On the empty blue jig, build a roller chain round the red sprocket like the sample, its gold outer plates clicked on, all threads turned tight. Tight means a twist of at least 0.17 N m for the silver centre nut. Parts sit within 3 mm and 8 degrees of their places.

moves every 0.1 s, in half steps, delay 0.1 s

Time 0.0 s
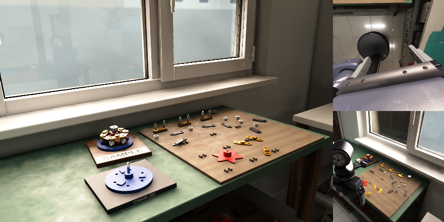C517 R631524404500600499564501576110e613433328

hold
B503497500
B509490500
B518479500
B526470500
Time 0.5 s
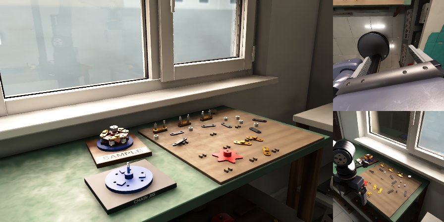C517 R630524408500600500564500577110e613433331

B533462500
B537458500
B540454500
B540455500
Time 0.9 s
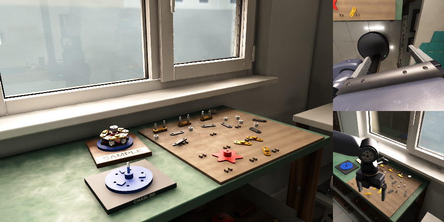C517 R630524431500600499564500577110e613433352

R500500500 B538458500
B534462500
B527469500
B519477500
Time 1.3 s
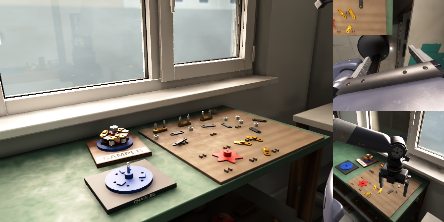C517 R629524455500600499564501577110e612433377

B510488500
hold
hold
hold
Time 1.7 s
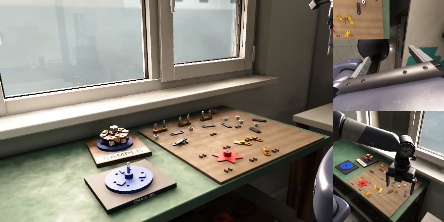C517 R629524461500600499564501577110e612433385

hold
hold
hold
R490492504500502500460
R476488510501504499460
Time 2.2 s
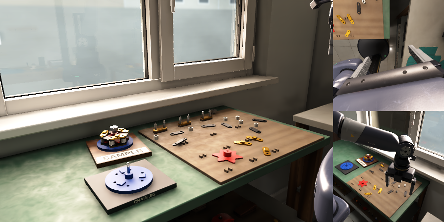C517 R629524461500600499564501577110e612433385

R458502517501504499460
R442520524501506501460
R429534531501506501463
R421540534500506500500
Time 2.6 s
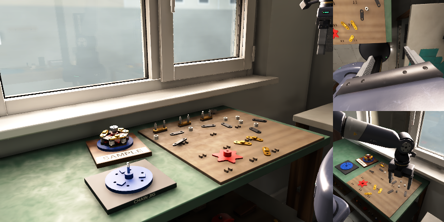C517 R621525465500600500567500574083e610433387

R417542535500506500500
R417544535500506500500
R417544535501508501500
R415546537500508503500
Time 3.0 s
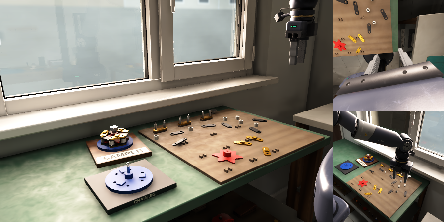C517 R603534473501600500570499571055e605437397

R418542537500506503500
R417542535501506501500
R417544535501506501500
R417544535500506500500
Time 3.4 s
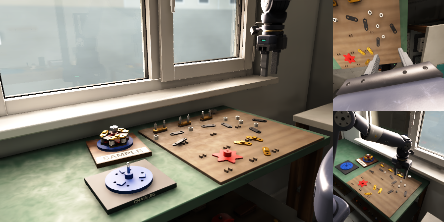C517 R584544481500600500574500567055e598443409

R415544537500506500500
R417544535501506501500
R419542535501506501500
R419542535501506501500
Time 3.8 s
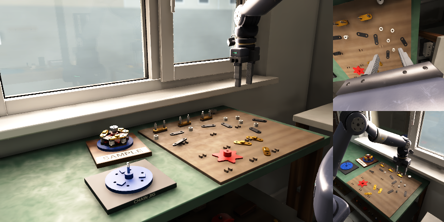C517 R566555489501600500577500563055e588452420

R417544535501506501500
R417544535501508501500
R427542531500508500500
R439540527500506500500
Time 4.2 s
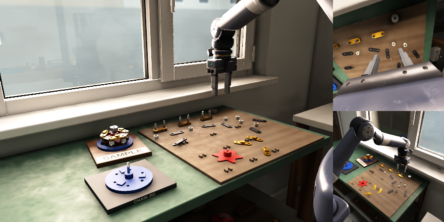C517 R547564497500600500581500559055e577466428

R456536518501504501500
R472532511501504501500
R487518504
hold
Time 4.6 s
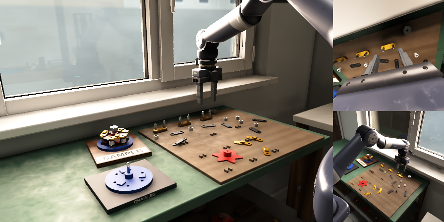C517 R537573502501600500583500556055e571477433

hold
hold
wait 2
R501496499
hold
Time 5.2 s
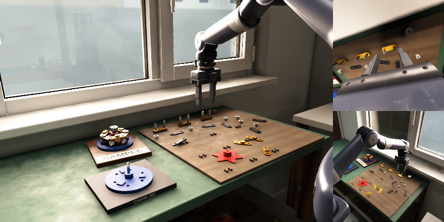C517 R536574502500600500583500556055e570477434

hold
R503498497
hold
hold
R504512496
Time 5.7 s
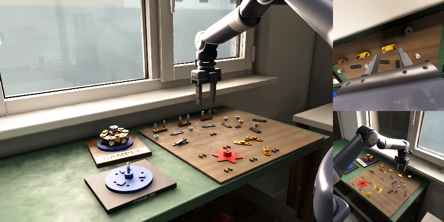C517 R536574502500600500583500556055e571477434

R507528493
R506538494
R503540497
R501532499
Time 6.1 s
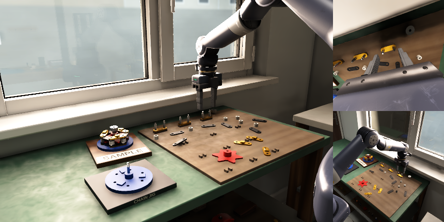C517 R537579501500600500583500556055e570479434

R501522499
hold
R501502499
hold
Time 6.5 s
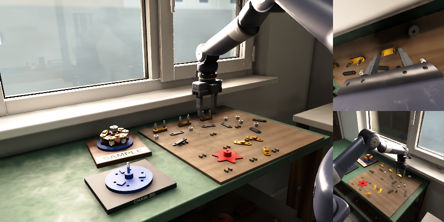C517 R537584501500600500583500556055e570482436

hold
R501498499500500500460
R501498499500500500460
R501498499500500500460
R501498499501500501460
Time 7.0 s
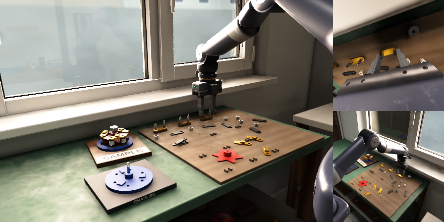C517 R537584501500600500583500556043e570482436

R501496499501500501490
R500486500500500500490
R499472499500500500490
R500456497
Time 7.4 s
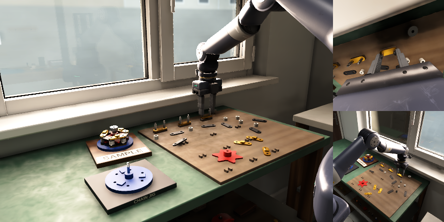C517 R537583501500600500583500556042e570481435

R501446496
R497452486
R489464472
R479478453
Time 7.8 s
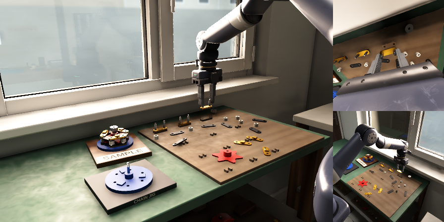C517 R537573499500600501583500556042e571475432

R470486436
R463492418
R457496407
R455496401499500501500
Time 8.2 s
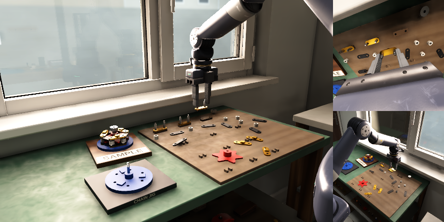C517 R529570484500600501583499556042e568467425

R455496401
R455496404
R455496404
R456496402
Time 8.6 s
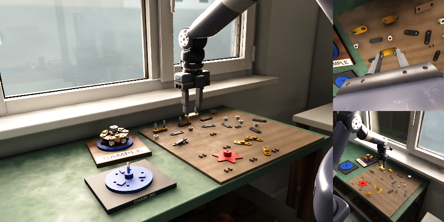C517 R519570463500600500583500556042e564459413

R457496404
R456496405
R455496404
R455496401
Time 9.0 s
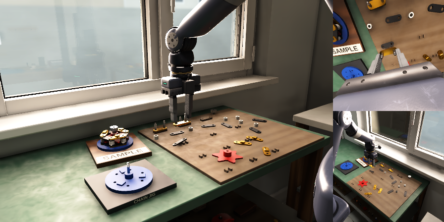C517 R509569442500600501583500556042e559454402

R456496402
R456496405
R455496404
R457496404
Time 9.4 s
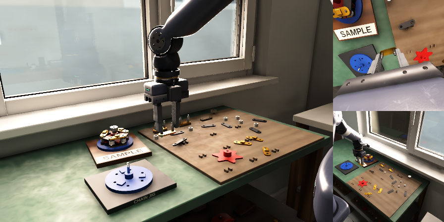C517 R498569420500600501583500556042e554452392

R457496407
R455496404
R456498405
R462500417
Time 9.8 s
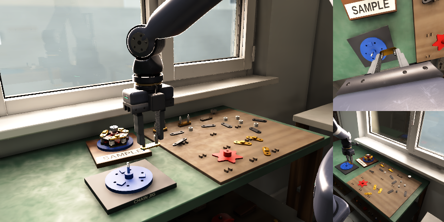C517 R488568399500600501583499556042e549452381

R470504431
R477508449497500500500
R486514466
R493524484
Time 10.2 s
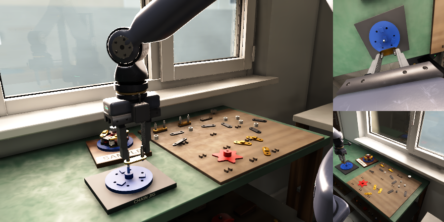C517 R482570385501600500583500556042e545455374

R499530496
R503528500
R501518501
R503510503
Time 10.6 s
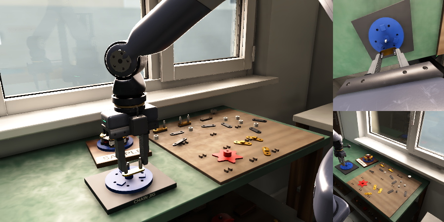C517 R481576383500600500583500556042e542458373

hold
R503498500
hold
R503498500
R503504503
R504512504501500501500
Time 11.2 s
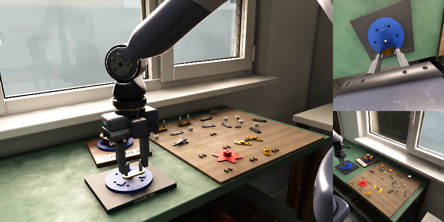C517 R481577384500600500583500556042e541459373

R504516504
R504516501
R501514501
R503510500
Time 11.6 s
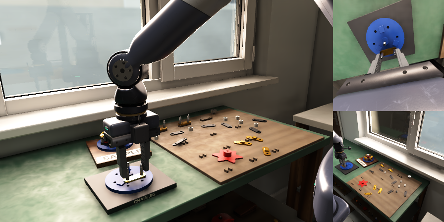C517 R481580384500600500583500556042e540460374

hold
hold
hold
R501502501
R501506501
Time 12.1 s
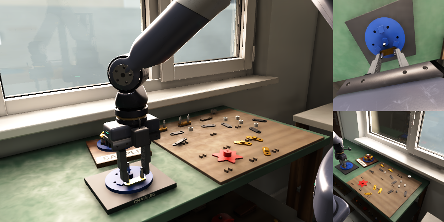C517 R481582384500600500583500556042e539461374

hold
R503500500500500500510
R503498500500498500508
hold
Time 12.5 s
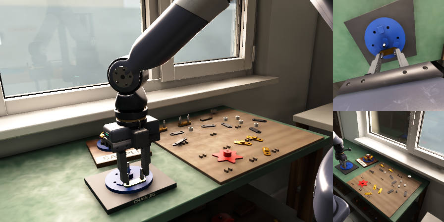C517 R481583384500600500583500556043e538461374

hold
hold
R500490500
R501480501
R503468500
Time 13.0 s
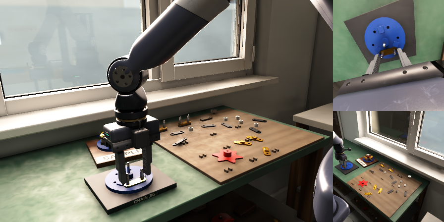C517 R481582384500600500583500556050e539461374

R504460501500502500504
R507462513
R511470528
R518480549
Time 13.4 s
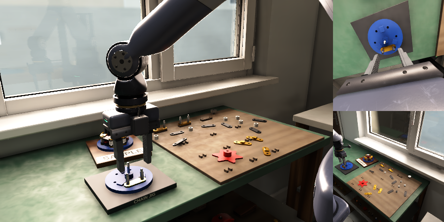C517 R482575385500600501583500556054e542457374

R526490568
R531496588
R534500599
R537500602
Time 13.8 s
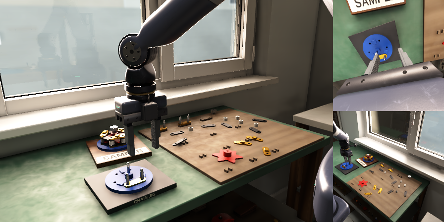C517 R486572400500600500583500556054e546455381

R536500603
R534500602
R537502602
R536500600
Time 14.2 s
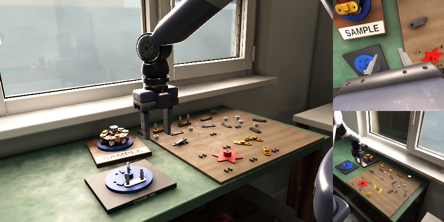C517 R494573422500600500583500556054e549457393

R536500600
R536500603
R536500603
R537500602
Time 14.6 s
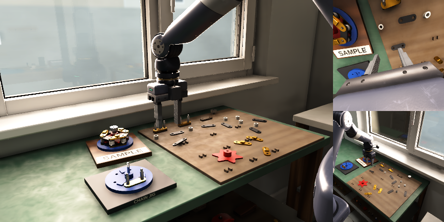C517 R501573445500600500583500556054e553460404

R536500600
R536502600
R534502599
R531504590
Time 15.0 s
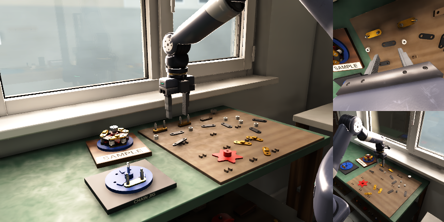C517 R509574467500600500583500556054e557467416

R528508576
R520514554
R511516534
R507512516
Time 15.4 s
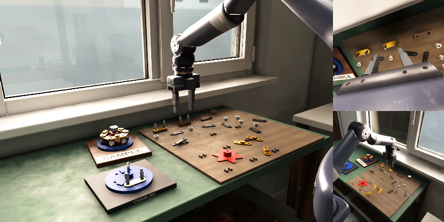C517 R514576484500600500583500556054e559475425

hold
R501498499
hold
hold
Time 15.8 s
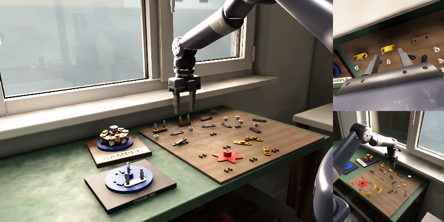C517 R515577486500600500583500556054e559477426

hold
R500508500
R500518500
R501524499
R503524500
R503520500
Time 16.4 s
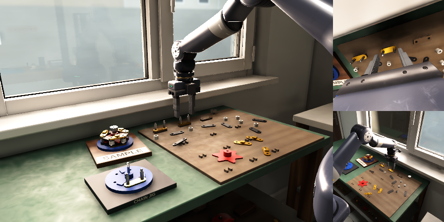C517 R515581486500600500583500556054e559479427

R500514500
hold
R501500499
hold
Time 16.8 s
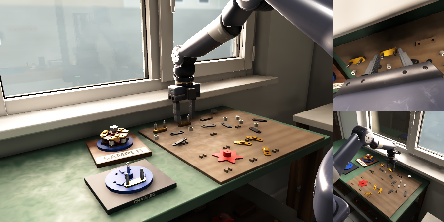C517 R515584486500600500583500556054e558481428

hold
R501498499500500500460
R501498499500500500460
R501498499500500500460
R501498499500500500460
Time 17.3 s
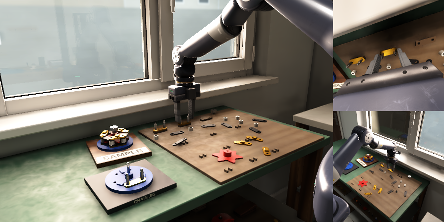C517 R515584486500600500583500556046e558481428

R501498499500500500490
R500498500500500500490
R500496500500500500490
R501486499
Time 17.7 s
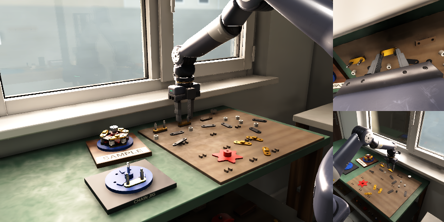C517 R515584486500600500583500556042e558481428

R501472499
R501456499
R501446496500502500500
R497452486500508500500
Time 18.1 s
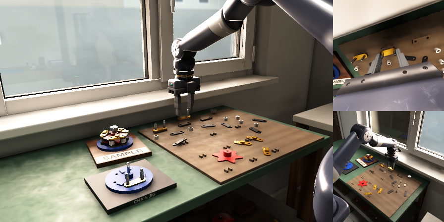C517 R515577486500600500583500556042e559478427

R491464472500514500500
R483476452500522500500
R474486432500528500500
R469492415500530500500
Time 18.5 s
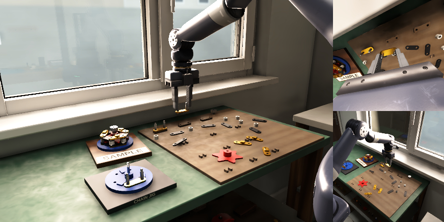C517 R512570478500600500590500544042e559471422

R465494405499530501500
R462494400499530501500
R462496400500528500500
R463496401500528500500
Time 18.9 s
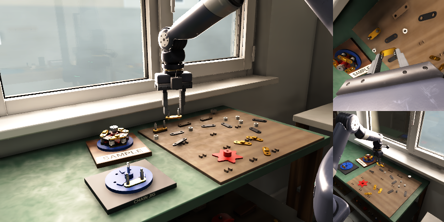C517 R504569458500600500597500522042e556463411

R463496401499530501500
R463494401499530501500
R463494398499530501500
R463494401499528501500
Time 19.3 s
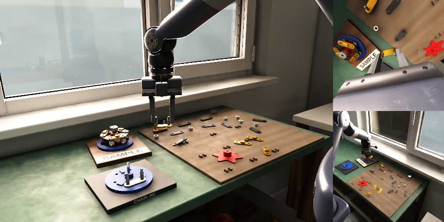C517 R495569436500600501600500500042e552458400

R463496398499530501500
R463496401500530500500
R463496404500530500500
R469498412499530501500
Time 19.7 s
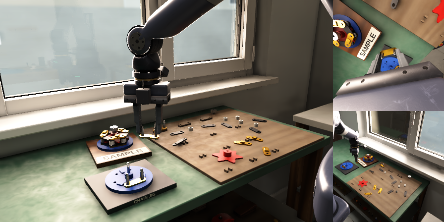C517 R486568413500600501597500477042e548456389

R474502427499528501500
R480508446497524500500
R487516465499518499500
R494528483500510500500
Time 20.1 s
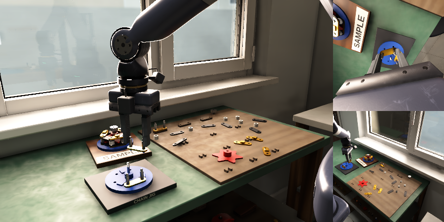C517 R481570399501600500591500459042e544457381

R500538497
R504536501
R503526500
R503514500
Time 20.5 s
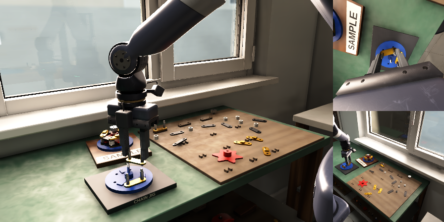C517 R480577398501600500590500456042e541460381

hold
hold
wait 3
R503498503
hold
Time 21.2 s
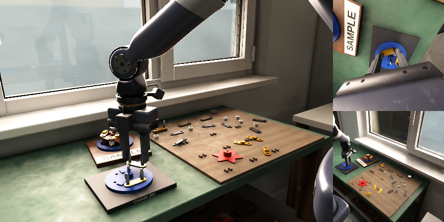C517 R480578398500600500590500456042e540461381

hold
hold
R501502499
R500508500
R500510500
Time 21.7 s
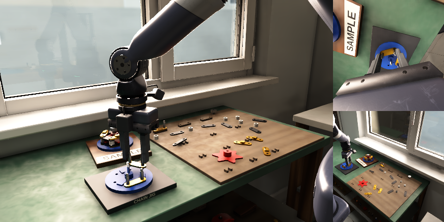C517 R480579398500600500590500456042e540462381

R501510499
R503508500
R503506500
hold
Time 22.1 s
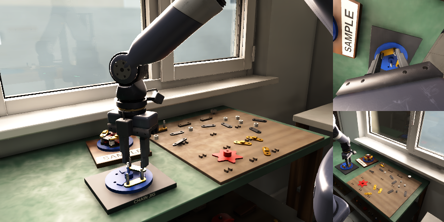C517 R480582398501600500590500456042e539463381

hold
hold
R501502501
R501506501
hold
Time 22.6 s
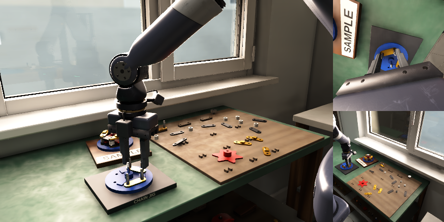C517 R480582398500600500590500456042e538464381

R503500500499500501510
R503498500499500501508
hold
hold
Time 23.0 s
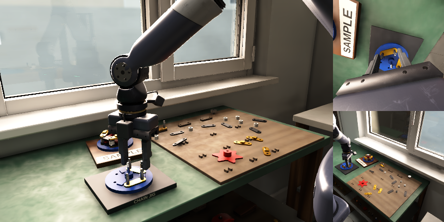C517 R480583398500600500590500456050e538464382

hold
R503490500
R503480500
R503468500
R503462503501500501504
R504464513500492500500
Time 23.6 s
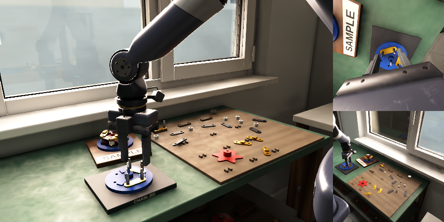C517 R480579398500600500590500456050e540462381

R506468525500482500500
R510480544500476500500
R514490562500470500500
R516496581500466500500
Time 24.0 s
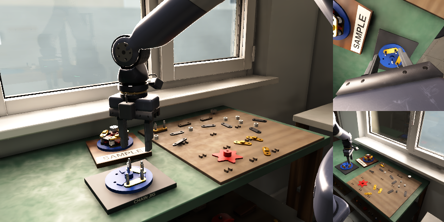C517 R481573403500600500594500467054e543459383

R517500590501466499500
R520502596503468500500
R520502596501468501500
R520500593500466500500
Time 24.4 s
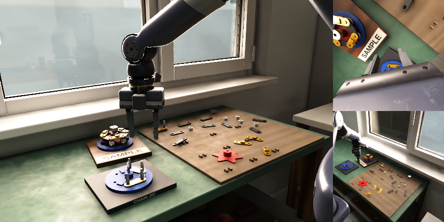C517 R484573423500600500600500492054e544462393

R519502592500466500500
R517500593500468500500
R519500595501468499500
R519500595503466500500
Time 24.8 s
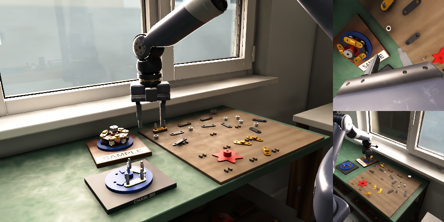C517 R488573443500600499599500517054e546467404

R519502589501468501500
R517504582500468500500
R516510572501468499500
R511516551503472500500
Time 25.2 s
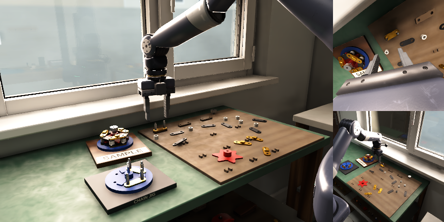C517 R491574463500600500591500541054e548475414

R506518531501478501500
R504510516500488500500
hold
hold
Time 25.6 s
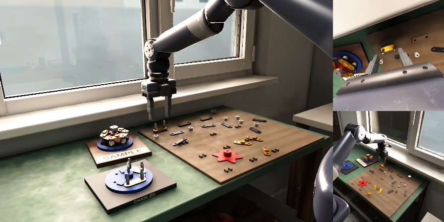C517 R493578471500600500583500556054e548480419

hold
R500498500
hold
R501504499
R501512499
R500520500
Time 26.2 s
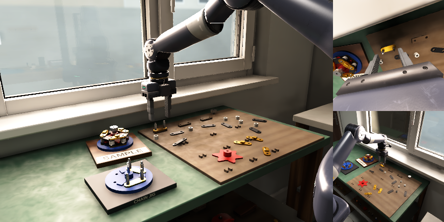C517 R493578471500600500583500556054e547481419

R501526501
R503524500
R501516499
R501508499
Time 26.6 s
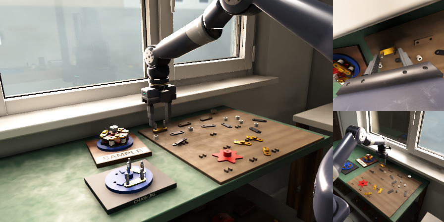C517 R493583472500600500583500555054e547484420

hold
R503500500
hold
hold
hold
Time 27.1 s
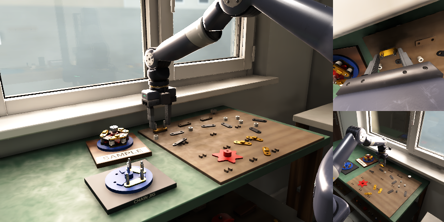C517 R493585472500600500583500555054e546484420

R501498499
R500498497
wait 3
R503498500500500500460
R503498500500500500460
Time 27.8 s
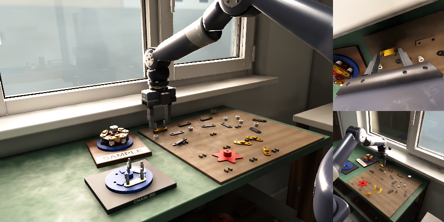C517 R493585471500600500583500555054e546484420

R501500499500500500460
R501500499501500501460
R501500499501500501490
R501500499500500500490
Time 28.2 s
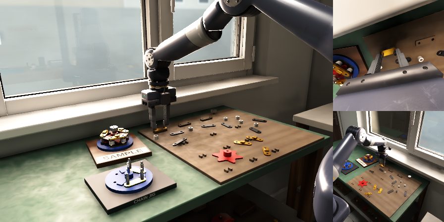C517 R493584471500600500583500555042e546484420

R500496500500500500490
R501490499
R501480499
R501470499
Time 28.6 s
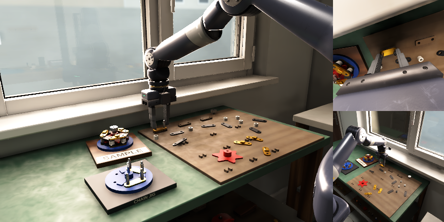C517 R493584471500600501583500555042e546484420

R499466493499496501500
R497466480500488500500
R491470460500478500500
R484476439500470500500
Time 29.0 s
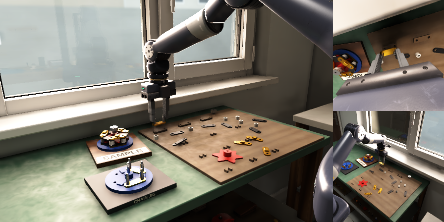C517 R492577469500600500581500559042e547479418

R477484421499468499500
R473488405499468499500
R470490397500466500500
R472490395500466500500
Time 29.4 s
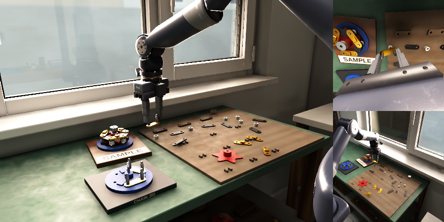C517 R487574453500600500565500576042e545472408

R473488397500468500500
R472488395499468501500
R470488394499466501500
R470490397500468500500
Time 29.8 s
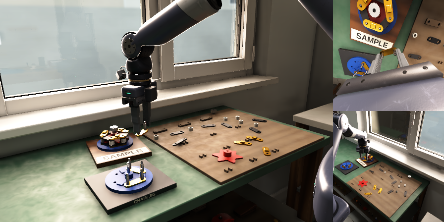C517 R480572429500600500543500590042e543465396

R472490395500468500500
R473488397500466500500
R473490402500466500500
R476496414497466500500
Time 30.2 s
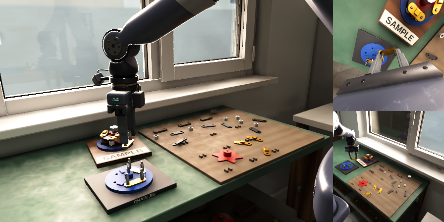C517 R474570407500600501519499598042e540462384

R483502432497470500500
R489508455500476500500
R494520475500484500500
R500534492
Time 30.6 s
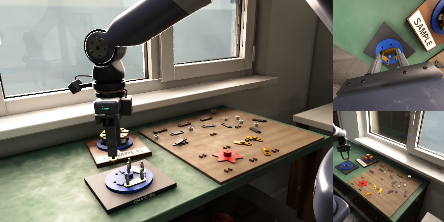C517 R469570391500600500496500600042e537463377

R501538499
R503532500
R503520500
hold
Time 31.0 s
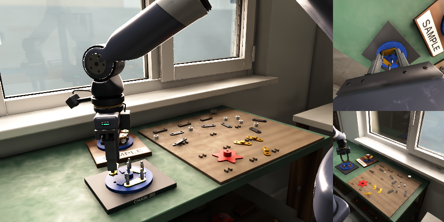C517 R469578390500600500493500600042e534467377

hold
hold
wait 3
R503498503
hold
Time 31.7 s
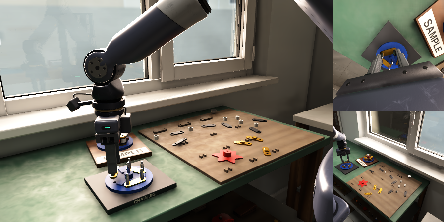C517 R469579390500600500494500600042e534468377

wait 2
R503500500
R504504501
R504508501
R504510501
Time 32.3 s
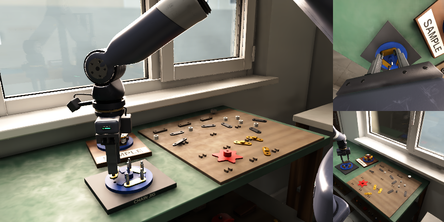C517 R469580390500600500494500600042e534468377

R503508500
R501504501
hold
hold
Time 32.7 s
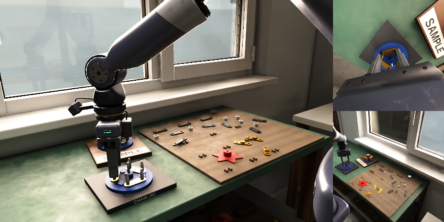C517 R469582391500600500493500600042e533469377

R503502500
R503506500
hold
R503500500501500501510
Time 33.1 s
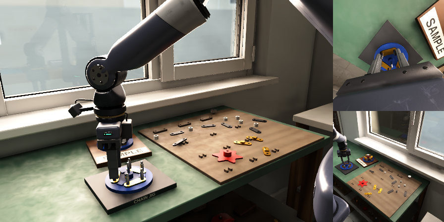C517 R469583391500600500494500600042e533469377

R503498500501500501508
hold
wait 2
R501490501
R503480500
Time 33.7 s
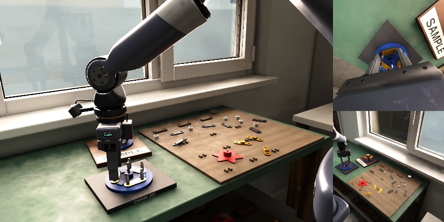C517 R469583391500600501494499600050e533469377

R503468500
R504460501500498500471
R510462510500494500500
R520472523500488500500
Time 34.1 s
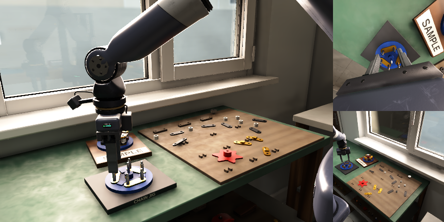C517 R469577391500600501493499600047e535466377

R533484541500484500500
R544494555500480500500
R555502569500478500500
R562506579500478500500
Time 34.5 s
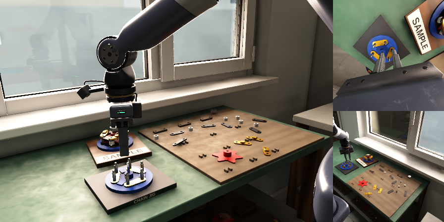C517 R475573399500600501481499598021e540462381

R564508583500478500500
R564510581500478500500
R565508582500478500500
R564508583501478499500
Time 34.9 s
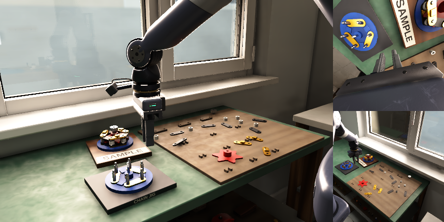C517 R489575416500600500465500594021e546459390

R564508583501478499500
R564510581500478500500
R558512572500478500500
R550516561501478499500
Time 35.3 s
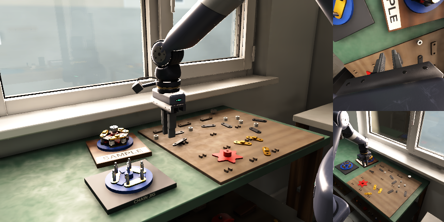C517 R502577434500600500450500586021e552459400

R535518544503482500500
R523520528501488501500
R513514513500494500500
hold
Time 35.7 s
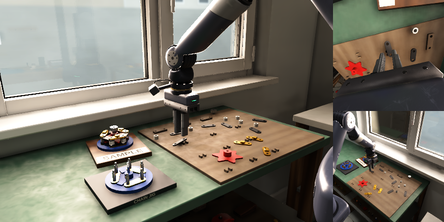C517 R510582445499600500439500579021e555461407

hold
hold
hold
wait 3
R500500500497500489500
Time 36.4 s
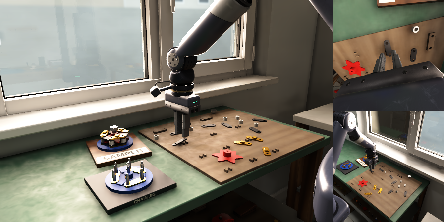C517 R511582445500600500438500578021e554461407

R497502500494500477500
R496504501490502473500
R499502501490502473500
R500502503491504475500
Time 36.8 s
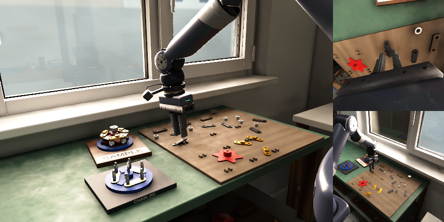C517 R510583445516599494440514579021e550467409

R499502501493504476500
R503510500496502484500
R506518497
R508516497
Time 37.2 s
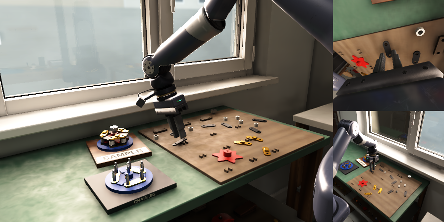C517 R510585446530595490444526579021e544475411

R507512499
hold
hold
hold
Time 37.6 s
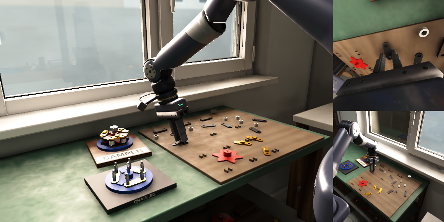C517 R511587445530595490444526579021e544476411

R501498499500500500478
hold
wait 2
R501496501
R503490500
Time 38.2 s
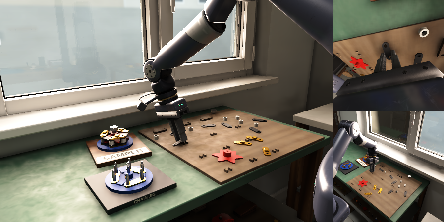C517 R511587445530595490444526579017e544476411

R501480499
R501470499
R499466496499504501500
R494466486500512503500
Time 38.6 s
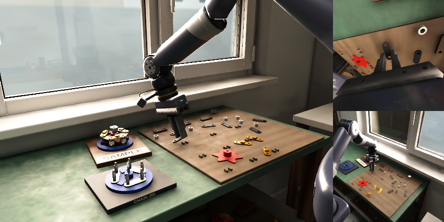C517 R510583445529595490444526579017e545474410

R486472472503520506500
R477480458503526508500
R470486445503530508500
R465490434503530508500
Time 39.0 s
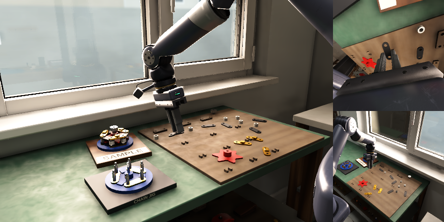C517 R507578440524596487455523586017e547469407

R462490428504530507500
R462490428504530507500
R462490428506532508500
R463490429506532508500
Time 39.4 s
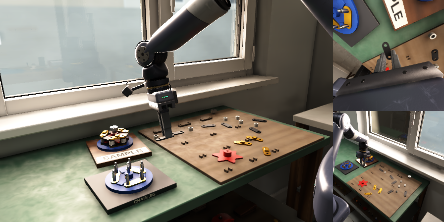C517 R499576425516598486475517595017e545464399

R462490428507530507500
R462490431506530506500
R462490431506532506500
R463490432506532506500
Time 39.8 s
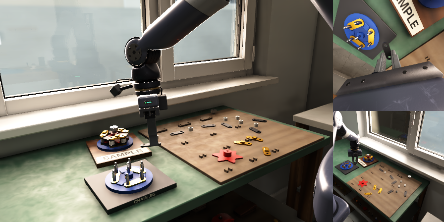C517 R490574409508599489498511599017e544460390

R463490429507532504500
R463490429507530504500
R466492438507530504500
R469496443508532503500
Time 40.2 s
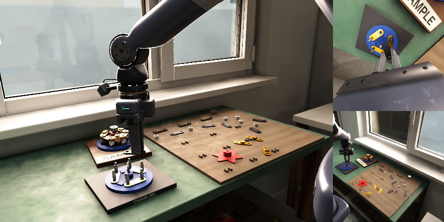C517 R481572394503600493521506598017e542459380

R479502456508530503500
R486508472506524503500
R491514483504516501500
R499516493
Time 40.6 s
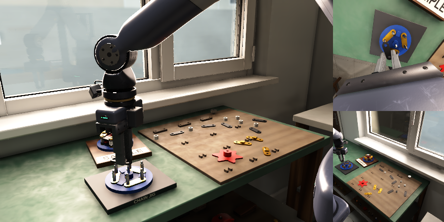C517 R475573384500600499542501591017e540460373

R503514500
R503510503
R501506501
hold
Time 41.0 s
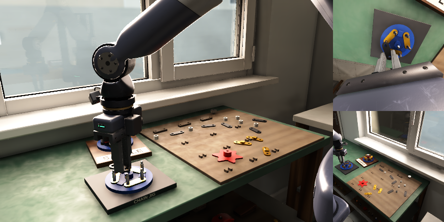C517 R475576383500600500544500590017e538461373

hold
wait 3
R504498501
hold
hold
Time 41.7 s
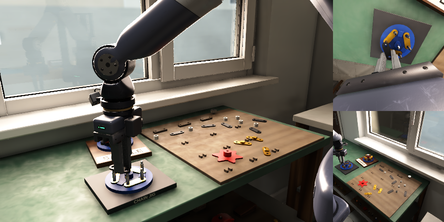C517 R475577383500600500544500590017e538462373

hold
R501502501
R501508501500498500500
R503510503
R503510500
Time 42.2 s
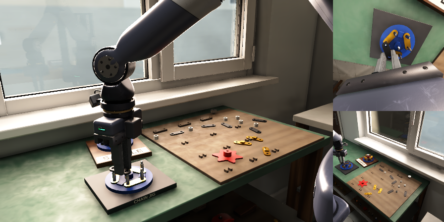C517 R475578383500600500543500590017e538462373

R503510500
R503506500
hold
hold
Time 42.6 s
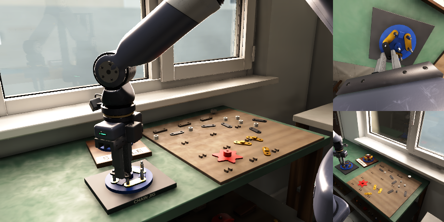C517 R475580383500600500543500590017e537463373

R501506501
R501512501
R503514500
R503516500
R503514500
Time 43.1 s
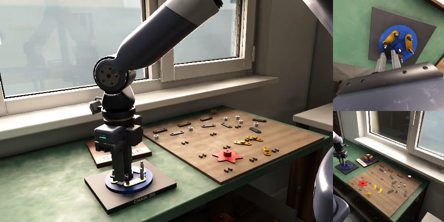C517 R475582383500600500543500590017e536465373

R501508501
hold
R503500500500500500510
R503498500500500500503
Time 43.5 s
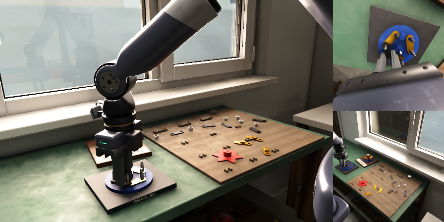C517 R475585383500600500543500590017e535466374

R503496500
R503486500
R503474500
R503460500
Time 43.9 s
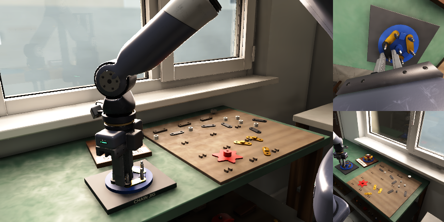C517 R475584383500600500543500590020e535465374

R504452501500498500540
R513458510500496500540
R525468520500492500540
R542482534500486500500
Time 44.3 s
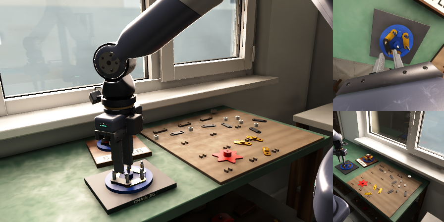C517 R476575384500600500542500591030e539460373

R555492547500484500500
R569500561500484500500
R581502569500482500500
R585504571500482500500
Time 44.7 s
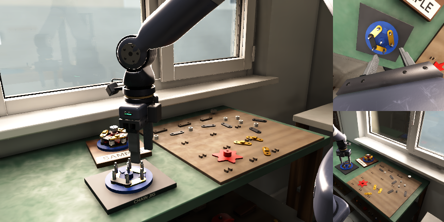C517 R487573394500600500531500595061e546455378

R585504571500482500500
R584504569501484501500
R585504571503484500500
R585506571501482499500
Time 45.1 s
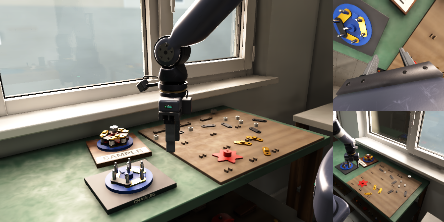C517 R506574409499600500518500598061e555450386

R582504571501482499500
R582504571501484499500
R584504569500484500500
R585506571500482500500
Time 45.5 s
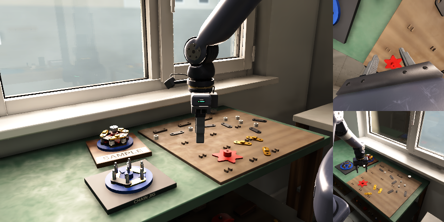C517 R524575425500600500505500600061e563447395

R584504572501482499500
R584504569501482499500
R582506568501482499500
R585506571501482499500
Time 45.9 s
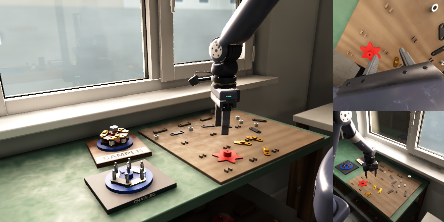C517 R542576440499600500492500600061e572447404

R582504571501484499500
R582504571501484499500
R579506568501482499500
R572508561501482499500
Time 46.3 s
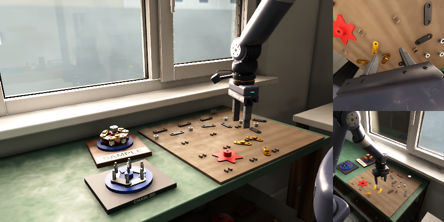C517 R560578456499600500479500598061e582449413

R562512551501484499500
R547516538501486499500
R531518525500488500500
R513512513
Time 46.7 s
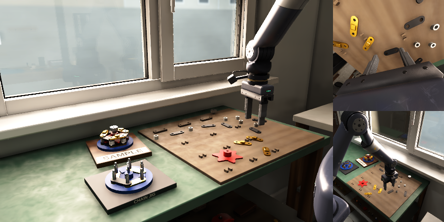C517 R574581467500600500467500594061e589453420

hold
hold
hold
hold
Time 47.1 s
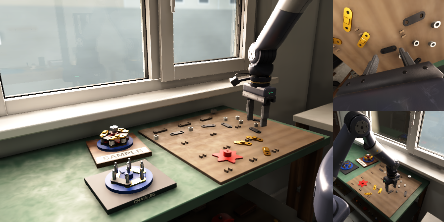C517 R575582469500600500464500593061e589454422

R500500497
R499500496
hold
hold
hold
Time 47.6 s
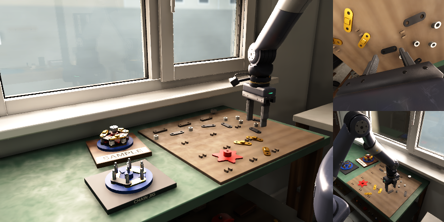C517 R575582469500600500464500593061e589454422

R500508500
R500518500
R500524500
R500524500
R500520500
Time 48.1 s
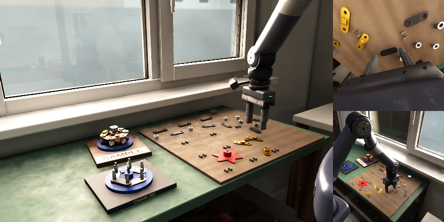C517 R575586469500600500464500593061e588456424

R500512500
R501506499
hold
hold
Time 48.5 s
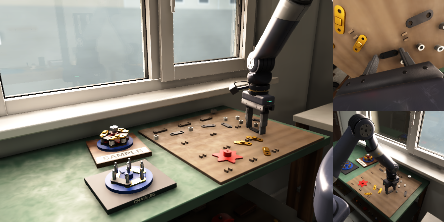C517 R575589469500600500464500593061e588458426

hold
R500500500500500500460
R500500500500500500460
R501498499500500500460
R501498499500500500490
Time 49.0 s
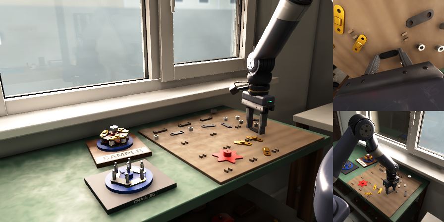C517 R575589469500600500464500593053e588459426

R501496499500500500490
R500488500500500500490
R500480500
R501472499
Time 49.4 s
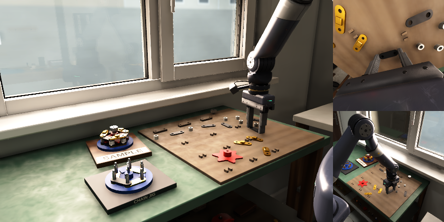C517 R575588469500600500464500593053e588458425

R496466493
R484468484500504500500
R469472472500506500500
R453480459500506500500
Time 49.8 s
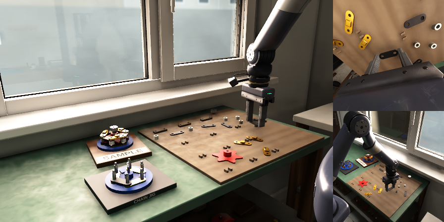C517 R573582467500600500465500594053e588454421

R439486448500506500500
R426490435500506500500
R419490431500506500500
R418492429499506501500
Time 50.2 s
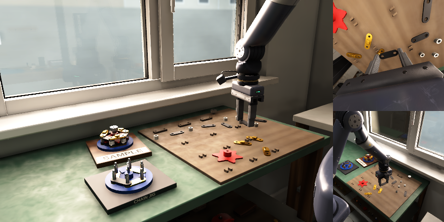C517 R561578456500600500470500595053e581450413

R419492428499506501500
R418492427500508503500
R421490429500508503500
R419490431499506501500
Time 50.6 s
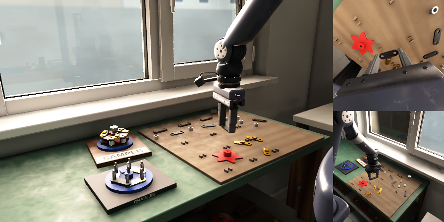C517 R542577441500600501475500597053e572447404

R418490429499506501500
R418492429499506501500
R421492432499506501500
R419492431499506501500
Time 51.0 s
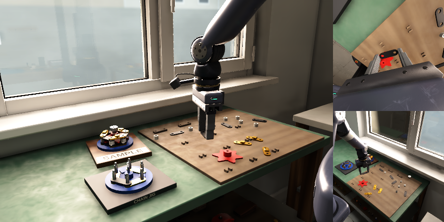C517 R524575425500600501480499598053e564447395

R421490429500508500500
R421490429500508500500
R421492432499506501500
R421492432499506501500
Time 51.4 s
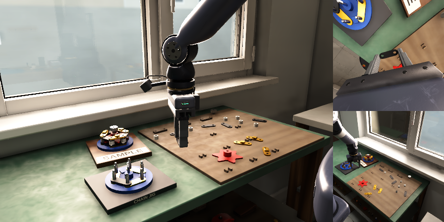C517 R506573410500600501485499599053e555449386

R426492435499506501500
R435496444499506501500
R449502455499506501500
R465508468499506501500
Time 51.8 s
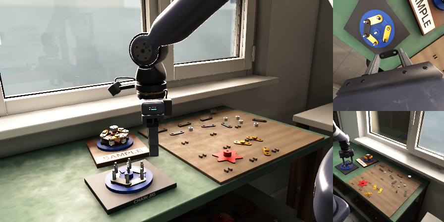C517 R490572396500600500490500599053e547453379

R483514483
R494516494
R500514500
R501510501
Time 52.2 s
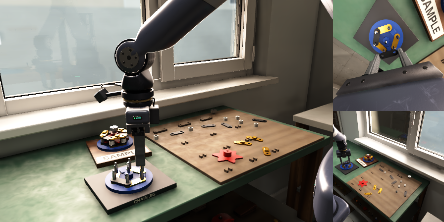C517 R484575391500600500493500600053e543457377

R503506500
hold
hold
hold
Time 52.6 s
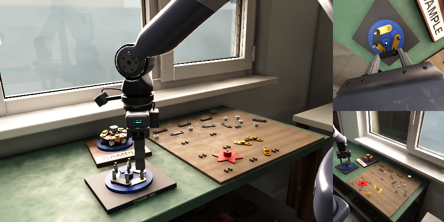C517 R484577391500600500492500600053e543458377

hold
hold
R503498503
hold
R504498501
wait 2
R501502501500502500500
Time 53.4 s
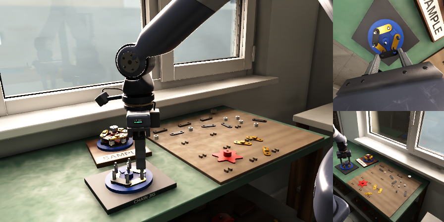C517 R484577392500600500492500600053e543458378

R503506503500504500500
R503510503
R503512500
R501510499
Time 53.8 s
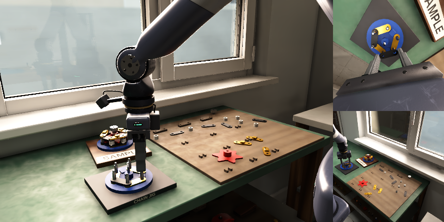C517 R484579392500600500494500600053e542458378

R503504500
hold
hold
hold
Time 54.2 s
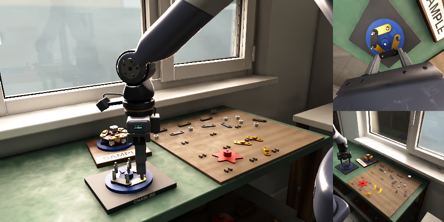C517 R484580392500600500494500600053e541459378

R501506501
R501512501
R503516500
R503516500
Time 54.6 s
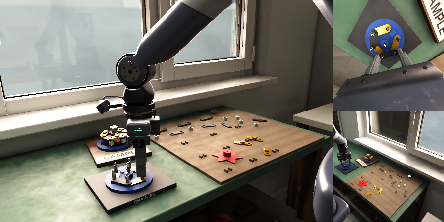C517 R484582392500600500494500600053e540460378

R501514499
R500508500
R501502501
R503500500500500500510
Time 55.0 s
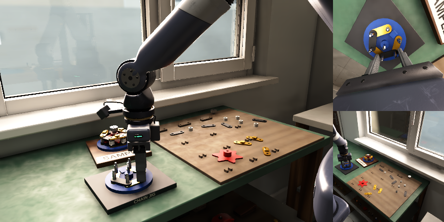C517 R484585392500600500494500600053e539462379

R503498500500500500505
hold
hold
hold
R503488500
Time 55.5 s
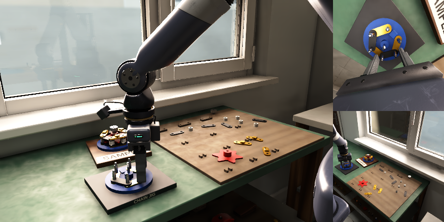C517 R484585392500600500494500600058e539462379

R503474500
R503460500
R503452503500502500503
R507458513500510500500
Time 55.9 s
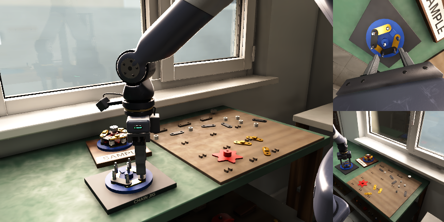C517 R484579392500600500494500600058e541459378

R510468527500518500500
R516482547500526500500
R521494564500532500500
R527502581500536500500
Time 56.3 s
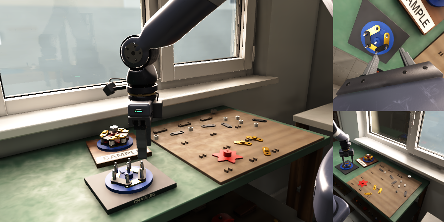C517 R487573399500600500510500599061e545456380

R531506593500538500500
R533508598500536500500
R533508598501536501500
R531506596501536501500
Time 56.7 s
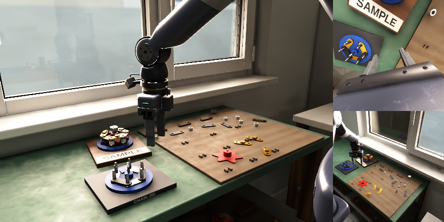C517 R493575419500600500537500593061e548457390

R531506596500536500500
R533508595500536500500
R533508598500536500500
R531506593501536499500
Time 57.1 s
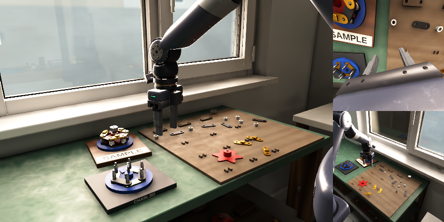C517 R500576441500600500561501579061e551461402

R531506593503536500500
R528510585501536501500
R523514571500534500500
R516518552500530500500
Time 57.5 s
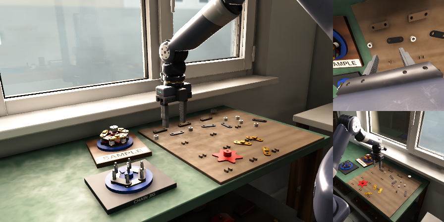C517 R506579460500600500581500559061e553466412

R513520533500524500500
R507512516
R503502506
R503498500501500501500
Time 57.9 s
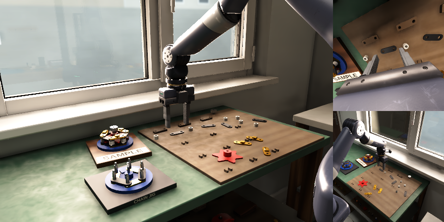C517 R507582466500600500588500547061e554471418

hold
R501498499
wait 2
R500500497
hold
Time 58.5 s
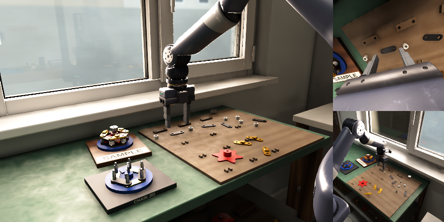C517 R508582466499600500588500547061e554471418

hold
hold
R500506500
R500516500
R501524499
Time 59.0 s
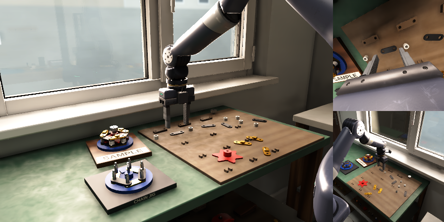C517 R507583466499600500588500547061e554472418

R503526500
R503520500
R501514499
hold
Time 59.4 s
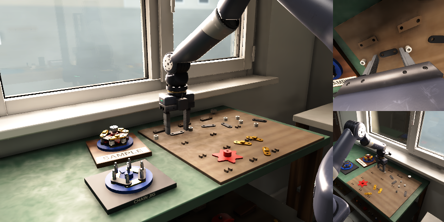C517 R507588466500600500588500547061e552475419

R500500500
hold
hold
R503498500500500500460
R503498500500500500460
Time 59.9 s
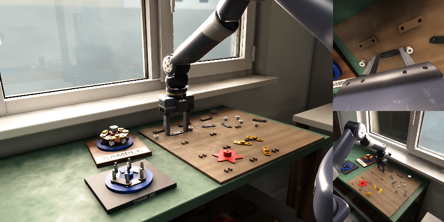C517 R507589466499600500588500547061e552475419

R501498499500500500460
R501498499500500500490
R501498499500500500490
R501492499500500500490
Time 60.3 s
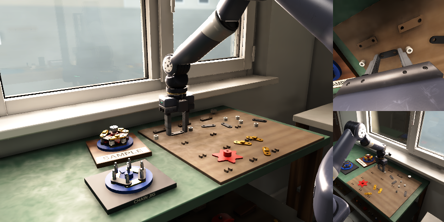C517 R507589466500600500588500547053e552475419

R501484499
R501474499
R501468499
R497466489
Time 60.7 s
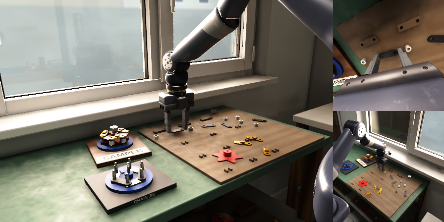C517 R507586466500600500588500547053e553473419

R489466475500498500500
R479474456
R470480439500498500500
R465486425500496500500
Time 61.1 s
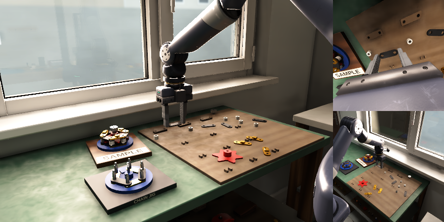C517 R505580461500600500588500548053e553469414

R459486414500496500500
R457488410500496500500
R457486412
R456488411499498501500
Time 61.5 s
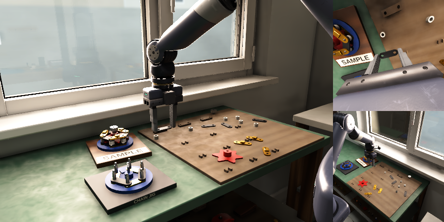C517 R496577443500600501586500551053e549464404

R457486412499496501500
R457486410
R457488410500496500500
R456488411
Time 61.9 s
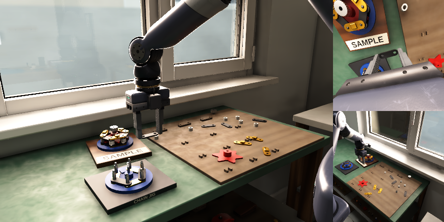C517 R486574424500600500585500552053e545462394

R457486415499496501500
R463490421
R470496434
R477504452500498500500
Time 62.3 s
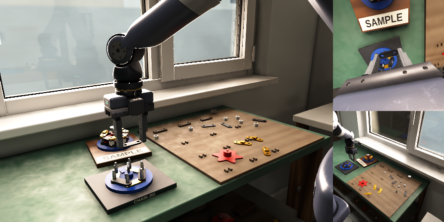C517 R476572405500600500584500555053e541462384

R486510469500496500500
R494514486
R500514497
R503512500
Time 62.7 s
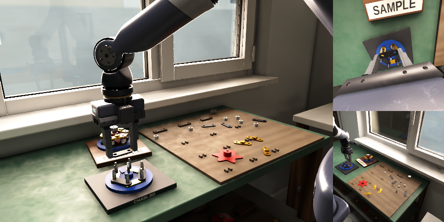C517 R472574397500600501583500556053e538464380

R503510500
hold
hold
hold
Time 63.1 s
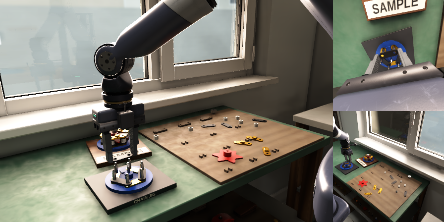C517 R472577397500600500583500556053e537465380

hold
hold
R506498503
hold
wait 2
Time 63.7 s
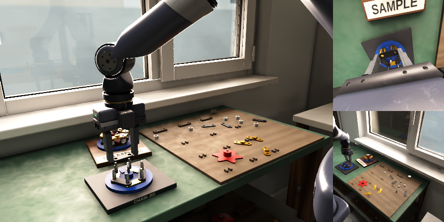C517 R473577398500600500583500556053e537465380

R500502500
R500508500
R500512500
R500512500
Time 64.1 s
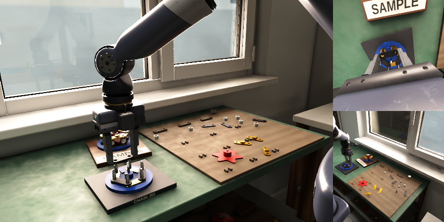C517 R472578398500600500583500556053e536465380

R503510500
R503506500
hold
hold
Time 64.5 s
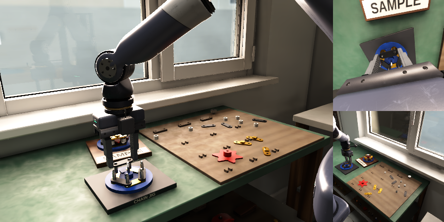C517 R472580397500600501583500556053e535467381

hold
R503504500
R503510500
R503516500
R501516501
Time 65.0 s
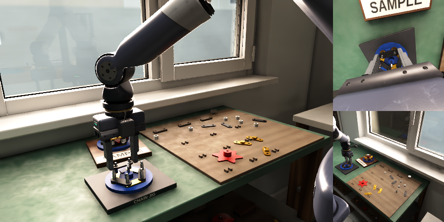C517 R472582397500600500583500556053e535468381

R501512501
R503508500
hold
R503500500500500500510
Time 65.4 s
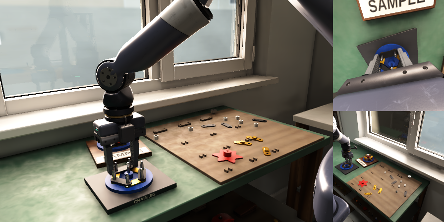C517 R472585397500600500583500556053e534469381

R501498501500502500505
R501496501
R503486500
R503474500
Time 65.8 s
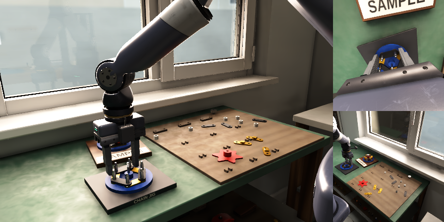C517 R472585398500600501583500555058e534470381

R503460500
R504450501500498500465
R507456513
R510468530
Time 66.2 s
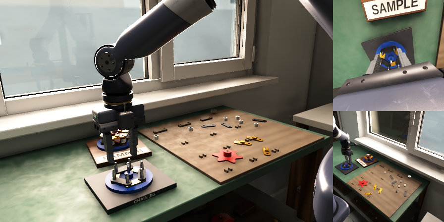C517 R472576398500600501583500556045e537465380

R517484551
R524496569
R530504589
R531508599
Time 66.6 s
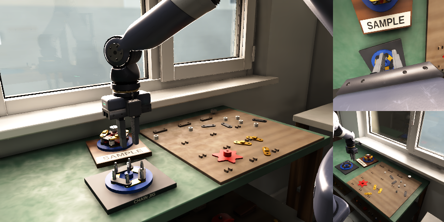C517 R476574410500600500583500556023e540463386

R534510605
R536512603500498500500
R534510605
R534510602
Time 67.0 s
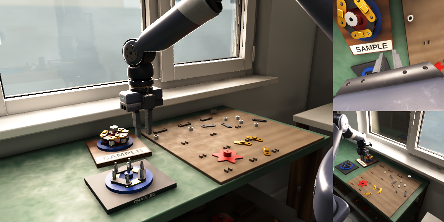C517 R483576433500600500582500557023e542467398

R530514589
R526516576
R518520555
R514520537
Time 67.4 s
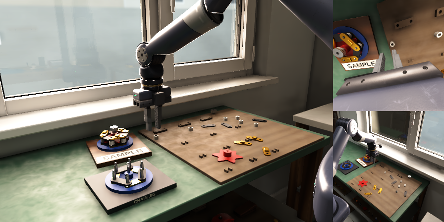C517 R489580452500600500582500557023e545472409

R507512518
hold
R501498499
hold
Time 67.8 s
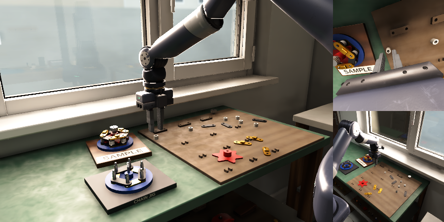C517 R490582456500600500582500557023e545476412

hold
hold
hold
R500498497
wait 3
R503508500
R501516501
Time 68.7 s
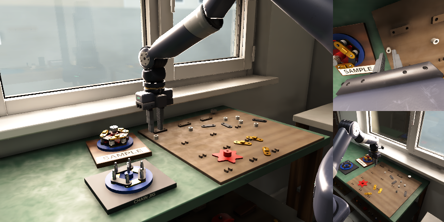C517 R490582455500600500582500557023e545475411

R501524501500498500500
R503524500
R501520499
R501512499
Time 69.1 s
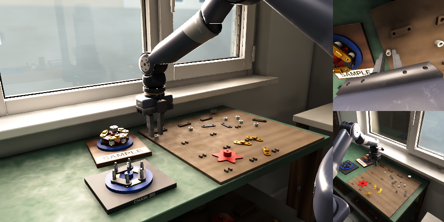C517 R490587455500600500582500557023e544478412

hold
hold
hold
R501500501500500500477
hold
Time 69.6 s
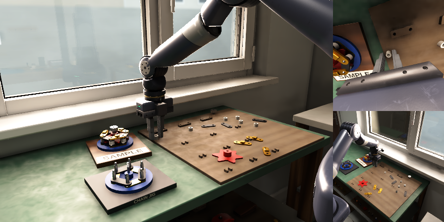C517 R490589455500600500582500557023e543479413

hold
R501498499
R501494499
R501488499
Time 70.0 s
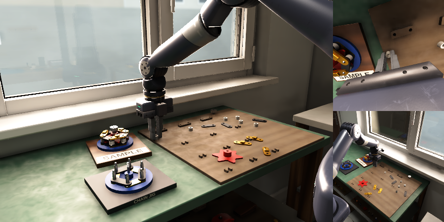C517 R490589456500600500582500557014e543479413

R503480500
R503470500
R501464493
R499464479
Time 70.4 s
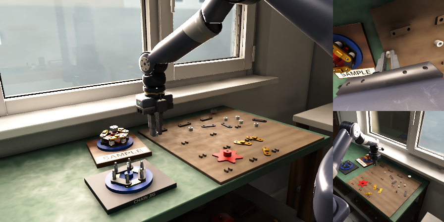C517 R490585455500600500582500557014e544477412

R497468458
R497474438
R494480418
R493482402
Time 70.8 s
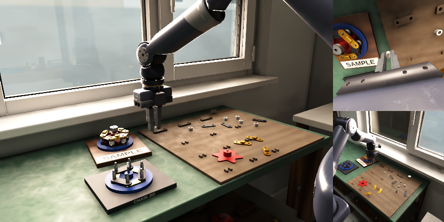C517 R489578447500600500582500557014e545470406

R491482393
R491482393
R491482393
R491482393
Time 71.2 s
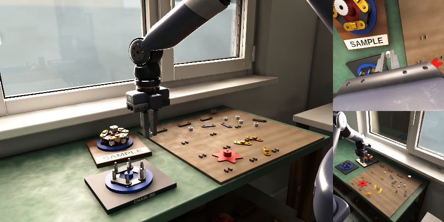C517 R487575424500600501582499557014e545462394

R491484398
R493490411
R497498429
R499506453
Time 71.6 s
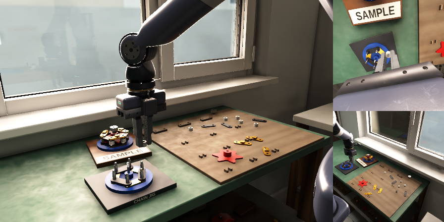C517 R485572403500600501582499557014e545457382

R499512473499500501500
R500514489
R501512499
R503510500
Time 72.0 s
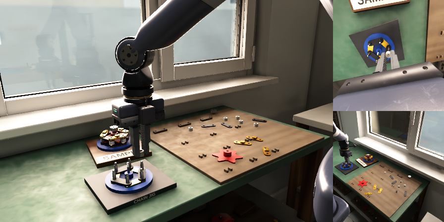C517 R484574395500600500582500557014e544457379

R503506500
hold
R501500501
hold
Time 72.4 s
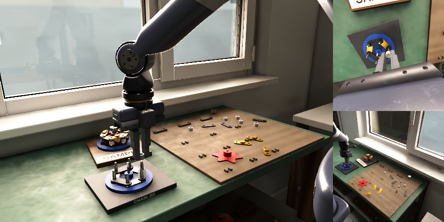C517 R484576395500600500582500557014e543458379

hold
hold
hold
R504498501
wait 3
R501504501
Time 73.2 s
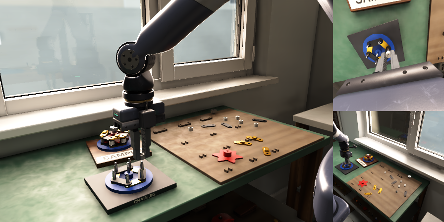C517 R484576396500600500582500557014e543458380

R501510501
R501512501
R503512500
R503510500
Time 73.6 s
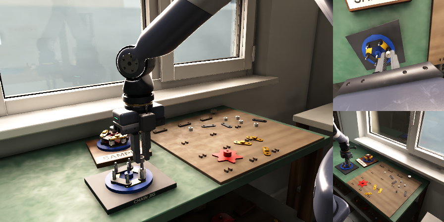C517 R484578396500600500582500557014e542459380

R503506500
R501502501
hold
hold
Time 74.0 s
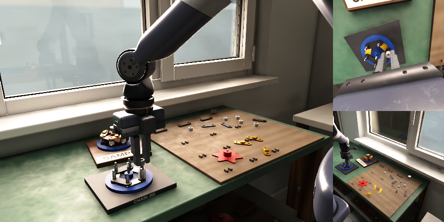C517 R484580396500600500582500557014e541460380

hold
R503508500
R503516500
R503516500
R503510500
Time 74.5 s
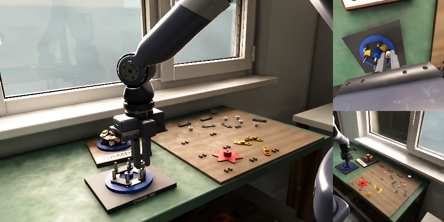C517 R484582396500600500582500557014e540461380

R503506500
R500500500500500500510
R500498500500500500506
hold
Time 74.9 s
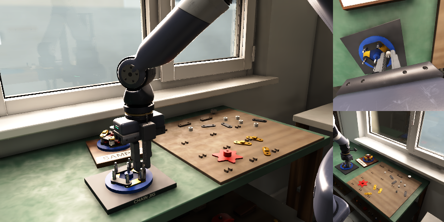C517 R484583396500600500582500557020e539462381

hold
R503496500
R503488500
R503480500
R503466500
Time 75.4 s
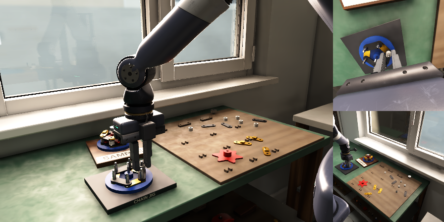C517 R484583396500600500582500557020e540461380

R504458501500500500503
R510462513
R516470527
R524482549
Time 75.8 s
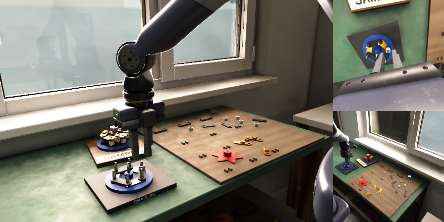C517 R485575397500600500582500557023e544457380

R533494566
R540502582
R544506595
R548508599
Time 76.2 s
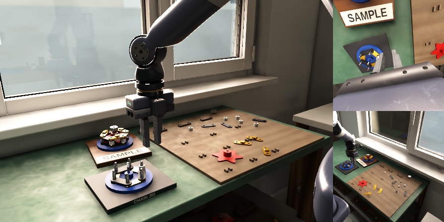C517 R491573410500600500582500557023e548456387

R547508598
R548506599
R548506599
R547508598
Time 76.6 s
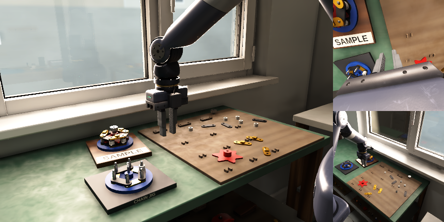C517 R501575433500600500582500557023e552457399

R548508599
R548506599
R545508596
R541510586
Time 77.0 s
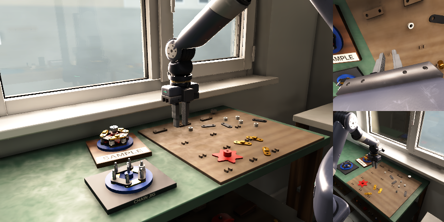C517 R511577454500600499582500557023e557462410

R535514569
R527518552
R518520535
R510512516
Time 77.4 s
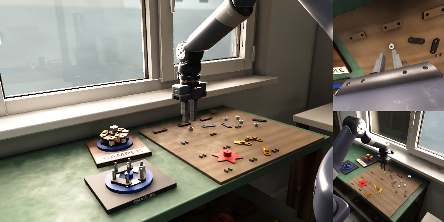C517 R519581470500600499582500557023e560468420

R503502503
hold
hold
hold
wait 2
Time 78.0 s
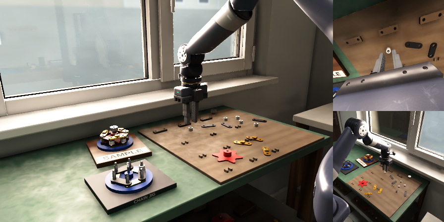C517 R520582472500600500582500557023e560469421

R500498497
hold
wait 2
R503508500
R503516500
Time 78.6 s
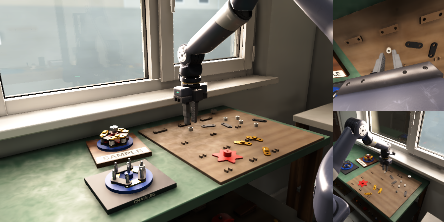C517 R519583472500600500582500557023e560469421

R501522499
R500522500
R500518500
R501512499
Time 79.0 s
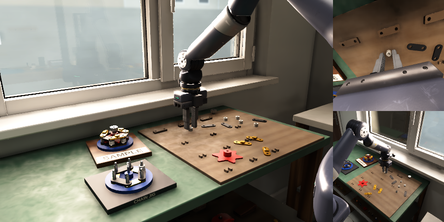C517 R519588472500600500582500557023e559472422

hold
R501500499
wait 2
R503498500500500500477
hold
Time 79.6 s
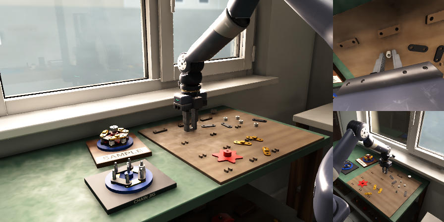C517 R519589472500600500582500557023e558473423

hold
hold
R501496499
R501488499
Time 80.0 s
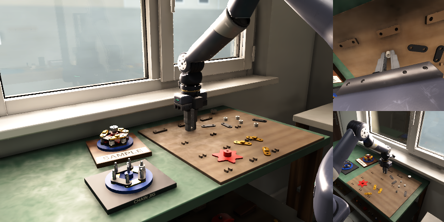C517 R520589472500600500582500557014e559473423

R501478499
R501470499
R497468492
R491466480
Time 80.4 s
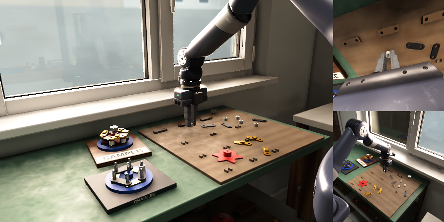C517 R519584472500600500582500557014e559471422

R480470463
R470476445
R460482429
R452486415
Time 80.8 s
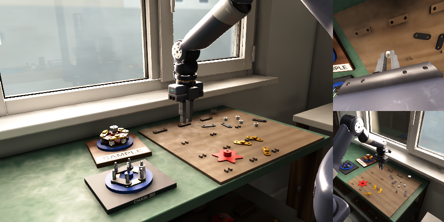C517 R514578463500600500582500557014e558465416

R446488407
R445486405
R446488407
R445486405
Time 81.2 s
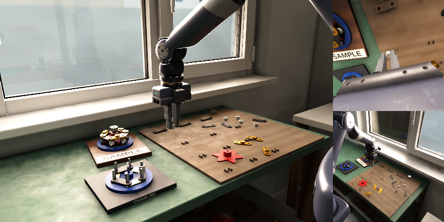C517 R502576443500600500582500557014e553461405

R446488404
R446486404
R446486407
R445486405
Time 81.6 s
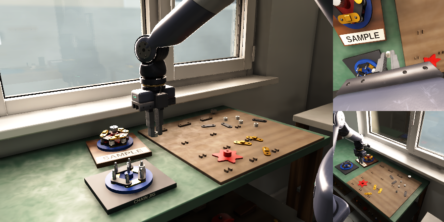C517 R489573422501600500582499557014e547459394

R450490414
R457494424
R466500441
R476508459
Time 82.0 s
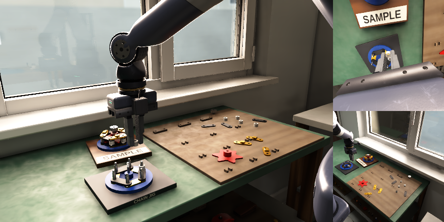C517 R479572404500600500582499557014e542460384

R489512477
R497514492
R501514499
R501512501
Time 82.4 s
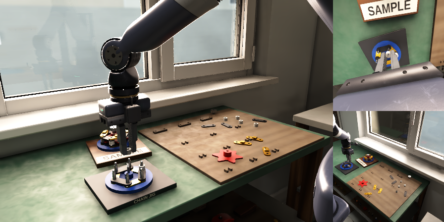C517 R476575399500600500582500557014e539462381

R503506500
R504502501
hold
hold
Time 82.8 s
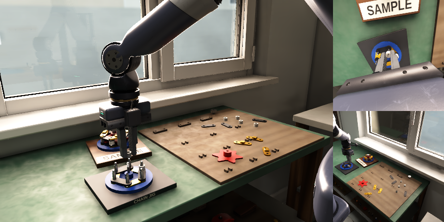C517 R476576399500600500582500557014e539463381

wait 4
R503496503
hold
R503498500
hold
R503500500
R501504501
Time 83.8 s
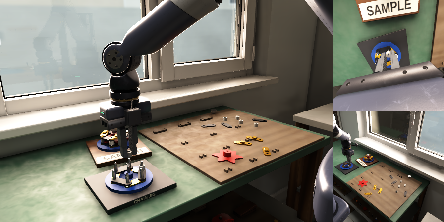C517 R476576400500600500582500557014e539463381

R501508501
R503510500
R503512500
R503510500
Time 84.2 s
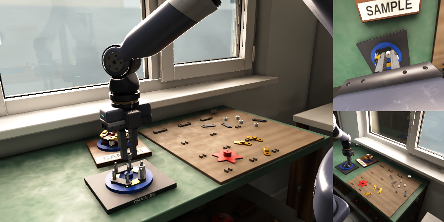C517 R476578400500600500582500557014e538464382

R501506501
hold
R503500500
hold
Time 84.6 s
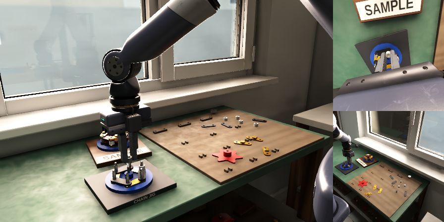C517 R476580400500600500582500557014e537465382

hold
R503508500
R503516500
R501516501
R501510501
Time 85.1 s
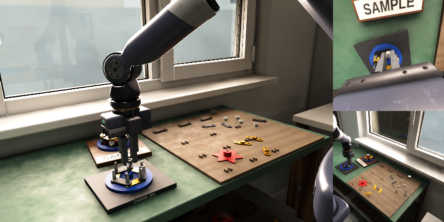C517 R476582400500600500582500557014e536466382

hold
R503500500500500500510
R503498500500500500506
hold
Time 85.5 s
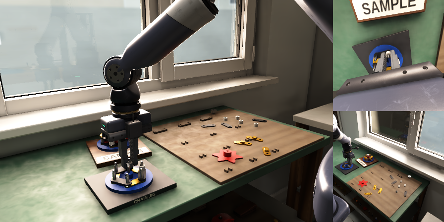C517 R476584400500600500582500557019e536467382

hold
hold
R503490500
R503478500
R503466500
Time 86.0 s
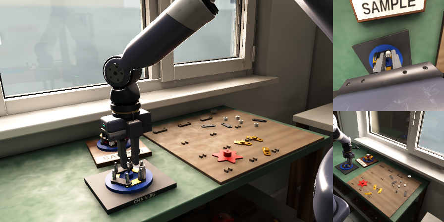C517 R476583400500600500582500557020e536466382

R504458501500500500503
R510460510500502500500
R520468523
R533482538500504500500
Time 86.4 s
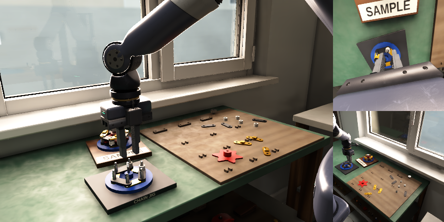C517 R477575401500600500582500557023e540462382

R545492554500506500500
R558500566500506500500
R565502576501506501500
R567502580501506501500
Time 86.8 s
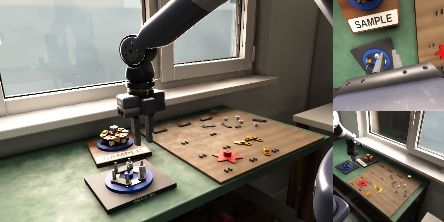C517 R486573412500600500584500554023e545458387

R568504582500506500500
R567504581500506500500
R567504578500506500500
R567504581
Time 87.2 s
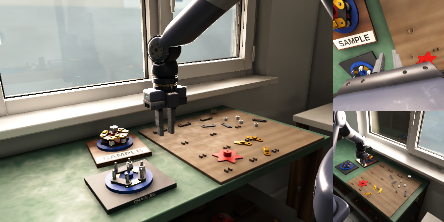C517 R500574429500600500587500550023e552456397

R568504579501504499500
R568506579501506499500
R567506578500506500500
R567504581500506500500
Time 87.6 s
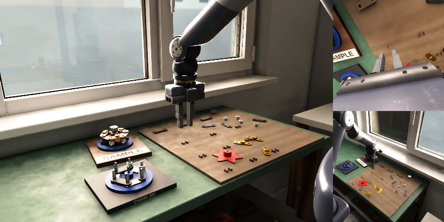C517 R515575447500600500589500547023e559457406

R567502581501506499500
R567504578501506499500
R567504578500506500500
R565504579501506501500
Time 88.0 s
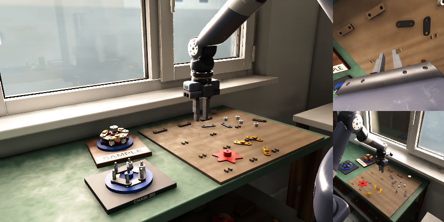C517 R529577465500600500590500543023e566459416

R567504581503506500500
R565504576501506499500
R565504576500506500500
R558508569500506500500
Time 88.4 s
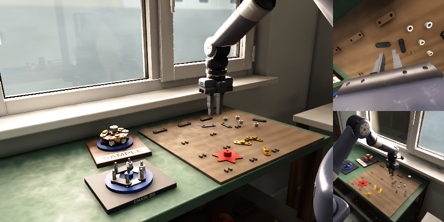C517 R543578482500600500592500538023e574464425

R550512558501506499500
R537516542501504499500
R525518528
R511512511500502500500
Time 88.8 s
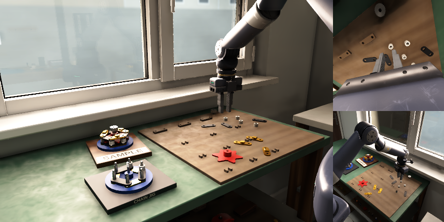C517 R554581495500600500594500535023e579470433

R503502503
hold
hold
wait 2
R499498496
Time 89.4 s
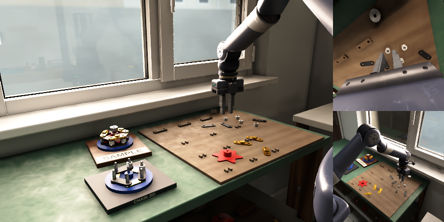C517 R556582497500600500594500534023e579472434

hold
hold
R500500497
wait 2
R500506500
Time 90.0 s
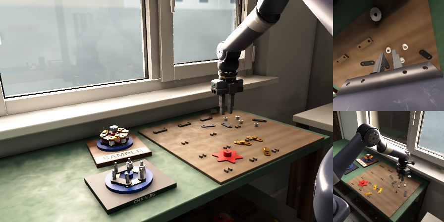C517 R555583497500600500594500534023e579472434

R500516500
R499522499
R500522497
R501520499
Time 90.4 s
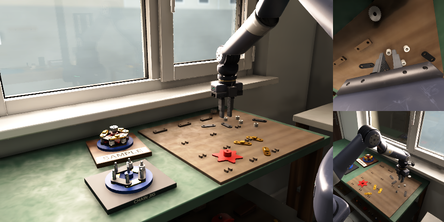C517 R555586497500600500594500534023e579474435

R501514499
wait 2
R501498499
hold
R501498499501500501477
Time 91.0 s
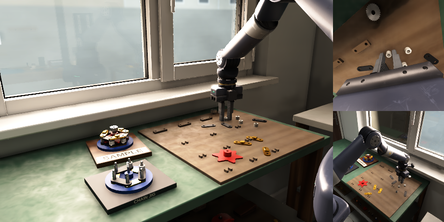C517 R555589497500600500594500534023e578476436

hold
R501498499500500500500
hold
R500498500
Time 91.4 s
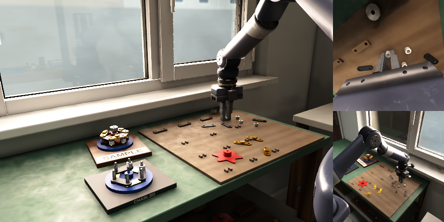C517 R555589497500600500594500534014e578475436

R500492500
R501484499
R501474499
R500468494
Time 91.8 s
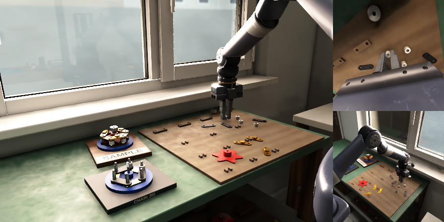C517 R555587497500600500594500534014e579475436

R491466486
R482466476
R467474459
R455484444
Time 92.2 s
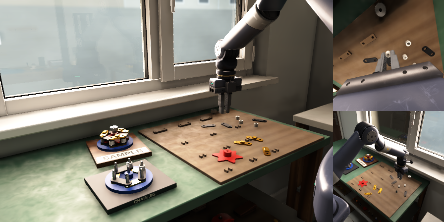C517 R552580493500600500594500534014e578470432

R440490427
R432490418
R429490415
R432492415
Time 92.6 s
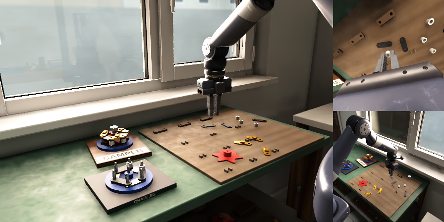C517 R538578477500600500594500534014e572463424

R432492415
R431490417
R429492415
R431492417
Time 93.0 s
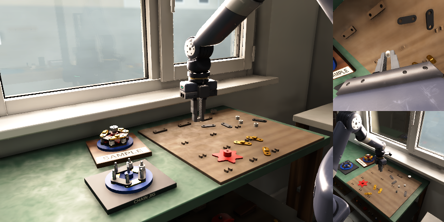C517 R523576459500600500594500534014e564459413

R431492414
R431492414
R431490417
R431490417
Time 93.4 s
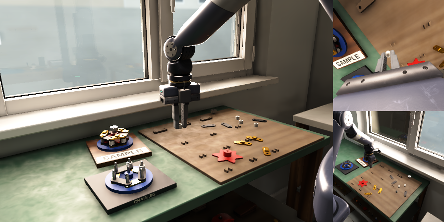C517 R507575440500600500594499534014e556457403

R432492415
R431492414
R431490417499500501500
R432492415
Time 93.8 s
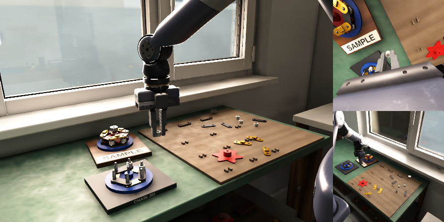C517 R491573421500600501594499534014e549458393

R433492417
R433492419
R440494427
R449500435
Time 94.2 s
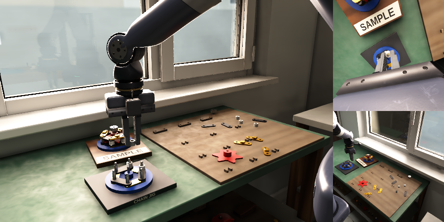C517 R476572403500600500594500534014e541461384

R465506456
R477512472
R490514487
R499514496
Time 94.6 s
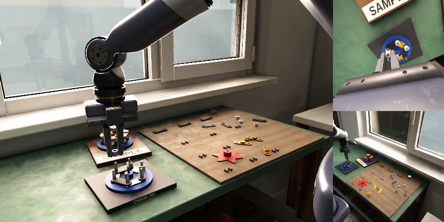C517 R469574394500600500594500534014e536465379

R501510501
R504508501
R503504500
hold
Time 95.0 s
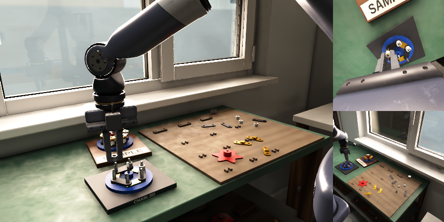C517 R468576394500600500594500534014e535467379

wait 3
R504498501
R504498504
hold
hold
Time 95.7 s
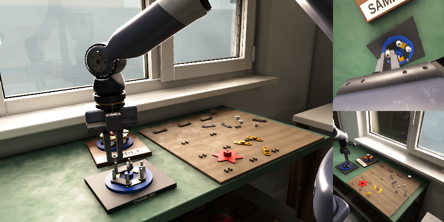C517 R468577394500600500594500534014e535467379

hold
R503504500
R503508500
R503512500
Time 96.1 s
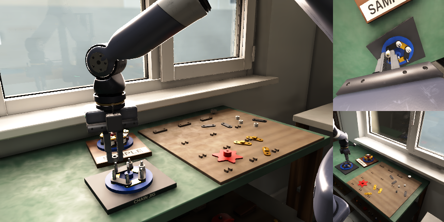C517 R469577394500600500594500534014e535467379

R503512500
R503508500
R503504500
hold
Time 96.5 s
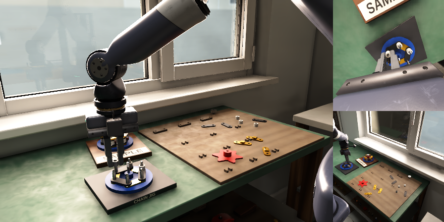C517 R469580394500600500594500534014e534468379

hold
hold
R503508500
R503516500
R503518500
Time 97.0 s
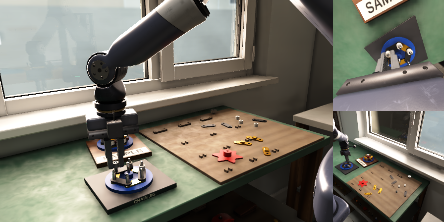C517 R469582394500600500594500534014e533469379

R501512501
hold
R503498500500500500510
R503498500500500500506
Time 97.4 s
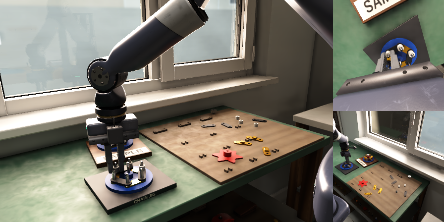C517 R469584394500600500594500534014e532471379

hold
hold
R503496500
R503488500
R503478500
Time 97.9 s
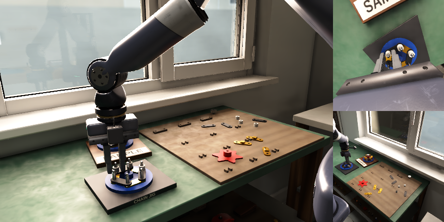C517 R469584394500600500594500534020e532471379

R503466500
R504456501500500500503
R513460510
R524468521
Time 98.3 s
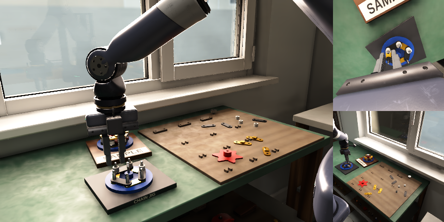C517 R469577394500600500594500534020e535467379

R538482535
R551490548
R564498558
R574502568
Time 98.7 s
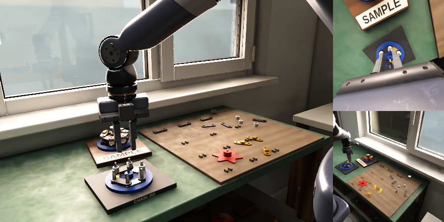C517 R476573401500600500594500534023e540462382

R576504571
R578504572
R576504571
R576504571
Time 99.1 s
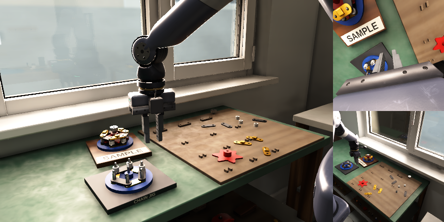C517 R492574417500600500594500534023e548457390

R576504571
R578504572
R575502569
R576504568
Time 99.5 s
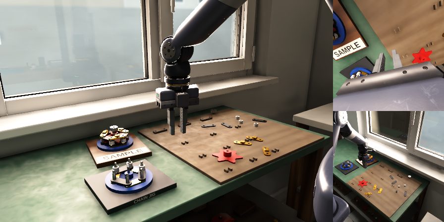C517 R509575432500600500594500534023e556454399

R576504571
R575504569
R575504569
R576504571
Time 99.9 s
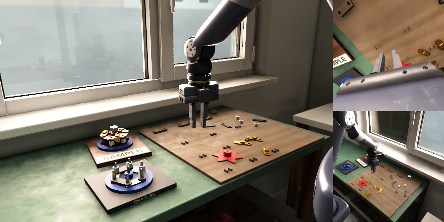C517 R525576448500600500594500534023e564454407

R575504569
R576504571
R576504571
R575504569
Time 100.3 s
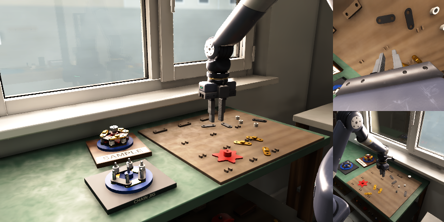C517 R542577463500600499594500534023e573455416

R575504569
R574504568
R567506561
R558510552
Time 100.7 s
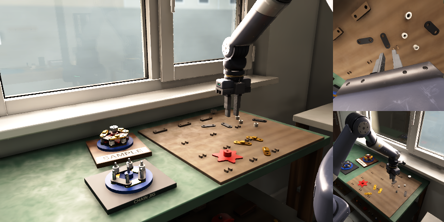C517 R558578479500600499594501534023e581459424

R540516537
R527520524
R513512510
R503502503
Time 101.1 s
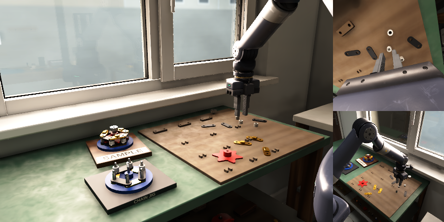C517 R568582488500600499594501534023e586464430

hold
hold
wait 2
R499498496
hold
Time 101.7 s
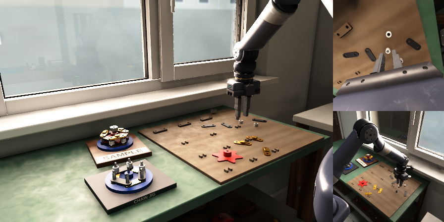C517 R568583488500600500594500534023e586464430

hold
hold
R499508499
R499516499
R500522500
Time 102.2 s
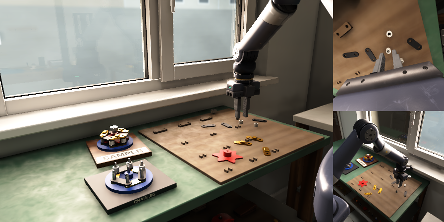C517 R567584488500600500594500534023e585464431

R501522499
R501518499
R501512499
R501506499
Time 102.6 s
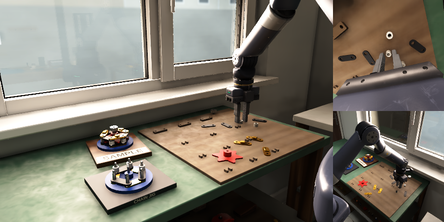C517 R568588488500600500594500534023e585467433

hold
hold
R499498499500500500477
hold
hold
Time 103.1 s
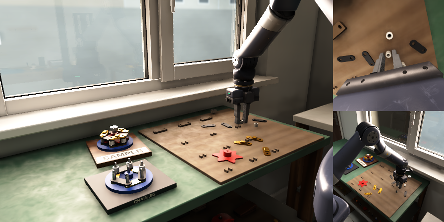C517 R567589488500600500594500534019e585468433

hold
R501496499
R501488499
R501480499
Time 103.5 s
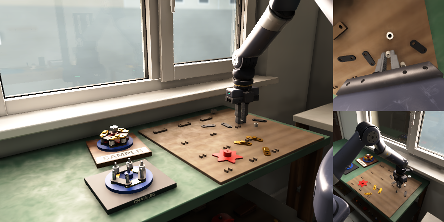C517 R567588488500600500594500534014e585468433

R501472499
R496468493
R487466484
R473472470
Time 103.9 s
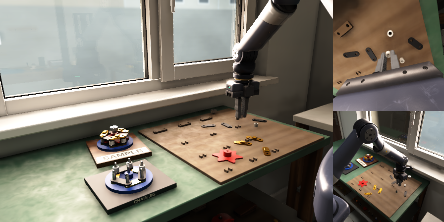C517 R567582487500600500594500534014e585464430

R459480453
R445488439
R433490428
R428492425
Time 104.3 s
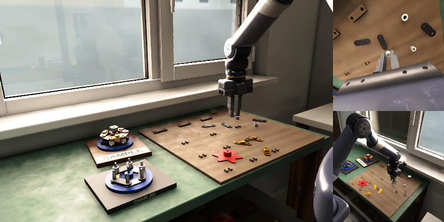C517 R556579476500600500594500534014e581459424

R426492421
R426492421
R428494422
R428494422
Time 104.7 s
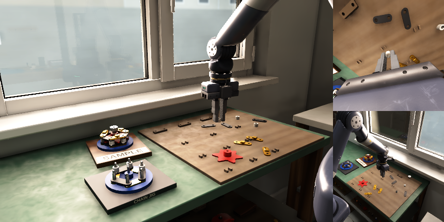C517 R540577459500600500594500534014e572454414

R426492421
R428492422
R428492422
R428492422
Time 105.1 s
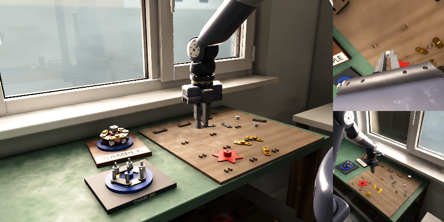C517 R524576442501600500594499534014e564452405

R429492424
R428492422
R426494421
R428494422
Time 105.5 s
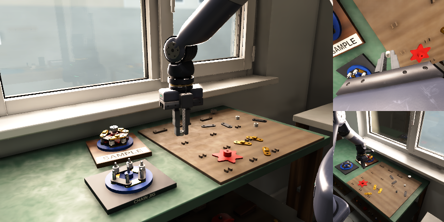C517 R507574425501600500594499534014e556452395

R426492424
R431492425
R428492422
R428492422
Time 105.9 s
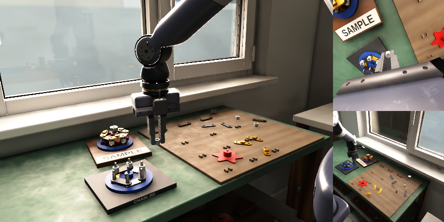C517 R491573408501600500594499534014e549455387

R428492422
R433494428
R443498438
R455504452
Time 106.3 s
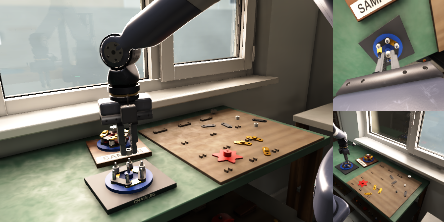C517 R475572392501600500594499534014e541460378

R469510466
R483512480
R494514492
R501514499
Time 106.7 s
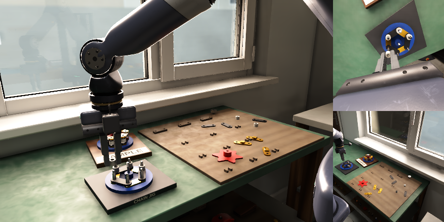C517 R469575385501600500594499534014e536464374

R503512503
R503506503
hold
hold
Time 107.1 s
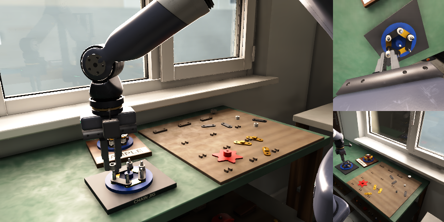C517 R469577385500600500594500534014e535466374

hold
hold
R504498501
R506496503
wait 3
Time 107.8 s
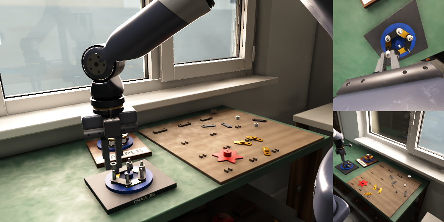C517 R469577386500600500594500534014e535465374

R503504500
R501508501
R501510501
R501510501
R503510500
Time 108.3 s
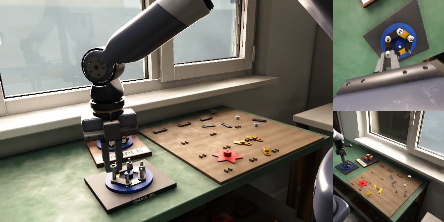C517 R469578386500600500594499534014e534466374

R503506500
hold
hold
R503508500
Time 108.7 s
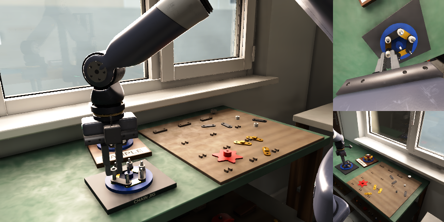C517 R469580386500600500594500534014e534467374

R503516500
R501516501
R501510501
R503504500
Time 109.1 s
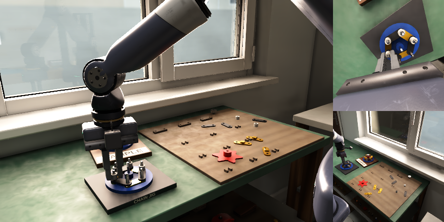C517 R469583386501600500594499534014e533469375

R503500500500500503510
R503500500500500500506
R503500500500500500500
hold
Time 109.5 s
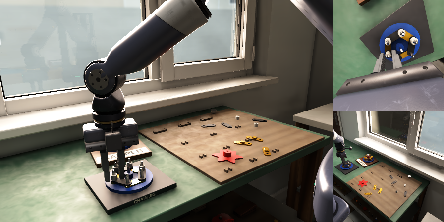C517 R469584386500600500594500534020e532469375

R503496500
R503488500
R503476500
R501464501
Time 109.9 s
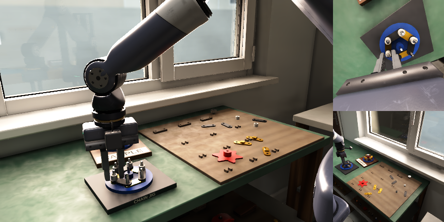C517 R469583385500600500594500534020e533469375

R503458503500500500503
R513460510
R525468520
R542482534
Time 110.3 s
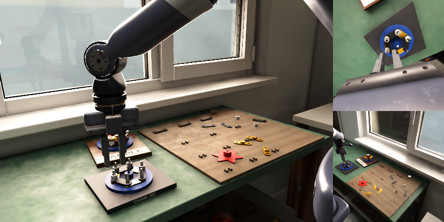C517 R471574387500600500594500534023e536464375

R558492547
R569498558
R579502568
R585504571
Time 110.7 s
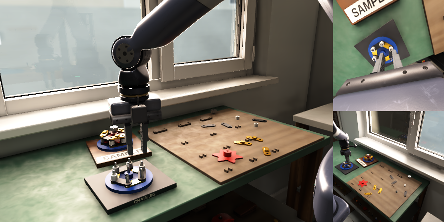C517 R484573398500600500594500534023e543458379

R585504571
R585504571
R584504569
R585502571
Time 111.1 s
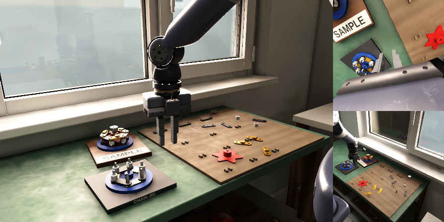C517 R502574414499600500594501534023e552452388

R582504571
R584504572
R585504571
R586504572
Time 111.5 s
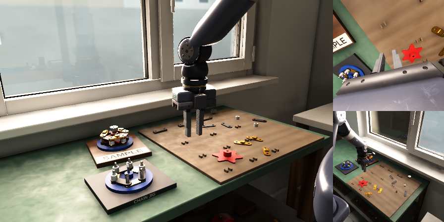C517 R520575429499600500594501534023e561450396

R584504569
R585504571
R582502571
R584504572501500499500
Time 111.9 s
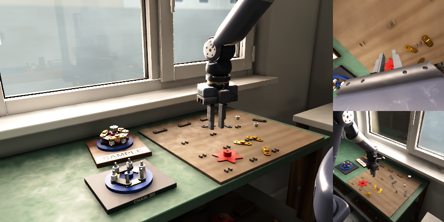C517 R539576445499600499594501534023e570449405

R584504569
R584504569
R584504569
R582504571
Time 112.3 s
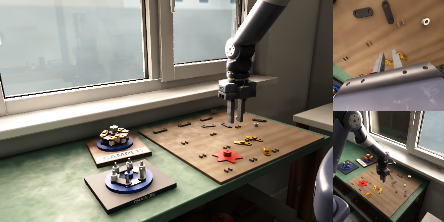C517 R557578460499600500594501534023e579451414

R579504568
R574508559
R562510551
R545516537
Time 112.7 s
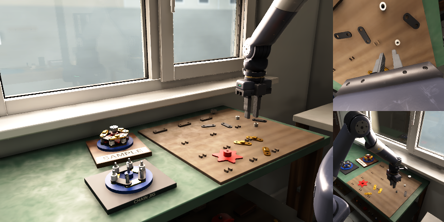C517 R574579475499600500594501534023e588454422

R530518524
R516514513
hold
hold
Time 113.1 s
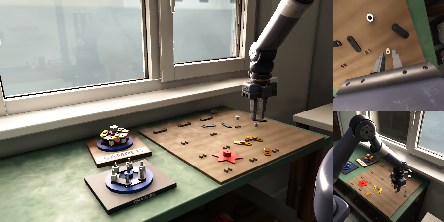C517 R579583480499600500594501534023e592458427

hold
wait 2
R497500497
hold
hold
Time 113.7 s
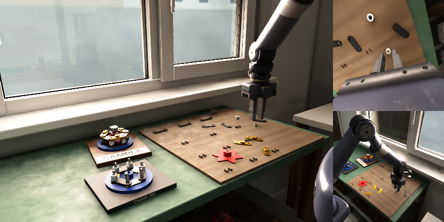C517 R579583479500600500594500534023e592458427

hold
R500506497
R500516497
R499522499
R500522500
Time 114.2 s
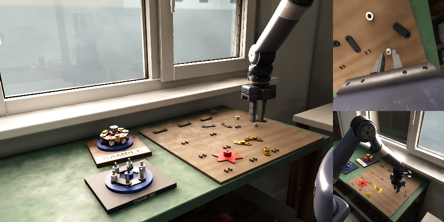C517 R579585479500600500594500534023e591459428

R500520500
R500514500
hold
hold
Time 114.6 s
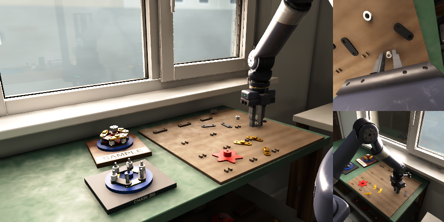C517 R579589479500600500594500534023e591462430

hold
R501500499500500500477
hold
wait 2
R500498497
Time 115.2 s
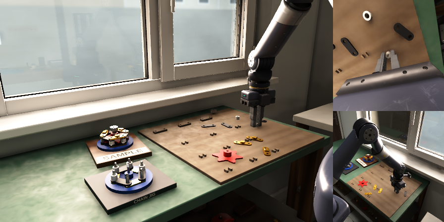C517 R579589479500600500594500534014e591462430

hold
R501494499
R501488499
R501480499
R500470500
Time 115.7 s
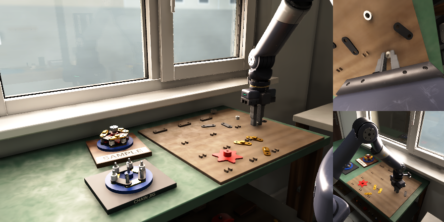C517 R579587479500600500594500534014e591461429

R494466494
R484468484
R472472472
R459480456
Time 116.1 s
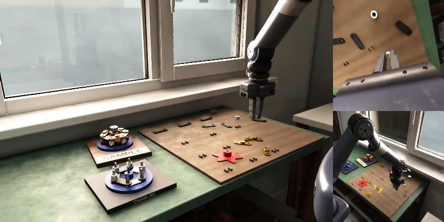C517 R576581477500600500594500534014e591457425

R443488444
R431492434
R426494427
R424492424
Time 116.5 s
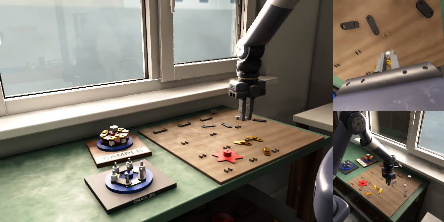C517 R563578464500600500594500534014e584452418

R422492425
R425494425
R426494427
R424492427
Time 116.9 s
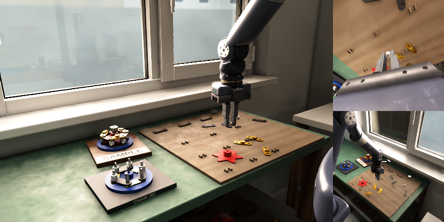C517 R546577448500600500594500534014e575449409

R424492427
R424492424
R425492425
R425492428
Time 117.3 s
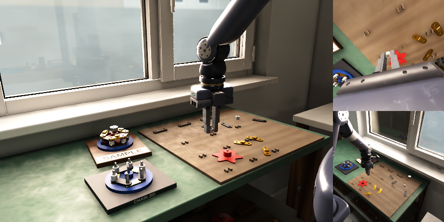C517 R529575431500600501594499534014e567448399

R425494428
R425494428
R426492427
R426492427
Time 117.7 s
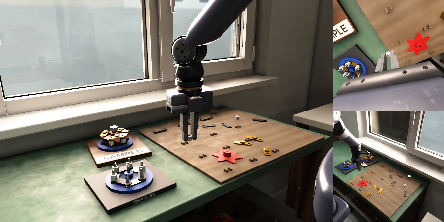C517 R512574415500600501594499534014e559448390

R426492427
R426492427
R424492427
R426492429
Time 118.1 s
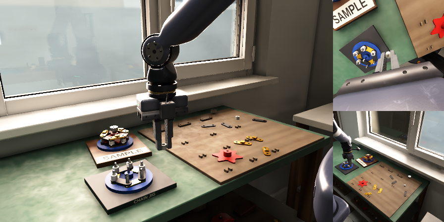C517 R495573399501600501594499534014e551451382

R432494432499500501500
R439498439
R453504453
R467510468
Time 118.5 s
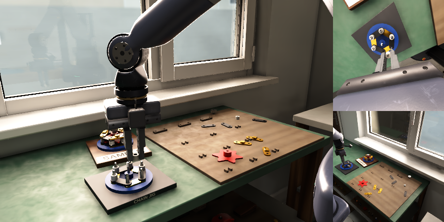C517 R480572385500600500594499534014e544456374

R482514482
R494516494
R501512501
R504510501
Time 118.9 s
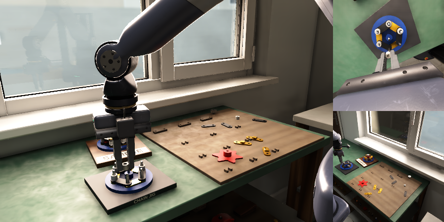C517 R477576382500600500594500534014e540460372

R503506500
hold
hold
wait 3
R506498503
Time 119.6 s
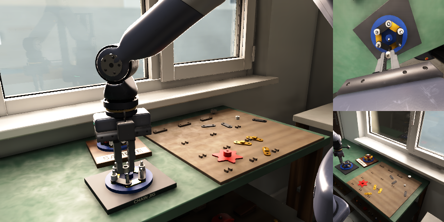C517 R477577382500600500594500534014e539460372

hold
hold
hold
R501504501
R503508503
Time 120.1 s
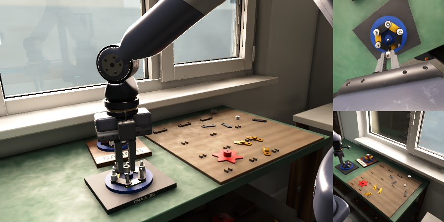C517 R477577382500600500594500534014e539460372

R504512501
R503512500
R503508500
R501504501
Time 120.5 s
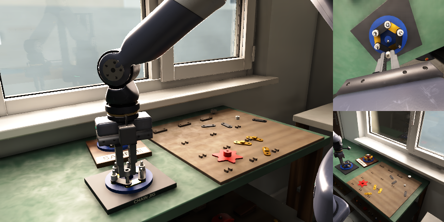C517 R477579382500600500594500534014e538462373

hold
hold
hold
R503508500
R503518500
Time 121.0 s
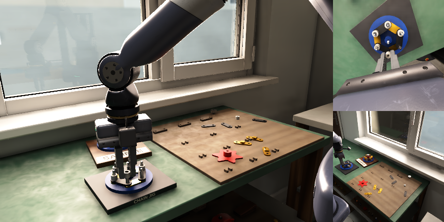C517 R477580382500600500594500534014e538462373

R503518500
R503510500
hold
R501500501500500500510
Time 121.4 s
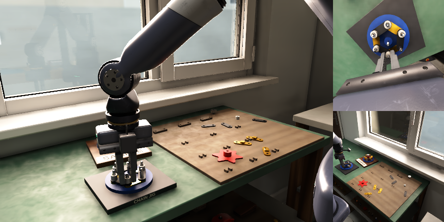C517 R477584382500600500594500534014e536464373

R501500501500500500506
hold
R503498500
R503496500
R503488500
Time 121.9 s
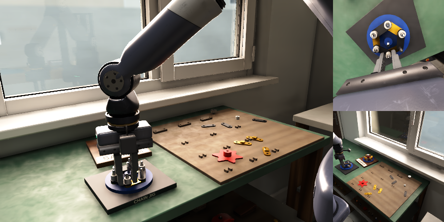C517 R477584382500600500594500534020e536464373

R503476500
R503464500
R504456501500500500503
R510460510
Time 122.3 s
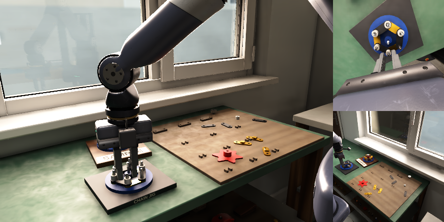C517 R477580382500600500594500534020e538462373

R518468524
R533482541
R544490555
R554498568
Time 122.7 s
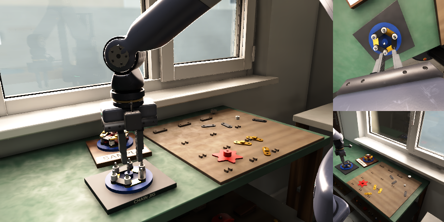C517 R481573387500600500594500534023e543457375

R561502578
R565504585
R565504582
R564504581
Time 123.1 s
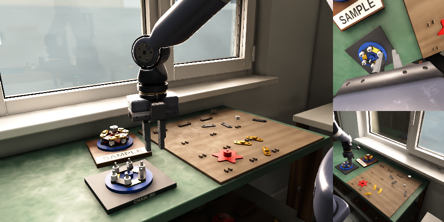C517 R494573404500600500594500534023e549453383

R565502582
R565502585
R567504583
R564504581
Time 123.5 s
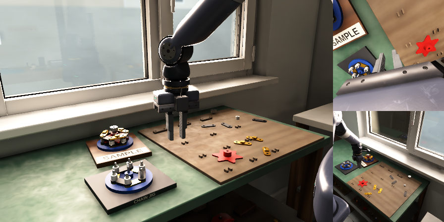C517 R508574422500600500594500534023e556452393

R564504581
R564504583
R564504583
R565504582
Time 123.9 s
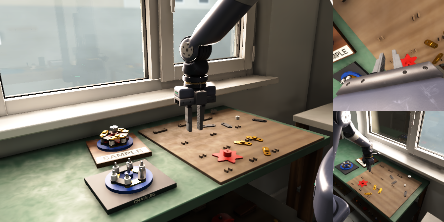C517 R521575440500600500594500534023e562452403

R564502581
R564502581
R565504582
R565504582
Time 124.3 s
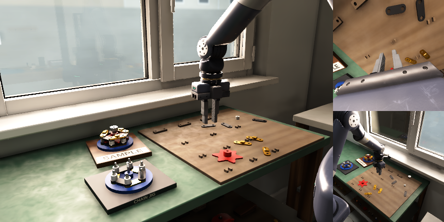C517 R535576458500600499594500534023e569455412

R562502582
R564504581
R564504581
R562502579
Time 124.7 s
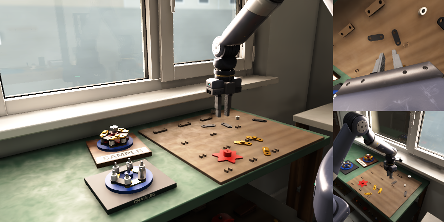C517 R549578476500600499594501534023e577459422

R562504579
R555508569
R547510558
R535514544
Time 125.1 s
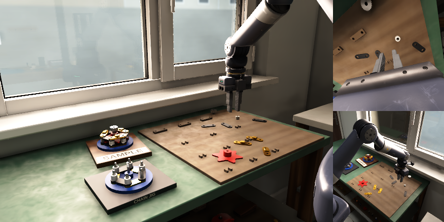C517 R562579493500600499594501534023e583466431

R523518528
R511512514
hold
hold
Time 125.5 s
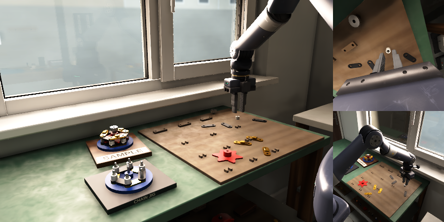C517 R568582501500600499594500534023e586472436

hold
hold
R500500497
R499500496
hold
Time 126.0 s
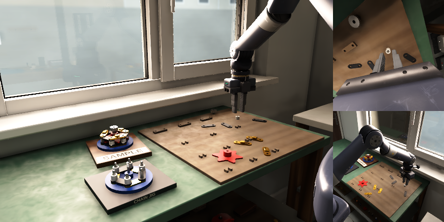C517 R568583501500600500594500534023e586472436

R499498496
R500498497
hold
hold
R500506500
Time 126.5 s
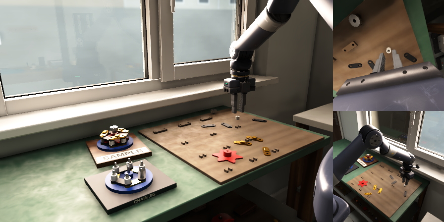C517 R567583500500600500594500534023e586471436

R500516500
R501522499
R501522499
R501518499
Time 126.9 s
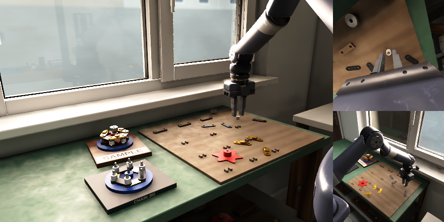C517 R567586500500600500594500534023e585473437

R501514499
hold
hold
hold
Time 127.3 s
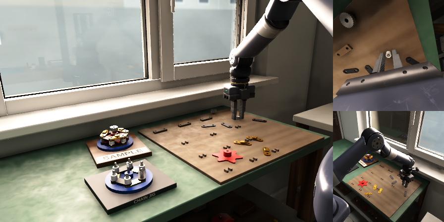C517 R568589500500600500594500534023e585475438

R499498499500500500477
hold
hold
hold
R501494499
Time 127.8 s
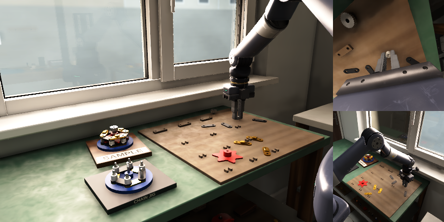C517 R567589500500600500594500534014e585475438

R501488499
R501480499
R501470499
R497466492
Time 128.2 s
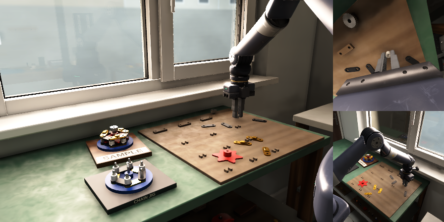C517 R567587500500600500594500534014e585474437

R489468480
R477472466
R465478451
R453486434
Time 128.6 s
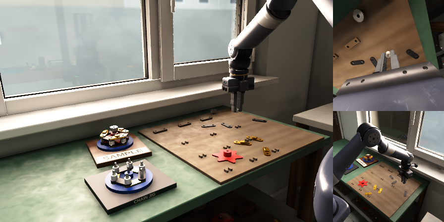C517 R565580496500600500594500534014e584468433

R445492422
R439492414
R438492412
R439492414
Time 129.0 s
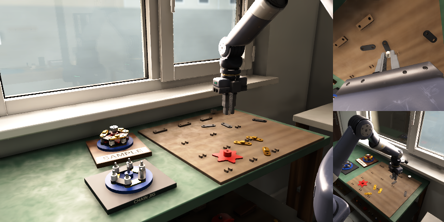C517 R553578480500600500594500534014e578460424

R439492414
R439492414
R439494414
R438494412
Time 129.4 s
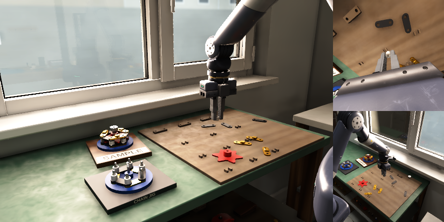C517 R539576462500600500594500534014e571455414

R442492414
R440492412
R439492414
R439492414
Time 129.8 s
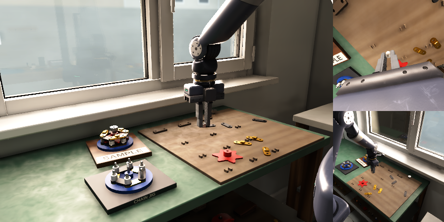C517 R525575442500600500594500534014e564451404

R439492414
R439492414
R440492415
R440492415
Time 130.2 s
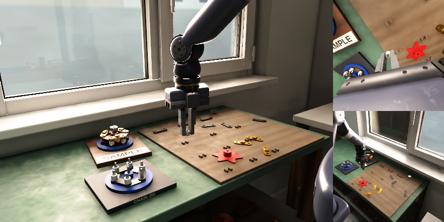C517 R512574423501600500594499534014e558450393

R440494415
R439492414
R439492417
R443494421
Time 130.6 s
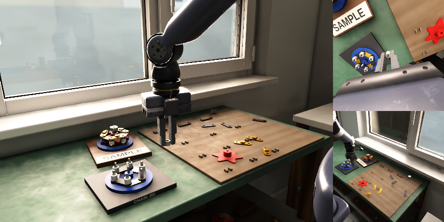C517 R498572404501600500594499534014e552451383

R450498428
R463504446
R474510463
R486514477
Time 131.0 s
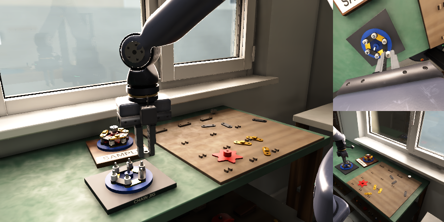C517 R487572389501600500594499534014e546454376

R494514492
R500512500
R503510503
R504508501
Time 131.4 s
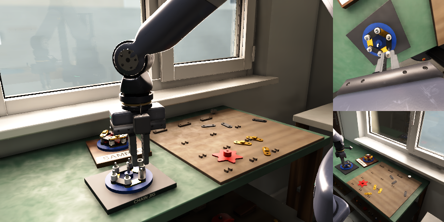C517 R484575386500600500594500534014e543456375

hold
hold
hold
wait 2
R503498503
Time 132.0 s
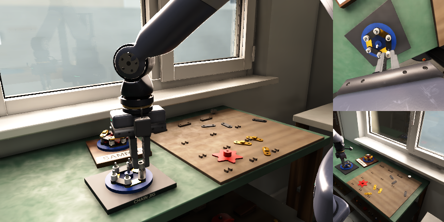C517 R485577386500600500594500534014e543457375

R504498504
hold
hold
hold
R501502501
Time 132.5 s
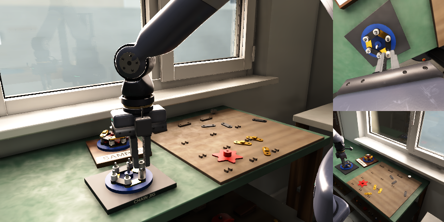C517 R485577387500600500594500534014e543457375

R501506501
R501510501
R503512500
R503510500
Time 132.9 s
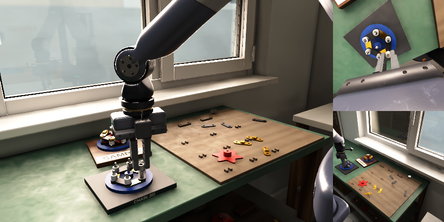C517 R485578387500600500594500534014e542458375

R503506500
hold
hold
hold
R501508501
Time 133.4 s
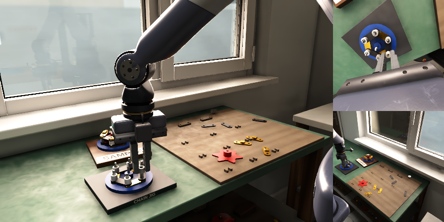C517 R485580387500600500594500534014e541459375

R501516501
R503516500
R503512500
hold
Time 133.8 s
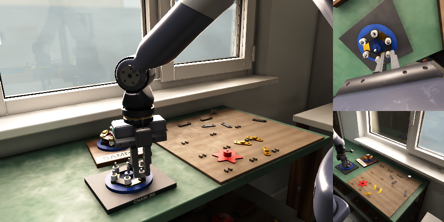C517 R485583387500600500594500534014e540460376

R501500501500500500510
R501498501500500500506
hold
hold
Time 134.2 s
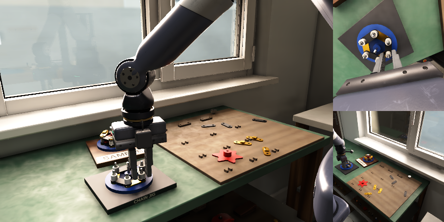C517 R485584387500600500594499534020e539461376

R503496500
R501488499
R501478499
R503466500
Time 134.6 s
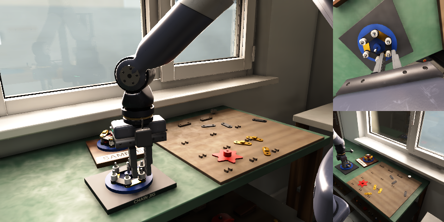C517 R485582387501600500594499534020e540460376

R504458501500500503510
R513462507499496501500
R525472514500490500500
R542484525500486500500
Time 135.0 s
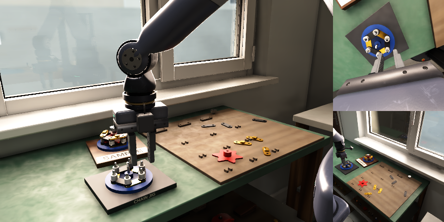C517 R486574388500600500593500536030e544456375

R558494535500482500500
R574504542500480500500
R584508549501480499500
R585508551501482499500
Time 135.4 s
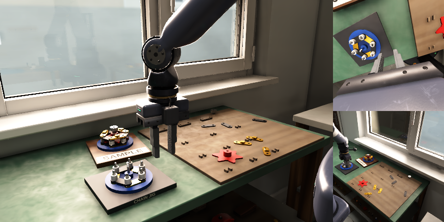C517 R500574396500600500587500549030e551450379

R586510552500482500500
R588510551500482500500
R588510551501480499500
R589510552501480499500
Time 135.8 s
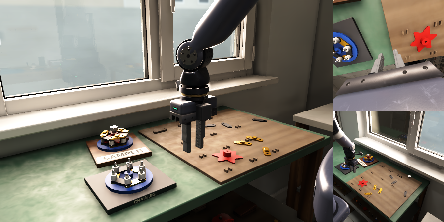C517 R518576407500600500580500560030e559447385

R585510551500482500500
R575512544500482500500
R564516538501482499500
R547520530501484499500
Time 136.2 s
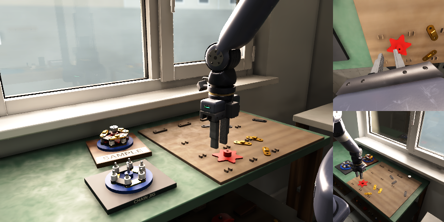C517 R536579417499600500570501571030e566445392

R531520517501488499500
R516514507
R506504503500498500500
hold
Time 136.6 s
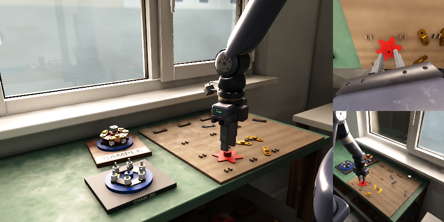C517 R541583420500600500565500576030e567446397

hold
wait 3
R499500499
hold
hold
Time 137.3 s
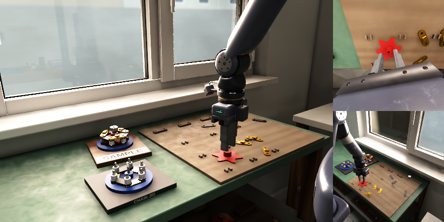C517 R541582421500600500565500576030e567446397

hold
R503506500
R503512500
R503516500
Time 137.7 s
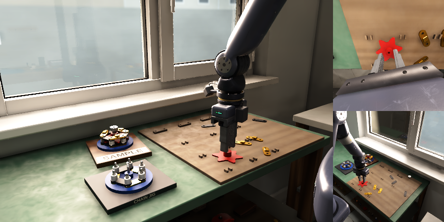C517 R541584420500600500565500576030e567447398

R501516499
R500514500
R500510500
hold
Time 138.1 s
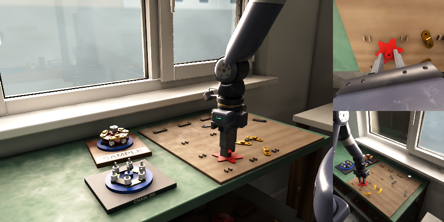C517 R541587420500600500565500576030e565449400

R503500500
hold
hold
R500498500500500500470
hold
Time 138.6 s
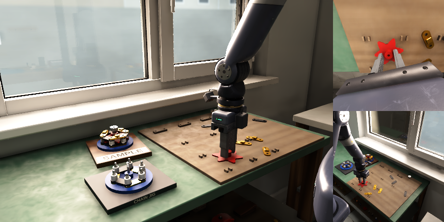C517 R541587420500600500565500576030e564449400

hold
hold
hold
R503492500
R503484500
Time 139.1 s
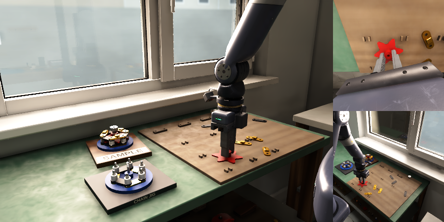C517 R541587421500600500565500576021e564449400

R501476499
R499470499
R489466494500496500500
R476466487500492500500
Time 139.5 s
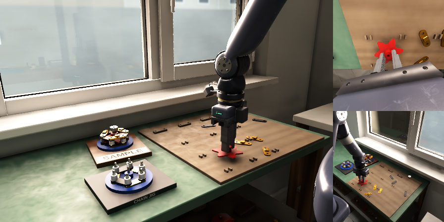C517 R541583420500600500565500576021e567446397

R455472477500490500500
R436478470500490500500
R421482463500488500500
R411482456499488501500
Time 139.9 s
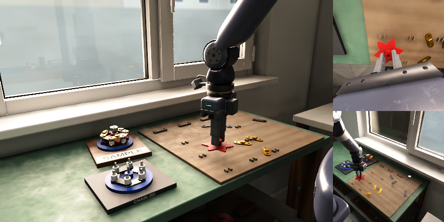C517 R531576416500600500559500581021e566444391

R404482452499488501500
R407484455499488501500
R404484455501486501500
R404482455501486501500
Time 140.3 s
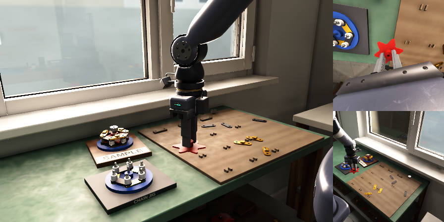C517 R511573406500600500551500586021e558447385

R405482456499488501500
R408484456499488501500
R418488461499488501500
R432494466499488501500
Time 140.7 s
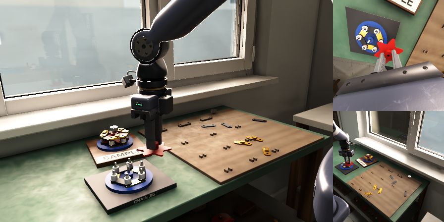C517 R489569397500600500543500591021e549452379

R450502476500490500500
R467508484500492500500
R484512493
R499514499
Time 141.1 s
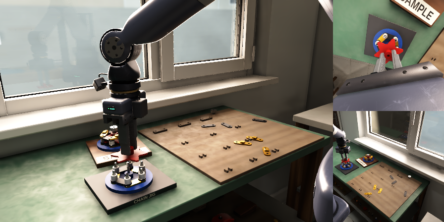C517 R477570391501600500535500594021e542458376

R503512503
R503508503
hold
R503500500
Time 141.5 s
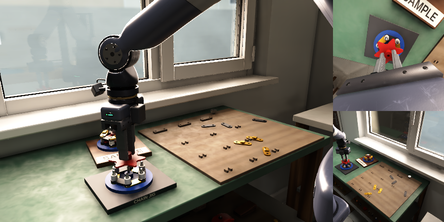C517 R476573391500600500535500594021e540460377

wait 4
R504496501
hold
hold
hold
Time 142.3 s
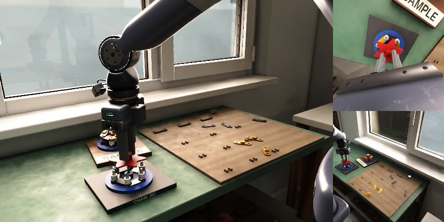C517 R477573391500600500535500594021e540460377

R504502501
R503504503
R501506501
R501506501
R503504500
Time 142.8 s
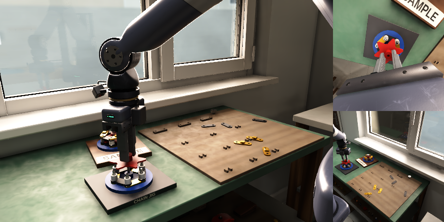C517 R477574391500600500535500594021e540460377

R503502500
hold
hold
R501498501
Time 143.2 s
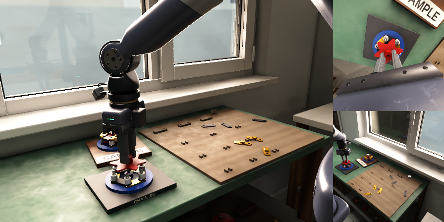C517 R477575391500600500535500594021e540461377

hold
R503500500
R503506500
R503514500
R501520501
R503522500
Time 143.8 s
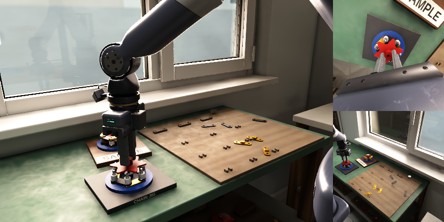C517 R477577391500600500535500594021e539462377

R503518500
R503510500
R501504501
R501500501501500501510
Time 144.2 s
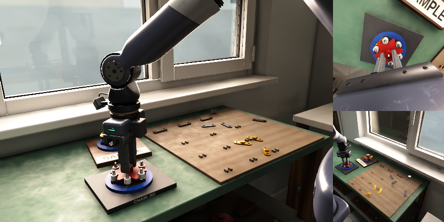C517 R477581391500600500535500594021e537464378

R503498500501500501506
hold
R503492500
R501484501
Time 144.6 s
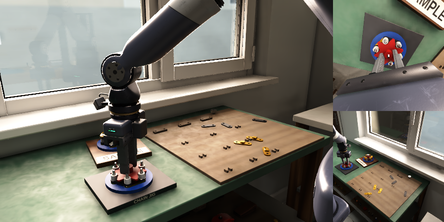C517 R477581391500600501535499594027e537464377

R503474500
R504470501500500500534
R511470511500494500500
R521472524500490500500
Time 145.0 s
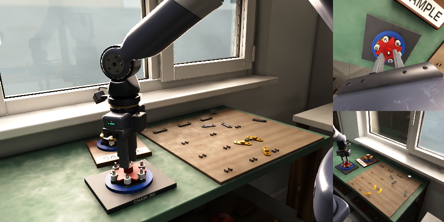C517 R477577391500600501535499594030e539461377

R537482540500486500500
R547492555500482500500
R560498571500482500500
R567502578500482500500
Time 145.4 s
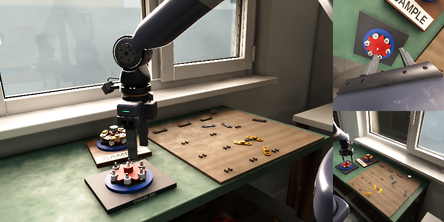C517 R484573399500600500525500597061e544457381

R572506583500480500500
R571506582500480500500
R572504583501482499500
R569504581501482499500
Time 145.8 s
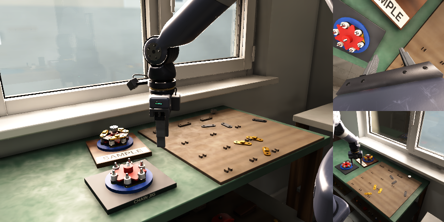C517 R499574417499600500510500599061e551454390

R571504585500480500500
R569504583500482500500
R571506582501482499500
R569506581501482499500
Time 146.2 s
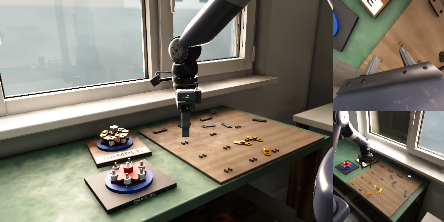C517 R514575436499600499496501600061e559453400

R569504581501482499500
R571504582501480499500
R569506581501480501500
R569504583501482501500
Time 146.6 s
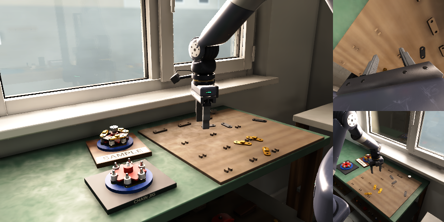C517 R529577453500600500482500598061e566455410

R569504583501482499500
R569506581501480499500
R561508569501482499500
R552512561501482499500
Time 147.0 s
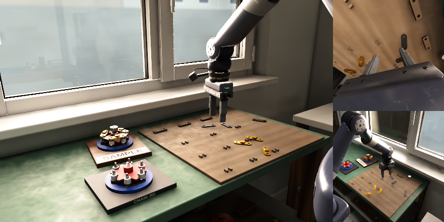C517 R544578471500600500468500595061e574459420

R538516544500484500500
R526520528500488500500
R513512513
R504502504503498500500
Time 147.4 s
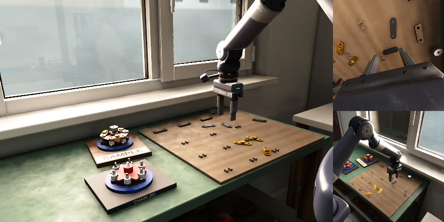C517 R553582482500600499457501590061e578464427

hold
hold
hold
hold
R499498499
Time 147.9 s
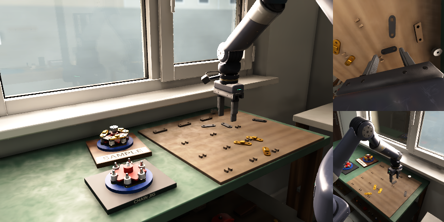C517 R553582483500600500456500590061e578464427

R497498497
hold
hold
hold
R501508499
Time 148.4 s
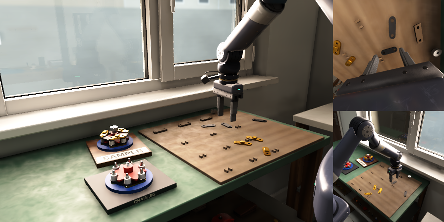C517 R553582482500600500456500590061e577464427

R503518500
R503524500
R501526501
R500522500
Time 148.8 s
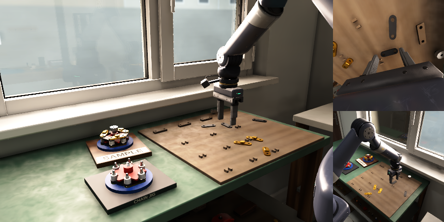C517 R553587483500600500456500590061e577466429

R501514499
hold
R501500499
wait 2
R501498499500500500460
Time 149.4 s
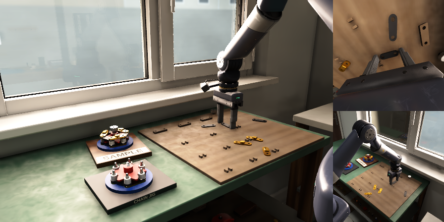C517 R553589483500600500456500590061e576468430

R501498499500500500460
R500498500500500500460
R500498500500500500490
R501496499500500500490
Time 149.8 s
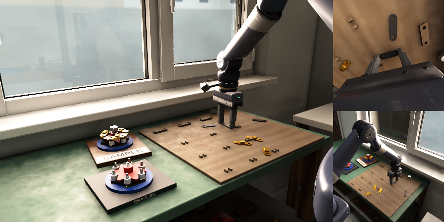C517 R553589483500600500456500590053e576468430

R501488499500500500490
R501480499
R500472497
R497468492500502500500
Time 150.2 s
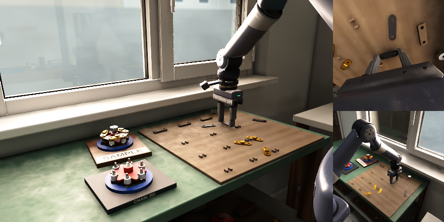C517 R553587483500600500456500590053e577467429

R489466483500504500500
R479470468500506500500
R466478452500508500500
R453486436499508501500
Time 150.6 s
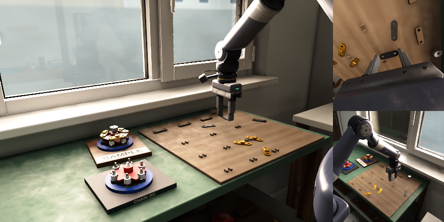C517 R550581479500600500459500591053e576462425

R445490425499508501500
R440490418500508500500
R438492415500508500500
R439492417499510501500
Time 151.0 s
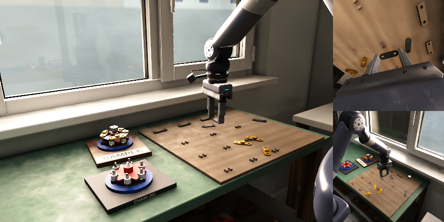C517 R538578463500600500464500593053e570456416

R439492417499510501500
R438490415499508501500
R439490417500508500500
R440490418500508500500
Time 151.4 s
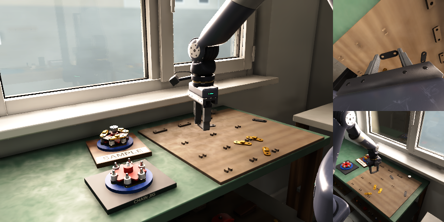C517 R524576445500600500471500596053e564453406

R439490417499508501500
R438492415499510501500
R440492418499510501500
R439490417499508501500
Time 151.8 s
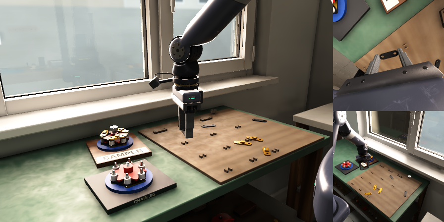C517 R511575427500600501478499598053e557452395

R439490419499508501500
R439492417499510501500
R439492417500510500500
R443492421500508500500
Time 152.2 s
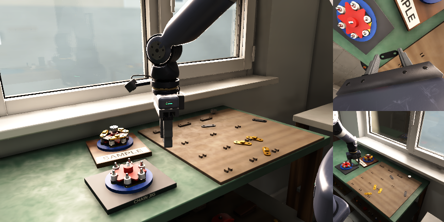C517 R497573409500600500485500599053e551452386

R452496435499508501500
R462502448499508501500
R476510465499506501500
R486514477499504501500
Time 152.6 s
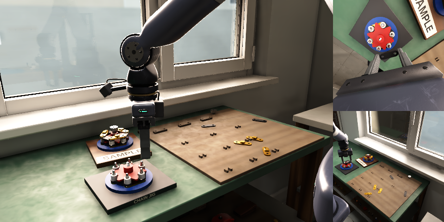C517 R486573394500600501491499600053e545455378

R496514493
R500514500
R501510501
R503506500
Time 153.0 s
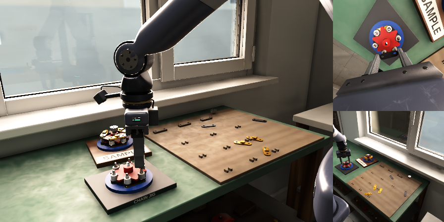C517 R484576391500600500493500600053e543457377

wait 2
R501498501
hold
R503502503
R503506503
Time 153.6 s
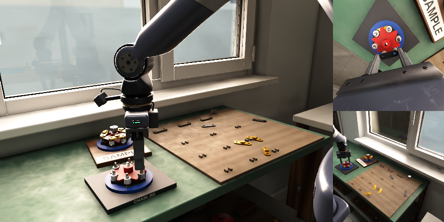C517 R484577391500600500493500600053e542458377

R503510503
R503510503
R503510500
R503508500
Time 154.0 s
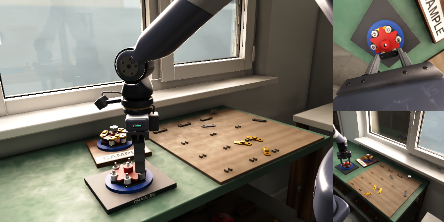C517 R484579392500600500493500600053e541459378

hold
hold
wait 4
R504498501
hold
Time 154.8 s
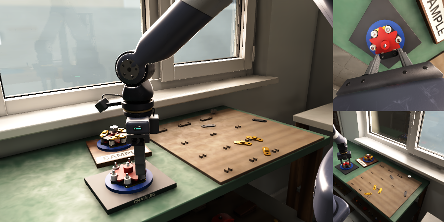C517 R484580392500600500493500600053e541460378

hold
hold
R501502501
R501504501
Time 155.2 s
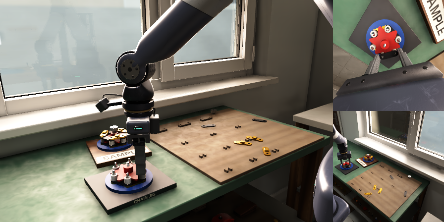C517 R484580392500600500493500600053e541459378

hold
R503500500500500500510
R503500500500500500505
hold
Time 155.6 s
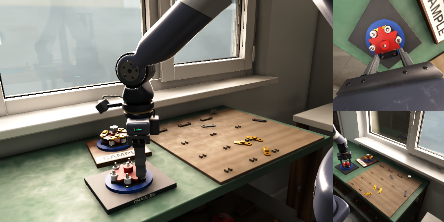C517 R484581392500600500493500600061e540460378

hold
R501496501
R503492500
R503484500
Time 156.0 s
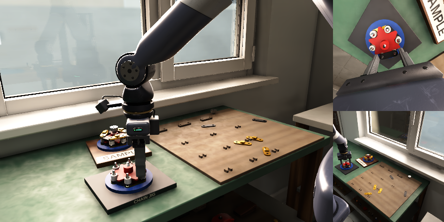C517 R484581392500600500493500600058e540460378

R503476500
R503470503500502500503
R509470511500510500500
R517472525500518500500
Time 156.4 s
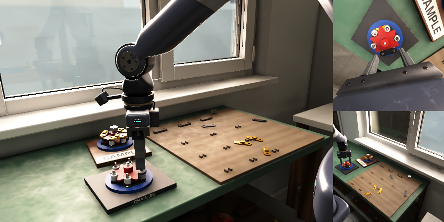C517 R484576392500600500495500600061e543458378

R527482544500528500500
R538492561500534500500
R547500578500536500500
R552504589500538500500
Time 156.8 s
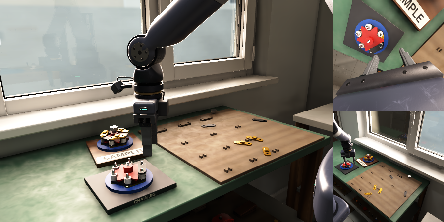C517 R490573403500600500516500599061e547455382

R557506590500538500500
R555506592500536500500
R555506592500536500500
R555506589500536500500
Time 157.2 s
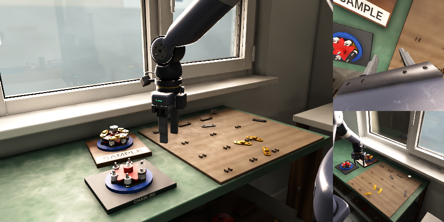C517 R502574423500600499543501590061e552454392

R555506592501538499500
R554504590501536499500
R555504592501536501500
R555506589501536501500
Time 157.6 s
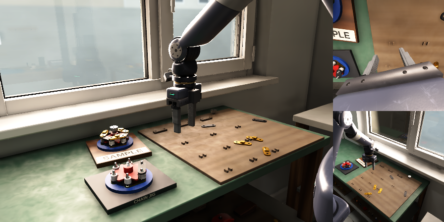C517 R514576443500600500567500574061e558456403

R554506590501538499500
R554504590501538499500
R555504592500536500500
R554506588500536500500
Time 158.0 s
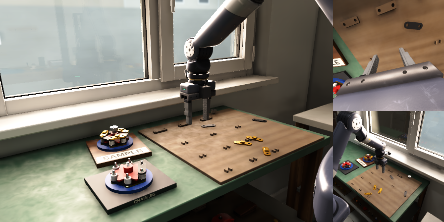C517 R526577463500600500585500552061e563459414

R548510576500536500500
R541512566501536501500
R528516548503530500500
R520518531501522499500
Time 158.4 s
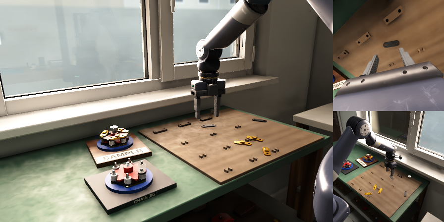C517 R535580480499600500596501527061e569465424

R510512516500512500500
hold
R500498497
hold
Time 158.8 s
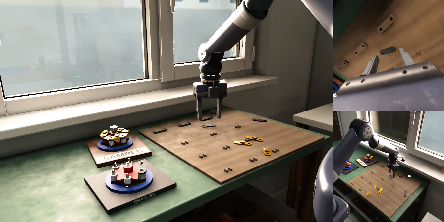C517 R537582483500600500598500520061e569468427

hold
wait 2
R500498497
hold
hold
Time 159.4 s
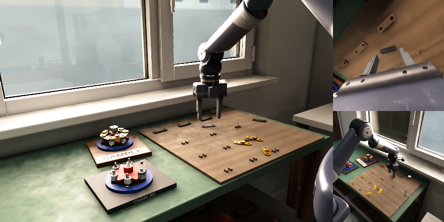C517 R537582482500600500598500520061e569468427

hold
R501508499
R501518499
R500524500
R500524500
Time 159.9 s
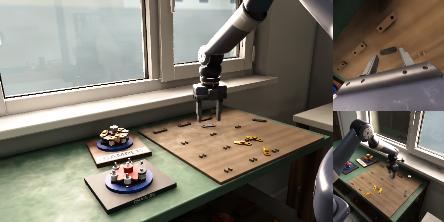C517 R537585482500600500598500520061e569469427

R501520499
R501514499
hold
hold
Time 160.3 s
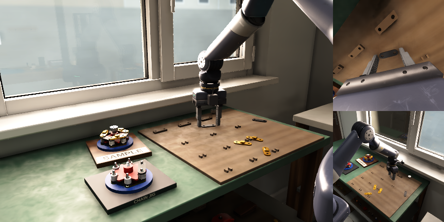C517 R537589482500600500598500520061e568472429

hold
R501498499500500500460
R501498499500500500460
R501498499500500500460
R501498499500500500490
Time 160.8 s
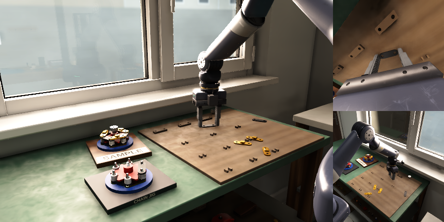C517 R537589482500600500598500520053e568472429

R501496499500500500490
R501488499500500500490
R501478499
R501472499
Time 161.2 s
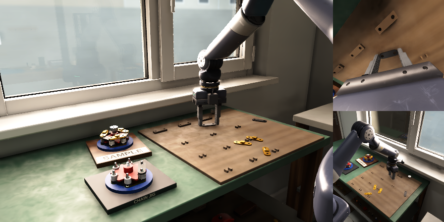C517 R537588482500600500598500520053e568472429

R497468492
R489466480500496500500
R477470466500492500500
R463478452500490500500
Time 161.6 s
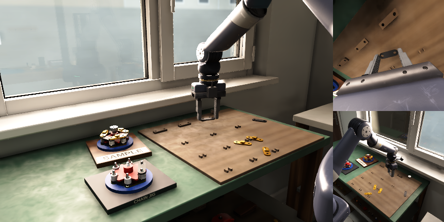C517 R535581480500600500598500522053e569467426

R452486435500490500500
R442488422500490500500
R438488415500490500500
R436490414500490500500
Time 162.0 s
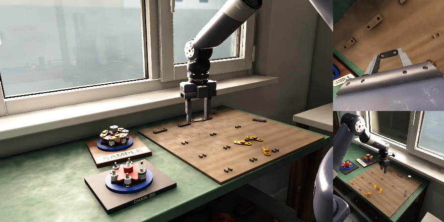C517 R523578465500600500596500529053e564462417

R438490412499490501500
R438490412499490501500
R436490414499490501500
R436490414500490500500
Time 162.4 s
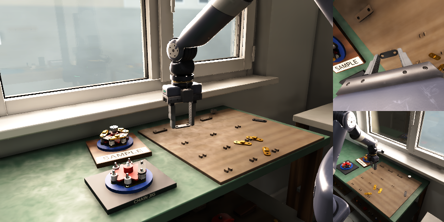C517 R509576446500600500593500537053e557459407

R438490415500490500500
R436490414499490501500
R436488414499490501500
R438490415499490501500
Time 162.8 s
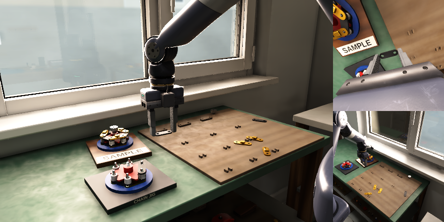C517 R495574427500600500590500544053e550458397

R436490414499490501500
R439490414500490500500
R443490421500490500500
R449496432499490501500
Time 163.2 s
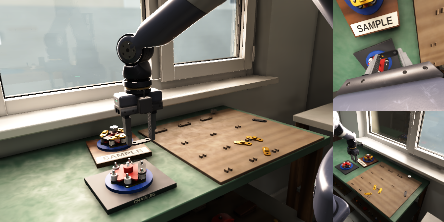C517 R481572409501600500586499550053e543460387

R460502446499490501500
R474508463500492500500
R487512479
R494514492
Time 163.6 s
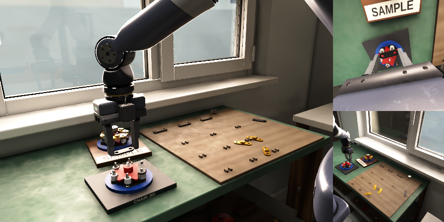C517 R473574398501600500583499556053e538463381

R500514500500500503500
R503512500
R504506501
hold
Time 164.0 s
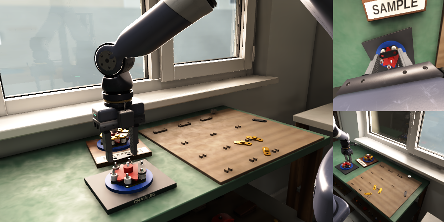C517 R472577397500600500583500556053e537465380

hold
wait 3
R504498501
hold
hold
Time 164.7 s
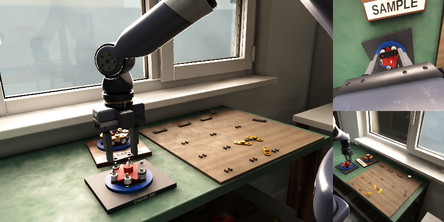C517 R472577398500600500583500556053e537465381

hold
R500502500
R499508499
R501512499
R503510500
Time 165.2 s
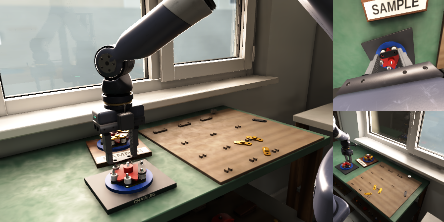C517 R472578398500600500583500556053e536466381

R503508500
R503506500
hold
hold
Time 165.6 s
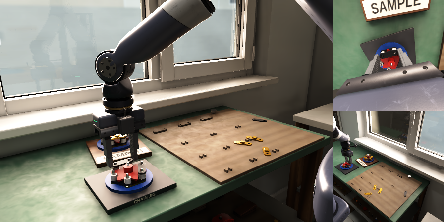C517 R472580398500600500583500556053e536467381

hold
R503502500
R501504501
hold
R503498500500500500510
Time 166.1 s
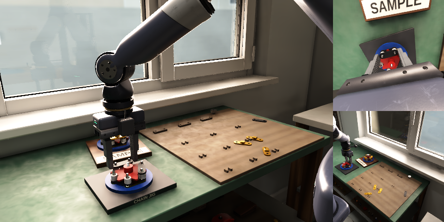C517 R472581398500600500583500556053e535467381

R503498500500500500505
hold
hold
hold
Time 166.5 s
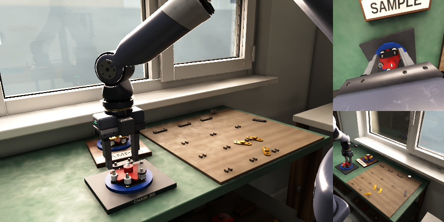C517 R472581398500600500583500556058e535467381

R503492500
R503484500
R503476500
R504472501500500500503
R511470508500504500500
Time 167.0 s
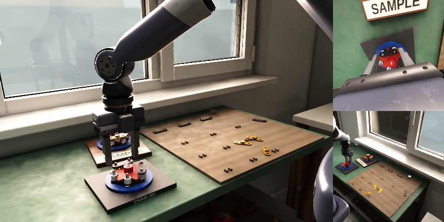C517 R472578398500600500583500556058e536466381

R524470518500510500500
R541480532500516500500
R557490545500520500500
R569498558500520500500
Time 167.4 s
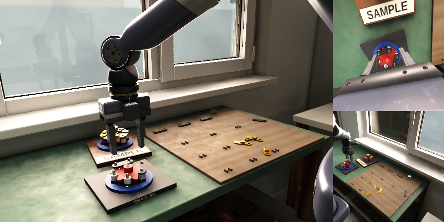C517 R477573401500600500587500550061e541461382

R578502564500520500500
R581504566500520500500
R581504566500520500500
R581504566500520500500
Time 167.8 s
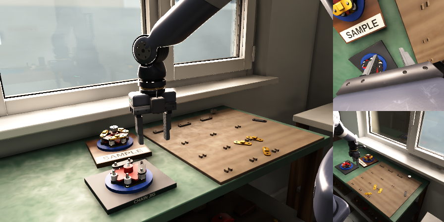C517 R493573415500600500593500536061e549456389

R584502569500522500500
R584502569500522500500
R582504568501520499500
R581504566501520499500
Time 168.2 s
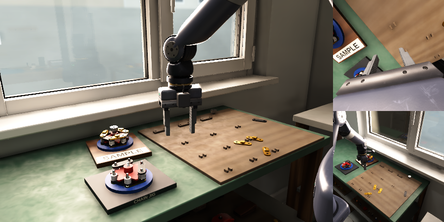C517 R511574430499600499598501520061e557452397

R579504565500520500500
R581504566500520500500
R581504566501520499500
R581502566501520499500
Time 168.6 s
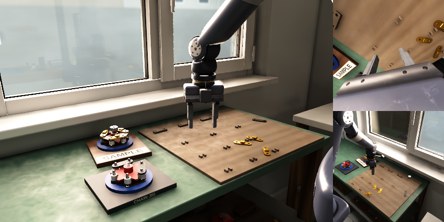C517 R528575445499600499600501505061e566451405

R581502566500520500500
R581504566500522500500
R581504566501520499500
R582504565501520499500
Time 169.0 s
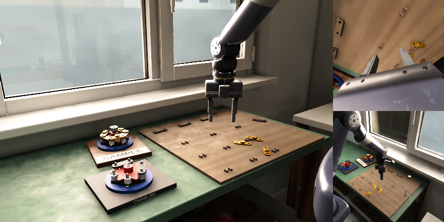C517 R546576460499600499599501489061e575452413

R579504565501520499500
R581504566500520500500
R581504566500520500500
R581502566501522499500
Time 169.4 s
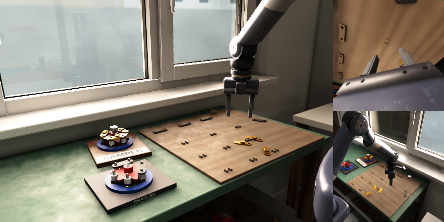C517 R563578474500600499597500474061e584455422

R578504564501522499500
R571506556501520499500
R561510549500520500500
R542516534500516500500
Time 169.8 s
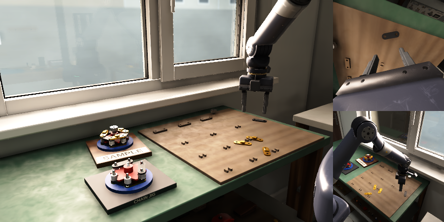C517 R580579488500600500591500458061e593460429

R528520523501512499500
R513512510
R504502501501502501500
hold
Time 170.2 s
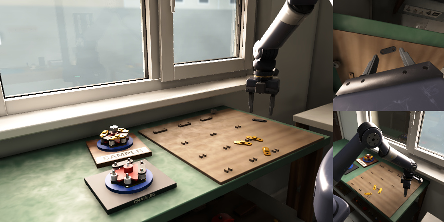C517 R587582494500600500587500450061e596465433

hold
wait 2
R499500499
R497500497
hold
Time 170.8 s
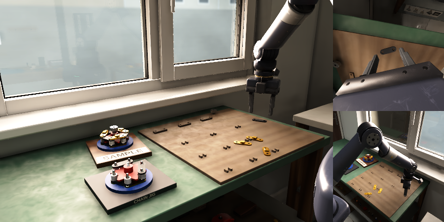C517 R587582494500600500587500450061e596465433

hold
hold
R499508499
R499516499
R499524499
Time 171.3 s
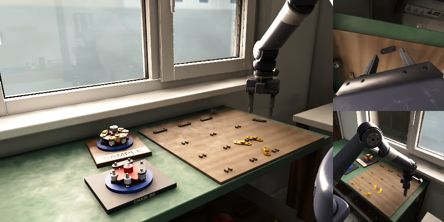C517 R587583494500600500587500450061e596465434

R500524500
R500520500
R500514500
hold
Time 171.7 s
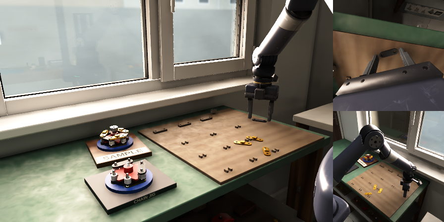C517 R587588494500600500587500450061e596468436

hold
hold
R500498497500500500460
R500498497500500500460
R501500499500500500460
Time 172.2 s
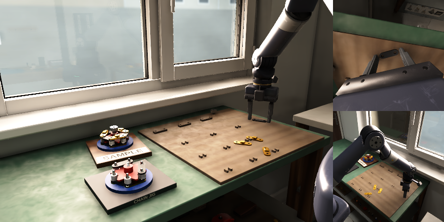C517 R586589494500600500587500450060e595469436

R501500499500500500490
R501500499500500500490
R501500499500500500490
R501496499
R500488497
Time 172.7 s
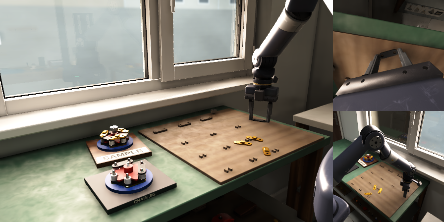C517 R587589494500600500587500450053e595469436

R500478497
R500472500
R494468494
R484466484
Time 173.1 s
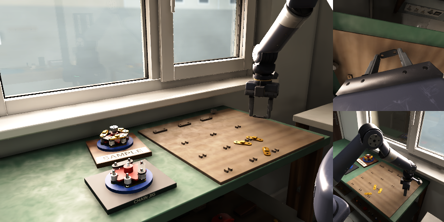C517 R586585494500600500587500450053e596466435

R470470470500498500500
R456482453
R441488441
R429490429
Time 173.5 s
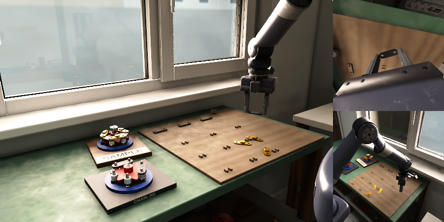C517 R579580486500600500587500451053e593461429

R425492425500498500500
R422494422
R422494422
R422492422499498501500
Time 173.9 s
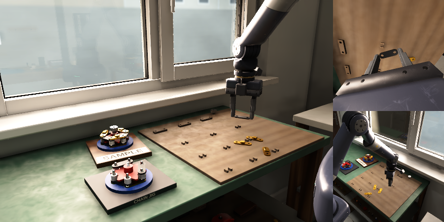C517 R562578470500600501587500451053e584455421

R421492421
R422494425
R421494421
R424492424499498501500
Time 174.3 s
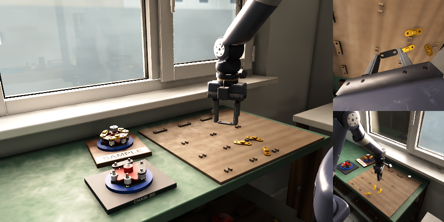C517 R544577453500600500588500452053e574451411

R424492424
R422494422
R424494424500498500500
R422492422
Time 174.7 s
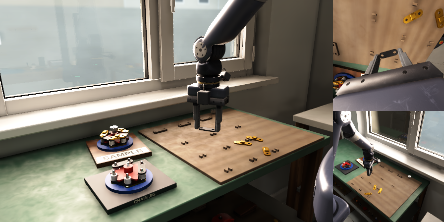C517 R527575436500600500588500453053e566449402

R422492422499498501500
R421492424
R421492424
R422492422499498501500
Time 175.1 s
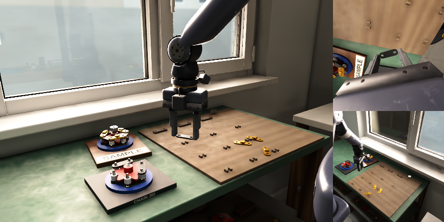C517 R509574419500600500589500454053e558450392

R425494425
R425494425
R424492424500498500500
R425492425
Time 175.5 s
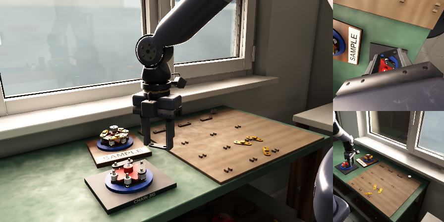C517 R492573402500600500589500455053e549453383

R429494429
R438498438
R452504452499498501500
R466510466
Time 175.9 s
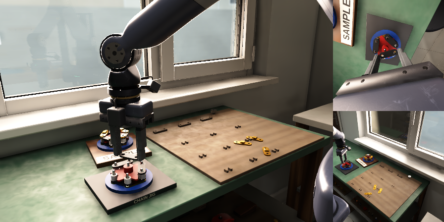C517 R477572387501600500590500456053e541458375

R482514482
R496516493
R501512499
R503510500
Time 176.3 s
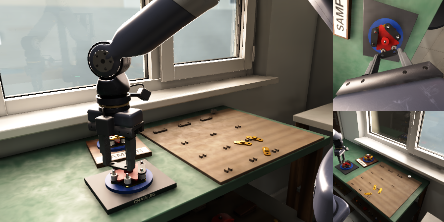C517 R473576384500600500590500456053e538462373

R501506501
R501502501
hold
hold
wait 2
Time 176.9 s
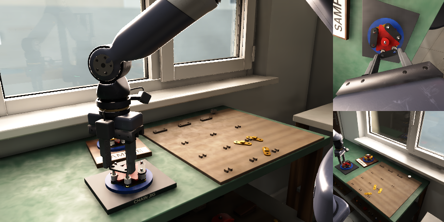C517 R473577384500600500590500456053e537463373

R504498501
R506498503
hold
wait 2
R501502499
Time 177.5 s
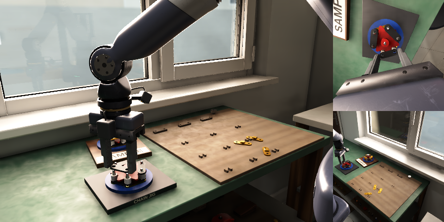C517 R473577384500600500590500456053e537463374

R501506499
R501510499
R501512499
R503508500
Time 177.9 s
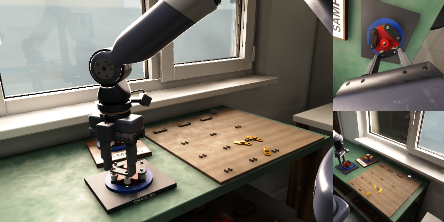C517 R473579384500600500590500456053e536464374

R503506500
hold
hold
hold
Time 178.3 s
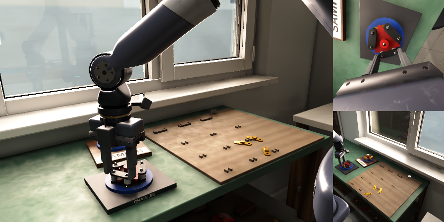C517 R473580384500600500590500456053e535465374

R501500501
R501502501
hold
R503500500501500501510
R503498500501500501505
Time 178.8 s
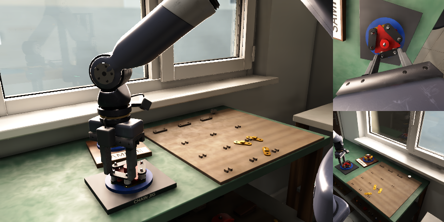C517 R473581384500600500590500456054e535465374

hold
R503492503
R504486501
R503476500
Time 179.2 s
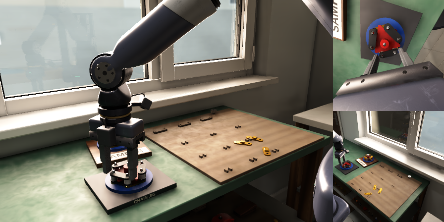C517 R473580384500600501590500456058e536465373

R504470501500500500460
R514468506500498500460
R528472511500498500465
R550482518500498500500
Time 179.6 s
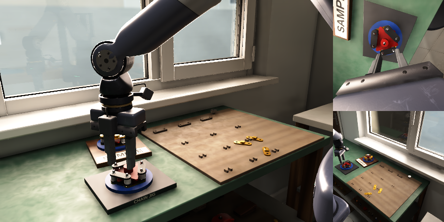C517 R475574385500600501590500457036e538461373

R567492527500496500500
R582500534
R593504539500496500500
R600506541
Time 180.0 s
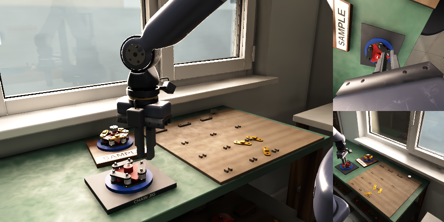C517 R490573391500600500591501459014e546454376

R602506542499496499500
R599506542
R598506541500496500500
R596506539
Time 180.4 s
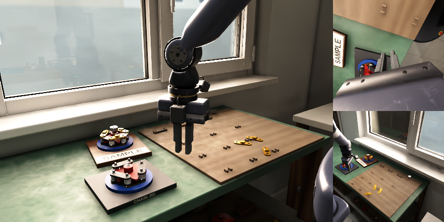C517 R512575400500600500592500462014e556447381

R598506541501496499500
R598506541501496499500
R598506541501496499500
R598506541
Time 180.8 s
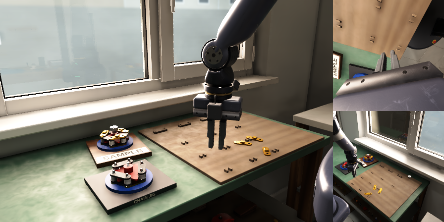C517 R533576409500600500594500465014e566443387

R598506541501496499500
R600506541
R598506541500496500500
R583510535
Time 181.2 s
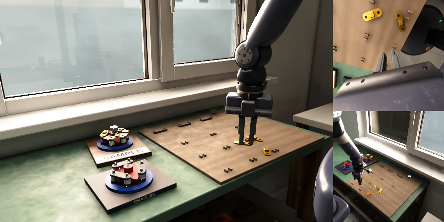C517 R555578418499600500594501467014e576441393

R572514530501496499500
R554518523
R535520516
R517514508
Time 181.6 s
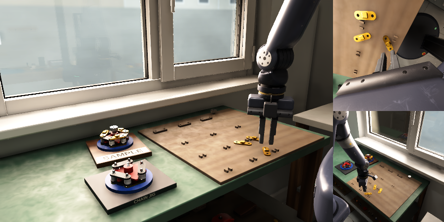C517 R569581423499600500595501469014e583441400

hold
hold
hold
hold
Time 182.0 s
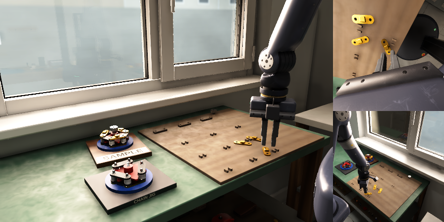C517 R570582424500600500595500469014e583442402

hold
R499500501500498500500
hold
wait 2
R500508500
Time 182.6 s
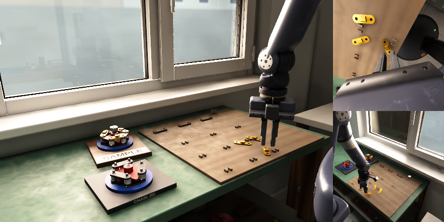C517 R570582424500600500595500470014e583443402

R499514499
R499518499
R500520500
R501518501
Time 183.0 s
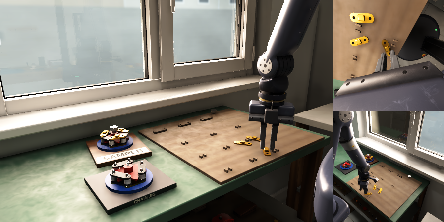C517 R569586424500600500595500470014e581444405

R501512501
R500506500
hold
hold
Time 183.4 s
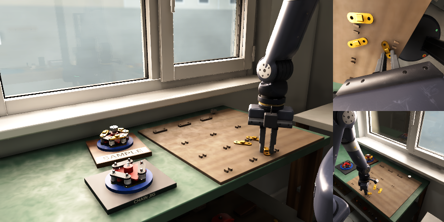C517 R569588424500600500595500470014e579447408

hold
hold
R501498499500500500486
hold
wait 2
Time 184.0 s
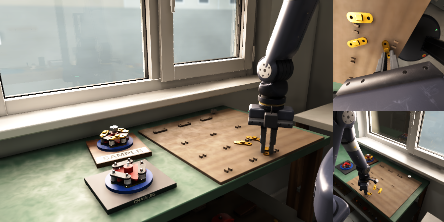C517 R569588424500600500595500470011e579447408

hold
R501494501
R501486501
R500476500
R499470499
R489468494
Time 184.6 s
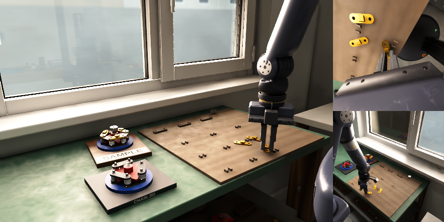C517 R569585424500600500595500470011e581444405

R473470487500498500500
R450474482500494500500
R432482475500492500500
R418490469499492501500
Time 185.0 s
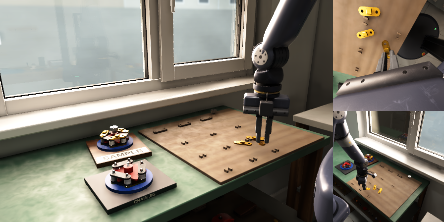C517 R563579422500600501596500472011e581441397

R404490463499494501500
R398490463499494501500
R397490462499494501500
R400492462499494501500
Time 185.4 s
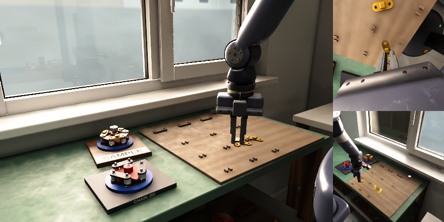C517 R543576415500600500597500477011e572441391

R400492462499492501500
R401490463499492501500
R401490463500494500500
R398490463500494500500
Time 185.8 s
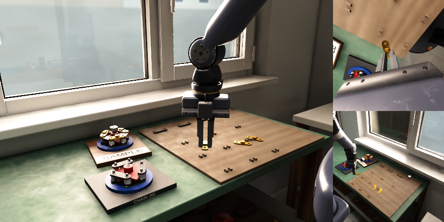C517 R521575407500600500598500482011e562445385

R401492463499494501500
R402490465499494501500
R401490463500492503500
R400490462500492503500
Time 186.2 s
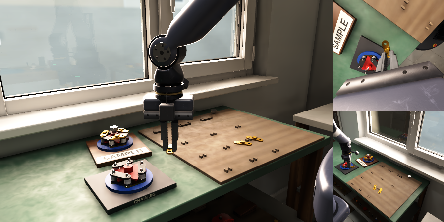C517 R498573398501600500599499487011e552450381

R404490463500494500500
R415494469500494500500
R429500475499494501500
R448506482499494501500
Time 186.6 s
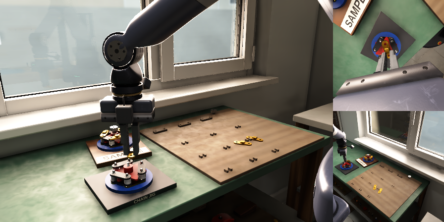C517 R477571391501600500600499492011e541459376

R465510487
R486514494
R499514499
R503512500
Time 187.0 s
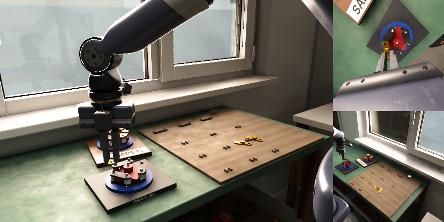C517 R468574387501600500600499495011e536465375

R503508500
R501504501
hold
hold
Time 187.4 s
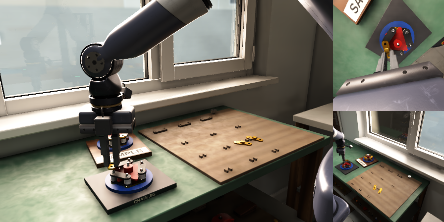C517 R468576387500600500600500495011e535466375

R504498501
R504498501501496501500
R506498500501484501500
R507498499500476500500
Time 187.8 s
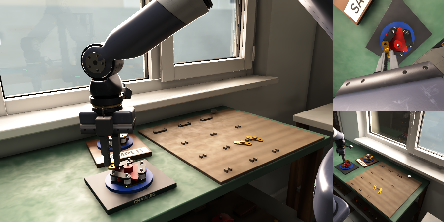C517 R468576388500600500600500498011e535466375

R506500500500482500500
R504504501
R504506501
R503508500
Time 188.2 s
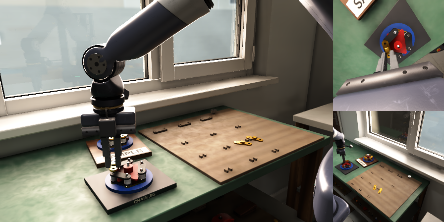C517 R469577388500600500600500508011e535466375

R503506500
R501502501
R501502501
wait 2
R503498500
R503496500
R501496501500502500500
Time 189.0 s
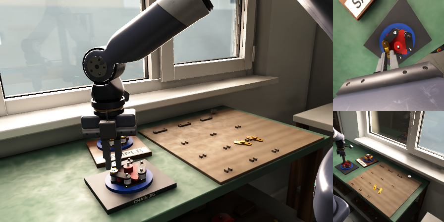C517 R469578387500600500600500508011e535466375

R503496503500504500500
R503500503
R503504500
hold
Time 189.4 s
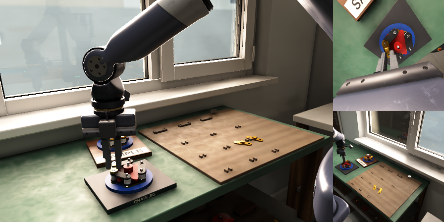C517 R469578388500600500600500507011e535466375

hold
R501498501
R501496501
hold
R503496500
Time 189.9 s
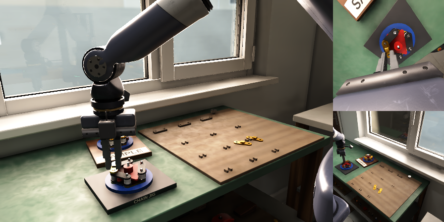C517 R469578388500600500600500507011e534466375

R503500500
R503504500
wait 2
R501498501
R501496501
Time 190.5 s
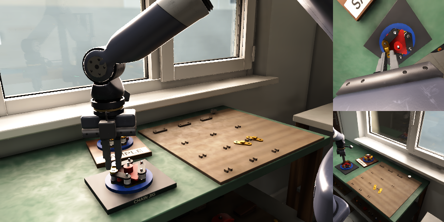C517 R469578388500600500600500507011e534466375

R503496500
hold
R503500500
R503502500
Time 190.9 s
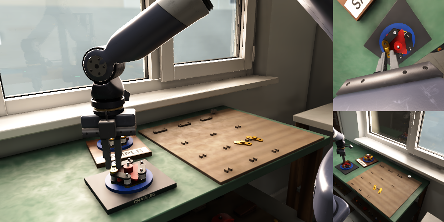C517 R469578388500600500600500507011e535466375

R503502500
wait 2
R503498500
R503496500
hold
R503496503
R503500503
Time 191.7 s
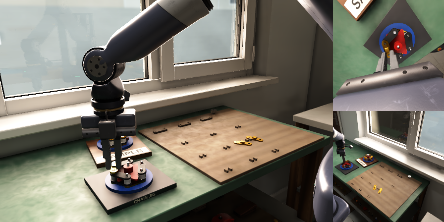C517 R469578388500600500600500507011e535466375

R501502501
R503502500
hold
hold
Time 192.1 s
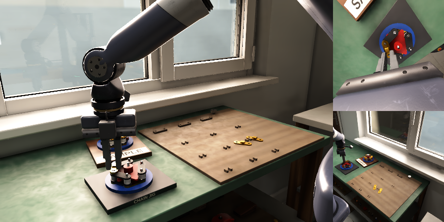C517 R469578388500600501600500507011e534466375

R501502501500500500510
R501502501500500500504
hold
hold
R503498503
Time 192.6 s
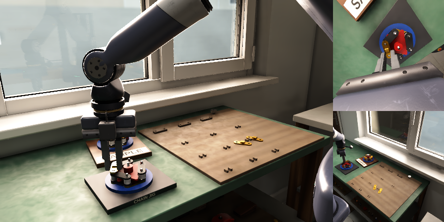C517 R469579388500600501600500507015e534467375

R503498508
R503498511
R501496513
hold
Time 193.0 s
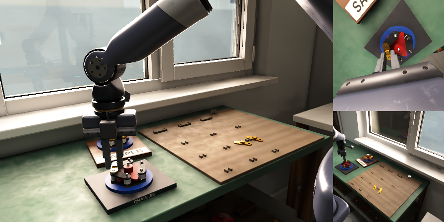C517 R469579389500600500600500507015e534467376

R501498504
R501500501499500501485
R503498500
R503498500500500500500
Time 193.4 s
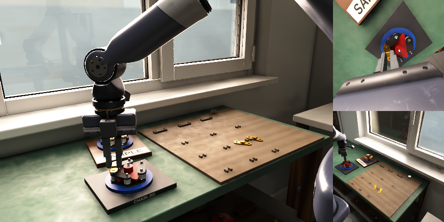C517 R469579390500600500600500507011e534467377

hold
hold
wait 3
R506496500
hold
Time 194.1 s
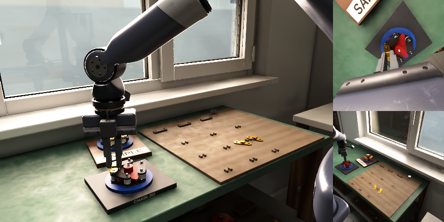C517 R469579390500600500600500507011e534467377

hold
hold
R503504500
R503508500
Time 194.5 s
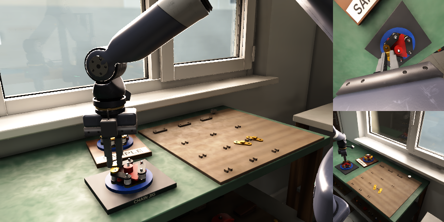C517 R469578390500600500600500507011e535467377

R503512500
R503518500
R503522500
R503526500
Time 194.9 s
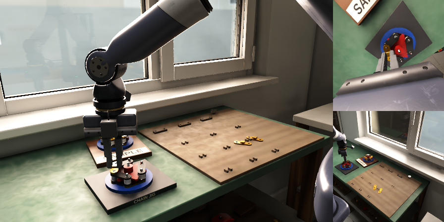C517 R469579390499600500600500507011e534467377

hold
R503524500
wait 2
R503514500
R503508500
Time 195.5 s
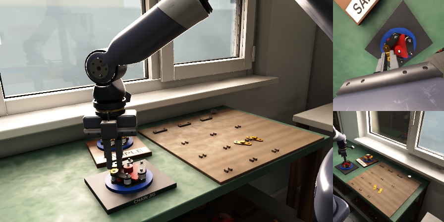C517 R469579390500600500600500507011e534468377

R503502500
R503498500
hold
R503498500500500500510
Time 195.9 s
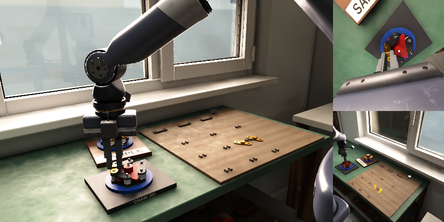C517 R469579390500600500600500507011e534467377

R503498500500500500504
R503496500
R503486500
R504474501
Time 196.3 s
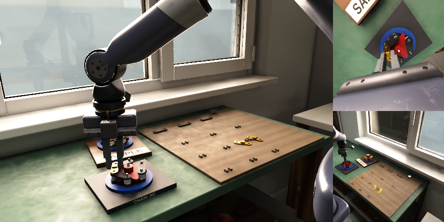C517 R469579390500600500600500507015e534467377

R516470507500492500500
R527472516500484500500
R545482525500478500500
R561492535500472500500
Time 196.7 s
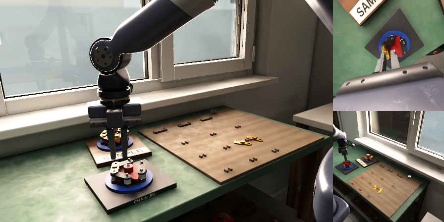C517 R473573392500600500599500515015e538463377

R575500544500472500500
R585504551500472500500
R589506552500470500500
R591506551500470500500
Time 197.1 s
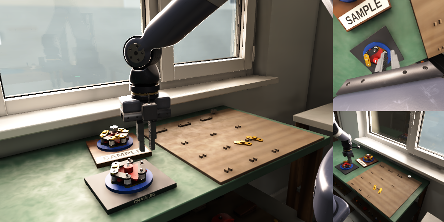C517 R490574402500600500593500536015e546456382

R591506551501472499500
R591506554501472499500
R591506554501470499500
R591506554500470500500
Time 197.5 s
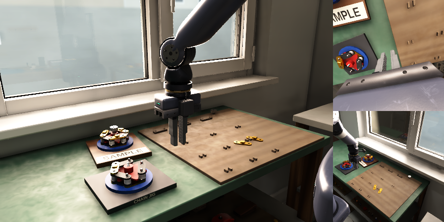C517 R509575414500600500583500556015e555450388

R589506552500470500500
R589506552501470499500
R592506552501470499500
R588504551501472499500
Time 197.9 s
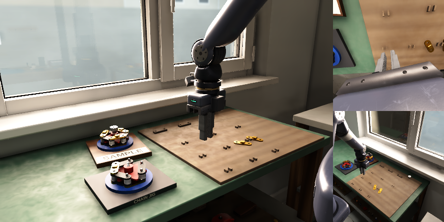C517 R529577425500600500568500573015e564447395

R589506552501470499500
R588506551501470499500
R579508545501470499500
R565512537501472499500
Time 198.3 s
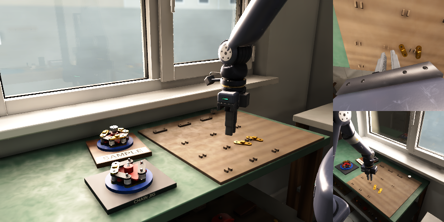C517 R548578437500600500550500587015e573446402

R548518528500476500500
R530520518500482500500
R516514510501490499500
hold
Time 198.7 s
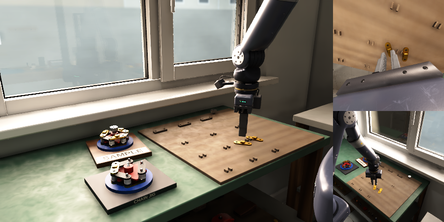C517 R557582442500600500535500594015e578448408

hold
hold
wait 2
R499500499
hold
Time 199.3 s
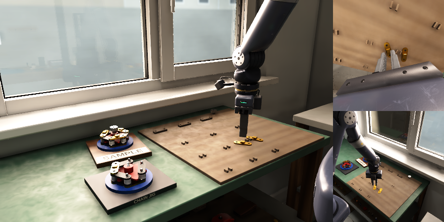C517 R557582442500600500535500594015e578448409

hold
hold
R501506499
R501514499
R501520499
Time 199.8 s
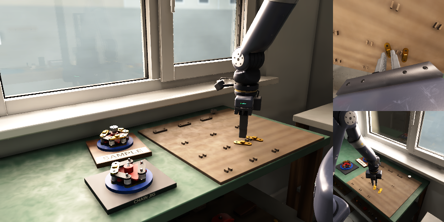C517 R557583442500600500535500594015e577448409

R501522501
R501518501
R500512500
R500506500
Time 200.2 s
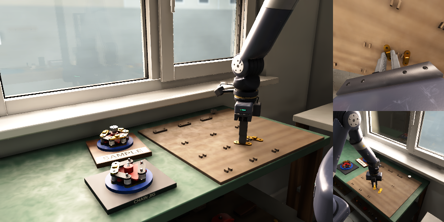C517 R557588442500600500535500594015e575451412

hold
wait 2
R501498499500500500485
hold
hold
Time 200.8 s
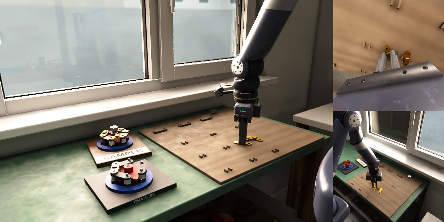C517 R557588442500600500535500594012e575452413

R501500499
R501496499
R501490499
R500480500
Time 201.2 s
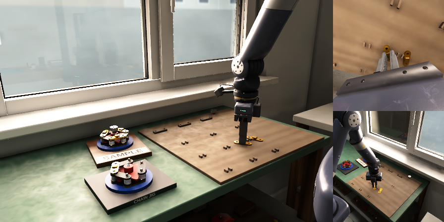C517 R557588442500600500535500594011e575452413

R500472500
R494468494500496500500
R486466486500490500500
R469470475500482500500
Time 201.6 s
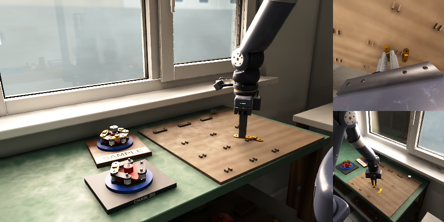C517 R556582441500600500533500594011e577448409

R452478463500476500500
R435486449500474500500
R422488439499474501500
R416490436499474501500
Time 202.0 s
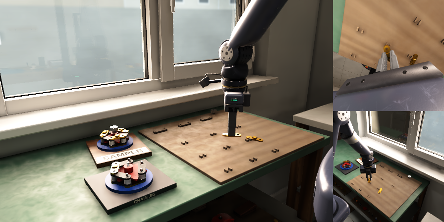C517 R544577432500600501516499599011e573445401

R414490434499472501500
R416490434499474501500
R418490435499474501500
R415490432500472500500
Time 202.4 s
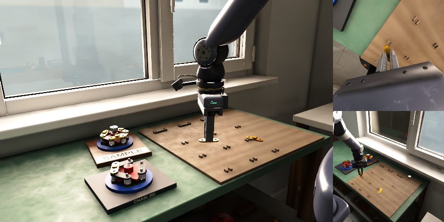C517 R525575418500600500495500600011e565445392

R415490435500474500500
R415490435499474501500
R416490436499474501500
R416488436499474501500
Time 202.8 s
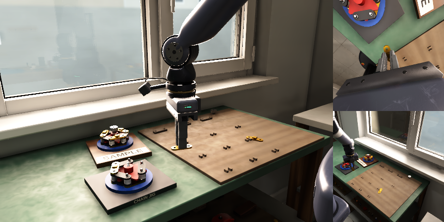C517 R506573403500600500474500597011e556448384

R418488435499474501500
R421490438500472500500
R432496446500472500500
R448502459499476501500
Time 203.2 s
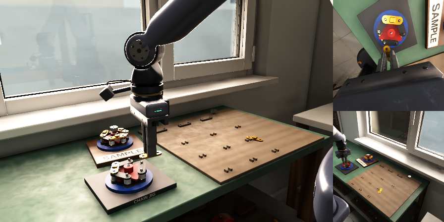C517 R488571389501600500455500589011e548452376

R463508472499480501500
R480512483499488501500
R494516494
R500514500501498501500
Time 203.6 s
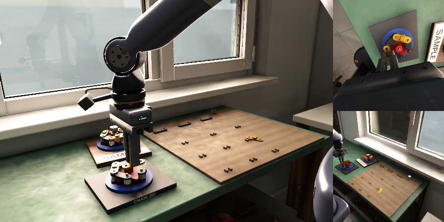C517 R480574384500600500444501583011e542457373

R501510501
R503506500
hold
hold
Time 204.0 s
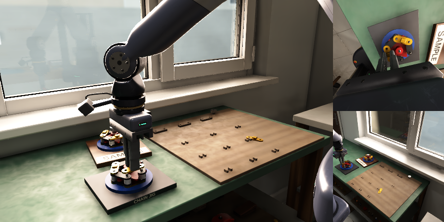C517 R480576384500600500444500583011e541458373

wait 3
R503498503
hold
R504498501
hold
hold
R503500503
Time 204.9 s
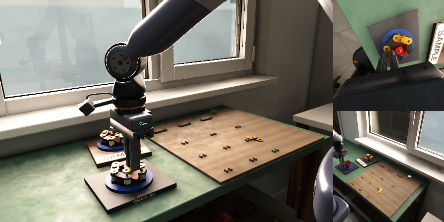C517 R481576384500600500444500583011e541458373

R503504503
R503508503
R501508501
R503504500
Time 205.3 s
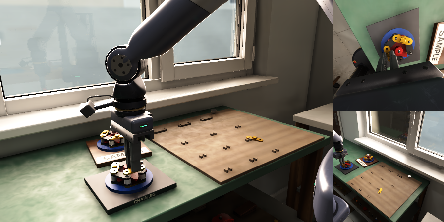C517 R481578385500600500444500583011e541459374

R503502500
hold
hold
hold
R503502500
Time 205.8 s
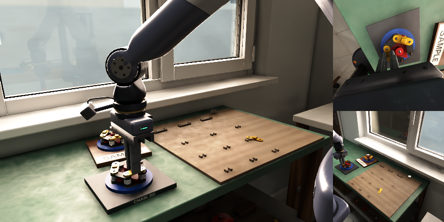C517 R481578384500600500444500583011e540459374

R503508500
R503512500
R501516501
R501520501
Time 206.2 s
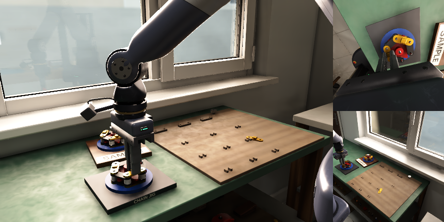C517 R481579384500600500444499583011e540460374

R503524500
R503524500
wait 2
R503514500
R503506500
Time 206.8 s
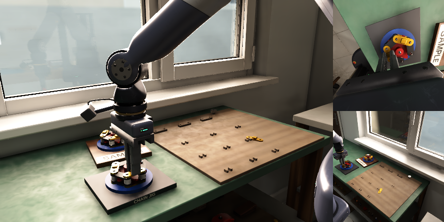C517 R481579384500600501444499583011e539460374

R503502500
R503498500
hold
R503498500500500500510
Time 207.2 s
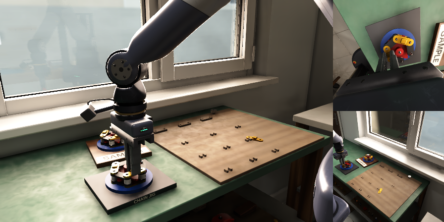C517 R481579384500600500444500583011e540460374

R501498501500500500504
R501496501
R503486500
R504476501499502501504
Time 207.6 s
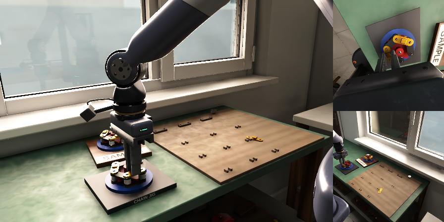C517 R481579384500600500444500583015e540460374

R514472508499508501500
R528472520500516500500
R547482532500524500500
R561492544500530500500
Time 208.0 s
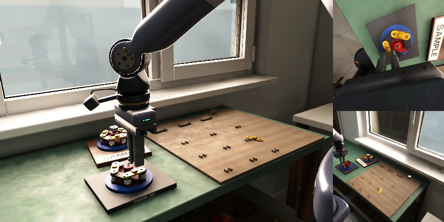C517 R483574386500600500449500586015e544456375

R576500554500532500500
R586504561500532500500
R593506565500532500500
R595506566500532500500
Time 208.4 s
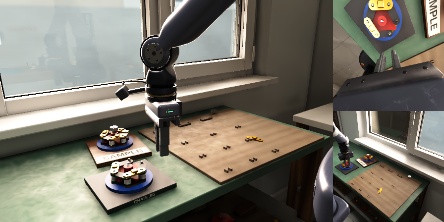C517 R499573398500600500471500596019e552450380

R591506565500530500500
R591506565501530499500
R589506564501532499500
R592506566500532500500
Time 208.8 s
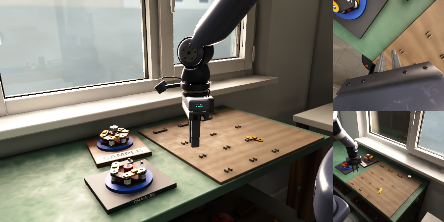C517 R519575412499600500494500600019e561446388

R592506566500532500500
R593506565501532499500
R592506563501530499500
R593506565501530499500
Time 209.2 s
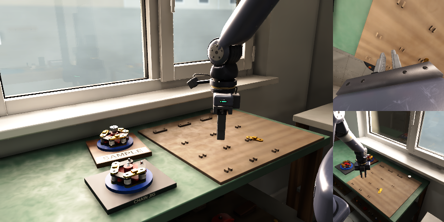C517 R539576426499600500519500598019e571444397

R592506566501532499500
R589506563500532500500
R581508558500532500500
R565512548501530499500
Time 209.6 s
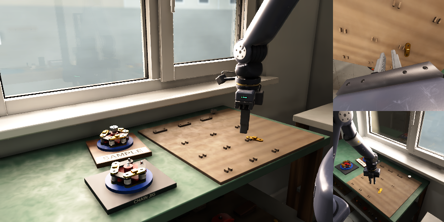C517 R559578440499600500542501591019e581445405

R547518535500524497500
R533520524501520499500
R517514511
R504504501500502500500
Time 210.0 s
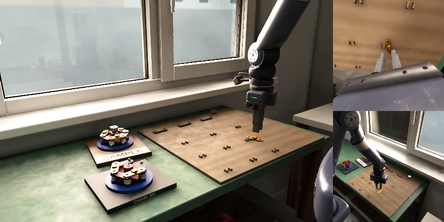C517 R570582448500600500559500581019e586447412

hold
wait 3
R500500500
R499500499
R499500499
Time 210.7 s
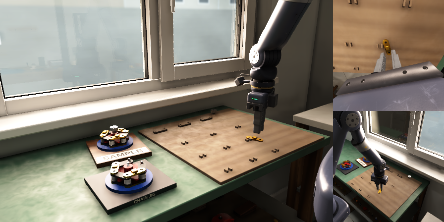C517 R571582449500600500560500580019e586448413

hold
hold
R501506499
R501514499
R501522499
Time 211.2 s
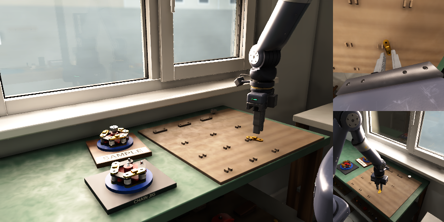C517 R571583449500600500560500580019e585448413

R500524500
R500518500
R500512500
hold
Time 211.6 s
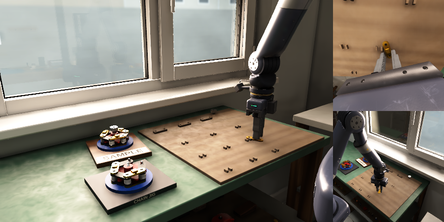C517 R571588449500600500560500580019e584451417

hold
hold
R501500499500502500481
hold
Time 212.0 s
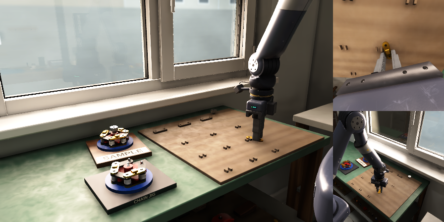C517 R570588449500600500560500580019e584452417

hold
hold
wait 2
R500494500
R500488500
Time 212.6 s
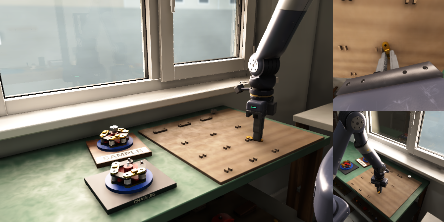C517 R571588449500600500560500580011e584452417

R501480499
R501472499
R496468496500498500500
R483468489
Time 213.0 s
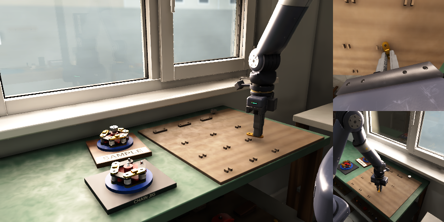C517 R571584449500600500560500580011e585449414

R467472479500496500500
R450480470500496500500
R432486461500496500500
R421488452500496500500
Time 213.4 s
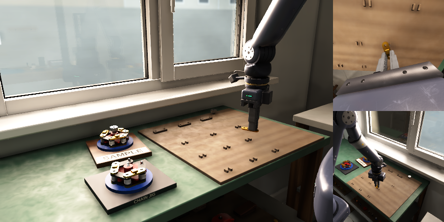C517 R564578445500600500558500581011e583446408

R415490449499494501500
R411490448499494501500
R411492448499496501500
R414492448499496501500
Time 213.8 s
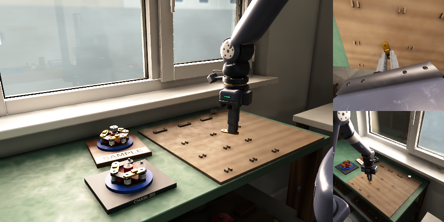C517 R545576434501600500555500583011e574445400

R412490446499496501500
R414490448499494501500
R414490451
R412490449501496501500
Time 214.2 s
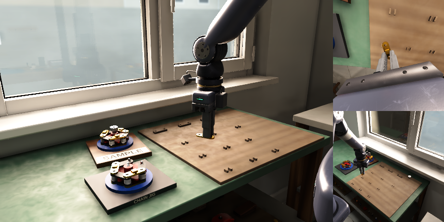C517 R525574422501600500552500585011e564446393

R411490448501494501500
R412490446499494501500
R415490449499496501500
R412490449499496501500
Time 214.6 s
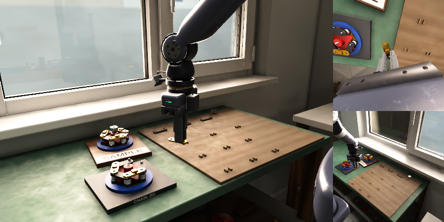C517 R506572411500600500549500587011e556449387

R418492452499494501500
R429496458
R448502468500496500500
R463508477500496500500
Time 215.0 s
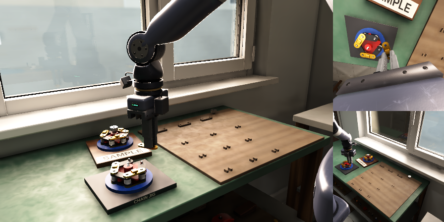C517 R488571401500600500546500589011e547454381

R479514487
R493516496
R500514500500498503500
R503510500
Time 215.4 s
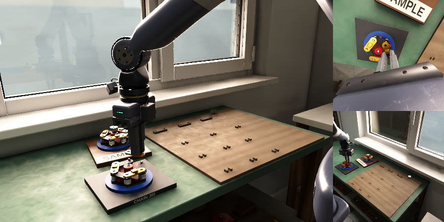C517 R482574397501600500545500590011e542458380

R503506500
hold
hold
hold
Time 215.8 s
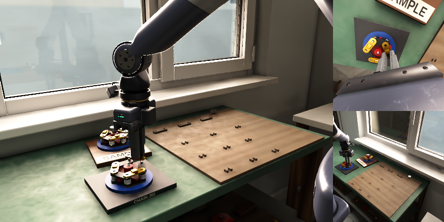C517 R482576397500600500544500590011e542459380

hold
hold
R504496501
hold
R504498501
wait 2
R500502500
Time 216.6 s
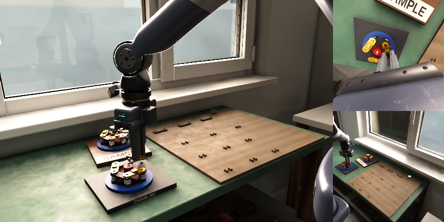C517 R482576397500600500544500590011e542459380

R500506500
R501508499
R503508500
R503506500
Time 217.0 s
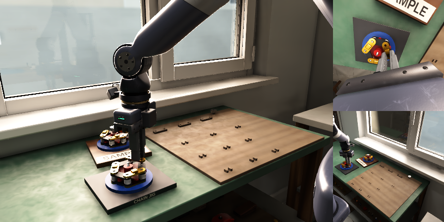C517 R482577397500600500544500590011e541460380

R501504501
hold
hold
R503498500
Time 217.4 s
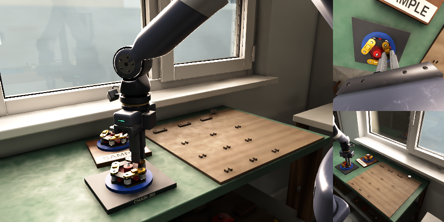C517 R482578397500600500544500590011e541460381

hold
hold
R503504500
R503508500
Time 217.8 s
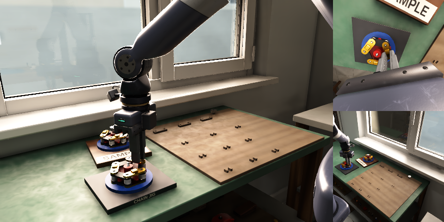C517 R482578397500600500544500590011e541460381

R503510500
R503516500
R503520500
R503524500
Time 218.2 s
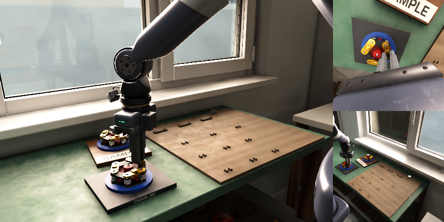C517 R482579397499600500544500590011e541460381

R503524500
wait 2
R503516500
R503508500
R503504500
R503500500
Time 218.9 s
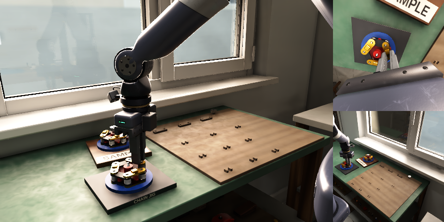C517 R482579397499600500544500590011e541461381

R503498500
R503498500499500499510
R503498500499500499504
R501496501
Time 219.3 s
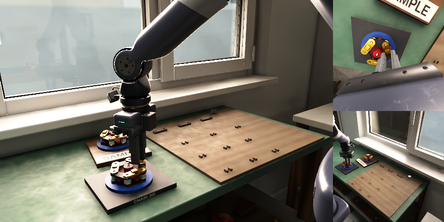C517 R482579397500600500544500590020e541461381

R501486501
R503476503501500501518
R509472511
R517472525
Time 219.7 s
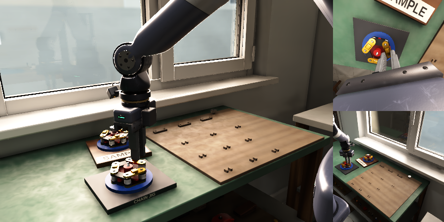C517 R482576398500600500544500590019e542459380

R527480544
R535492561
R543498579
R550502589
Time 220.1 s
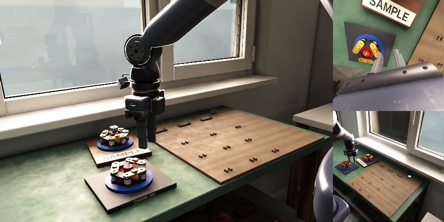C517 R488573409500600500544500590033e546456385

R551504590
R551504590
R551504590
R551502590
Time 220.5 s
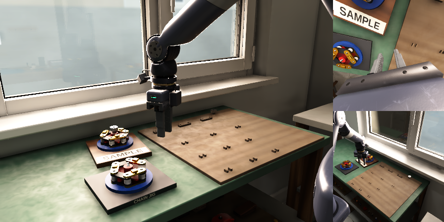C517 R499574429499600500544501590033e551456395

R551502590
R552502592
R551504590501498499500
R551504590
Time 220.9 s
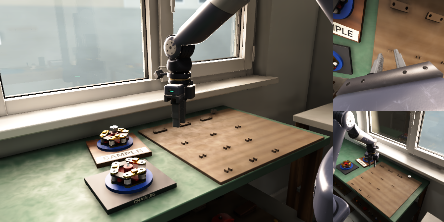C517 R510574449500600500544501590033e556458406

R548502590
R550502589
R550504589
R552504592
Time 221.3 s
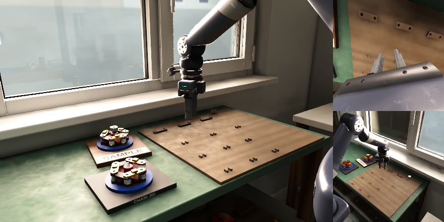C517 R521576469500600500543500590033e562463416

R552502592
R551502590
R551504590
R551504590
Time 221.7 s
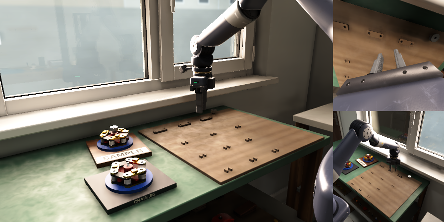C517 R532577489500600499543501590033e567470427

R550502589
R550504589
R544506578
R540510568
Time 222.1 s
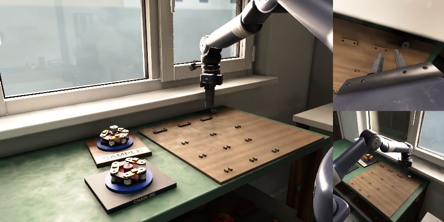C517 R542578509500600499543501590033e573482437

R526516548
R517520531
R509512514
hold
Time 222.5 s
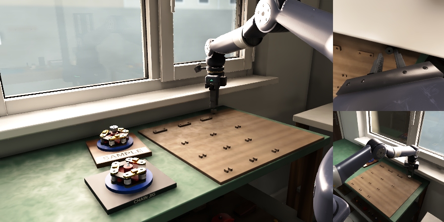C517 R548582519500600499543501590033e576494444

hold
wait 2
R500498497
R499498496
hold
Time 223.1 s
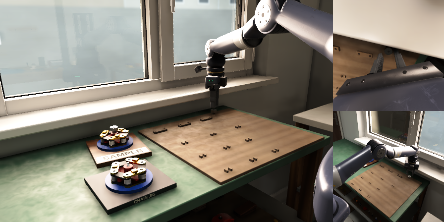C517 R548582519500600500543500590033e576495444

hold
hold
R500506500
R500512500
R500518500
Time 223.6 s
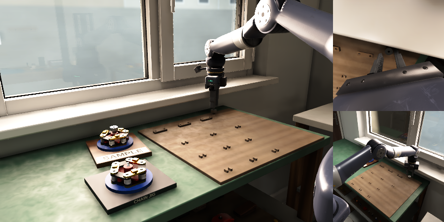C517 R547582519500600500543500590033e576495444

R501518499
R501514499
R501510499
hold
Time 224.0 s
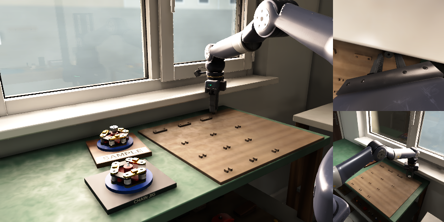C517 R547586519500600500543500590033e575498445

hold
hold
R501498499500498500467
hold
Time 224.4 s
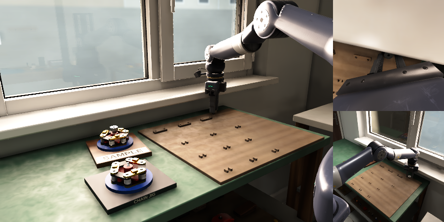C517 R547587519500600500543500590033e575498445

hold
hold
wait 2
R500492497
R500480497
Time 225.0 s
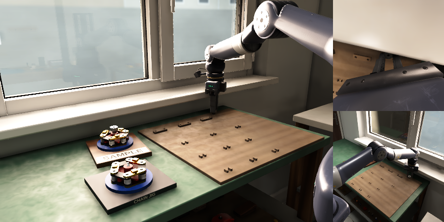C517 R547587519500600500542500591023e575498445

R497472492500496500500
R491468483500488500500
R483470469500478500500
R476478451500468500500
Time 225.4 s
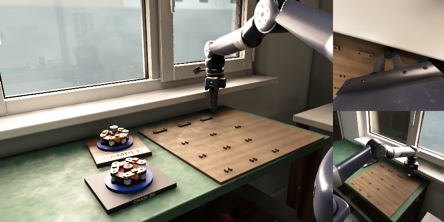C517 R546582517500600500538500592023e575493443

R467484436500464500500
R459486425500464500500
R456490417500466500500
R455490412500464500500
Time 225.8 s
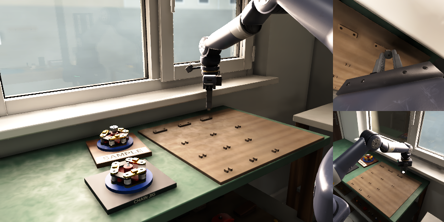C517 R539578505500600500514500599023e572481436

R455488415500464500500
R456490417500464500500
R455490415500464500500
R455490415500464500500
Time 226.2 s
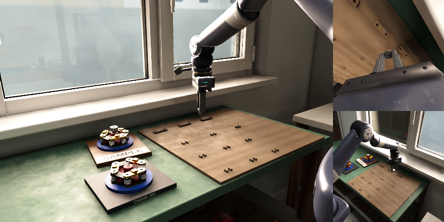C517 R529577486500600501486500599023e566470426

R456490417497464500500
R456490417497464500500
R455488415500464500500
R456488417500464500500
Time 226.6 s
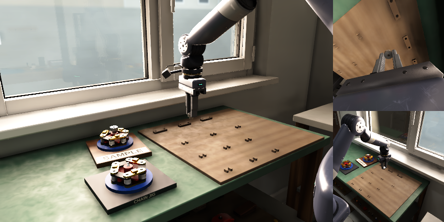C517 R519575468500600500460500591023e561463416

R457490418500466500500
R456490417499466501500
R456490417499464501500
R457490418500464500500
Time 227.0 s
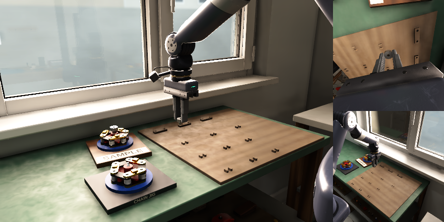C517 R509573449500600500437500577023e557458406

R457490415500464500500
R457488418500464500500
R457490418499464501500
R456490417499466501500
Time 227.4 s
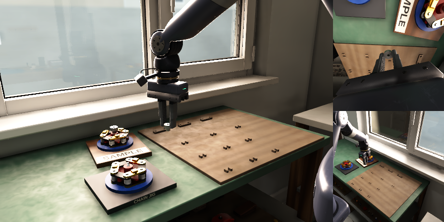C517 R499570431500600501418500557023e553456396

R456490419500466500500
R455490418500464500500
R456490417499464501500
R457488415499464501500
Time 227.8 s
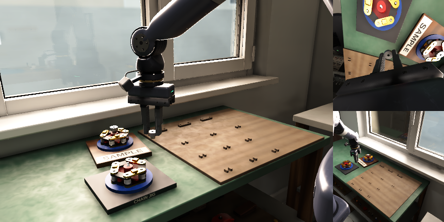C517 R489569413500600500405500533023e548455387

R462492425500466500500
R463496432500464500500
R473502448500468500500
R483508463499474501500
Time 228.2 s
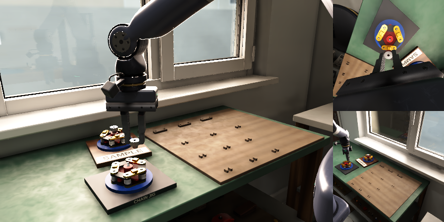C517 R479567396500600500400500505023e544456379

R490514479499482501500
R497514492
R501514501
R503510503
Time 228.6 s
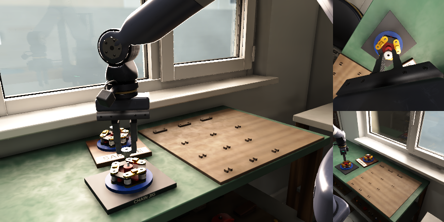C517 R476570390500600500400500492023e542458376

R501506501
hold
hold
hold
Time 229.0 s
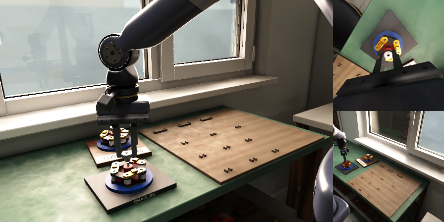C517 R476572391500600500400500492023e541459377

hold
hold
R506498503
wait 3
R501500501
R501504501
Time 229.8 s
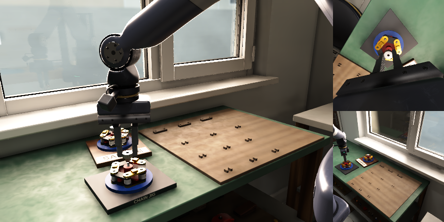C517 R477572391500600500400500492023e541459377

R503506503
R501506501
R503504500
R503504500
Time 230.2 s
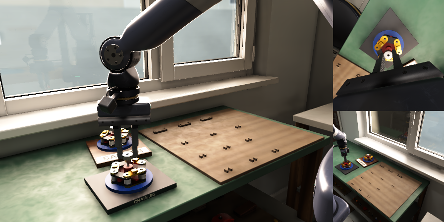C517 R477573391500600500400500492023e540460377

hold
hold
hold
R503500500
R503504500
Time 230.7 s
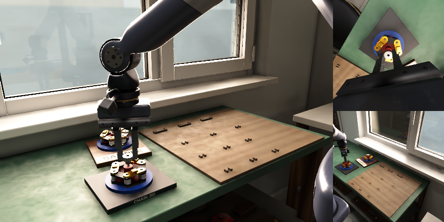C517 R477574391500600500400500492023e540460377

hold
R503500500500508500500
R503498500500544500500
R503498500500582500500
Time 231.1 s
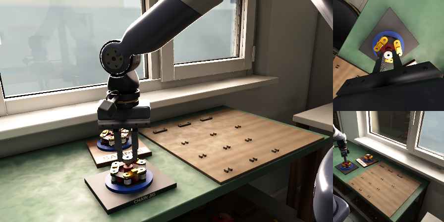C517 R477575391500600500400500494023e540461377

R503498500500600500500
R501498501497604500500
R501498501499604501500
R501498501500604500500
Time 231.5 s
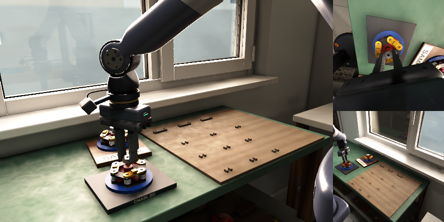C517 R477575391500600500420500559023e540461377

R501498501500602500500
R501498501499602501500
R501498501499604501500
R501498501500604500500
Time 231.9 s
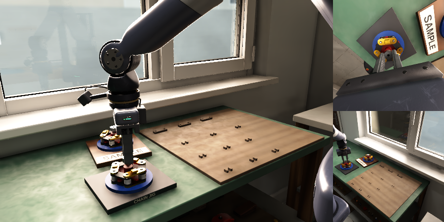C517 R477575391500600500485500599023e540461377

R500498503500602500500
R500498503499604501500
R500498503499606501500
R501498504499604501500
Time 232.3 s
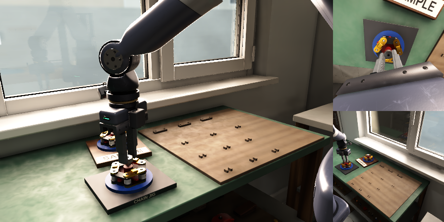C517 R477575391501600500559500581023e539461377

R501498504500604503500
R501498504501604501500
R501498504500604500500
R501498504500604500500
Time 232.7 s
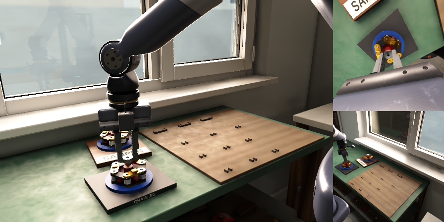C517 R477575391500600500599500515023e539461377

R501498504501604501500
R503498503501604501500
R503498503500604500500
R504498504500602500500
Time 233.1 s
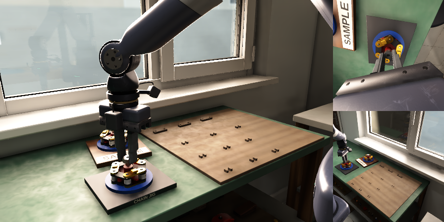C517 R476575391500600500580500440023e540461377

R504498504500602500500
R504498504500598500500
R503498503500560500500
hold
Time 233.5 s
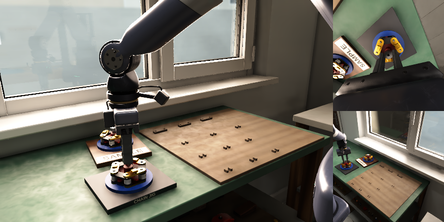C517 R476575391500600500517500401023e540461377

hold
hold
R503498503500500500510
R503498503500500500506
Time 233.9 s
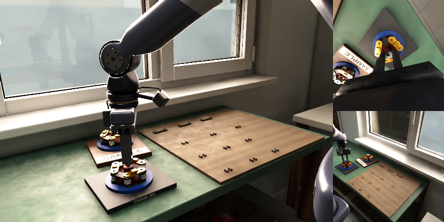C517 R476575391500600500507500400023e540461377

hold
hold
R503500500501474499500
R503498500503432500500
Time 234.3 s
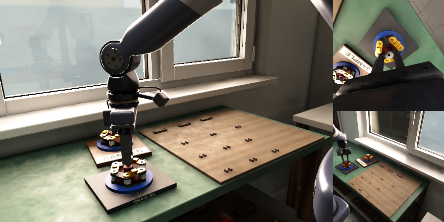C517 R477575391500600500509500400029e540461377

R503498500501402501500
R503498500500392500500
R503498500500390500500
R503498500500390500500
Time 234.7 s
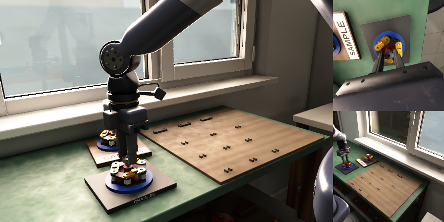C517 R477575391500600500573500432029e539461377

R503498500500390500500
R503498500500390500500
R501498501500392500500
R501498501500390500500
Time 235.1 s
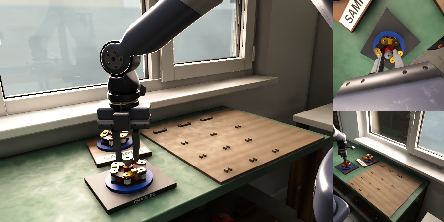C517 R477575391500600500600500508029e540461377

R503498500501392499500
R503498500501392501500
R503498500501390501500
R504498501500392500500
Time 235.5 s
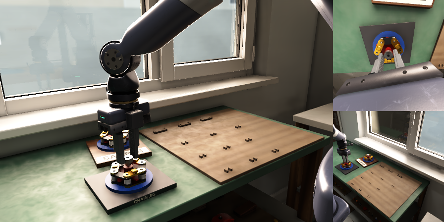C517 R477575391500600500562500579029e540461377

R503498500501390499500
R501500501501392499500
R501498499500392500500
R503498500500390500500
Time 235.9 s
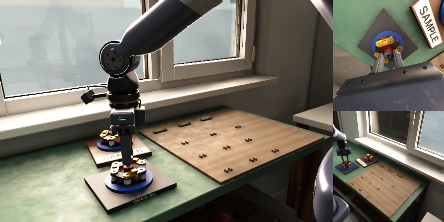C517 R477575391500600500483500599029e539461377

R501498501501390501500
R501498501500390500500
R503498500500392500500
R503498500500390500500
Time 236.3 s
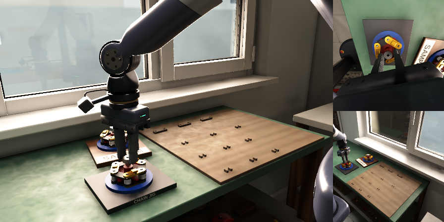C517 R477575391500600500416500554029e539461377

R503498500501392501500
R503498500501392501500
R503498500500392500500
R503498500501392499500
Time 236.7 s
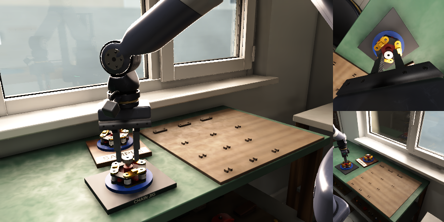C517 R477575391500600500403500474029e540461377

R501498501501416501500
R501498501500458500500
R503498500500490500500
hold
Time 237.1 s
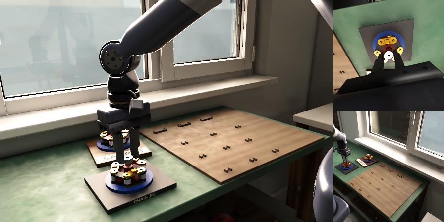C517 R477575391500600500427500432029e539461377

R503498500500502500471
hold
hold
hold
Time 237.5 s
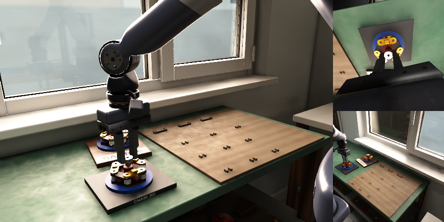C517 R477575391500600500426500433023e539461377

R503498503500524500500
R503498503500568500500
R503498503499600501500
R503498503500610500500
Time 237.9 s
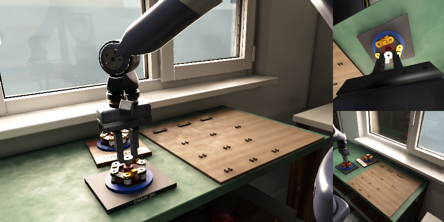C517 R477575391500600500408500460022e539461377

R503498503500610500500
R503498503501610501500
R503498503500610500500
R501500501500610500500
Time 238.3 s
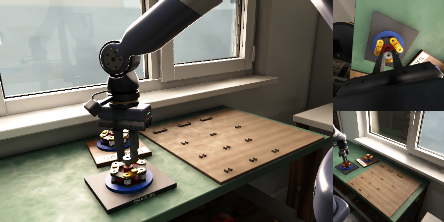C517 R477575391500600500409500541022e539461377

R503500503500610500500
R503500503500612500500
R503500503500610500500
R503500503500608500500
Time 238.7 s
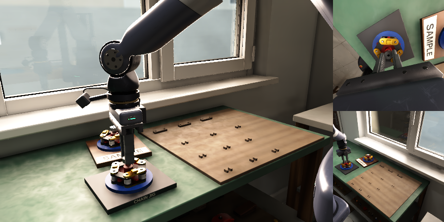C517 R477575391500600500469500595022e539461377

R503500503500610500500
R503500503500612500500
R503500503500610500500
R503500503500610500500
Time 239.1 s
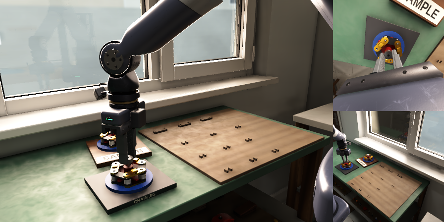C517 R477575391500600500549500587022e539461377

R503500503499608501500
R503500503499610501500
R503500503500610500500
R503500503500612500500
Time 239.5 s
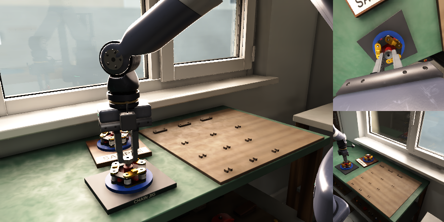C517 R477575391500600500597500524022e539461377

R503500503500612500500
R503500503500608500500
R503500503500610500500
R503500503500612500500
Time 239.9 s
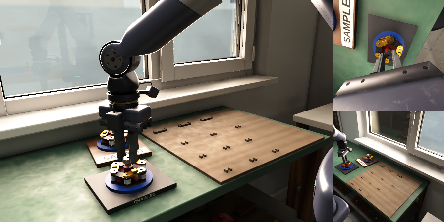C517 R477575391500600500583500444022e539461377

R503500503500610500500
R503500503500612500500
R503500503500586500500
R503500503500542500500
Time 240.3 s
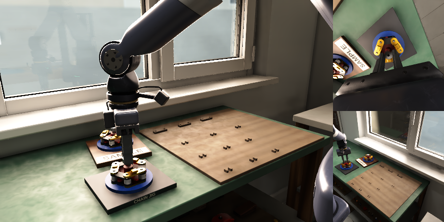C517 R477575391500600500517500402023e539461377

hold
hold
R503498500
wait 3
R501498501500500500510
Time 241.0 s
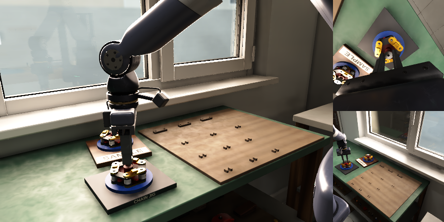C517 R477575391500600500507500400023e539461377

R501498501500500500506
R503498500500498500500
R503498500500464500500
R503500500500420500500
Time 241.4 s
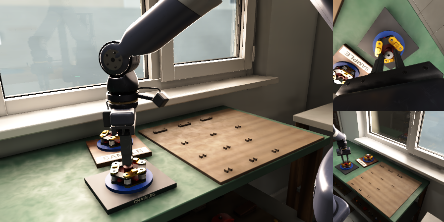C517 R477575391500600500508500400029e539461377

R503500503500396500500
R503498503500390500500
R503498500500390500500
R501498499501392501500
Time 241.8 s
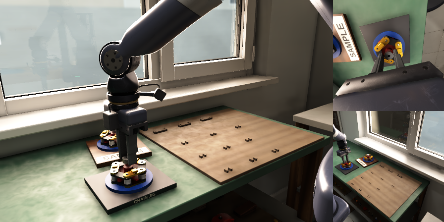C517 R477576391501600500571500429029e539461377

R503498500500392500500
R503498500500392500500
R501498501500392500500
R503498500500392500500
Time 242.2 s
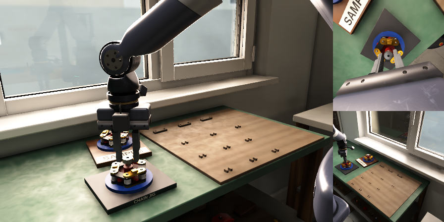C517 R477576391500600500600500504029e539461377

R503498500500390500500
R503498500500390500500
R501498501500392500500
R501498501500390500500
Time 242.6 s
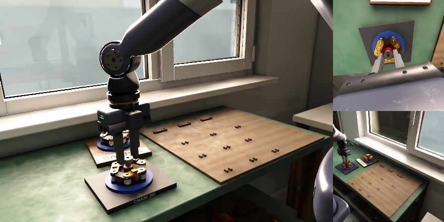C517 R477576391500600500565500576029e539461377

R503498500501390501500
R503498500501392501500
R503498500501390499500
R503498500501388499500
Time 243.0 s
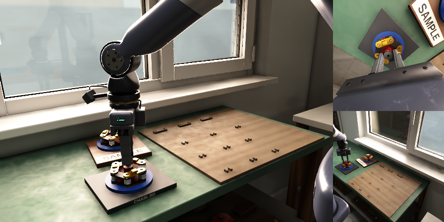C517 R477575391500600500488500599029e539461377

R503498500500392500500
R501498501500392500500
R501498501501392501500
R503498500501390501500
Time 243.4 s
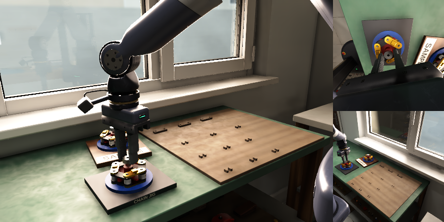C517 R477576391500600500418500558029e539461377

R503498500500392500500
R503500500500392500500
R503500500500392500500
R503498500500392500500
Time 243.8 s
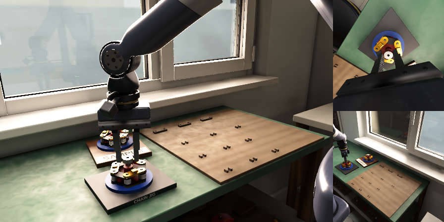C517 R477576391500600500402500479029e539461377

R501498501501430501500
R501498501501472501500
hold
R503498500500500500471
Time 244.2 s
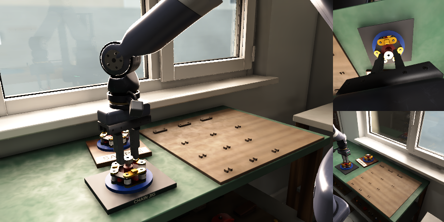C517 R477576391500600500426500432029e539461377

hold
hold
hold
R504498501500504500500
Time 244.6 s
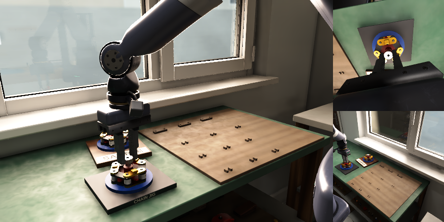C517 R476576391500600500426500432023e539461377

R504498501500538500500
R504498501500580500500
R503498500500602500500
R503498500500610500500
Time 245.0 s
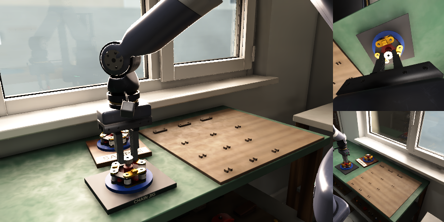C517 R477576391500600500410500457023e539461377

R503498500499610501500
R503498500499608501500
R501498501499610501500
R501498501499608501500
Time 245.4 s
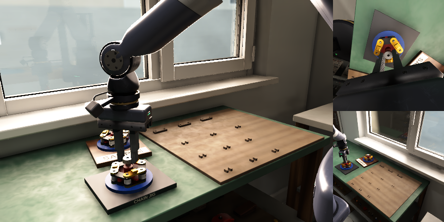C517 R477576391500600500407500538023e539461377

R501498501499610501500
R501498501499608501500
R501498501499610501500
R501498501499608501500
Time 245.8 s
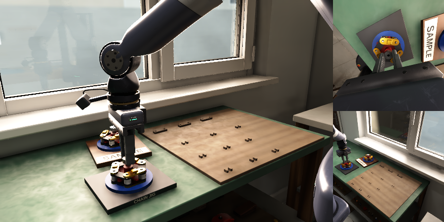C517 R477576391500600500465500594023e539461377

R501498501499608501500
R501498501499608501500
R501498501499608501500
R500498503499608501500
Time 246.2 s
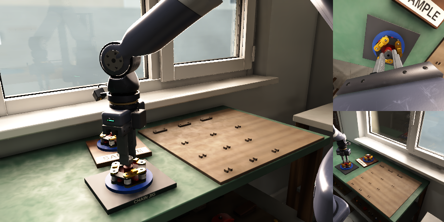C517 R477576391500600500545500589023e539461377

R500498503499608501500
R501498504499610501500
R501498504499610501500
R501498504501608501500
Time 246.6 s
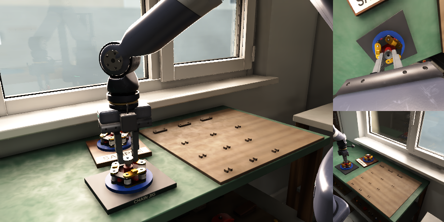C517 R477576391500600500596500527023e539461377

R503498503501608501500
R503498503500608500500
R503498503500608500500
R503498503500608500500
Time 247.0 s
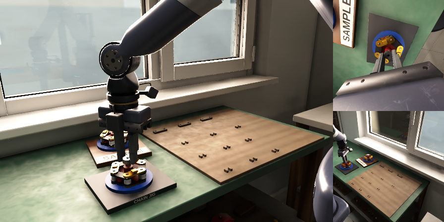C517 R477576391500600500585500447023e539461377

R503498503500608500500
R503498503500606500500
R503498503500572500500
hold
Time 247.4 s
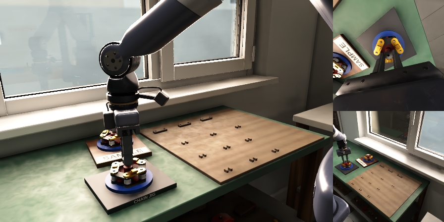C517 R476576391500600500519500402023e539461377

R504498501500506500500
hold
hold
R504498501500498500510
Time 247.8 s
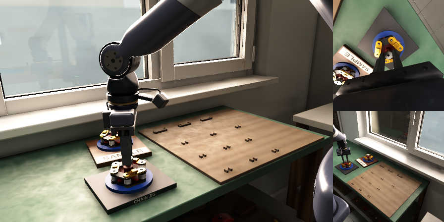C517 R476576391500600500506500400023e539461377

R504498501500498500506
hold
hold
R501498501500496500500
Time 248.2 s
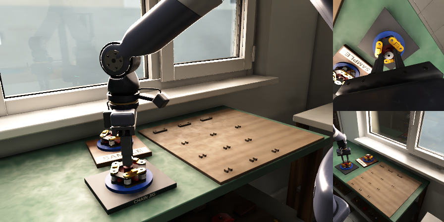C517 R477576391500600500507500400029e539461377

R501498501500462500500
R503498500500420500500
R503498500500398500500
R503498500500392500500
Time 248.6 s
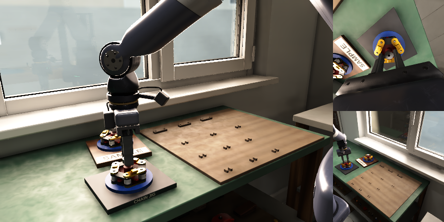C517 R477576391500600500536500407029e539461377

R503498500500392500500
R503498500501390501500
R501498501501392501500
R501498501500392500500
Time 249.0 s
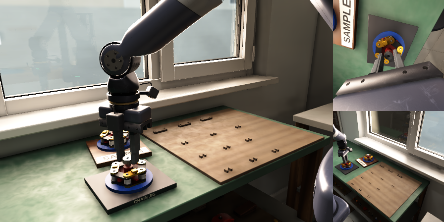C517 R477576391500600500593500464029e539461377

R503500500500390500500
R503500500500390500500
R503498500501392499500
R503498500501390499500
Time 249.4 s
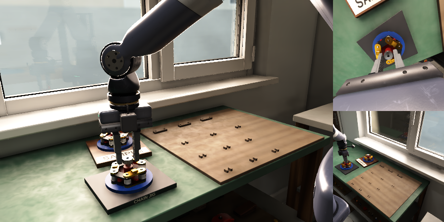C517 R477576391500600500590500544029e539461377

R503498500500390500500
R501498501500392500500
R501498501500390500500
R503498500500392500500
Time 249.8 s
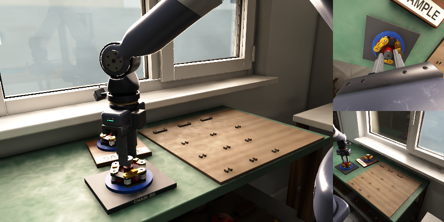C517 R477576391500600500528500596029e539461377

R503498500501392501500
R503498500501390501500
R503498500500388500500
R503498500501390499500
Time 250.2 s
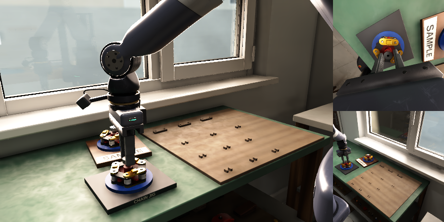C517 R477576391500600500449500586029e539461377

R501498501501392499500
R503498500500392500500
R503498500500392500500
R501498501501392501500
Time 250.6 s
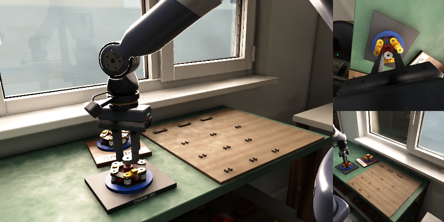C517 R477576391501600500402501519029e539461377

R501498501501390501500
R503498500500396500500
R503498500500428500500
R503498500500472500500
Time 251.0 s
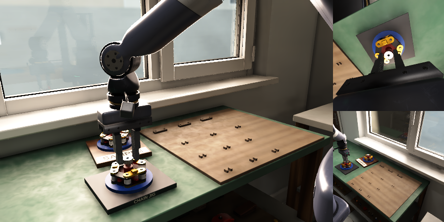C517 R477576391500600500419500441029e539461377

hold
R503498500500500500471
hold
hold
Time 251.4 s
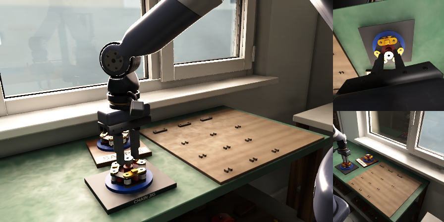C517 R477576391500600500427500432026e539461377

hold
R503498503500504500500
R503498503500538500500
R501498501500580500500
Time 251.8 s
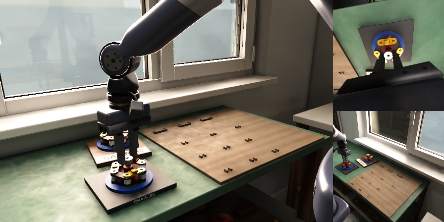C517 R477576391500600500426500432023e539461377

R501498501499604501500
R501498501499612501500
R501498501499610501500
R501498501500610500500
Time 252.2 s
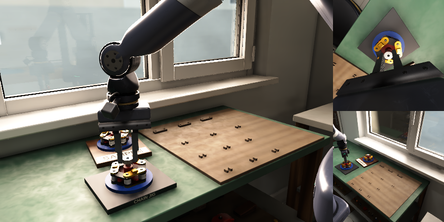C517 R477576391500600500400500496023e539461377

R501498501500608500500
R501498501500610500500
R501498501499610501500
R501498501499608501500
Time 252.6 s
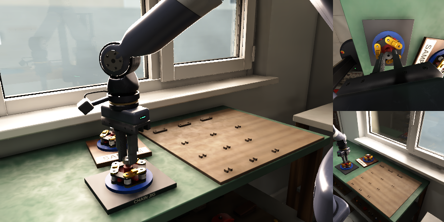C517 R477576391500600500430500571023e539461377

R501498501500610500500
R501498501500608500500
R501498501499608501500
R501498501499610501500
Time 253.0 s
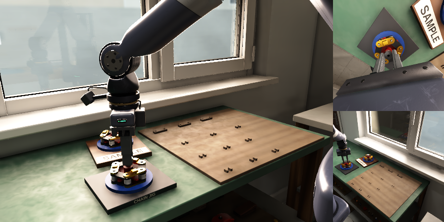C517 R477576391500600500504500600023e539461377

R503498503499608501500
R503500503499610501500
R503500503499608501500
R503500503500610500500
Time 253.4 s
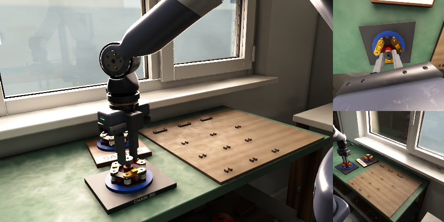C517 R477576391500600500576500565023e539461377

R503500503500608500500
R503500503499610501500
R503500503499610501500
R503500503500608500500
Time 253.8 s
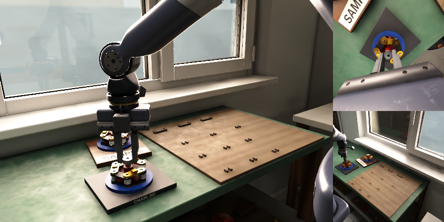C517 R477576391500600500599500487023e539461377

R503500503500608500500
R503500503500608500500
R503500503500608500500
R503500503500606500500
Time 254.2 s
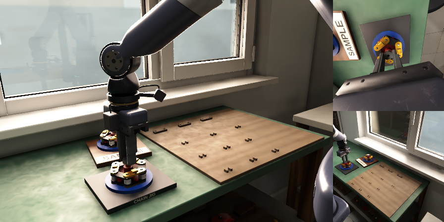C517 R477576391500600500558500418023e539461377

R503500503500570500500
R503500503500530500500
hold
hold
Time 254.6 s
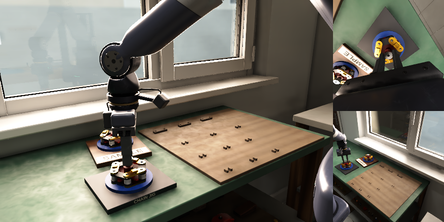C517 R477576391500600500508500400023e539461377

R501498501500500500500
hold
hold
hold
R503498500500500500500
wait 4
R501498501500500500510
R501498501500500500506
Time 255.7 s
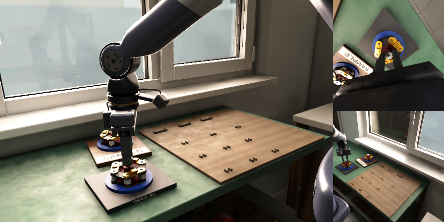C517 R477576391500600500507500400023e539461377

hold
hold
R503498500500476500500
R503500500500434500500
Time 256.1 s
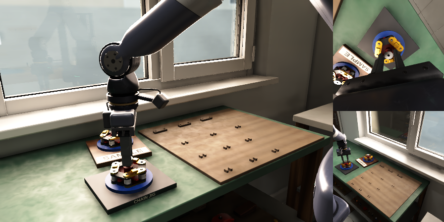C517 R476576391500600500507500400029e539461377

R504500501500404500500
R504498501500394500500
R501498501500390500500
R503498500500392500500
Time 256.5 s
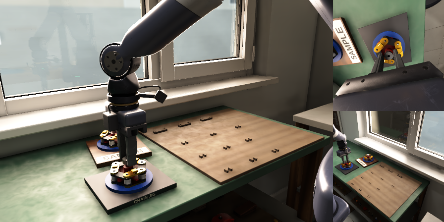C517 R477576391500600500565500424029e539461377

R503498500500390500500
R503498500501390501500
R501498501501392501500
R503498500500392500500
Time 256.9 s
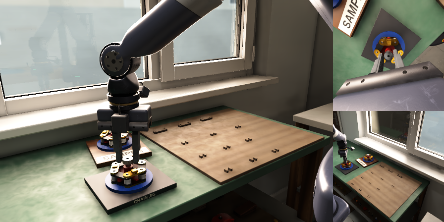C517 R477576391500600500600500497029e539461377

R503498500500392500500
R503498500501390499500
R503498500501392499500
R503498500500392500500
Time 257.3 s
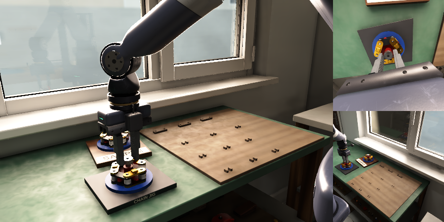C517 R477576391500600500570500572029e539461377

R501498501500392500500
R501498501500392500500
R503498500500390500500
R503498500501394501500
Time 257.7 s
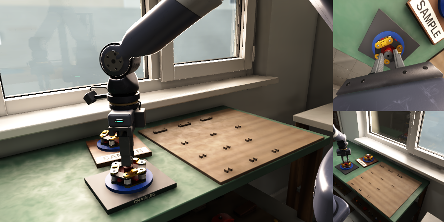C517 R477576391500600500494500600029e539461377

R501498501501392501500
R503498500500390500500
R503498500501392499500
R503498500500390500500
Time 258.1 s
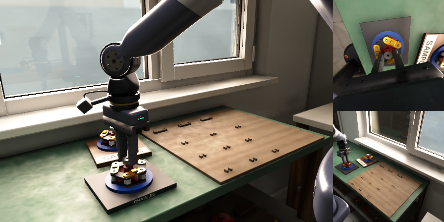C517 R477576391500600500423500564029e539461377

R501498499500390500500
R501498501501392501500
R501498501501390501500
R503498500500392500500
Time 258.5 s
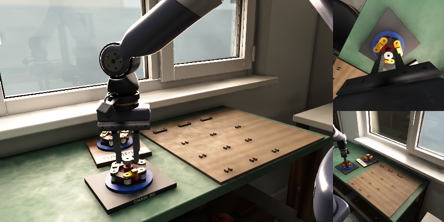C517 R477576391500600500401500486029e539461377

R503498500500412500500
R503500500500456500500
hold
hold
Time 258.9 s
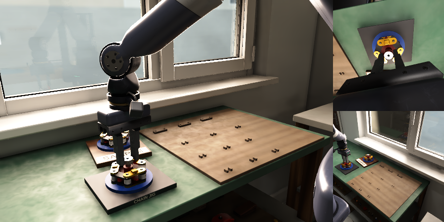C517 R477576391500600500427500432029e539461377

R501498501501500501471
hold
hold
hold
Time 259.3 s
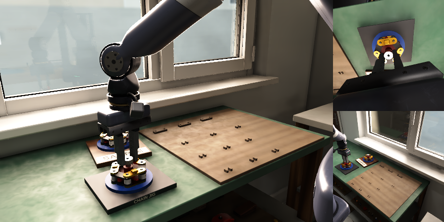C517 R476576391500600500427500432023e539461377

R503498500500522500500
R503498500500564500500
R503498500497596500500
R503498500499608501500
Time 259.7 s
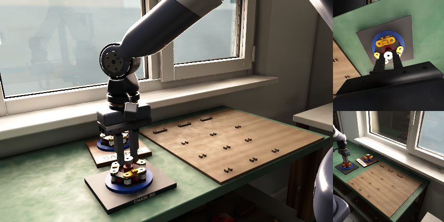C517 R476576391500600501414500449023e539461377

R503498500499610501500
R503498500499608501500
R503498500499610501500
R503498500499608501500
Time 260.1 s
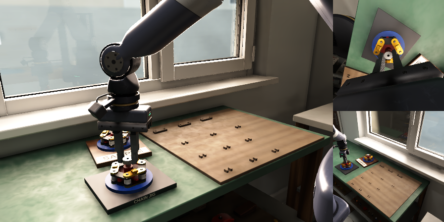C517 R477576391500600500404500529023e539461377

R501498501499606501500
R501498501499608501500
R501498501499608501500
R501498501499610501500
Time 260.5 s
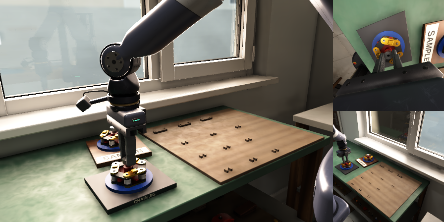C517 R477576391500600500456500590023e539461377

R501498501499608501500
R501498501499610501500
R500498503499610501500
R500498503499610501500
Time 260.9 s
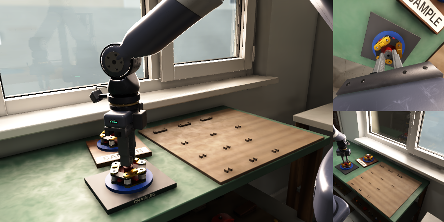C517 R477576391500600500536500593023e539461377

R500498503499610501500
R500498503499612501500
R501498504499608501500
R501498504500610500500
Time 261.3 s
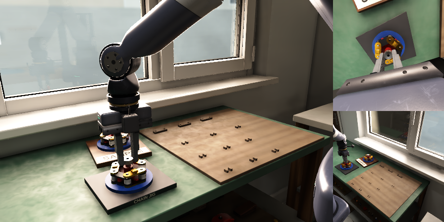C517 R477577391500600500593500536023e539461377

R501498504500610500500
R503498503501610501500
R503498503501610501500
R503498503500608500500
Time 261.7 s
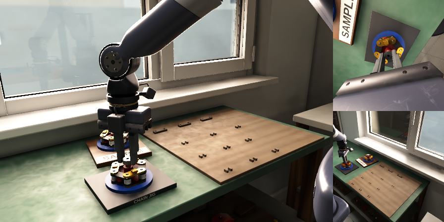C517 R477577391500600500590500455023e539461377

R503498500500472500500
hold
hold
R501498499
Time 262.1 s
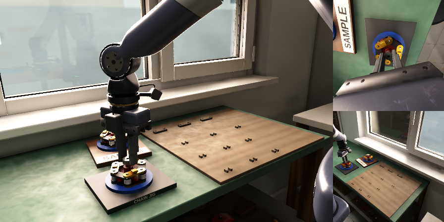C517 R477577391500600500585500447023e539461377

hold
R501498499500508500500
R501498499500532500500
R501498499499554501500
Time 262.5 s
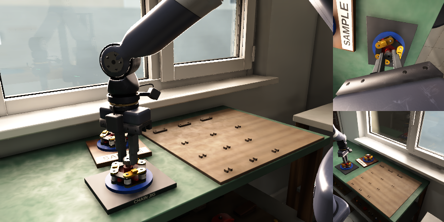C517 R477577391501600500585500447023e539462377

R501498499499562501500
R501498499499564501500
R501498501500564500500
R503498500500564500500
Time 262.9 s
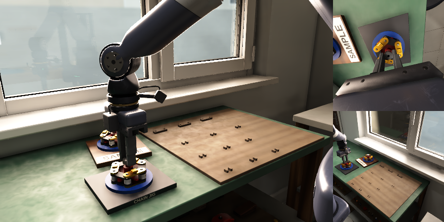C517 R477577391500600500555500417023e539461377

R503498500501564501500
R503498500501554501500
R503498500500532500500
hold
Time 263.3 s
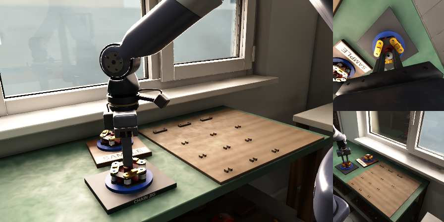C517 R477577391500600501514501401023e539461377

hold
R503498500500500500510
hold
hold
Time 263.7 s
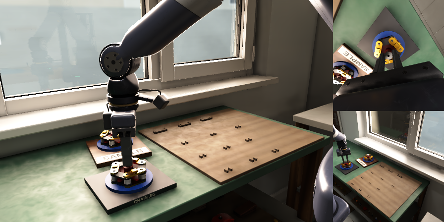C517 R477577391500600500510500400025e539461377

hold
hold
R501488501
R501474501499500501527
R503452500
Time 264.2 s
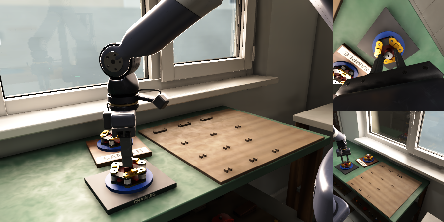C517 R477576391500600500509500400033e539461377

R503432500
R503412500
R504404501
R506412500
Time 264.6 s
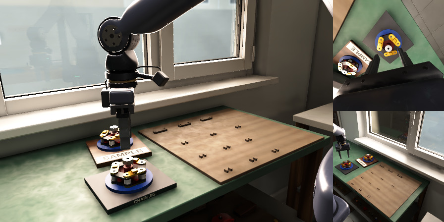C517 R476562391500600500509500400059e545455376

R503428500
R503458500
R503484500
hold
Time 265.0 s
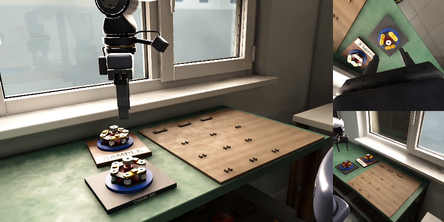C517 R477547391500600500509500400060e551449375

hold
hold
hold
hold
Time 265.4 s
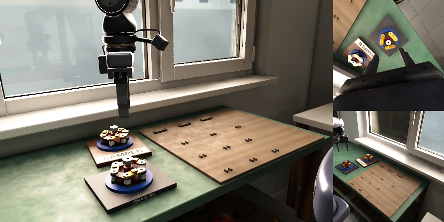C517 R477546391500600500509500400060e551449375

hold
hold
hold
hold
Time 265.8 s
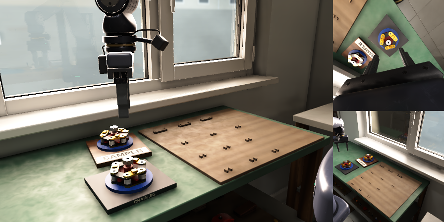C517 R477546391500600500509500400060e551449374

done
